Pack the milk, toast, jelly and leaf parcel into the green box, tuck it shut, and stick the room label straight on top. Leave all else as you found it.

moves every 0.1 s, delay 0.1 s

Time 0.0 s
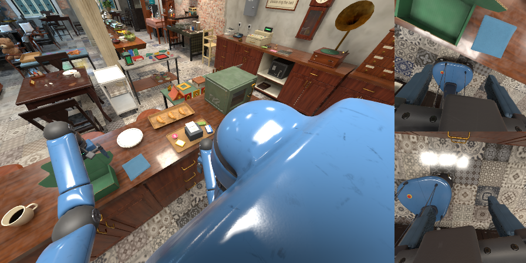C548 R512701353500600500562500579094e525657275 L378646327500600500562500579094e417613262 E448548

hold
E509501
E533503
E566505
E598508
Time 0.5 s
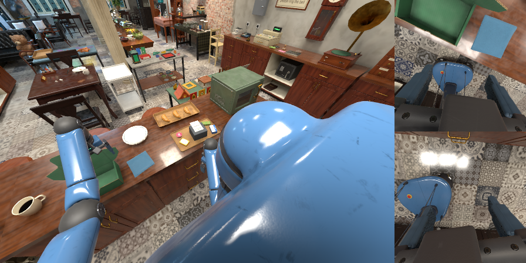C548 R521701351500600500568500574094e528657273 L386646336500600500568500574094e420613269 E453548

E621509
E630510
E624510
E602508
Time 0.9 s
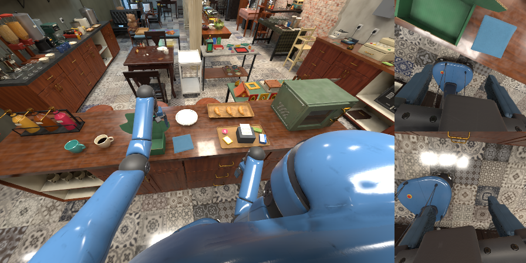C551 R585700320500600500597500524094e547656251 L464645383500600500597500524094e454612307 E486551

E568506
hold
hold
hold
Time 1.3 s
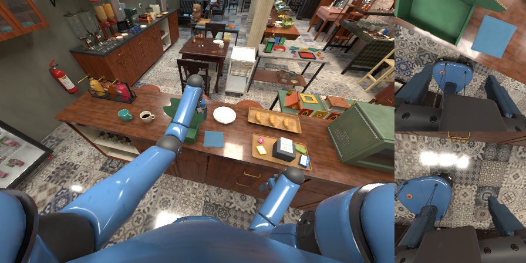C552 R603699299500600500600500501094e551655240 L499645387500600500600500501094e473612316 E499552

hold
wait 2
R500499501500500500497 L499501499501500500500
R500497509501502500500 L493507495508500497500
R500493519501504500490 L486514489514500495493
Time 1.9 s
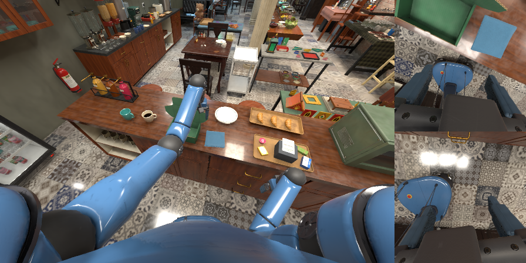C552 R604699298500600500600500500094e551655240 L500645387500600501600500501094e474612316 E500552

R500489529502506499500 L477521480512500497500
R500486538503509499485 L470526473507500499489
R499485543504510500500 L468529470503500501500
R500485544504509500493 L468530470500500502485
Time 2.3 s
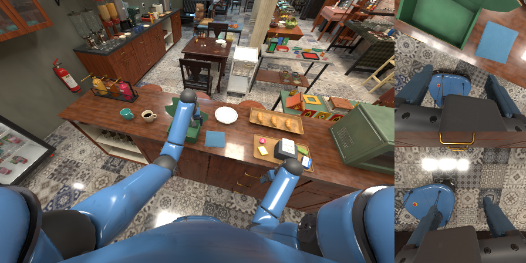C552 R604694313501600504599499489076e559655250 L489655377505598518600495500092e464636297 E500552

R501485544503509499500 L468530469
R500485544503510499493 L468530469498500502495
R500485542504510500500 L468529468496500503500
R500486538504508500497 L467529468496500502496
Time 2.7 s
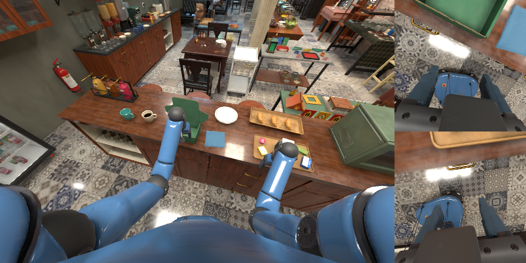C552 R603688330503600507597499476062e563654260 L476667365502599517600497500074e457644285 E500552

R500489530502506500500 L468529469
R500492520502504500500 L470527471501500501500
R500496510 L476521477
R500499502501501500500 L484514484501499500500
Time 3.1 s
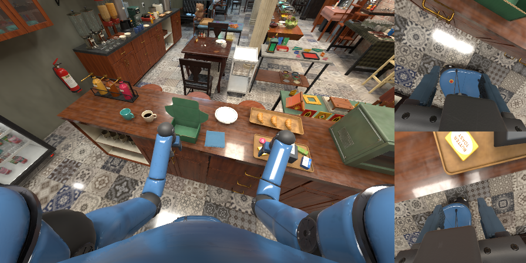C552 R604684344504599511594500466059e567651270 L463680351501599515600499500070e451652269 E500552

L493507492
L498502498501500500497
R501500500 L500500500500500500497
hold
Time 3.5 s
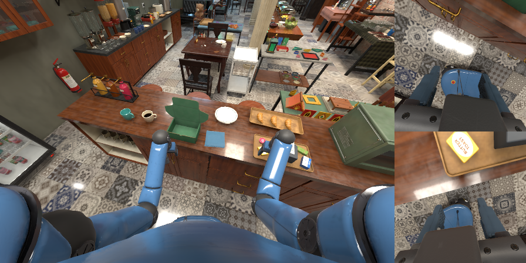C552 R604683345504599512594500465059e567651271 L458684347501599516600499500070e449653263 E500552

hold
L500500500500500500497
hold
hold
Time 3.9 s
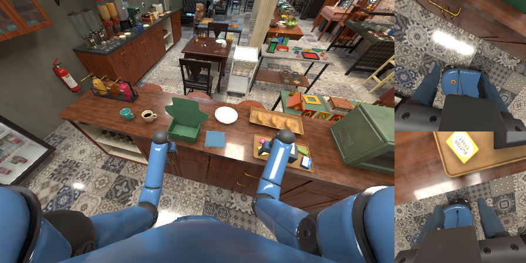C552 R604683345504599512594500465059e567651270 L458684347501599516600499501067e449653263 E500552

hold
hold
B503496497
B509489491
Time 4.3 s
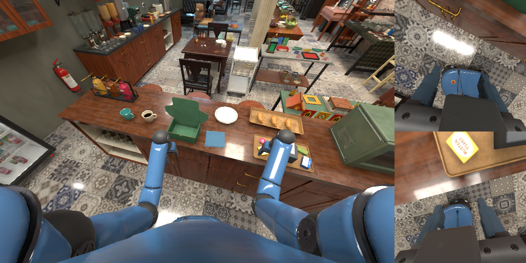C552 R604683345504599512594500465059e567651270 L458684347501599516600499501067e449653263 E500552

B515480485
R504503503499500500500 L504500503500500501500 B521473480
B525467475
B529462471
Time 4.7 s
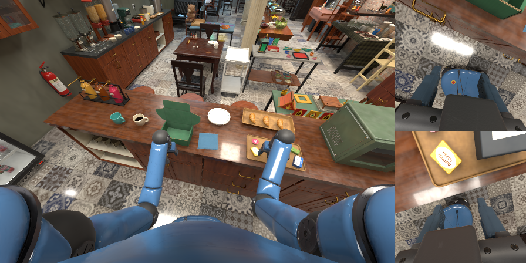C552 R604683345505599511594500465059e567651270 L459684348501599516600499501067e448653262 E500552

R502501501 B530459469
B531458468
B530458468
B529460470
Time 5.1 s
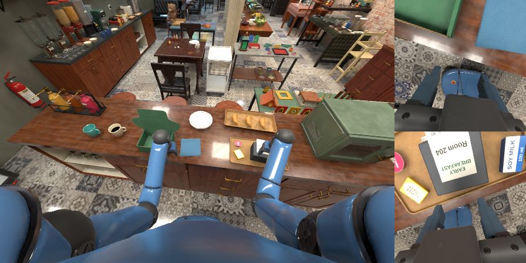C552 R604683345504599511594500465059e564650269 L458684347500599516600500501067e446653260 E500552

B527464473
B524469476
B519475480
B513482486
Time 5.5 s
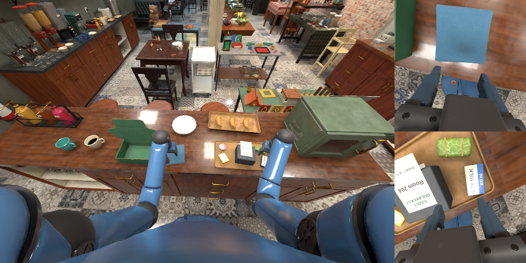C552 R603684344504599511594500465059e564650269 L458684347500599516600500501067e446653261 E500552

B508490492
hold
hold
L497500498
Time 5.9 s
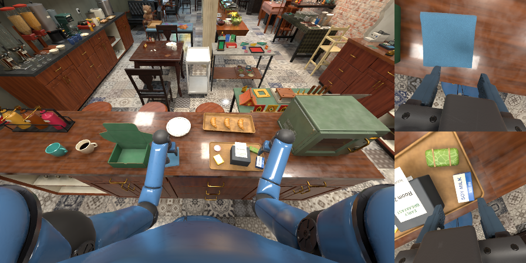C552 R603684345504599511594500465059e567650270 L458684347500599516600500501067e448653263 E500552

hold
hold
hold
hold
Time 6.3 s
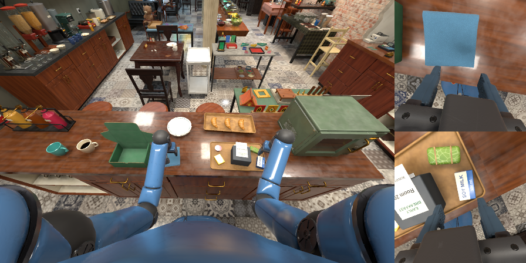C552 R604683345504599511594500465059e567651270 L458684347500599516600500501067e449653263 E500552

hold
hold
R500506499
R504515500
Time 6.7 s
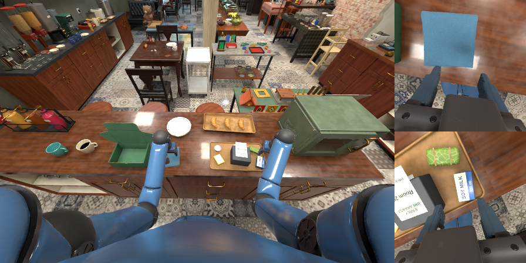C552 R604684345504599511594500465059e567651271 L458684347500599516600500501067e449653263 E500552

R507522500
R507525501
R506522500501501500500
R504515499
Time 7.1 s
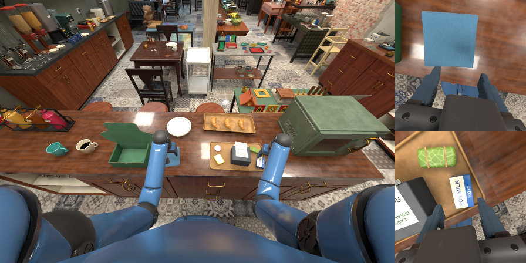C552 R606694345504599511594500465059e567651269 L458684347500599516600500501067e449653263 E500552

R501507499
R500501500
hold
hold
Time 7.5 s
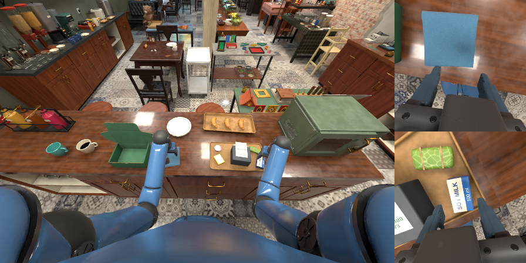C552 R607696345504599512593500464059e568651269 L458684347500599516600500501067e449653263 E500552

hold
hold
R501510501
R501520502499500500497
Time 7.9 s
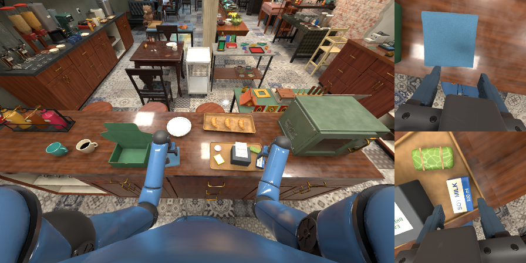C552 R607698345504599512593500464059e567651269 L458684347500599516600500501067e449653263 E500552

R501524502
R502523503
R502520502
R501515501
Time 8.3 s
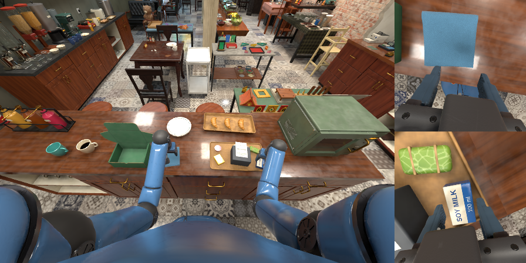C552 R608708346504599511593500464056e568651269 L458684347500599516600500501067e449653263 E500552

R500507501
hold
hold
R500500499500500500497
R500500500500500500496
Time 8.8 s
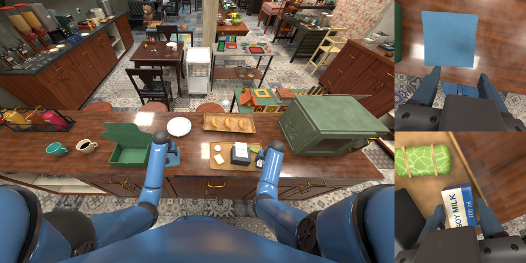C552 R608710347504599511593500464056e568651270 L458684347500599516600500501067e449653263 E500552

R500500500
hold
R500500500500500500497
R500499500
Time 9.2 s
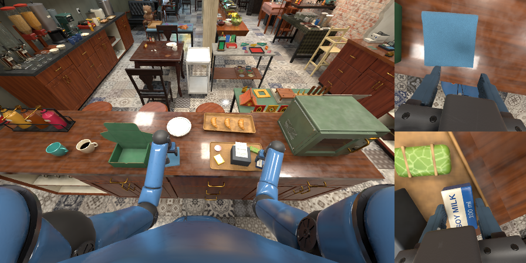C552 R608711347504599511593500464049e568651270 L458684347500599516600500501067e449653263 E500552

R500499500500500500497
hold
hold
hold
R500488498 L512500500500498500500
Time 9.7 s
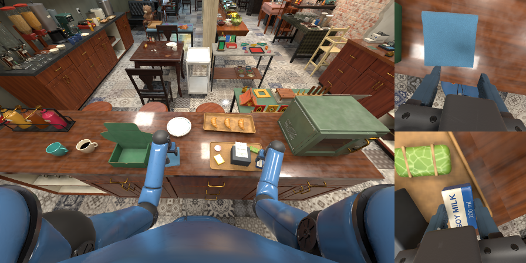C552 R608710347504599511593500464047e568651270 L458684347500599516600500501067e449653263 E500552

R498474497500499500500 L526500500500496500500
R492463499500493500500 L538501501499495500500
R486457500500487500500 L547501501499493500500
R482460502500481500500 L552501501500492500500
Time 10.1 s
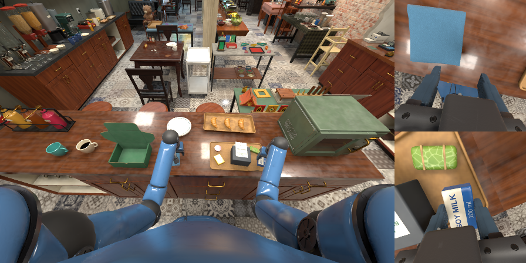C552 R606698346504599511596500471047e567651269 L471685348499599515600500507067e451653265 E500552

R479468505500479500500 L552501500499492499500
R483478505500483500500 L552501501499492499500
R489486503500489500500 L552501501499493499500
R495493501500494501500 L553501501499493499500
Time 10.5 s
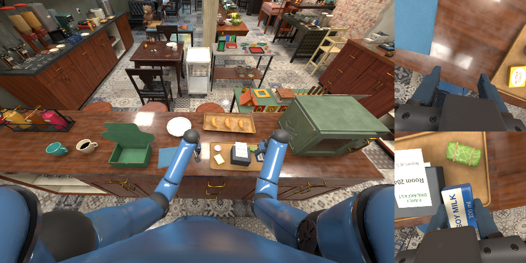C552 R598685348501599512600499499047e566651271 L498685348497599513598500521067e463649273 E500552

L553501501500492500500
R500499500500500500500 L552501501500492500500
L552500501499493499500
L551500501499493499500
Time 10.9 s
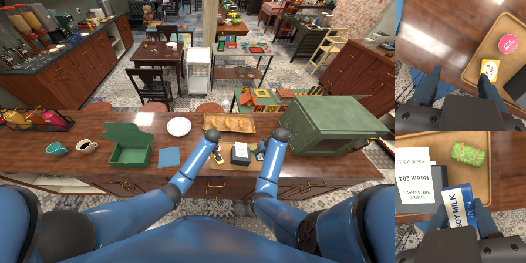C552 R597684348500599512600500501047e566650271 L521686349495599512595501533067e475643280 E500552

L548501500500493499500
L538501500500494499500
L526500500500496499500
L513499500
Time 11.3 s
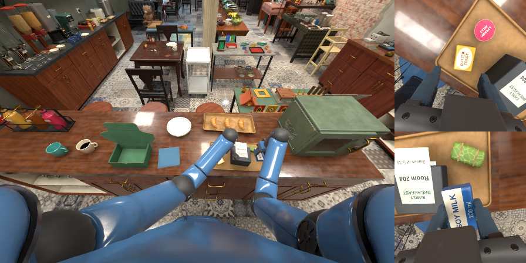C552 R597684348500599512600500501047e566650271 L537686349494599511591501541067e484636284 E500552

hold
hold
hold
hold
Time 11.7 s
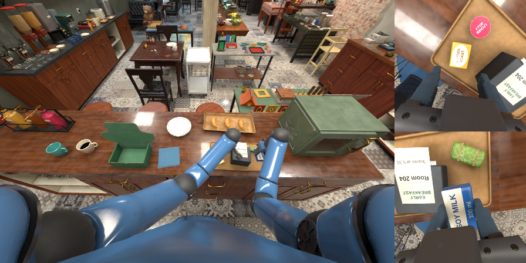C552 R597684348500599512600500501047e566650271 L539686349495599511591500541067e487634285 E500552

L500500500
L500504501
L499511501499499500500
L498518502
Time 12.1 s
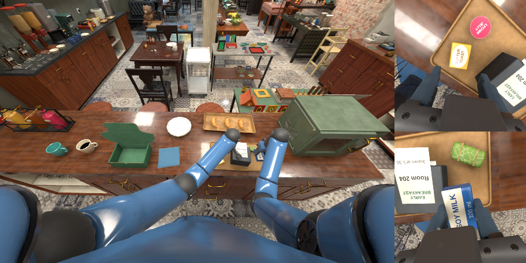C552 R597684348500599512600500501047e566650271 L539688349495599511591500541067e487634285 E500552

L497524503500499500500
L497524503
L498519503500499500500
L499511502
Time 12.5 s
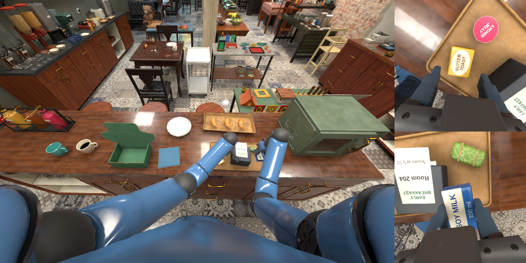C552 R597684348500599512600500501047e566650271 L538698350495599510590500543067e487634286 E500552

hold
hold
hold
hold
L499510500
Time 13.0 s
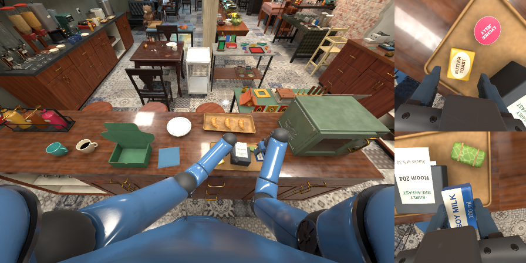C552 R597684348500599512600500501047e566650271 L538700351495599510590500543067e487633287 E500552

L499520502501500500497
L499523503
L499522502
L499519501
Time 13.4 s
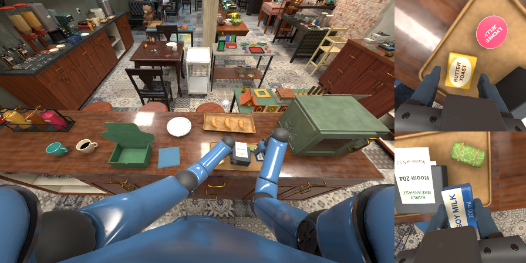C552 R597684348500599512600500501047e566650271 L538708352494599511590500543066e488632288 E500552

L499514501500500499497
L499507501
hold
hold
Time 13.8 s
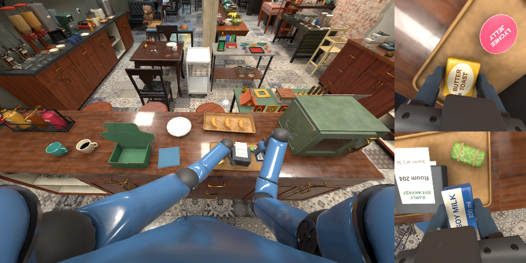C552 R597684348500599512600500501047e566650271 L537714352495599511590500543061e489630290 E500552

L500500499500500500497
L500500499500500500496
hold
L500500500500500500497
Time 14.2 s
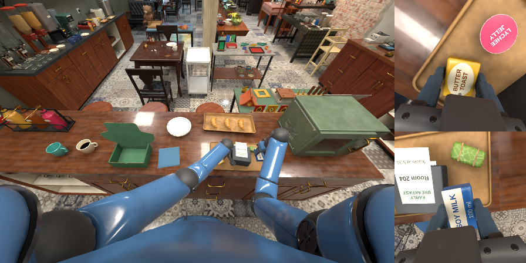C552 R597684348500599512600500501047e566650271 L537713352495599511590500543057e489630290 E500552

hold
L500499500500500500497
hold
hold
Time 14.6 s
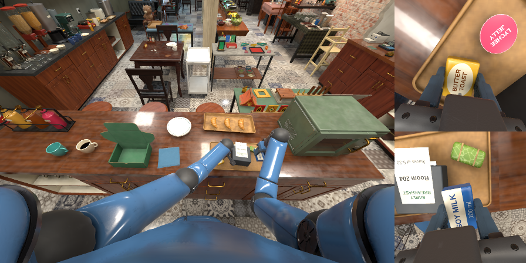C552 R597684348500599512600500501047e566650271 L537714352495599511590500543052e489630290 E500552

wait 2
R489499500 L501489499
R476499501 L499477498
R463500501 L489470496500502500500
R454500501 L476469495500503500500
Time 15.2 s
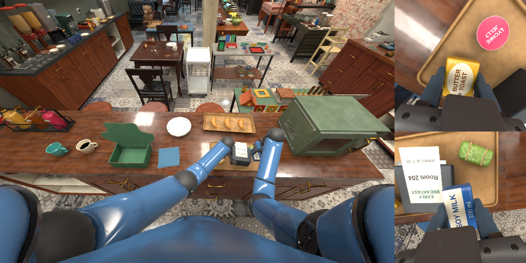C552 R590684348500599512600500501047e564651270 L537707352495599511590500543052e487632288 E500552

R449499501 L462478496500504500500
R448499501 L453488499500505501500
R449500502 L450493500500506501500
R450500502 L449493500500506500500
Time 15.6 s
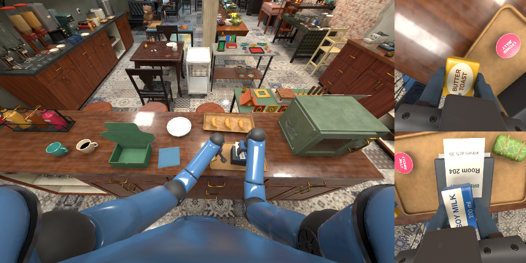C552 R565685349501599512600499501047e557652267 L517698351496599512594499535052e473644279 E500552

R450500502 L450493499500505500500
R450499502 L451493499500505501500
R450499502 L450493499500506501500
R450500502 L450493499500506501500
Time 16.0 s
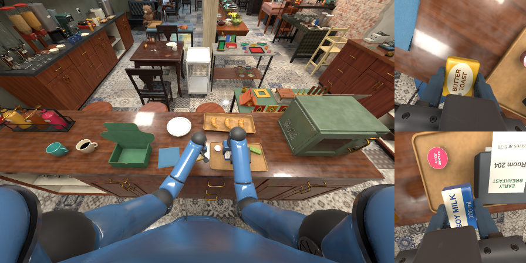C552 R545685350501599512600499501047e552652267 L498695350497599512596499528052e463648274 E500552

R450500502 L450493499500505501500
R449499502 L450493499500505500500
R450499502 L451493499500506500500
R450499502 L452492500500506501500
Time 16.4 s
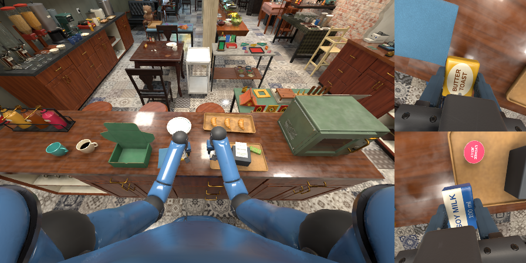C552 R523685351501599512600499501047e546651271 L475692350499599512598499519052e455652268 E500552

R450500502 L451492499500505501500
R450499502 L451492499500505501500
R451499501 L451493499500506501500
R454499501 L451493499500506500500
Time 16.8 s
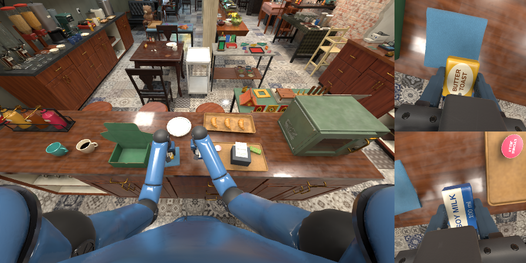C552 R498685352501599512600499501047e535647277 L451688349499599513600500509052e447653265 E500552

R463499501 L451492500500505500500
R475499501 L454493500500505501500
R488499501 L465495499500504501500
R498499500 L477496499500502501500
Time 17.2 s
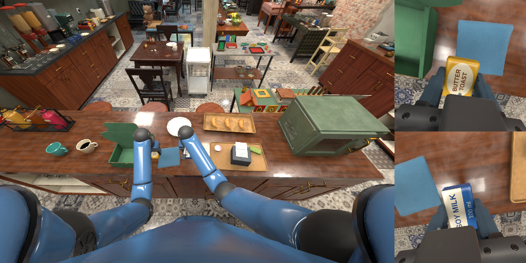C552 R486685352500599512600499501047e530644280 L431685349501599513600499502052e443652267 E500552

L489497500500501501500
hold
hold
hold
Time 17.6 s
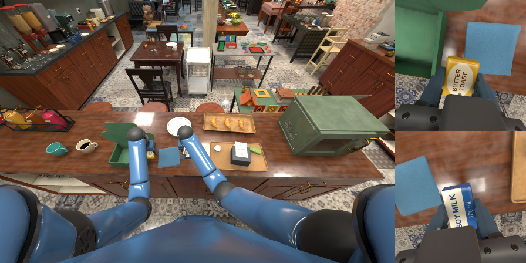C552 R486685352500599512600500501047e529644280 L428685349500599513600500501052e442652267 E500552

hold
B500503500
B500510500
B499517500
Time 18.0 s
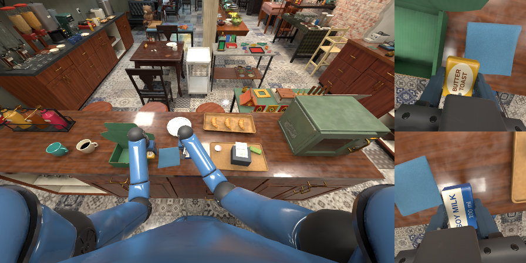C552 R485685352500599512600500501047e529644280 L428685349500599513600500501052e442652267 E500552

B498523499
B498529499
B498535500
B497540500
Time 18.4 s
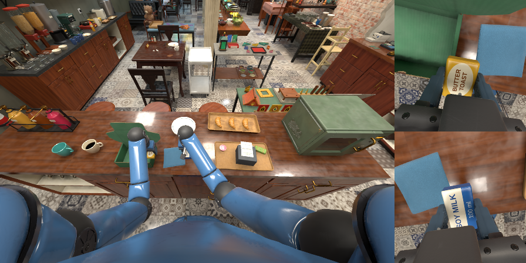C552 R486685352500599512600500501047e531644280 L428685349500599513600500501052e443652267 E500552

B497544500
B497547499
B497550499
B496552499
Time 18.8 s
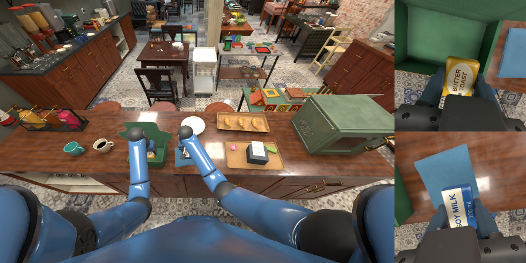C552 R486685352500599512600500501047e532644281 L428685349500599513600500501052e444652267 E500552

B496553500
B497553500
B497552500
B497551499
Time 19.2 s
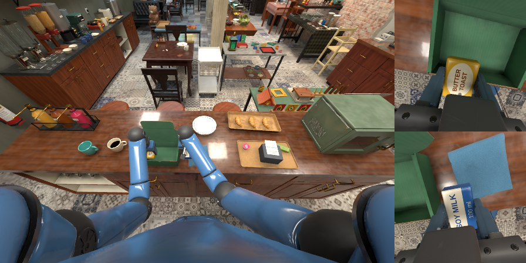C552 R486685352500599512600500501047e533644281 L428685349500599513600500501052e445652268 E500552

B497548499
B497544499
B497541500
L502499499 B497536500
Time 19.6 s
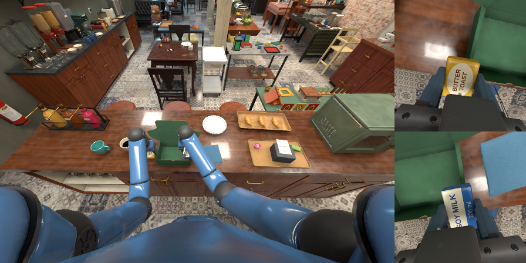C552 R486685352500599512600500501047e532644280 L428685349500599513600500501052e445652267 E500552

B498531500
B498525500
B499519500
B499511500
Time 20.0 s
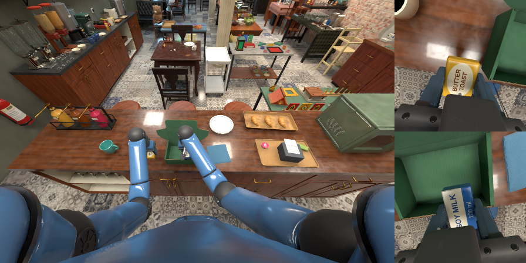C552 R486685352500599512600499501047e530644280 L429685349500599513600500501052e443652267 E500552

B500505500
hold
hold
hold
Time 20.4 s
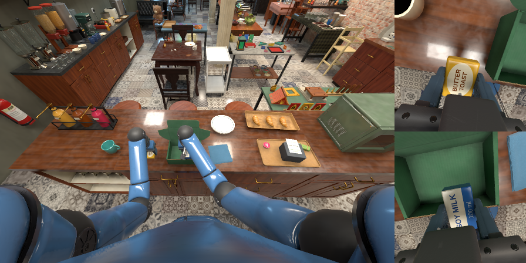C552 R486685352500599512600500501047e529644280 L428685349500599513600500501052e442652267 E500552

hold
hold
hold
hold
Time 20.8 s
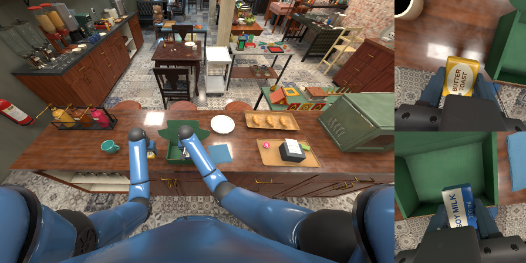C552 R486685352500599512600500501047e530644280 L428685349500599513600500501052e442652267 E500552

hold
hold
R504509506
R506521513
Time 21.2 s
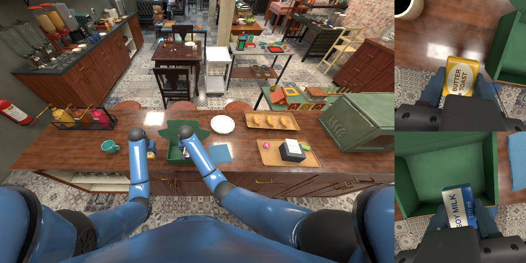C552 R486687353500599512600500501047e529644281 L428685349500599513600500501052e442652267 E500552

R509532519500501500500
R510539522
R507538516
R503533508
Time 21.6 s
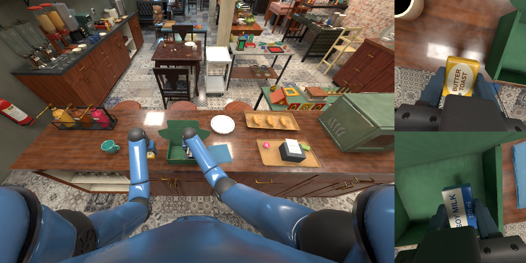C552 R490701361501599511600499500047e530642284 L428685349500599513600500501052e442652267 E500552

R500525504501501501500
R500517502501501501509
R500508500
hold
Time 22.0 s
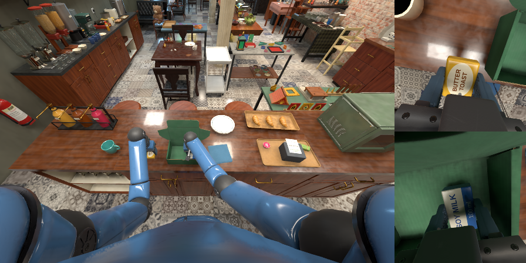C552 R490711362500599512600500499048e529641287 L428685349500599513600500501052e442652267 E500552

hold
hold
hold
R500489498 L511501503
R501476497 L523503506
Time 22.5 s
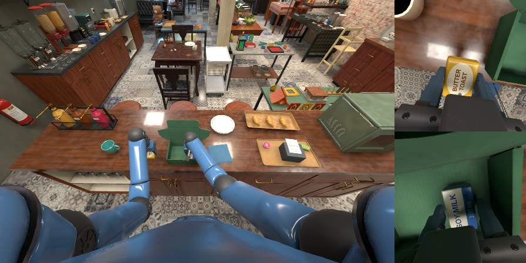C552 R490711362500599512600500499056e529641286 L429685349500599513600500501052e442652267 E500552

R502463495 L536504509
R507456494 L545505512500501500500
R521462492 L549506513
R537474492 L550508513
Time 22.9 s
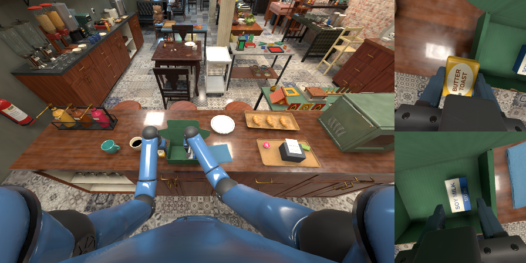C552 R493694360499599513600501499056e531643284 L446687354500599512600500500052e446652270 E500552

R546486492 L548512513
R551494492 L543517513
R552497493 L527530510
R551497493 L511542508
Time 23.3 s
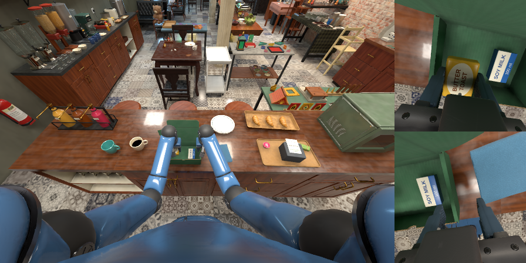C552 R513688356499599512600501499056e540648277 L465694360499599512600501500052e451650275 E500552

R550498492 L502540505
R550498492 L499532504
R551497493 L499523503
R551497493 L500516501500500500509
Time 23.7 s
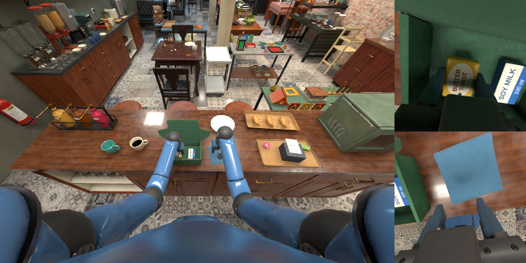C552 R539687353499599512600501499056e551652270 L467712362500599512600500500052e453649277 E500552

R551497493500499499500 L500508500
R551498492
R551497492
R551497492
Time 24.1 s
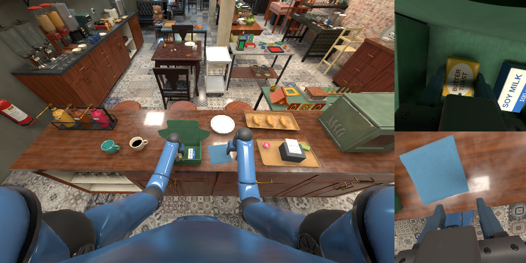C552 R559686350499599512600501500056e554652267 L466714362500599512600500500054e452649277 E500552

R549497493
R546497494
R537498495 L500500500
R525499496
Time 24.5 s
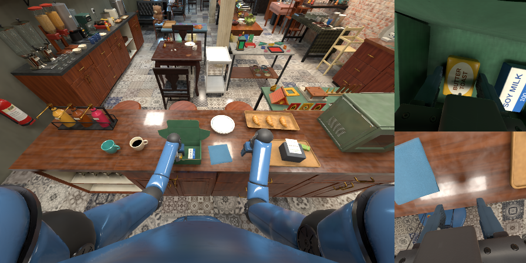C552 R580685347499599512600501500056e560652267 L467714362500599512600500500061e452649277 E500552

R513499498
hold
hold
hold
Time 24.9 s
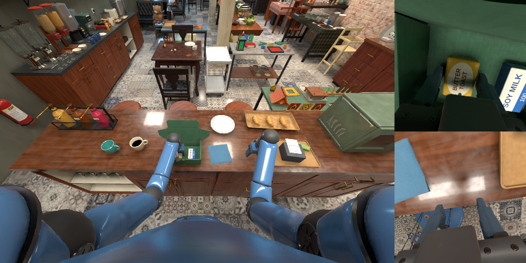C552 R585685346500599512600500500056e562652267 L466714362500599512600500500061e452649277 E500552

L500500500
hold
L500494499
L500483498
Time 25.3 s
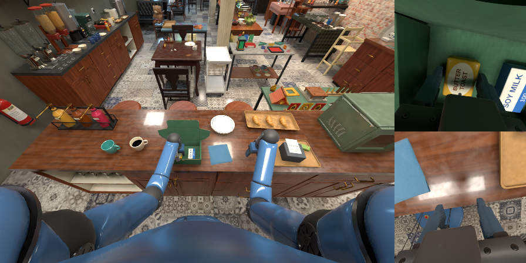C552 R585685346500599512600500500056e562652267 L466714362500599512600500500061e452649277 E500552

L501470496
L504459494
L514459494
L530468494
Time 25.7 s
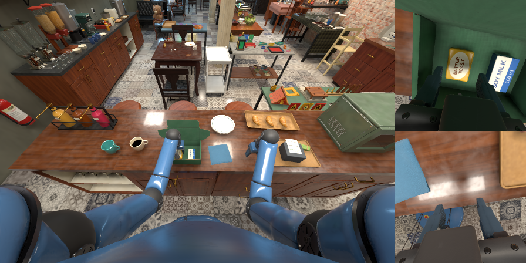C552 R585685346500599512600500500056e562652267 L468699361500599512600500500061e453649275 E500552

L543479495500500500503
L549488496
L550494496
L550494497
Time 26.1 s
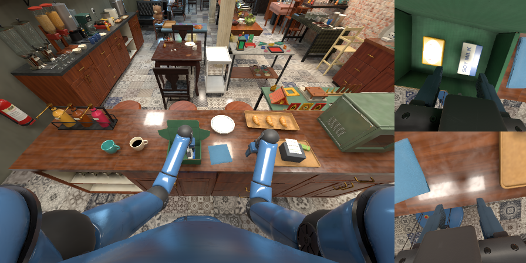C552 R585685346500599512600500500056e561652267 L490691358499599513600501500062e460647278 E500552

L550494496499500499503
L550494496
L550494496
L550494496
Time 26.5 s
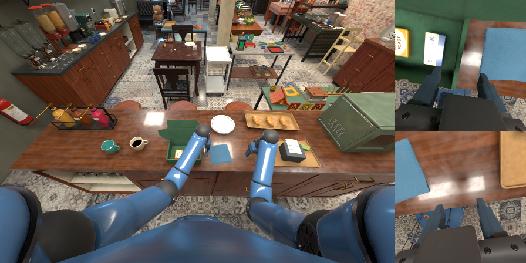C552 R585685346500599512600500500056e562652267 L513688357500599512600500500065e471643283 E500552

L543495497
L531496498
L518497498
L506499499
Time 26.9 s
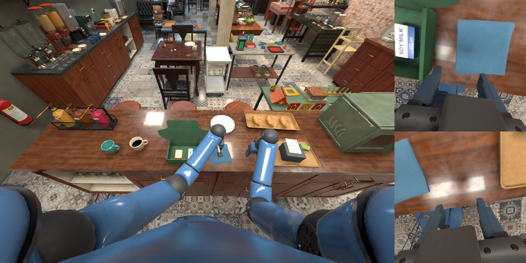C552 R584685346500599512600500500056e561652267 L526687356500599512600500500065e478639285 E500552

hold
hold
hold
hold
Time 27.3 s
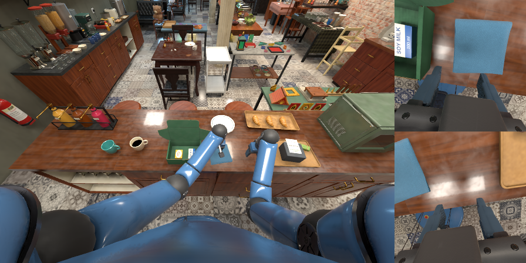C552 R585685346500599512600500500056e562652267 L527687356500599512600500500065e479638286 E500552

hold
B501496500
B502489500
B504481500
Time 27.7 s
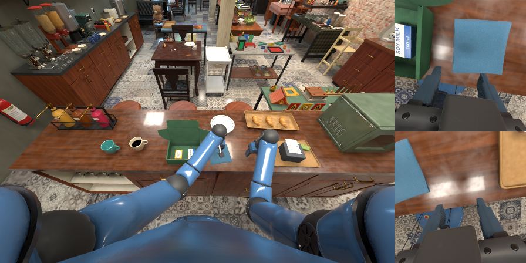C552 R585684346500599512600500500056e562652267 L528687356500599512600500500065e479638286 E500552

B506473500
L504500501500500501500 B507465500
B508459500
B510454500
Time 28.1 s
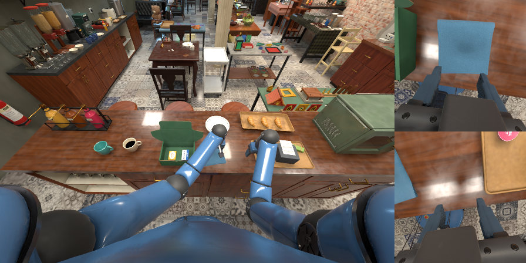C552 R585684346500599512600500500056e560652267 L527687356500599512600500500065e477638285 E500552

B511450500
L500500500 B511446500
B511443500
B512440500
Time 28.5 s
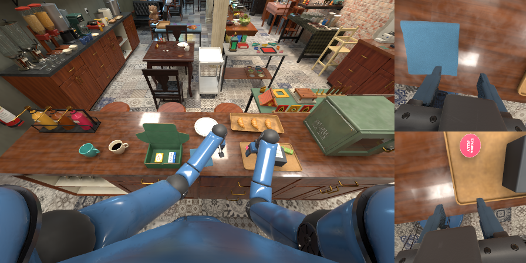C552 R585685346500599512600500500056e559652267 L527687356500599512600500500065e476638285 E500552

B513439500
B513439500
B513440499
B512442499
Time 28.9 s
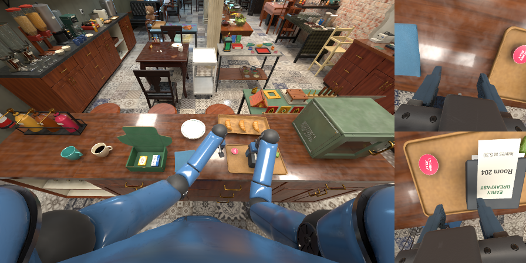C552 R584685346500599512600500500056e558652267 L527687356500599512600500500065e475638285 E500552

B511445500
B510449500
B510453500
B509459500
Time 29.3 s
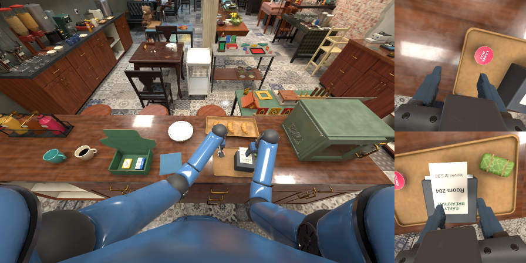C552 R584685346500599512600500500056e558652267 L527687356500599512600500500065e476638285 E500552

B507465500
B506472500
B505479500
B503487500
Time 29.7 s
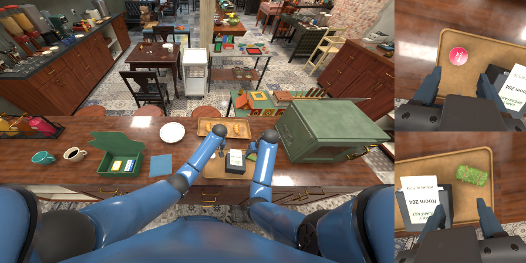C552 R584685346500599512600500500056e559652267 L527687356500599512600500500065e477638285 E500552

hold
hold
hold
hold
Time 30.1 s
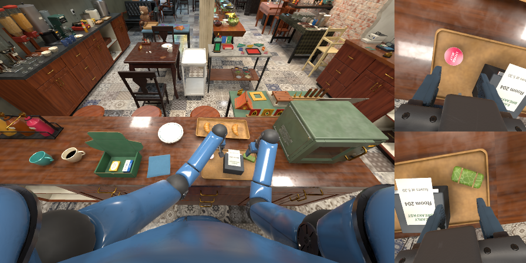C552 R585685346500599512600500500056e562652267 L527687356500599512600500500065e479638286 E500552

hold
hold
L500507501 B500500500
L496515501
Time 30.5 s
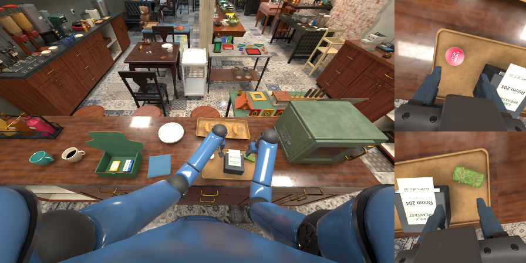C552 R584685346500599512600500500056e561652267 L527688356500599512600500500065e478638286 E500552

L493522501
L492524502
L493521502
L496515501
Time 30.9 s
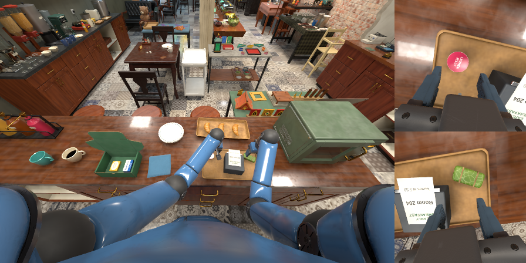C552 R585685346500599512600500500056e562652267 L525697357500599512600500500065e478639286 E500552

L499507500
L500501500
hold
hold
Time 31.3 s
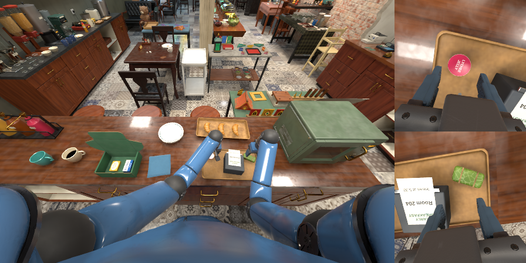C552 R585685346500599512600500500056e561652267 L523700357500599512600500500065e477639285 E500552

hold
hold
L500510501
L500520502500500500497
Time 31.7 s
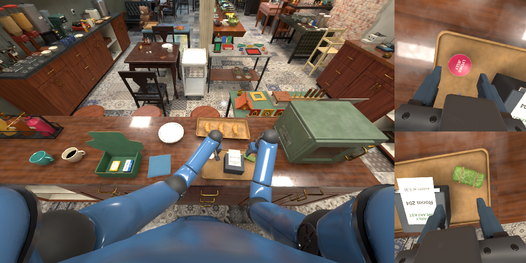C552 R585685346500599512600500500056e562652267 L524700357500599512600500500065e477639285 E500552

L499523503
L499522503501499500500
L499518502
L500513501500500500497
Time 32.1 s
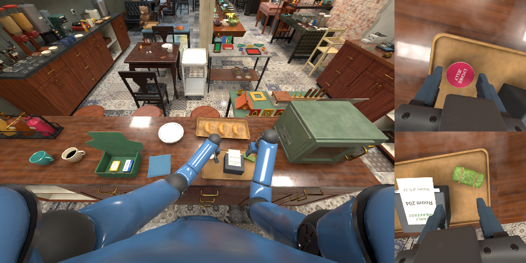C552 R585685346500599512600500500056e562652267 L523711358499599512600500501062e478638287 E500552

L500507501
hold
hold
L500500499500500500497
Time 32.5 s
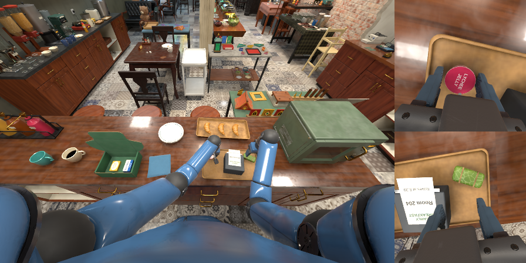C552 R585685346500599512600500500056e562652267 L523713359500599512600500501059e478637288 E500552

L500500499500500500496
hold
L500499500500500500497
hold
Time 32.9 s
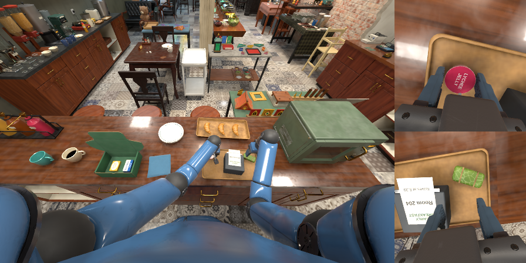C552 R585685346500599512600500500056e562652267 L523713358500599512600500501051e478637288 E500552

L500500500500500500497
L500500500
hold
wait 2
R501501501500495500500 L500489499500500500497
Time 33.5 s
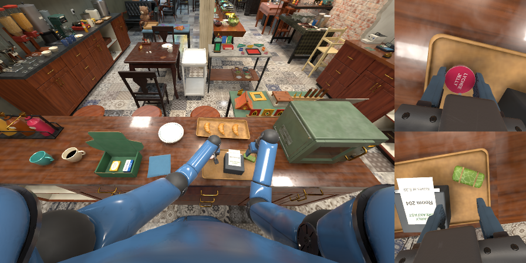C552 R585685346500599512600500500056e562652267 L523713358499599512600500501049e478637288 E500552

R503502503500490500500 L498477497501500500496
R505504504500484500500 L489469494501500500509
R506505505500478500500 L477467492
R506506506500475500500 L464474492500500500497
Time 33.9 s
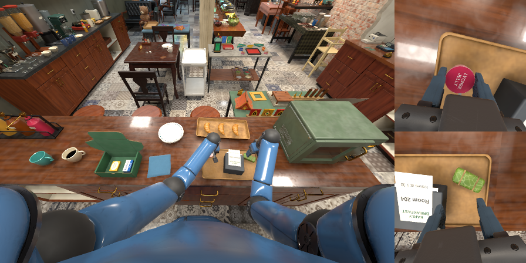C552 R586686348497599512598500520056e562652268 L520702357500599513600500501048e475640284 E500552

R506507507500473500500 L455483492500500500496
R507507507500472500500 L451488492500500500509
R507507507500473500500 L451489492501500500500
R508507507501473499500 L451488492
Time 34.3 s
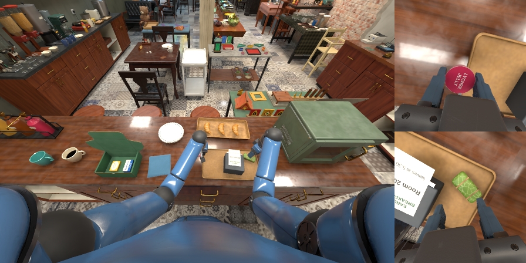C552 R589689351493599509582501558056e565650273 L501695353501599514600499501048e465647276 E500552

R508507507501473499500 L451488492
R507508506500475500500 L451488492501500501497
R505510505500478500500 L451488492
R502515504500487500500 L452488493500500500509
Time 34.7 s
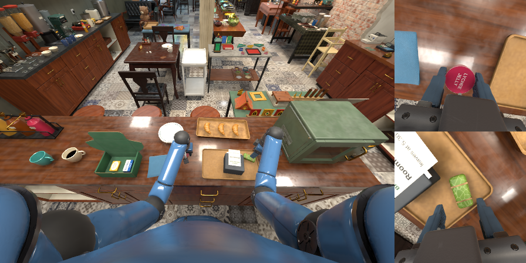C552 R593694354489599506549500587056e568648278 L476688349500599516600499500048e453652266 E500552

R499519502500496500500 L455489493500500500500
R499513501 L464491494
L476493496501500501497
L488497498501500501509
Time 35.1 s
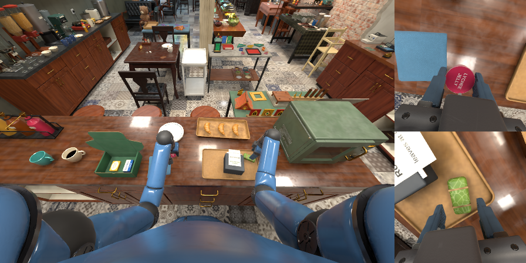C552 R593700355489599505546500589056e569647278 L462685347501599516600499500048e450653263 E500552

hold
L500499500500500500509
hold
L500500500
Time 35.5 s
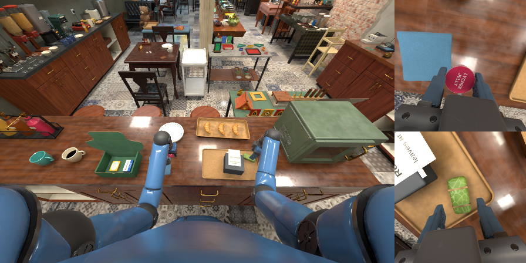C552 R593699355489599505546500589056e568648278 L459684346500599517600500500048e449654262 E500552

L500500500
hold
hold
R499509500
R497519500500499500497
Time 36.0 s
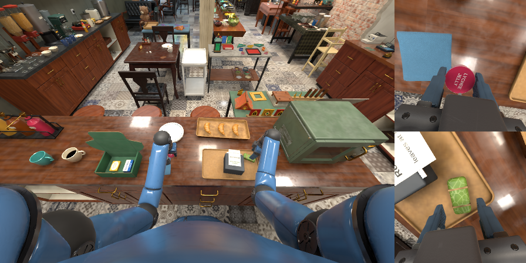C552 R593700355489599506546500589056e568648278 L460684346500599516600499500048e449654262 E500552

R496524500
R497523500
R498519500500500499497
R498515500
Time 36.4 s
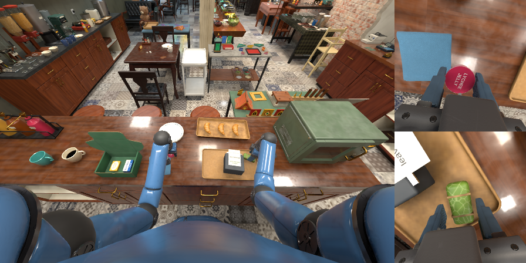C552 R591709355489599505545500589053e568648278 L460684346500599516600500500048e449654262 E500552

R499508500
hold
hold
R500499500500500500497
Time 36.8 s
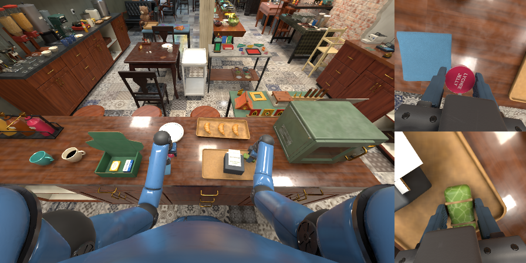C552 R591713355490599505545500589050e568648278 L460684346500599517600500500048e449654262 E500552

R500499500500500500496
hold
R500500500500500500497
hold
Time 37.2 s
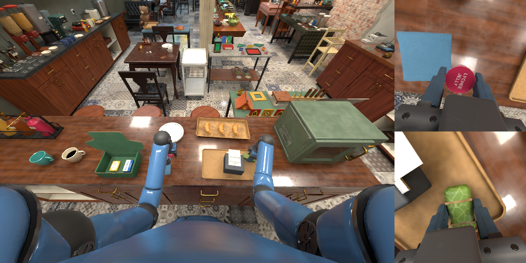C552 R591713355490599505545500589046e568648278 L460684346500599516600500500048e449654262 E500552

R500500499501500500497
hold
hold
hold
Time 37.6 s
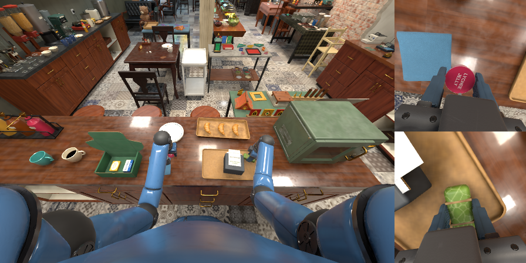C552 R591713355490599506545499589041e568648278 L460684346500599516600499500048e449654262 E500552

hold
R501489500 L510500500499500500500
R502476499 L522500500
R504464498501500500500 L533499500498500500500
R504456498502500500500 L539500500497500500500
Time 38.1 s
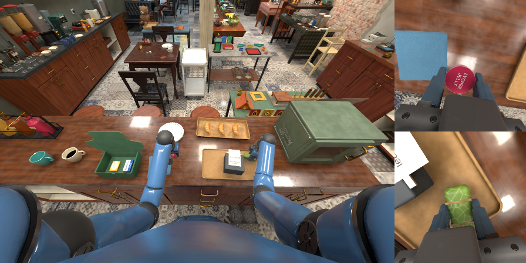C552 R591708355490599506545499589041e568648277 L464684346500599516600500500048e450653263 E500552

R498454497502504499500 L533499500
R488458497501509499500 L523499500499500500500
R472472496500516500500 L511500500
R459486496500523501500
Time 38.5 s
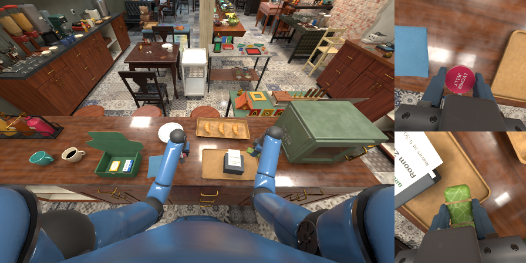C552 R590689354492599509551496586041e566649276 L478684347500599513600500500048e454652268 E500552

R453495496500525501500
R452498496499525501500
R453499496499526502500
R454499496500526502500
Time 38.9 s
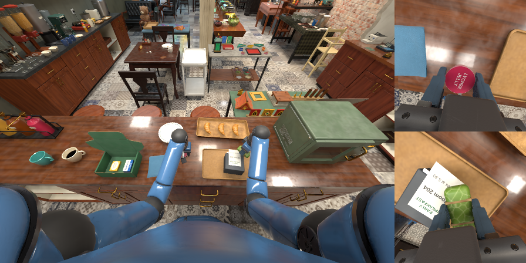C552 R571685352495599512579497562041e560651271 L479684347500599512600500500048e455652268 E500552

R453499496500526501500
R454499495499526501500
R457498496499524502500
R462498496500521501500
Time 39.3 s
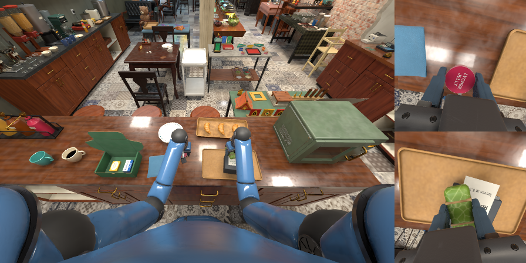C552 R550685350498599512597498526041e553652267 L479684347500599512600500500048e454652268 E500552

R472499497500515501500
R483499498500509501500
R492499499500505501500
hold
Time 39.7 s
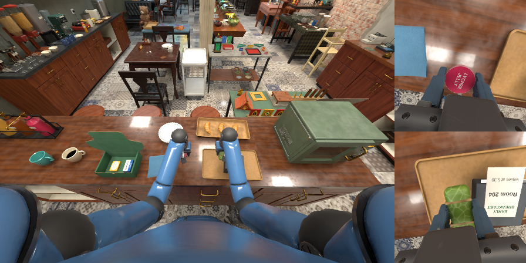C552 R537684349501599512600499502041e550652267 L479684347500599512600500500048e455652268 E500552

hold
hold
hold
B500503500
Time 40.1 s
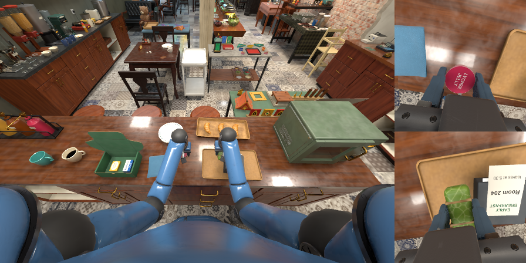C552 R536684349500599512600500500041e550652267 L479684347500599512600500500048e455652268 E500552

B499508500
B497514500
B496520500
B496525500
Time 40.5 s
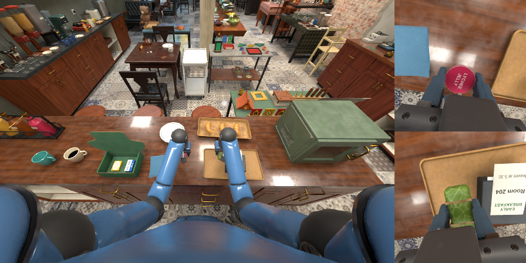C552 R536685349500599512600500500041e549652267 L478684347499599512600500500048e454652268 E500552

B495530499
B494534499
B493538499
B493542500
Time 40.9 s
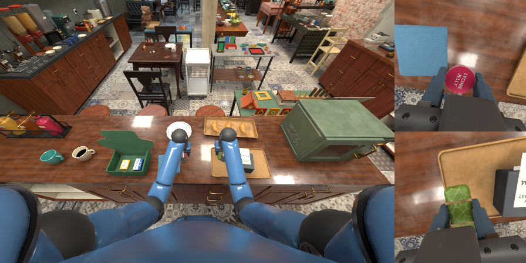C552 R536684349500599512600500500041e552652268 L479684347500599512600500500048e457652268 E500552

B492546500
B491549499
B491551499
B491553499
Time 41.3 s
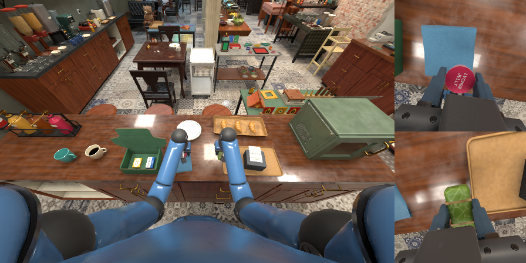C552 R536684349500599512600500500041e552652268 L479684347500599512600500500048e457652268 E500552

B491554500
B490555499
B490555499
B490554499
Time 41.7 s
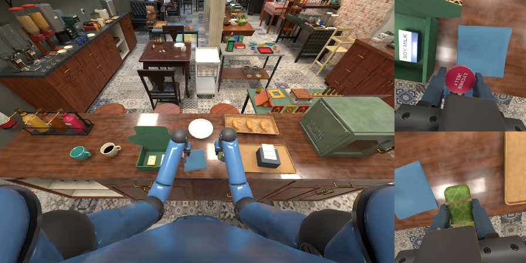C552 R536684349500599512600500500041e553652268 L479684347500599512600500500048e458652268 E500552

L500499499 B491554500
B491552500
B491550499
B492548499
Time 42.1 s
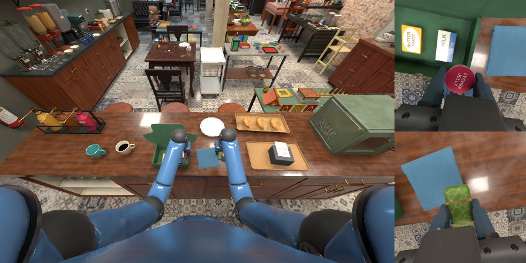C552 R537684349500599512600500500041e553652268 L479684347500599512600500500048e458652268 E500552

B493545499
B493540500
B493536500
B494532500
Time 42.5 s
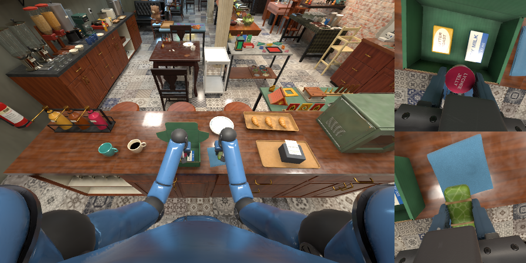C552 R537684349500599512600500500041e553652268 L479684347500599512600500500048e457652268 E500552

B495528499
B496522499
B497517500
B498512500
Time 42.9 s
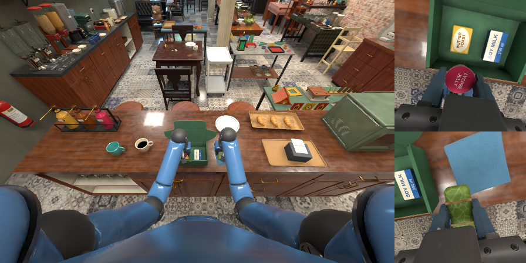C552 R537684349500599513600500500041e552652268 L479684347500599513600500500048e456652268 E500552

B499506500
hold
hold
L503508509
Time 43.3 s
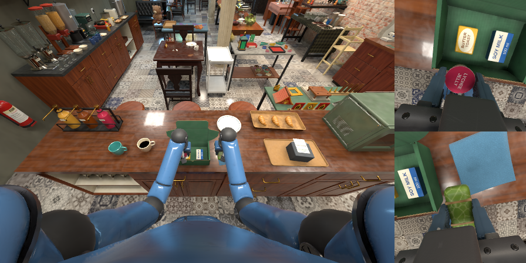C552 R537684349500599512600500500041e550652267 L479684347500599512600500500048e455652268 E500552

L502518519
L502529527
L502536530
L501536522
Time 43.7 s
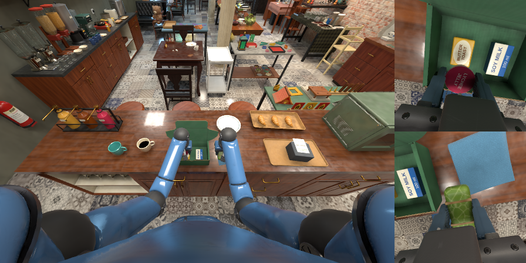C552 R536684349500599513600500500041e550652267 L480694356500599512600500500048e456650273 E500552

L501532511
L501525504
L500517501500499500510
L500508500
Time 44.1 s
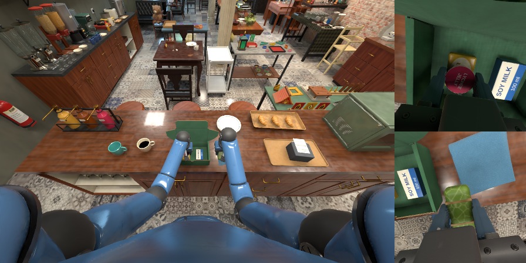C552 R536684349500599512600500500041e550652267 L480708360500599512600500501048e457648277 E500552

L500502500
L500500500
hold
hold
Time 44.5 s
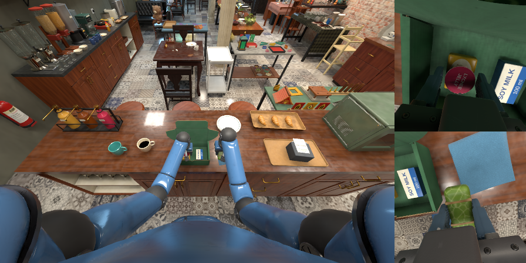C552 R536684349500599512600500500041e550652267 L480709361500599512600500501058e457648277 E500552

hold
hold
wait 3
R490502503 L500488498
R479506506 L499475496500501500500
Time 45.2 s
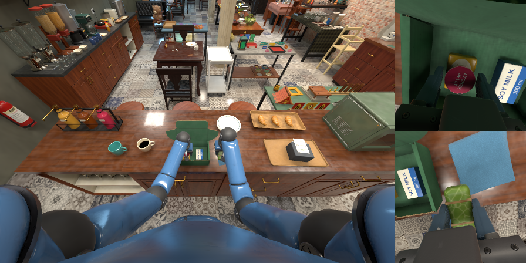C552 R536685349500599512600500500041e549652268 L480708361500599512600500501058e457648277 E500552

R468509510 L494465496501506499500
R460512513 L487461497502511499500
R455513514 L478468498502518498500
R455514514 L472479500502524497500
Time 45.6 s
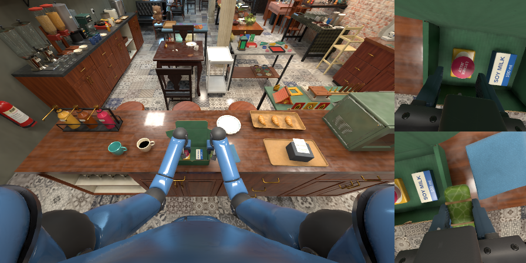C552 R520690354500599512600500500041e543650274 L476693359503599514599499489058e454650275 E500552

R460518514 L469485502503526497500
R467522513500499501500 L469487502503526497500
R481525509 L470488501503526496500
R494525505 L470487501504527496500
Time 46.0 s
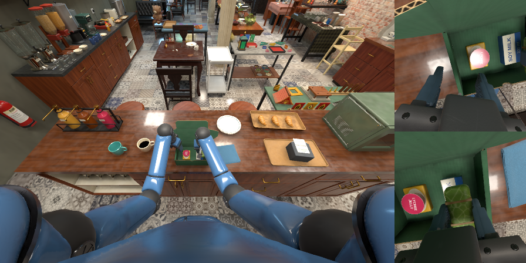C552 R504698360500599512600500501041e537646280 L463686360514598515587495451058e448650274 E500552

R500520502 L470487500504527497500
R501514501500500500509 L471487501503526497497
R501508501 L472488504503526497496
L474489509504527497500
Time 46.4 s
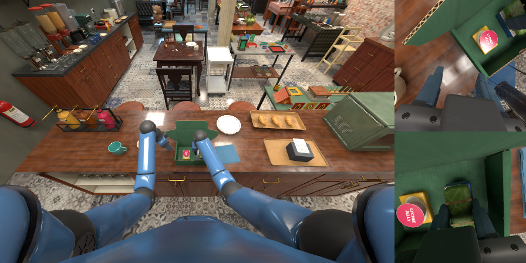C552 R504706361500599512600500501041e537646281 L451681360524596513564494423058e443649277 E500552

L480492516504527497500
L487494524503526497497
L494496531503524497500
L499498534503521498497
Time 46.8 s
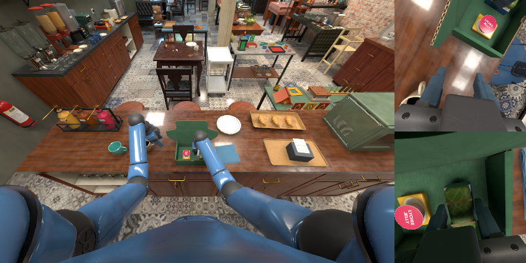C552 R504707361500599512600500501050e537646282 L442677367534594506527497404051e438643288 E500552

L501499527503516499500
L501499517502510499497
L500499507501505499500
L500499502501501500497
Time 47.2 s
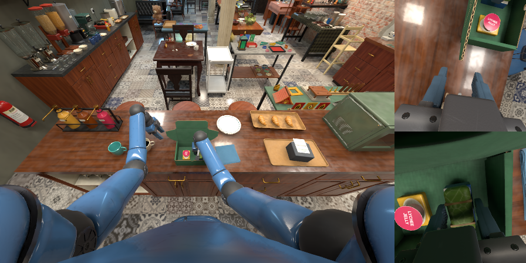C552 R504707361500599512600500501050e537646281 L442677379537593500502499400045e435634300 E500552

hold
L500500499500500500497
hold
R500498500
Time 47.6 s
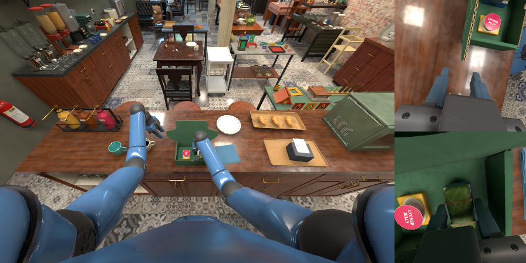C552 R504707361500599512600500501050e537646282 L442677380537593500501500400039e435633302 E500552

R500489498
R501477497
R507468497501494501500
R515464497502487502500
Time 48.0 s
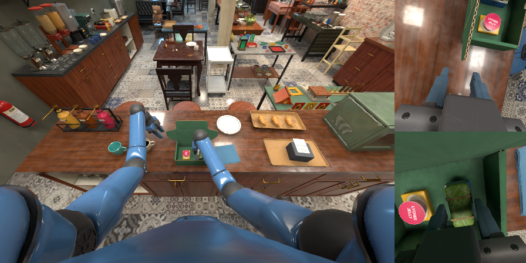C552 R504700360499599512600500503050e538646280 L442677379538593500501500400039e435633301 E500552

R523472498503481503500
R528482501503476503500
R531487502503474503500
R531488502503474503500
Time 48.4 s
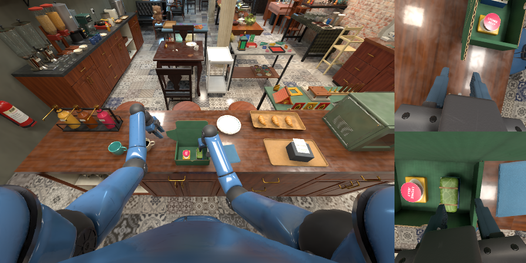C552 R515689360491598515594504534050e545649277 L442677379538593500501500400039e435633302 E500552

R530488501503474503500
R529487501503474503500
R529487501504474503500
R530487502504474504500
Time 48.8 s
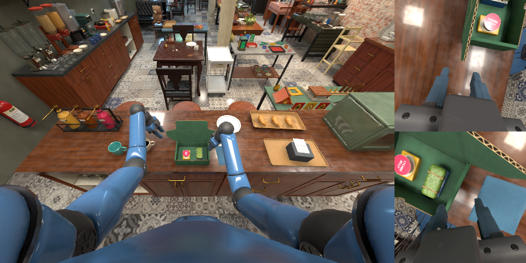C552 R527684361481597514576506564050e549649276 L442677379538593500501500400039e435633301 E500552

R528489505503473503500
R524490509503473503496
R518492517504474503500
R513495525504475503492
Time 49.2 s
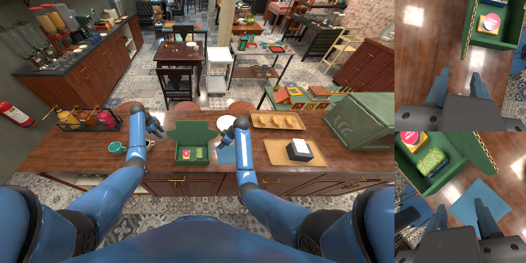C552 R540678364469595509539505592050e556646284 L442677379537593500501500400039e435633302 E500552

R506496531503476503500
R501498533503479503500
R499499526502484502500
R500499516502490501500
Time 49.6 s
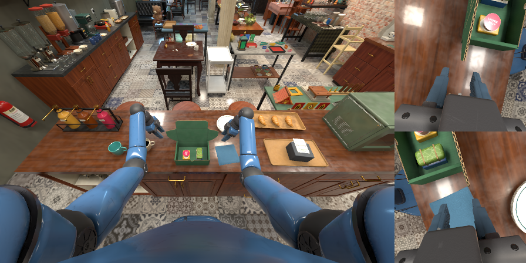C552 R542677376463593502509501600042e558638297 L442677379537593500501500400039e435633301 E500552

R500499508502495500500
R500499502501499500497
R500499499500501500497
R500500499500501500497
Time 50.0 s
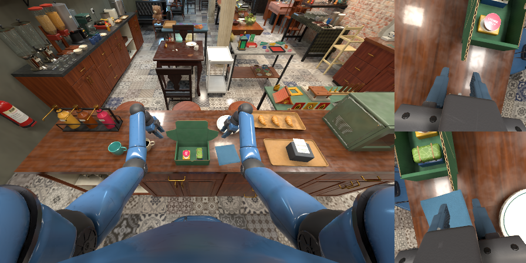C552 R542677381462593500499500600042e558634302 L442677379537593500501500400039e435633301 E500552

hold
hold
hold
hold
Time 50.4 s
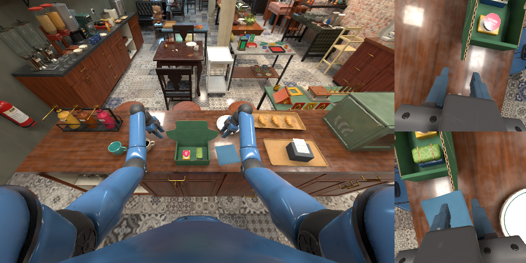C552 R542677381462593500499500600039e558634302 L442677379538593500501500400039e435633301 E500552

hold
hold
R491499499500500500495 L509499500500500500495
R480500499500500500486 L520500500500500500486
R471500500 L528500500
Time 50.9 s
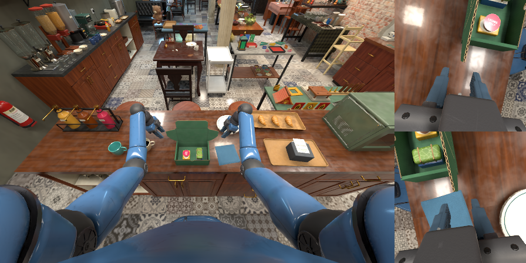C552 R541677381462593500500500600039e558635302 L443677380538593500501500400039e436634302 E500552

R468499500500500500481 L532500500500500500481
R472499500 L528500500
R480500499500500500486 L521500499500500500481
R490500499 L511499500
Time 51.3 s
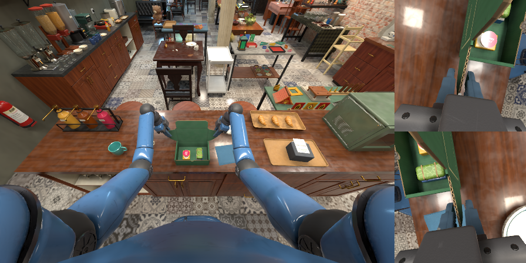C552 R528677380462593500499500600020e552635301 L456677380537593500501500400020e441635301 E500552

hold
R497499500500499500497 L503499500
hold
hold
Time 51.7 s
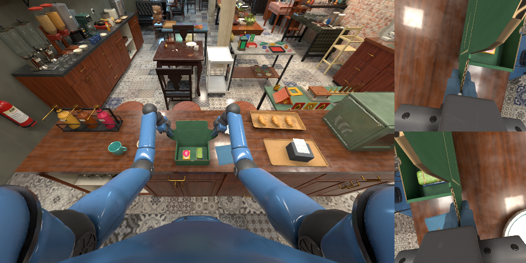C552 R526677380463593500499500600007e551635302 L458677380537593500501500400007e442635301 E500552

R497500499500501500500 L503499499500500500500
R497499498500505500500 L503499498500496500500
R497499497500509500500 L504499497501490500500
R497499495501516500500 L504499495501484500500
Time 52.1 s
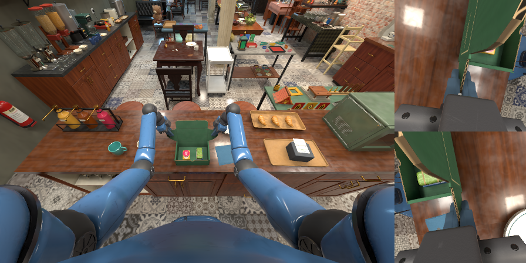C552 R526677380462593501503501600006e551635301 L458677379537593501504499400007e442635300 E500552

R496500493501522500500 L505499493500478500497
R495500492500525500500 L506499492500475499500
R494499492500527500500 L506499492500473499500
R494499493500528500500 L506500493500472500507
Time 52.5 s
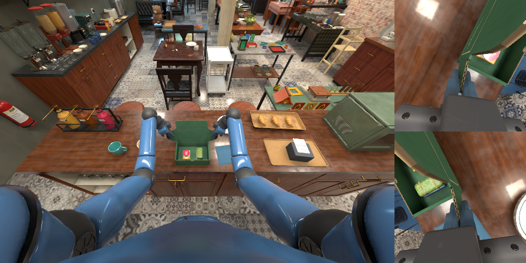C552 R525677378464593513533500594006e551641293 L459677377535593513535500406008e443641292 E500552

R493500493500528500500 L507500494500473500500
R493500494500527500500 L507500494500473500500
R493500494500527500500 L508500494500473500500
R493500495499527500500 L508499495500473500500
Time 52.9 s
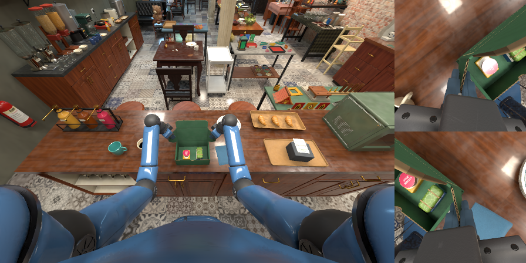C552 R523677375473593526570500572006e549646284 L460677374526593527571500430007e446647282 E500552

R492499496500527500500 L508499496500473500500
R492500496500528500500 L509500496501473500500
R492500496501527501500 L509500496501473500500
R492501495504526501500 L508500496503474499500
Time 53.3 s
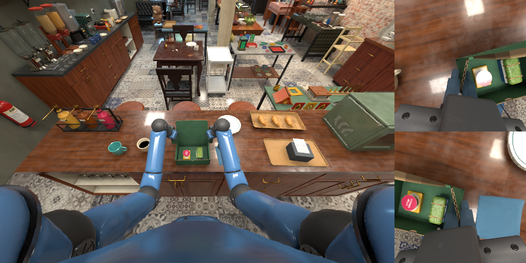C552 R520677373486593535593500536006e546648279 L463677373513593536594501465007e449649276 E500552

R493501494506525501500 L507502494506475499500
R494503492510519502500 L506503491510480498500
R496505490514513502500 L504505490514487498500
R498507488518507501500 L503507488518493499500
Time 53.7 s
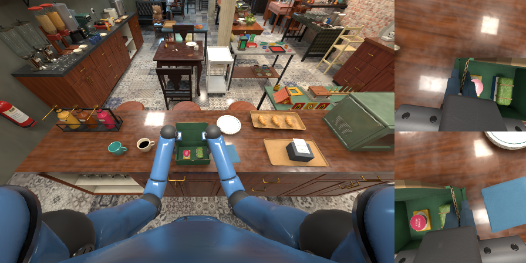C552 R518678370499588547600500501006e544651271 L466678370499588547600500501007e452652268 E500552

R499508487519503501500 L501509487520497500500
R500509488520501500500 L500510488520500500500
R500510489520500500500 L500511489520500500500
R500511490520500500500 L500512490520500500500
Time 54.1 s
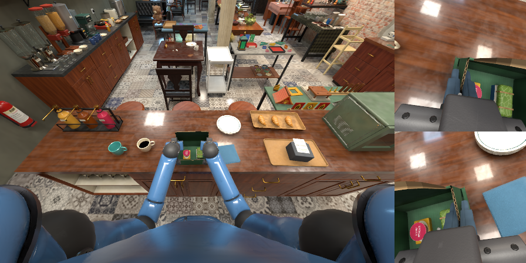C552 R517682366502571570600503494006e549655254 L467681366496571570600498507007e448655249 E500552

R500511491520500500500 L499512491520500500500
R500512492519500500500 L499513491520500500500
R501512493518500500500 L499513492519500500500
R501510495515500500500 L499511494515500500500
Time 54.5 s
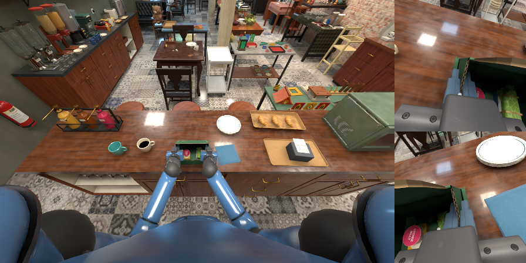C552 R517688361502543590600505495006e557655239 L467687361496543590600496506007e442655232 E500552

R500507496510500500500 L500509496510500499500
R500503498505500500500 L501505498505500499500
hold
hold
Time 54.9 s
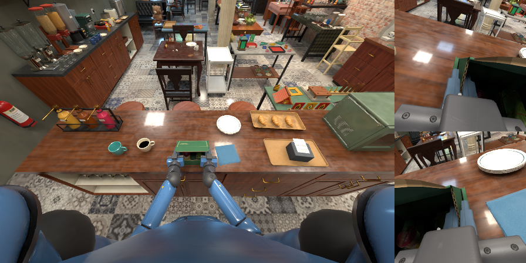C552 R517690360502531595600505497006e558655238 L467690360496531595600495505007e442655231 E500552

hold
hold
hold
R499498500
hold
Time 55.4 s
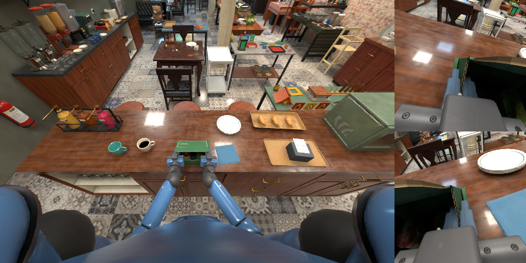C552 R517690360502531595600505497006e558655238 L467690360496531595600495505007e442655231 E500552

R499498500
hold
hold
R500499500500500500519
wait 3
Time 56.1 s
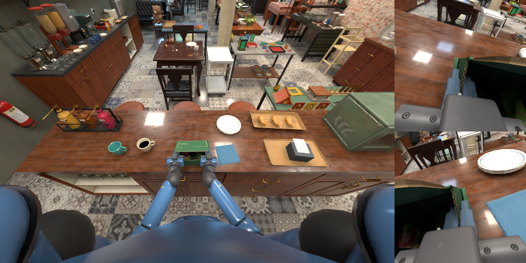C552 R517690360502531595600505496006e558655238 L467690360496531595600494506007e442655231 E500552

R500500499
hold
R500500498
R500497489
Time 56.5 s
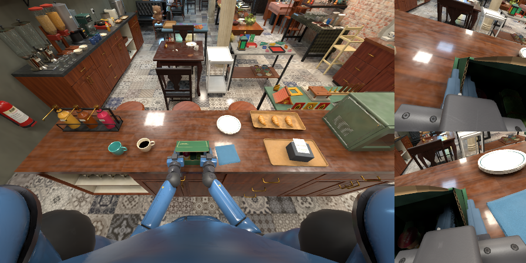C552 R517690360502531595600505496025e558655238 L467690360496531595600495505007e442655231 E500552

R500493478500499500500
R501491475502494498500
R501490477505487496504
R504488483509480494500
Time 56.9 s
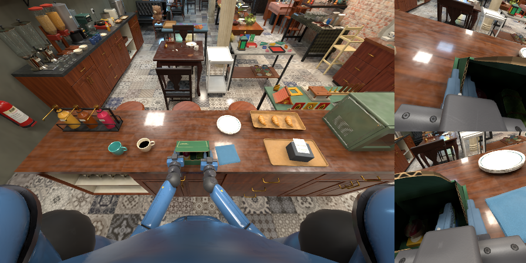C552 R517687352498530595600504501025e563654232 L467690360496531595600495505007e442655231 E500552

R508487488512476491507
R511486491514478490500
R511484493514480491500
R511483496515480491503
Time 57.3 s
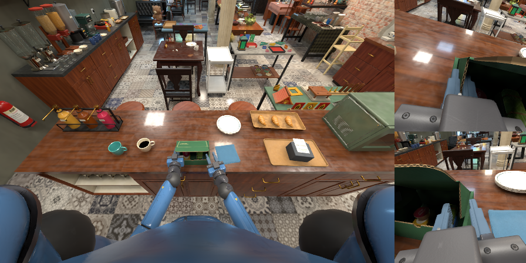C552 R520682346470516594594489532032e563651218 L467690360496531595600495506007e441655231 E500552

R512482497517479490500
R512480498518478489500
R509483499518477488500
R506485500518476489504
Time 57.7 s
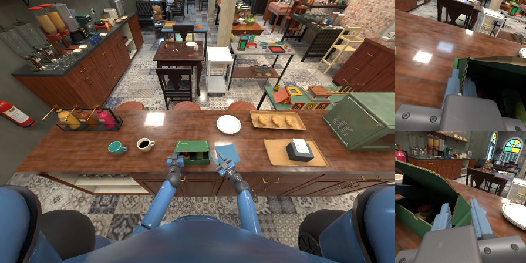C552 R525674344443501582577464553035e552652219 L467690360496531595600495505007e442655231 E500552

R503487500516475490500
R500489499514474490500
R497491499513472491500
R495492499512471493504
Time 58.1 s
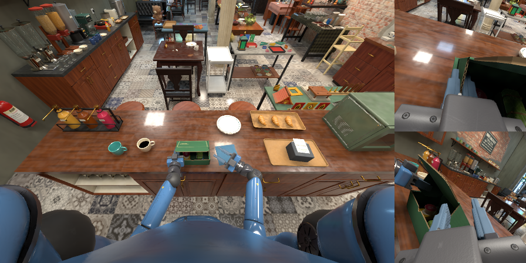C552 R527669344417495555546439565039e552655237 L467690359496531595600495505007e442655231 E500552

R494493498510471494500
R493495498507473495500
R492495499505476497500
R486496499503483498489
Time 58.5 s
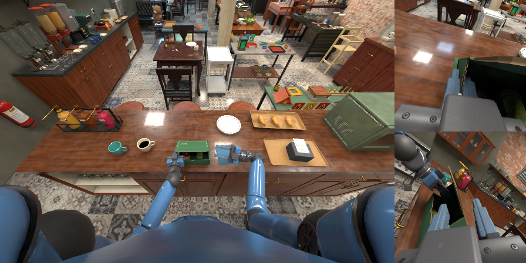C552 R525666343401498515511426566043e559654259 L467690359496531595600495506007e441655230 E500552

R478498500501492499500
R475499500500497500480
R479499500
R486499500500501500460 L500500500500500500518
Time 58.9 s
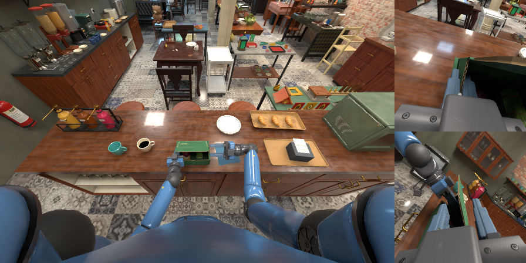C552 R517665343400499498499424565042e559652267 L467690359496531595600495505007e442655231 E500552

R494500500500501500472
R499500500
hold
hold
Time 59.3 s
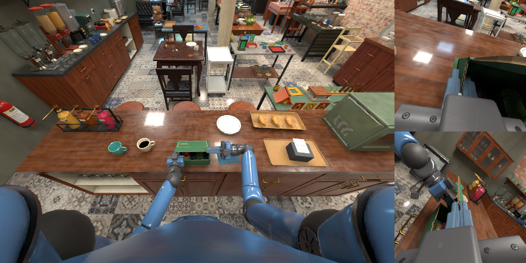C552 R513665343400499499499424565002e558653266 L467690360496531595600495505007e442655231 E500552

hold
L500498494
L501494483
L499490470499502501500
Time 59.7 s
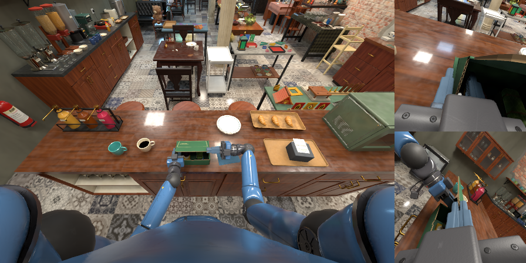C552 R513665343400499499499424565002e558653266 L467690358496531595600495505025e441654230 E500552

L495487460498504504500
L491488463497506507500
L487493476495508508500
R500501499502500500500 L486496486495509509500
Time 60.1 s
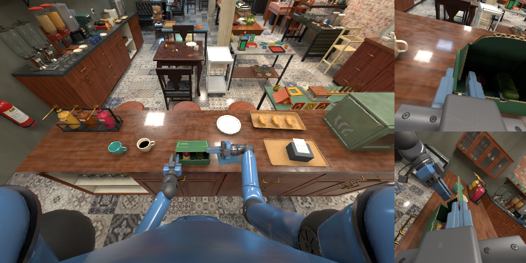C552 R513665343400500499500424565002e558653267 L465685342501535594600502498025e435650213 E500552

R500503498506500500500 L486496488495509510500
R500504498510500500500 L486496489495508510505
R500505497512500500500 L488495491494509510500
R500505497512500500500 L489493492494510510500
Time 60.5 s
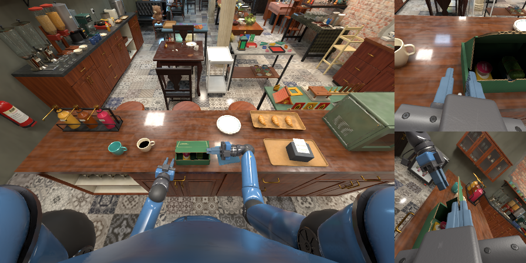C552 R513666342400500499500417556002e558653266 L458683337507544590598516484025e440647206 E500552

R500505498512500500500 L489492492494511511500
R500506498516500500500 L492488494493513513513
R500510497524500500500 L496478498490517517500
R500513497529500500500 L502468504488519520518
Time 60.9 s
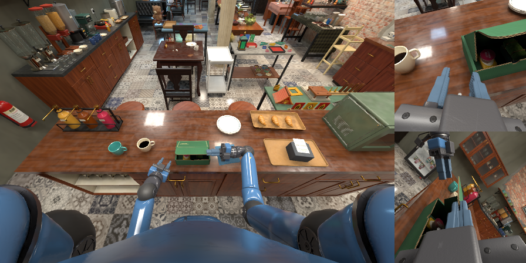C552 R513668341400500498500409540002e558653265 L454679334513553584590528468043e446647205 E500552

R500513498530500500500 L508463509488520521500
R500513500531500500500 L515466512488520521516
R500514502531500500500 L523474513487520521500
R500513503531500500500 L532485514488519520503
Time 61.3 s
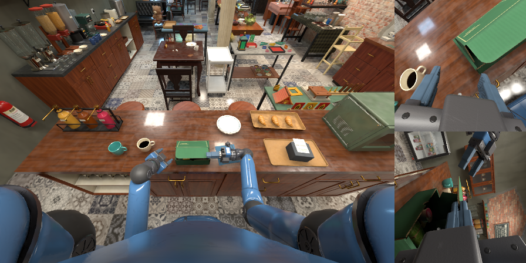C552 R513674340400500498500400497002e558653265 L458664336517571568564544437073e446653223 E500552

R500513504531501500500 L541499514490516518500
R500512505531501500500 L546510513491514515500
R500512506531500500500 L547516512492513513500
R500510507529500500500 L547518511493512512500
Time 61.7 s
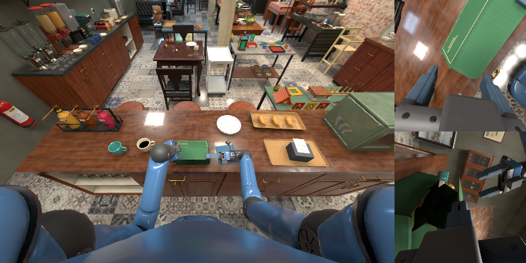C552 R513680341400500498501412452002e559652269 L474663342511585551533545417076e448655248 E500552

R500508507526500500500 L547518511493512512500
R500506506522500500500 L543519511493511511497
R501504505516500500500 L536520511495509509500
R501502503510500500500 L525520510497506506490
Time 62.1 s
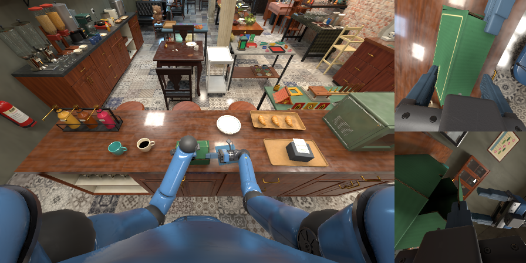C552 R513684345400500498502437422002e559650274 L495671348502592540509539409076e457653262 E500552

R500501500 L511519509498503502500
L502515506
L499507502
hold
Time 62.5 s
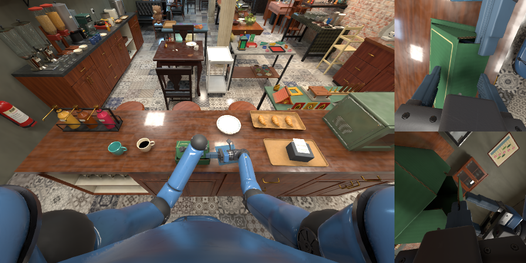C552 R513684345400500498502444417002e559650275 L501680352499593536501536407066e461651266 E500552

hold
hold
R500499500501500500500
hold
hold
L500500500500500500486
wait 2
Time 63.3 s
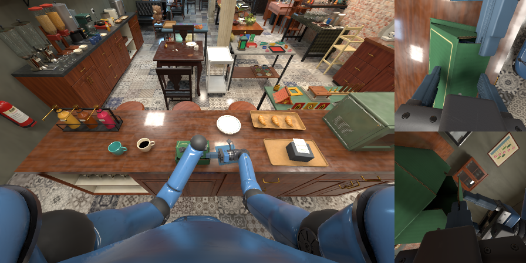C552 R513684345400500498502444417002e559650275 L501680352499593536501536407066e461651266 E500552

hold
hold
hold
R500500500500500500510
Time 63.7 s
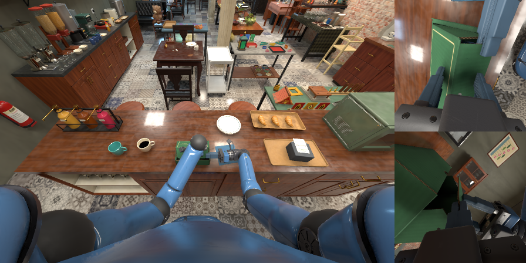C552 R513684345400500498502444417002e559650275 L501680352499593537502537407053e461651267 E500552

R500500500500500500507
hold
hold
L500500499
hold
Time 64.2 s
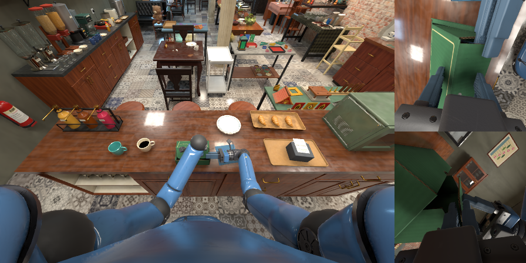C552 R513684345400500498502444417007e560650276 L501680352499593536502536407053e461651267 E500552

R504500500
R513499500
R520500501502501500500
R520502504506502500500
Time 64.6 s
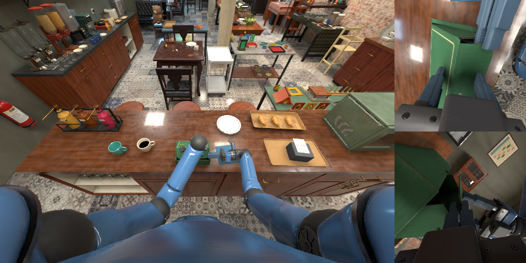C552 R517684346400500498501444417007e561649276 L501680352499593536502536407053e461651266 E500552

R514504508512504499500
R506507512518506498500
R500508514522507498500
R498508516525507498500
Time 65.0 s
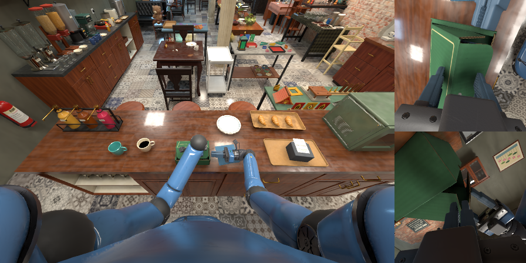C552 R522687351400501507493468405007e563648279 L501680352499593536502536407053e461651267 E500552

R498508515523507498500
R498507512519506498500
R498508509514505498500
R498510505507503499500
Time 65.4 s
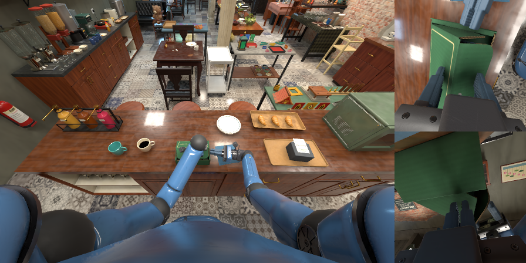C552 R521690356401500515485496401007e563647281 L501680352499593536502536407053e461651267 E500552

R498509501503501500500
R499504500
hold
hold
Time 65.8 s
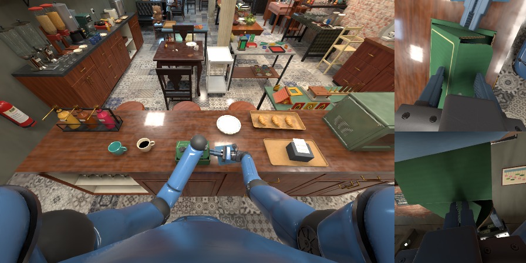C552 R520693357401500517483500401007e563646284 L501680352499593536502536407053e461651267 E500552

hold
R500501500
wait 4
L501502501504500500495
L501503501508500500493
L501503500509500500500
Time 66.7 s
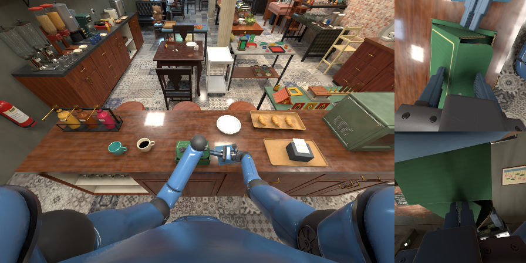C552 R520693357401499517483500401007e564645284 L501680352499592539502539408053e461652266 E500552

L501504501510500500500
L502504502511500500495
L501504502511501500495
L501504502510501500500
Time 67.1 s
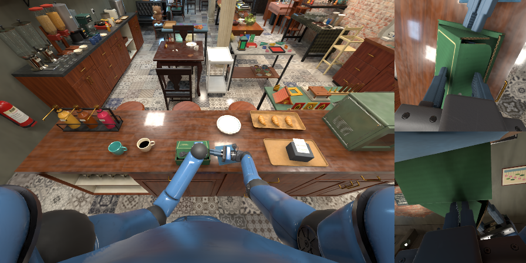C552 R520693357401500517483500401007e564645285 L502682352499585552502552415045e458653259 E500552

L501503502510500500500
L501503502511500500500
L500505502511500500500
L500507500510500500500
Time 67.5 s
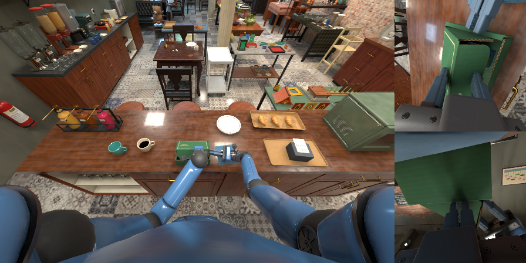C552 R520693357401500517483500401007e564645285 L502683352499576565501565424042e454655253 E500552

L500509498510500501500
L500511498510500501500
L500512497508501500500
L500511497507501500500
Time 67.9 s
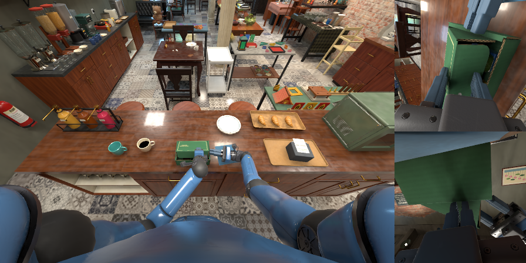C552 R520693357401500517483500401007e564646285 L502686352498565576501576435042e450655248 E500552

L500509498505500500500
L500506499503500500500
hold
hold
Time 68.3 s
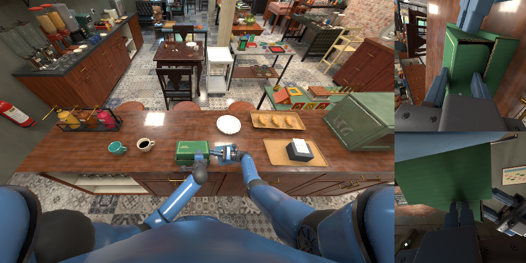C552 R520693357401500517483500401007e564645285 L502689350499559581501581441043e448656245 E500552

hold
L500502499495500500507
L500503497491500500516
L500503495488499500500
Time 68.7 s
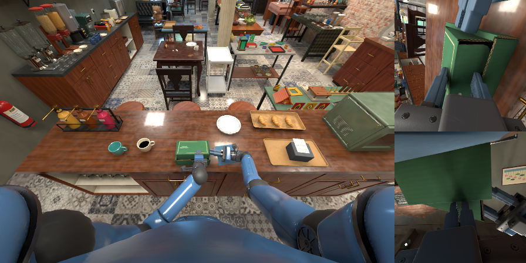C552 R520693357401499517483500401007e564645285 L502690350499563578501578437043e449656246 E500552

L500503494486499500520
L500504494485500500500
L500504494485500500500
L500506494486500499500
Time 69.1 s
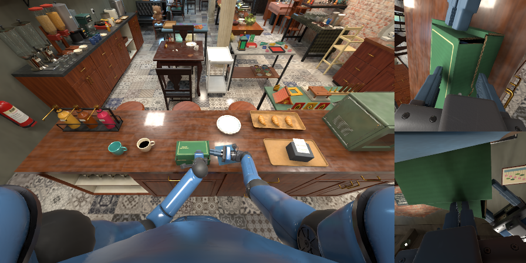C552 R520693357401499517483500401007e564646284 L502691347498576565502565424063e451655249 E500552

L500510494486500499500
L500514494489500500500
R500500500 L500515496494500500500
R503493500 L500514498
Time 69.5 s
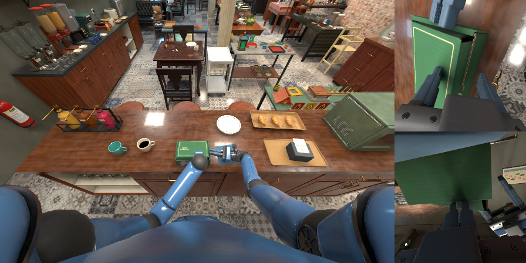C552 R520693357401499517483500401007e564645284 L502695344499587549502549413063e454655253 E500552

R507486500500501500493 L500512499
R514486502501505500500 L500509499
R519490503502510500500 L500506499
R515493504502519501500 L500504499
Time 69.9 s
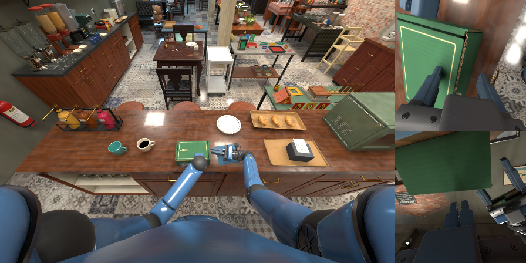C552 R524689357402500520480501402001e563648279 L502700344499588547502547412063e454655253 E500552

R508493504500527502500 L500500500
R504491502497530505500 L500489499
R502489500494530509500 L499478499
R500488498491529513500 L499473500500499501500
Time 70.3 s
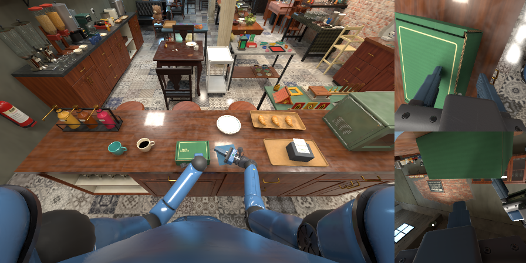C552 R528685359416497554446499416000e558655257 L502699343499588547502547412063e454655253 E500552

R499487496489527515500 L497474502502496502494
R496487492487524517500 L489480504505489505500
R493487489485522519500 L478485506508482507489
R490486487483519520500 L465486508510477508500
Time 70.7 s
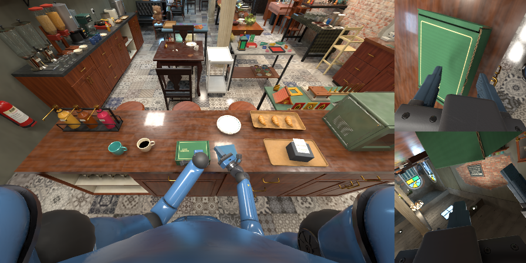C552 R527679356449495586420468450000e554654228 L498688345488585551510552415063e455654254 E500552

R489486486483516520500 L455486509511475508485
R491491489487511515500 L463490507509480506500
R494496493491505509500 L476495505505488504500
R496497496494503506500 L483496505503492503500
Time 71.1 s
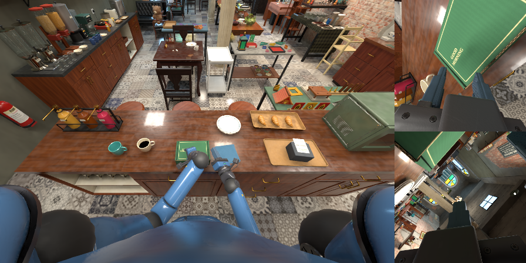C552 R523674351468505594424439477000e560652220 L482683348464575555529565430048e455654255 E500552

R497495497495504506500 L484496504503492502500
R497495496495504506500 L484496503504492502500
R495496495494503506500 L483496502504492502500
R494496494493503507500 L480495503504490503496
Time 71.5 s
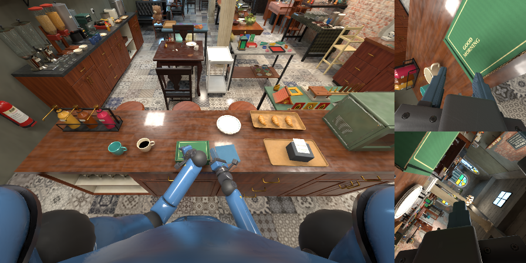C552 R521672349472509595429431486000e562652218 L476681349456572554534569436048e455654254 E500552

R490493490487506512500 L464491506507483505500
R486490486481509517500 L448488508510476508492
R483490485477510519500 L441487509511473510500
R483492485476510519500 L442487509511473512491
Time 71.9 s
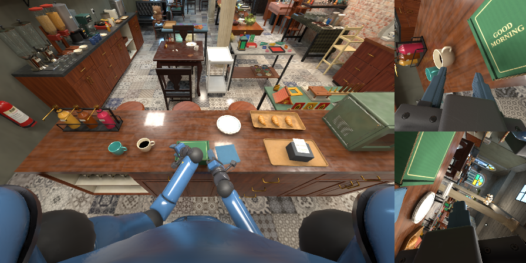C552 R517669345478524595442419507000e567651219 L460678352437562547543578454045e455654257 E500552

R484493485476510518500 L443487508510473513500
R485494485475510517500 L445486507510473515495
R487495486473510516500 L450486506509475518500
R488496486473510514500 L456487504508478520496
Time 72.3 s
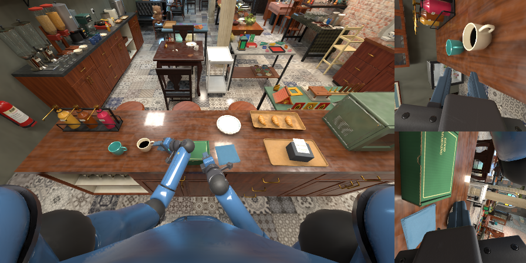C552 R510666338481552584471416545000e567653226 L434672355412541523539591485031e456652267 E500552

R490497488472510511500 L465489503506482521500
R492498489471510509500 L476491502504487520500
R495499492473509507500 L488494501502493516500
R498501494476507504500 L496496500501497511500
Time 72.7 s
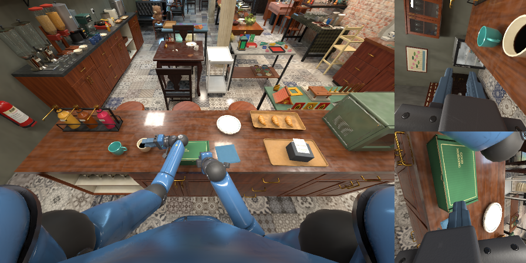C552 R505664331480581555496444583000e554656243 L418667356400507498507600502027e457646282 E500552

R500501495482505501500
R501500497489503500500
R501499499494501500500 L500499499500500500500
hold
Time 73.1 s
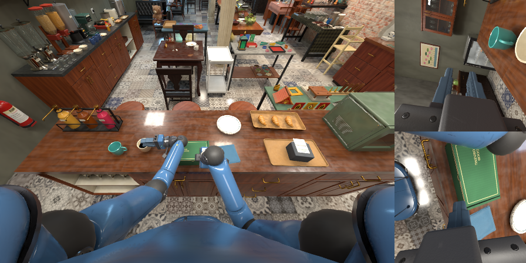C552 R504665329480591536503464593000e550655251 L418666356400501497500600503027e457645283 E500552

L500500500
hold
hold
hold
R500501499
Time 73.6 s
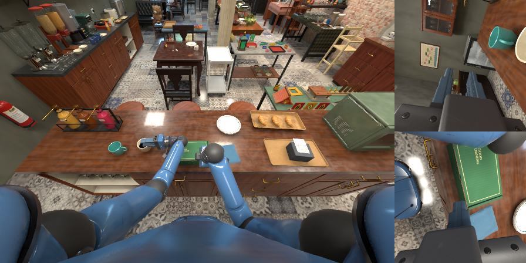C552 R504664329481592534503466594000e549655252 L417666356400500497500600503027e457645284 E500552

R500502499
hold
hold
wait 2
B500497500
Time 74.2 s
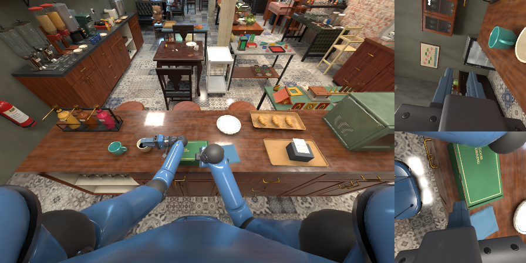C552 R504665329481592534503465594000e549655252 L417666357400500497500600503027e457645284 E500552

B501493500
B501489500
B501485500
B502481500
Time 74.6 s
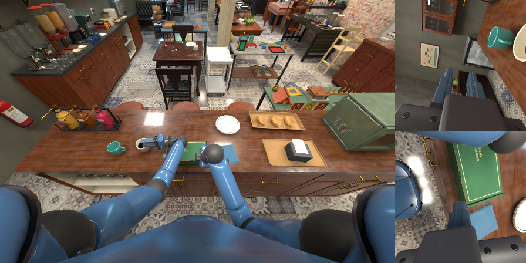C552 R505665329481592534503465594000e549655252 L418666357400501497501600503027e457645284 E500552

B503477500
B503474500
B502471501
B503468501
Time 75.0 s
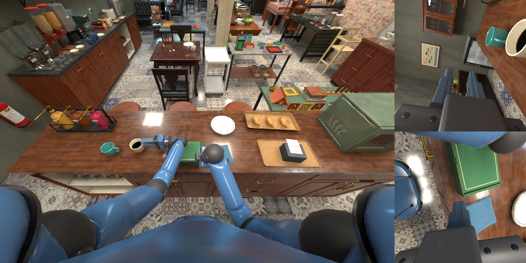C552 R504665329481592534503465594000e550655251 L418666356400500497500600503027e457645283 E500552

B503465500
B504462500
B504459500
B504455501
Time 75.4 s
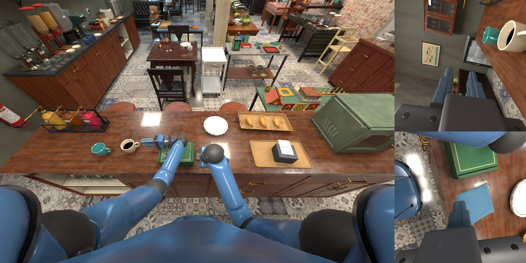C552 R504665329481592534503465594000e548655252 L418666357400501497500600503027e455645284 E500552

B504452501
B505450500
B506448500
B506446501
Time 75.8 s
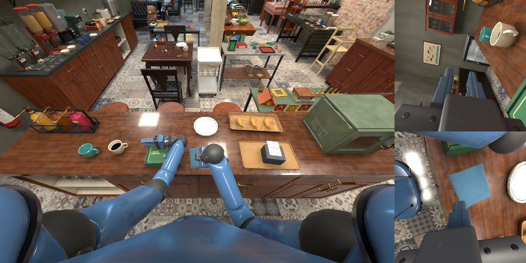C552 R504665329481592534503465594000e547655251 L418666357400500497500600503027e454645283 E500552

B505444501
B505441500
B506439500
B506438501
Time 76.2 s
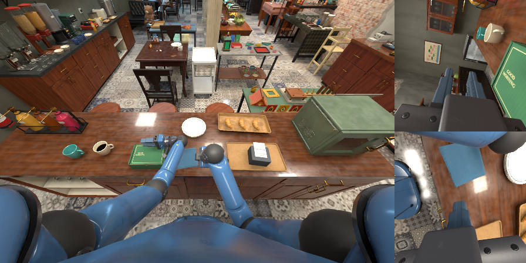C552 R504665329481592534503465594000e550655252 L418666357400501497500600503027e457645284 E500552

B506437501
B506436500
B507435500
B507434501
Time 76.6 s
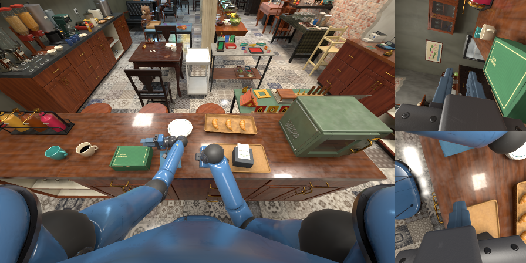C552 R504665329481592534503465594000e549655252 L417666357400500497500600503027e457645284 E500552

B506433501
B506433501
B507433501
B507433500
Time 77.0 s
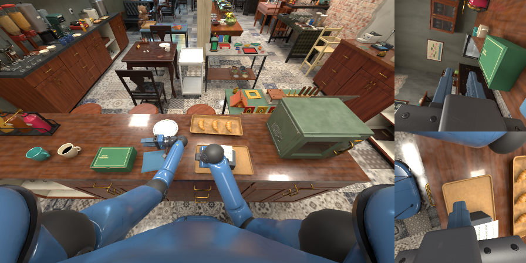C552 R504665329481592534503465594000e546655251 L417666357400500497500600503027e453645283 E500552

B506433500
B506433501
B506434501
B506435500
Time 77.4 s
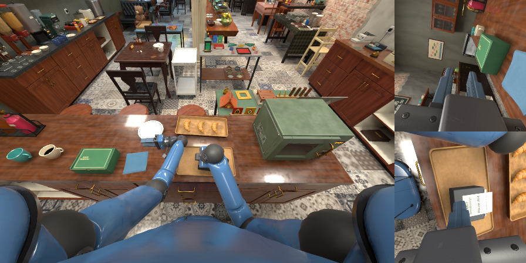C552 R504665329481592534503465594000e546655251 L417666356400500497500600503027e453645283 E500552

B506437500
B507438501
B506439501
B506441501
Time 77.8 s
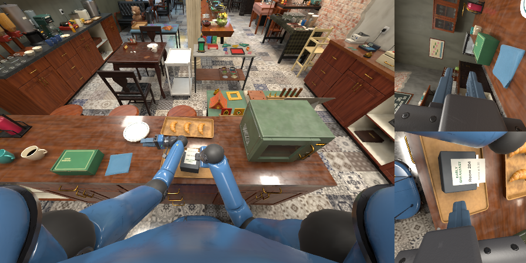C552 R504665329480592534503465594000e546655251 L417666357400500497500600503027e453645283 E500552

B505443500
B505444500
B505447501
B505450501
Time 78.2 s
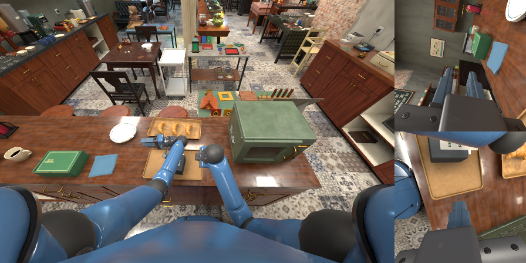C552 R504665329480592534503465594000e549655252 L417666357400500497500600503027e456645284 E500552

B505452500
B505455500
B504457501
B504460501
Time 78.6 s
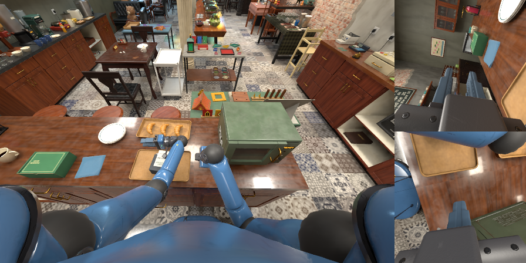C552 R504665329480592534503465594000e549655251 L417666356400500497500600503027e457645283 E500552

B503464500
B503467500
B503470500
B503473500
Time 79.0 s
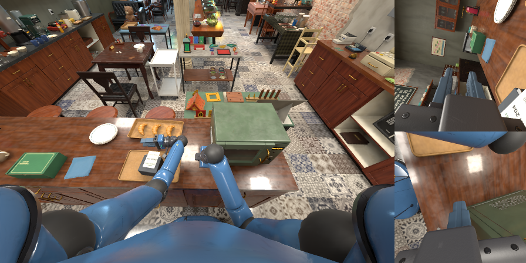C552 R504665329480592534503465594000e547655251 L417666357400500497500600503027e454645283 E500552

B502477500
B502481500
B502485500
B501488500
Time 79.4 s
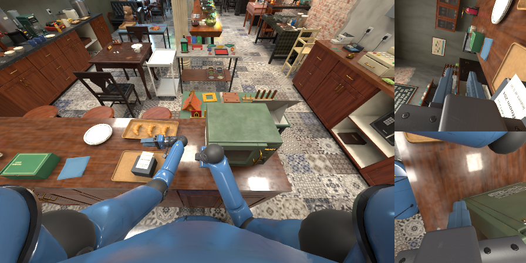C552 R504665329480592534503465594000e548655251 L417666356400500497500600503027e455645283 E500552

B500491501
B500495500
hold
hold
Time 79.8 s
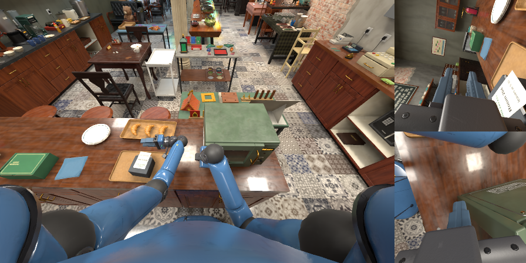C552 R504665329480592534503465594000e549655252 L417666357400500497500600503027e456645284 E500552

hold
hold
hold
hold
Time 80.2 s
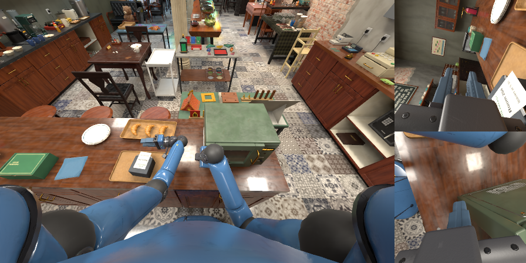C552 R504665329481592534503465594000e550655252 L418666356400500497500600503027e457645283 E500552

R501501500 L501501500
R500507500e500507500 L500507500e500507500
R499515500e500516500 L499515500e500516499
R499521500e500521499 L499521500e500521500
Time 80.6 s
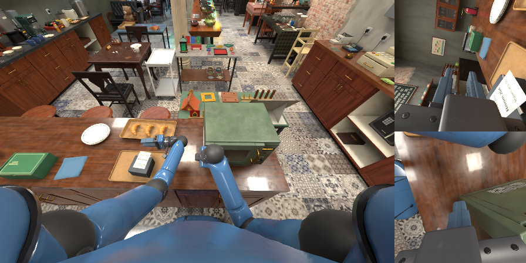C552 R504665329481592534503465594000e549654252 L417666357400500497500600503027e457644284 E500552

R500524500e501521498 L500524500e500520501
R500524500e502521497 L501524500e500520501
R501521500e500520499 L501521500e500520500
R501517499e499520501 L500517500e500521499
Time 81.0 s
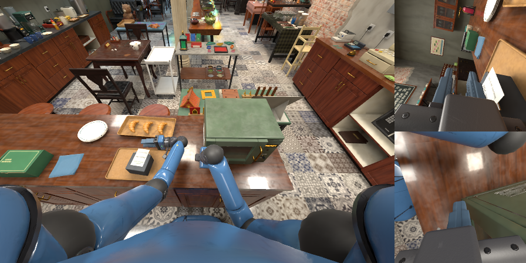C552 R504667329481592534503465594000e550655251 L418668356400500497500600503027e457645284 E500552

R500510499e498517504 L500510500e499519498
hold
hold
L500500499
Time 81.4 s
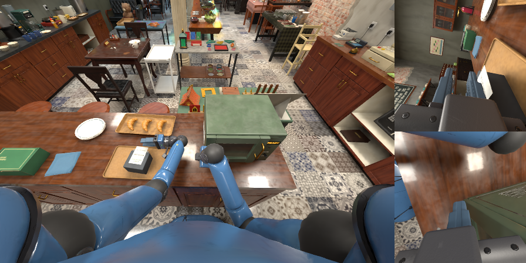C552 R504664329480592535503465594000e549655252 L418666357400500497500600503027e457646283 E500552

hold
hold
L509503499
L518506499
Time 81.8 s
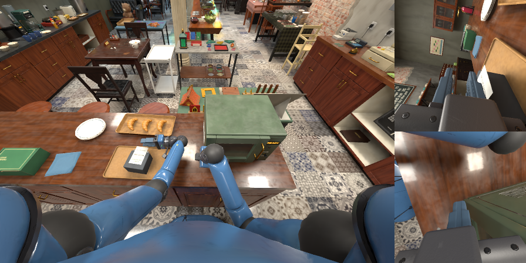C552 R504665329481592534503465594000e549655252 L418666356400500497500600503027e457645284 E500552

L526511499500501500500
L528516498
L517524498
R500500500 L503528500
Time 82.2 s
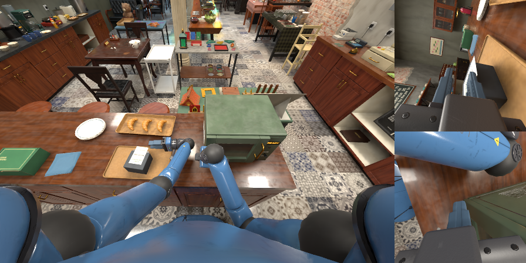C552 R504665329481592534503465594000e549655252 L429674356400500498500600503027e462642288 E500552

L491521500
L484510500
L481503499
L481501499
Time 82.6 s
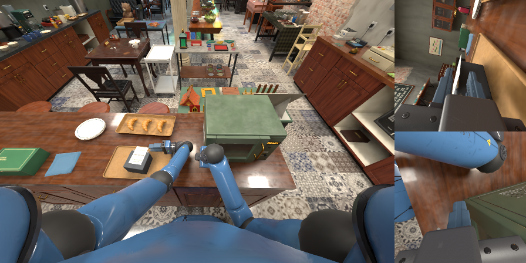C552 R504665329481592534503465594000e549655251 L424680356400500497500600503027e462640291 E500552

L484500499
L488499499501500500473
L493500500
hold
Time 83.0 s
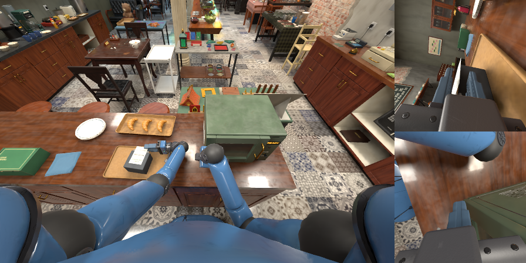C552 R504665329481592534503465594000e549655252 L418680355400501497500600504027e459642289 E500552

hold
hold
hold
L500502499
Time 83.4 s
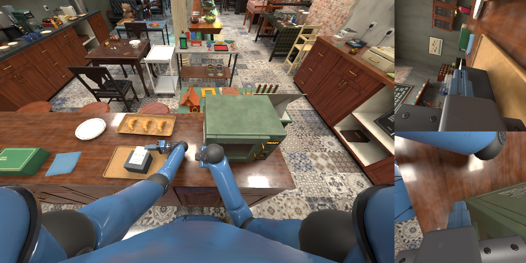C552 R504665329481592535503465594000e549655252 L418679356400500497500600503000e458642289 E500552

L500496499
L500489500
L500483500
L500481500
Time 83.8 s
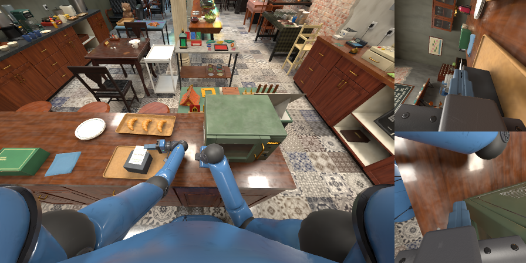C552 R504665329481592534503466594000e549655251 L418676355400500497500600503000e458644286 E500552

L500481499
L501479500
L500476500500501500500
L500474501501503500500
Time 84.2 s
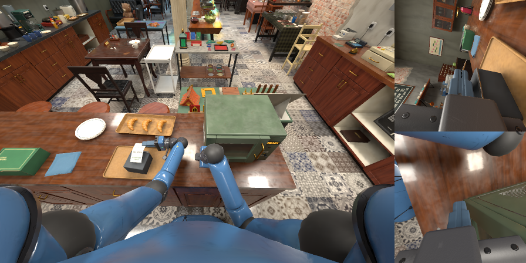C552 R504665329481592534503465594000e549655252 L418665355400501498501600504000e456647281 E500552

L500482502505511499500
L502492504510519498500
L504496505512525498500
L505496506511528499500
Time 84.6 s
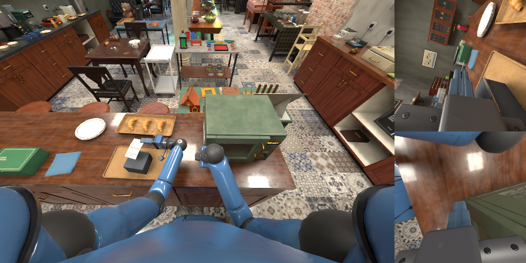C552 R504665329481592534503466594000e549655252 L418660357402503519505599513000e454651272 E500552

L507495505509530500500
L510495505508530500500
L513495504507530499500
L516495503506531499500
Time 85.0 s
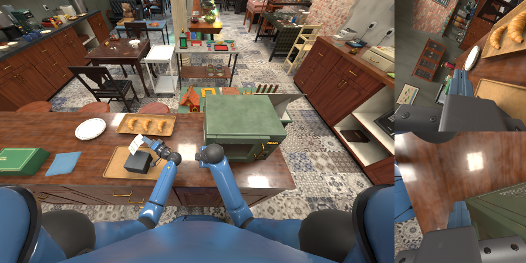C552 R504665329481592534503465594000e549655252 L422658360420499560515596522000e448655250 E500552

L519495502504531499500
L521495501504531499500
L524495500503531498500
L526495498502530497500
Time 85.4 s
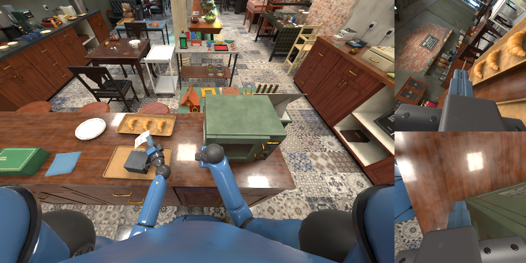C552 R504665329481592534503465594000e549655252 L431656360456495590527594519000e444655231 E500552

L524496497502527497500
L521497497501523498500
L520497498500521498500
L523497497500524497500
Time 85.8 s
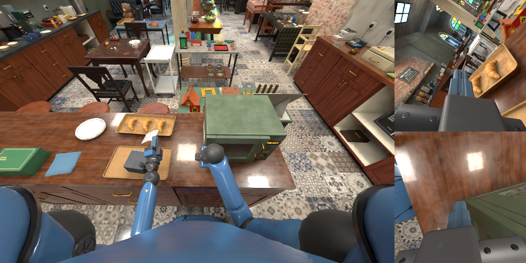C552 R504665329481592534503465594000e549655252 L441654359493494600536593508000e446653221 E500552

L527495495500529497500
L528495493500531498500
L527497493499531498500
L524498493498531499500
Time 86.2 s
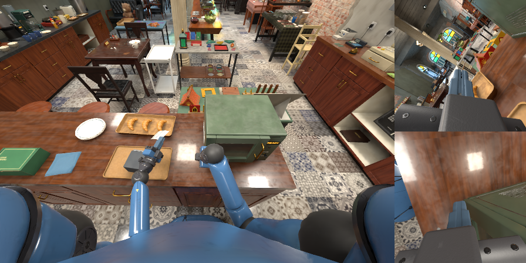C552 R504665329481592534503465594000e549655252 L452653356535494593540591491000e451653223 E500552

L521498493498532500500
L518499492497532502500
L515499492496531503500
L512499493495531503500
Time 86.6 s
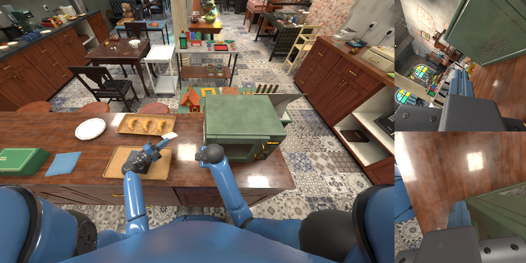C552 R504665329481592534503465594000e549655252 L461652352574498567529591470000e449655237 E500552

L510500493495531503500
L507501493495528503500
L504500494495524503500
L502500496495517503500
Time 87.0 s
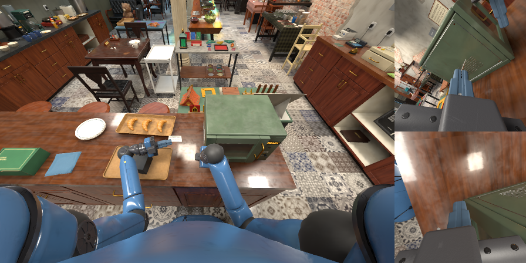C552 R504665329481592534503465594000e549655252 L465652349595505529509589454000e441654256 E500552

L502500497497511502500
L502500498499506501500
hold
L500499500
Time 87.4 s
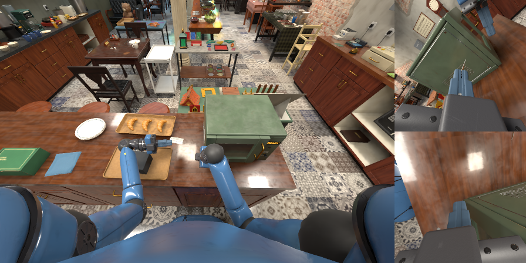C552 R504665329481592534503465594000e549655252 L465652348599509515500587450000e437652265 E500552

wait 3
L500500500
hold
L500500500
hold
hold
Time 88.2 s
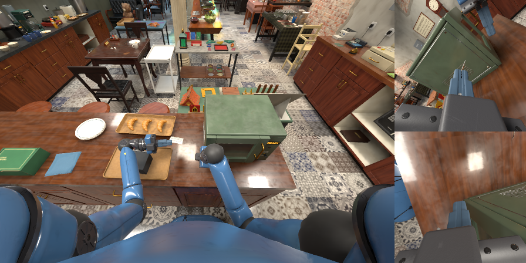C552 R504665329481592534503465594000e549655252 L465652348599509515500587450000e437652266 E500552

B500501500
B500503500
L500500500 B500505500
B499508500
B499512500
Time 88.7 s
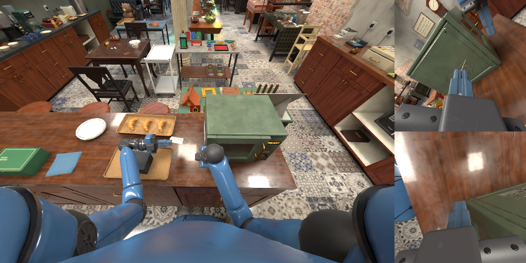C552 R504665329480592534503465594000e549655252 L465652348599509515500587450000e437652266 E500552

B499515500
B499518499
B499520499
B499523500
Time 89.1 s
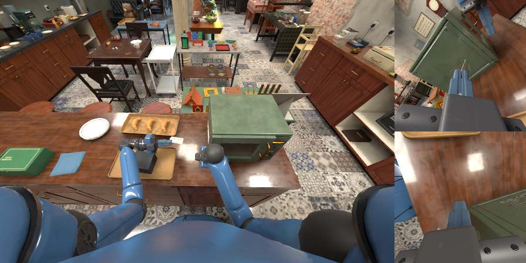C552 R504665329480592534503465594000e550655252 L465652348599509515500587450000e438652266 E500552

B499525500
B498528499
B498531499
B498534500
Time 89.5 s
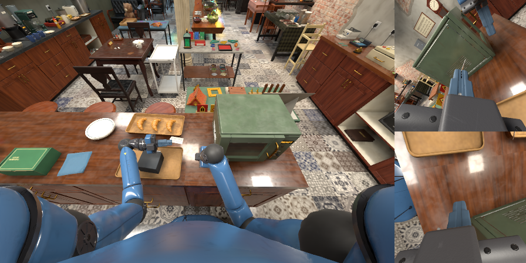C552 R504665329480592534503465594000e549655251 L465652348599509515500587450000e437652266 E500552

B498536500
B498538499
B498540499
B497542499
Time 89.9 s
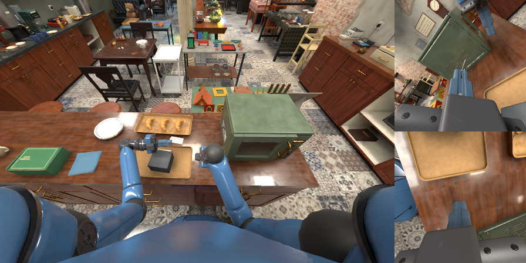C552 R504665329481592534503465594000e552655252 L465652348599509515500587450000e439652266 E500552

B497544499
B497546499
B497549499
B497550499
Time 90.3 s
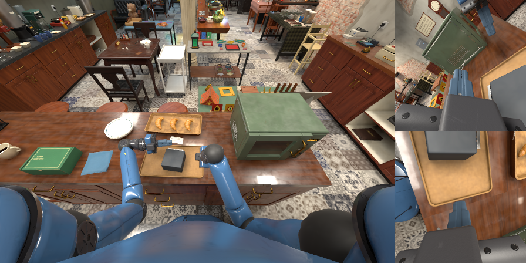C552 R504665329480592534503465594000e552655252 L465652348599509515500587450000e440652266 E500552

B498551499
B497553499
B497554499
B497555499
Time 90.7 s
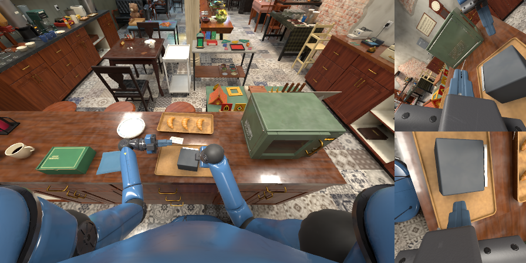C552 R504665329480592534503465594000e552655252 L465653348599509515500587450000e440652266 E500552

B497556499
B496557499
B496558499
B497558499
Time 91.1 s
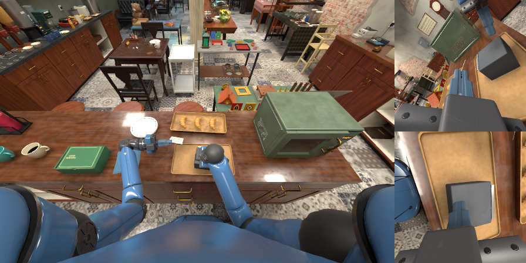C552 R504665329481592534503465594000e553655252 L465652348599509515500587450000e440652266 E500552

B497558499
B497559499
B497559498
B497558498
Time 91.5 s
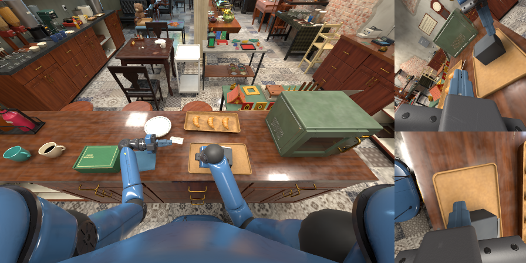C552 R504665329481592534503465594000e553655252 L465652348599509515500587450000e440652266 E500552

B496558499
B496558499
B496558499
B497557499
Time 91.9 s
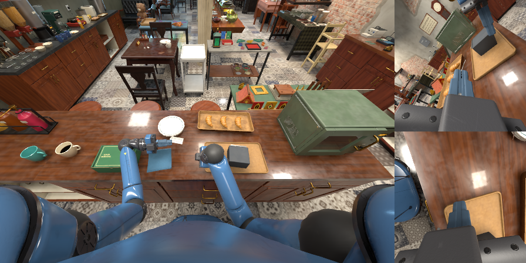C552 R504665329481592534503465594000e553655252 L465652348599509515500587450000e441652266 E500552

B497556499
B497555499
B497554499
B497552499
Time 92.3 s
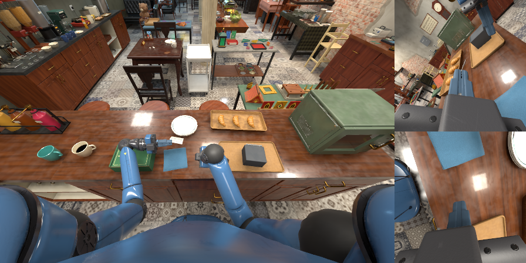C552 R504665329481592534503465594000e553655252 L465653348599509515500587450000e440652266 E500552

B497551499
B497550499
B497548499
B497546499
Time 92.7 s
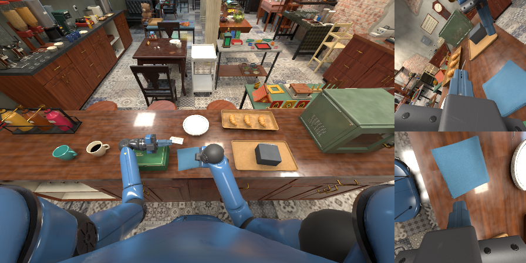C552 R504665329481592534503465594000e552655252 L465652348599509515500587450000e440652266 E500552

B497545499
B498543499
B498540499
B498537500
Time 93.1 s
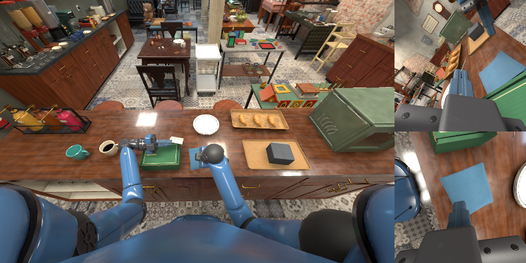C552 R504665329481592534503465594000e550655252 L465652348599509515500587450000e438652266 E500552

B498535500
B498533499
B498531499
B498528499
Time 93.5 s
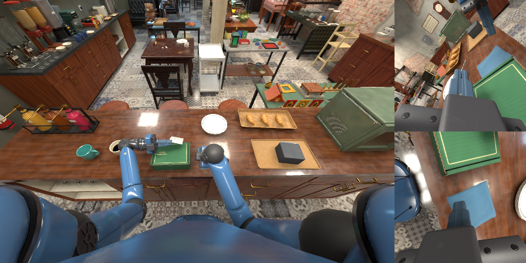C552 R504665329481592534503465594000e550655252 L465653348599509515500587450000e437652266 E500552

B499526500
B499523500
B499520500
B499516499
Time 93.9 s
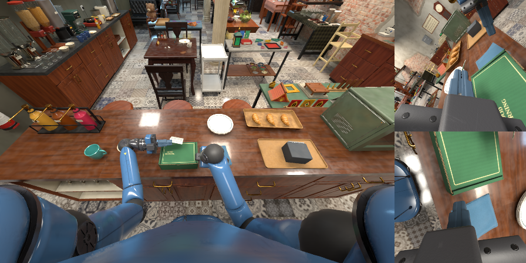C552 R504665329481592534503465594000e551655252 L466653348599508515500587450000e439652266 E500552

B499514499
B499511500
B499508500
B500505500
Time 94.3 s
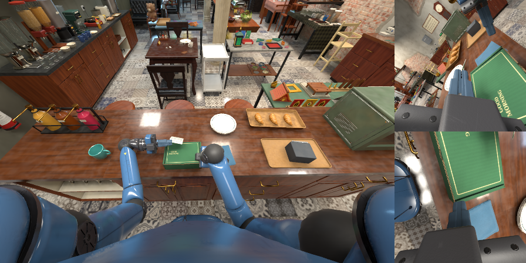C552 R504665329481592534503465594000e550655252 L465652348599509515500587450000e438652266 E500552

hold
hold
hold
hold
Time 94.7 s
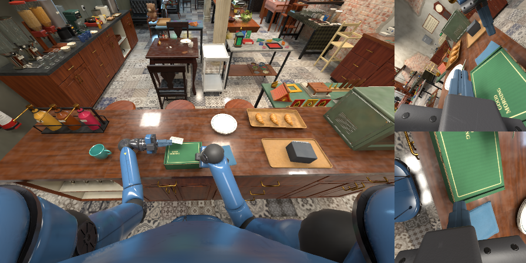C552 R504665329481592534503465594000e550655252 L465653348599509515500587450000e437652266 E500552

hold
hold
hold
hold
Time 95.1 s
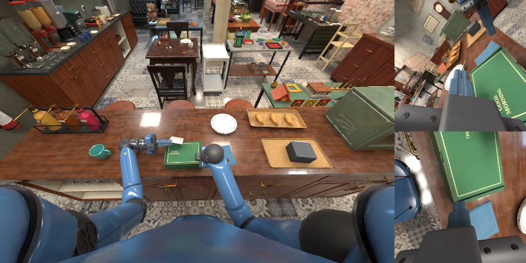C552 R504665329481592534503465594000e549655252 L465652348599509515500587450000e437652266 E500552

hold
L504500490500498500500
R499500501 L507503481500497500500
R493500505498500499500 L506513485499498500500
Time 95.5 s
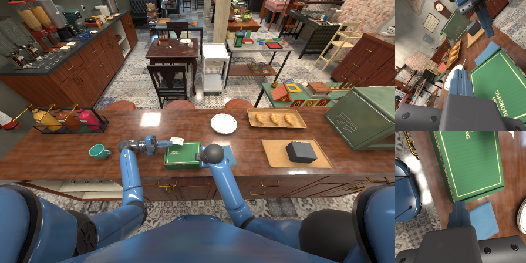C552 R504665329481592534503466594000e549655252 L467653344598509517501587450000e439654260 E500552

R485501512496500497500 L503522493
R476503521493499496500 L501522494500499499500
R470504528491499495500 L499517493
R467503530490499494500 L499514491501500500500
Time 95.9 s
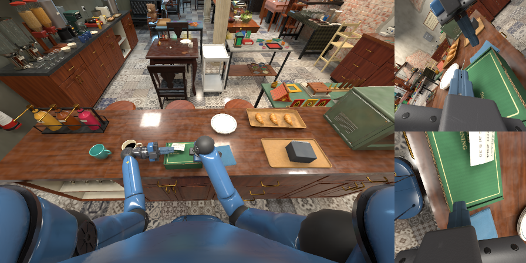C552 R494666338486596525500475597000e540652266 L468662341598508519502587450000e441655256 E500552

R466503529490499494500 L500513490503500501500
R467502528491500494500 L501513489505500501500
R467502527491499494500 L501514490505500500500
R469504526491499495500 L500514492506500500500
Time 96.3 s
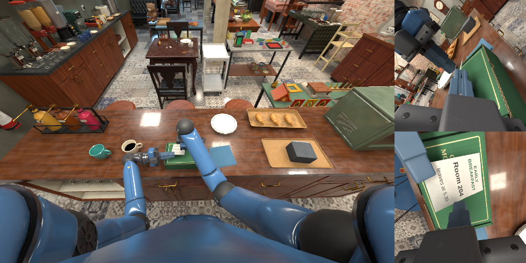C552 R481668349494599512498488599000e528644281 L468667337598508519502589455000e442655253 E500552

R474507524493500496500 L500514494507500500500
R483513515496500498500 L500514496506500500500
R492518507498500499500 L501512497506500501500
R498519502 L501506497504500501500
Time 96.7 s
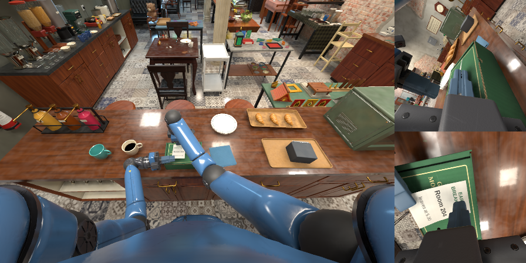C552 R472672357500600501497499600000e518631293 L468674334598506520502593463000e443655251 E500552

R500516500 L501501498
R501510499
hold
hold
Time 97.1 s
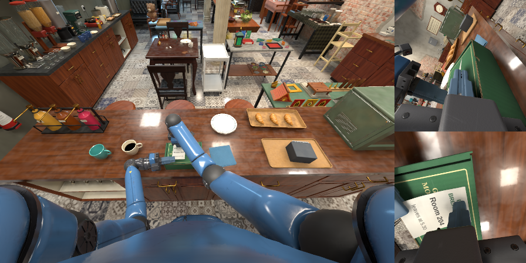C552 R471678358500600501497499600000e517631294 L468675334598506520501594466000e443655251 E500552

hold
R500500500
hold
R502500499
R503500499
R503501499
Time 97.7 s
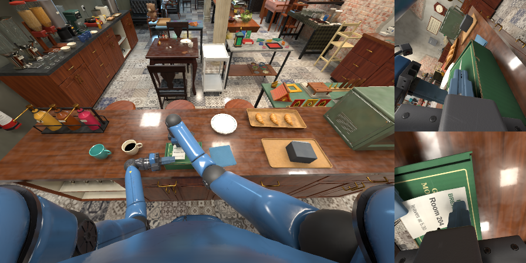C552 R471678358500600502497498600000e518632293 L468675334598506520501594466000e443655251 E500552

R501501499
hold
hold
R500500500 L500500500500501500510
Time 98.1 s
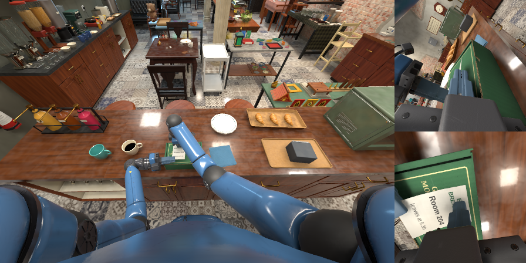C552 R472679358500600502497498600000e518632293 L468675334598506520501594466000e443655251 E500552

R500501500 L500500500500501500509
hold
R500501500
R500501500
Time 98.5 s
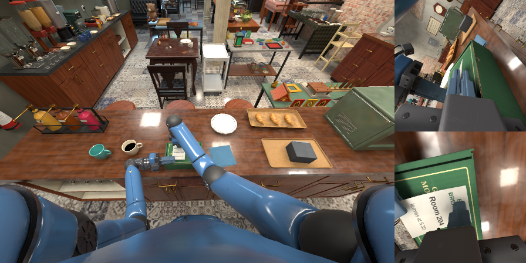C552 R472679358500600502497499600000e518632293 L468675334598506520501594466008e443655251 E500552

R500501499
R500501499 L500499497
R500501500 L501499492
R500501500 L501499488
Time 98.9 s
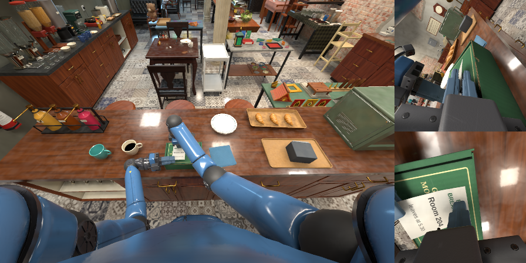C552 R472680358500600501497499600000e518632293 L468674333598506519501594466008e443655251 E500552

R501502500 L500498486
L495498488502500500500
L488499492504500501500
L481500495506500502500
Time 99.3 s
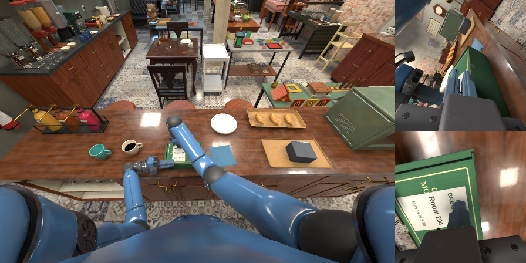C552 R472680358500600502497498600000e518632293 L466674328598506520501595468008e445656247 E500552

R500503500 L476500498509500503500
L477500506510501503500
L482499517510501503500
L487499524510501503500
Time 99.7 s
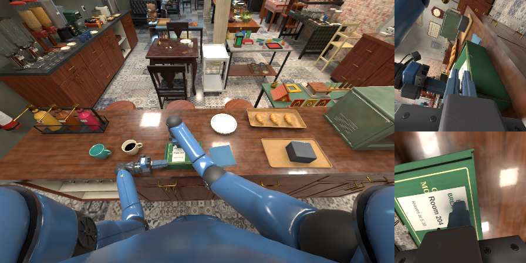C552 R472680358500600502497498600000e518632293 L456674331598508520496598483008e441655253 E500552

L490499526510501504500
L492500524508500503500
R501502500 L493502520507500502500
L495504513505500502500
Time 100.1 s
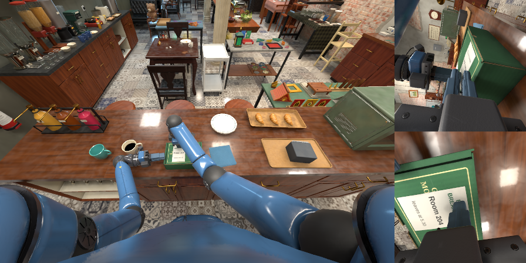C552 R472680358500600502497498600000e518632293 L452674340598509520492600495008e436654260 E500552

L498507506
L500507502
hold
hold
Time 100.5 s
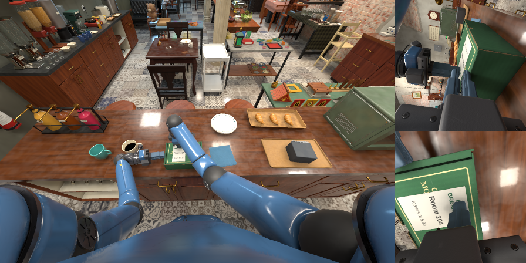C552 R472680358500600502497498600000e518632293 L451676342597510521491600498008e434653263 E500552

R500503500
L501502500
L501503500
L500504500
L500504500
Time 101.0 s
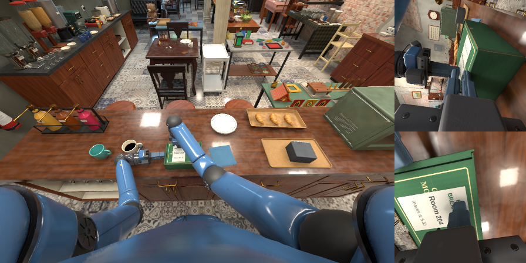C552 R472680358500600502497498600000e518632293 L451676342597509521491600498007e434653264 E500552

hold
hold
R501503497
R501503492 L500504500
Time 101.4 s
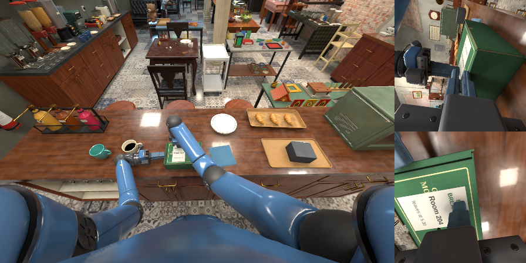C552 R472680358500600502497498600000e518632293 L451676342597509521491600498007e434653264 E500552

R501503487
R500503484
R500503483
R500503483
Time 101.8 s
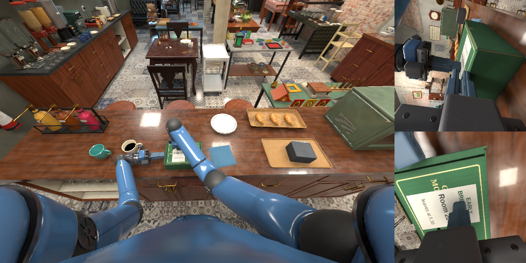C552 R472680353500600503497497600000e519635290 L451676342597509521492600498006e434652264 E500552

R500502483
R500503483498499500500
R501503484
R500503483
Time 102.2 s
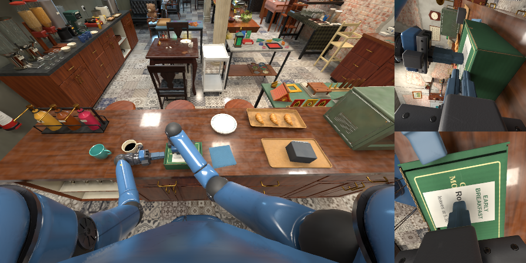C552 R472680346500600502496498600000e521639285 L451676342598509520492600498006e434652264 E500552

R500502483
R500502484
R500502486
R500501488
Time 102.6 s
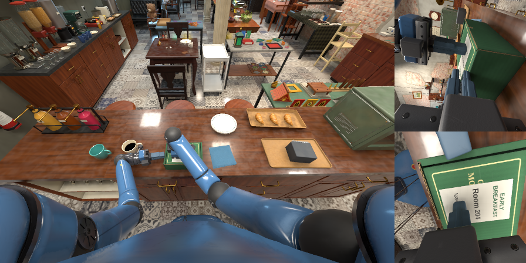C552 R472680338500600502496498600000e523643279 L451676342598509520492600498007e434652264 E500552

R500501492
R500501497
hold
hold
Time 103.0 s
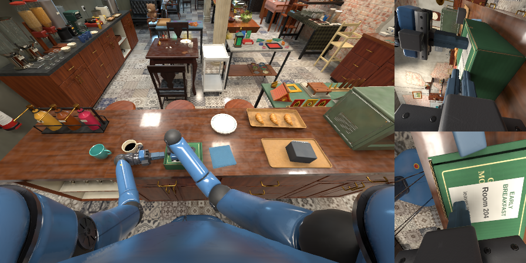C552 R473680336500600502496498600000e524643278 L451676342598509520492600498007e434652264 E500552

R499496501502500502500
R498489502505500505524 L500502501500500502535
R499482503509501508500 L500493500
R503477503511501510500 L497482500499499503500
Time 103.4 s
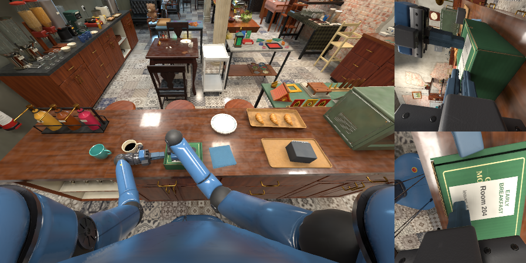C552 R472677336495600507496493600000e525644276 L451676342597509520491600498008e434652264 E500552

R513473498512500509500 L488473498498499508500
R523471493512500508525 L481469495498500513540
R528472490511500508500 L482474495499498512530
R529475490510500507518 L487482498500496509500
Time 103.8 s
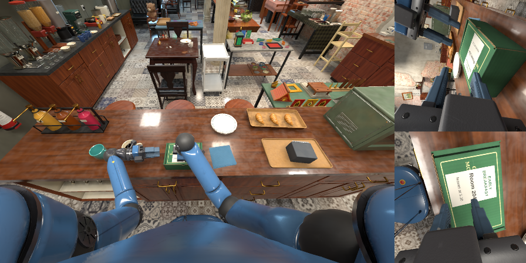C552 R479665334481595525499474597045e533650268 L445664341595523521477597495048e434653262 E500552

R523481493508500505500 L493491500500497505500
R516488496505500503500
R507495499
R501499500
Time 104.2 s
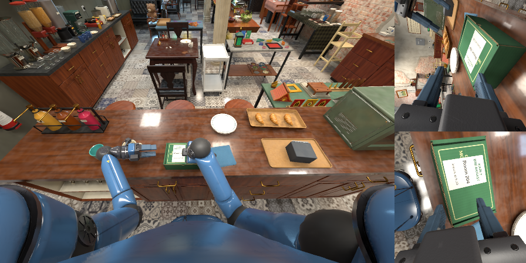C552 R488657331474590535501464593056e541653261 L443661340592530525471596494056e434653261 E500552

hold
hold
hold
R501500500501500500500
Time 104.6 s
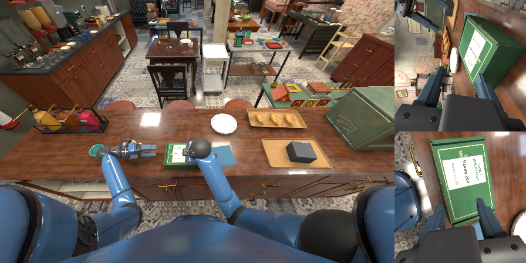C552 R488657331475590535501465594056e541653261 L443661340592529524471596494056e434653261 E500552

hold
R500500500 L501500499
hold
hold
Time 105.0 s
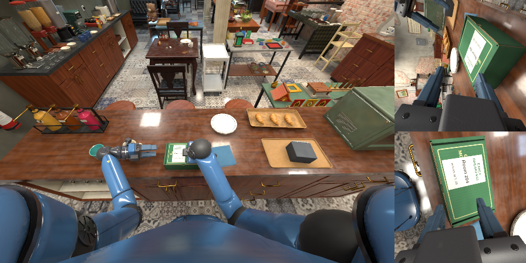C552 R488657331475590535501464593056e542653260 L443661340592529524471596494056e434653261 E500552

hold
hold
hold
hold
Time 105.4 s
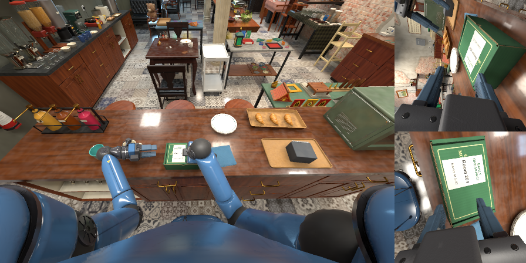C552 R488657331475590535501464593056e542653260 L443661340592529524471596494056e434653261 E500552

hold
hold
hold
hold
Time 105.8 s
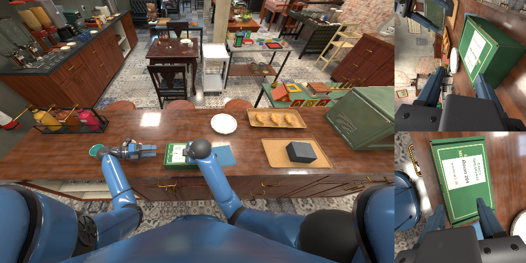C552 R488657331475590535501464593056e542653260 L443661340592529524471596494056e434653261 E500552

done
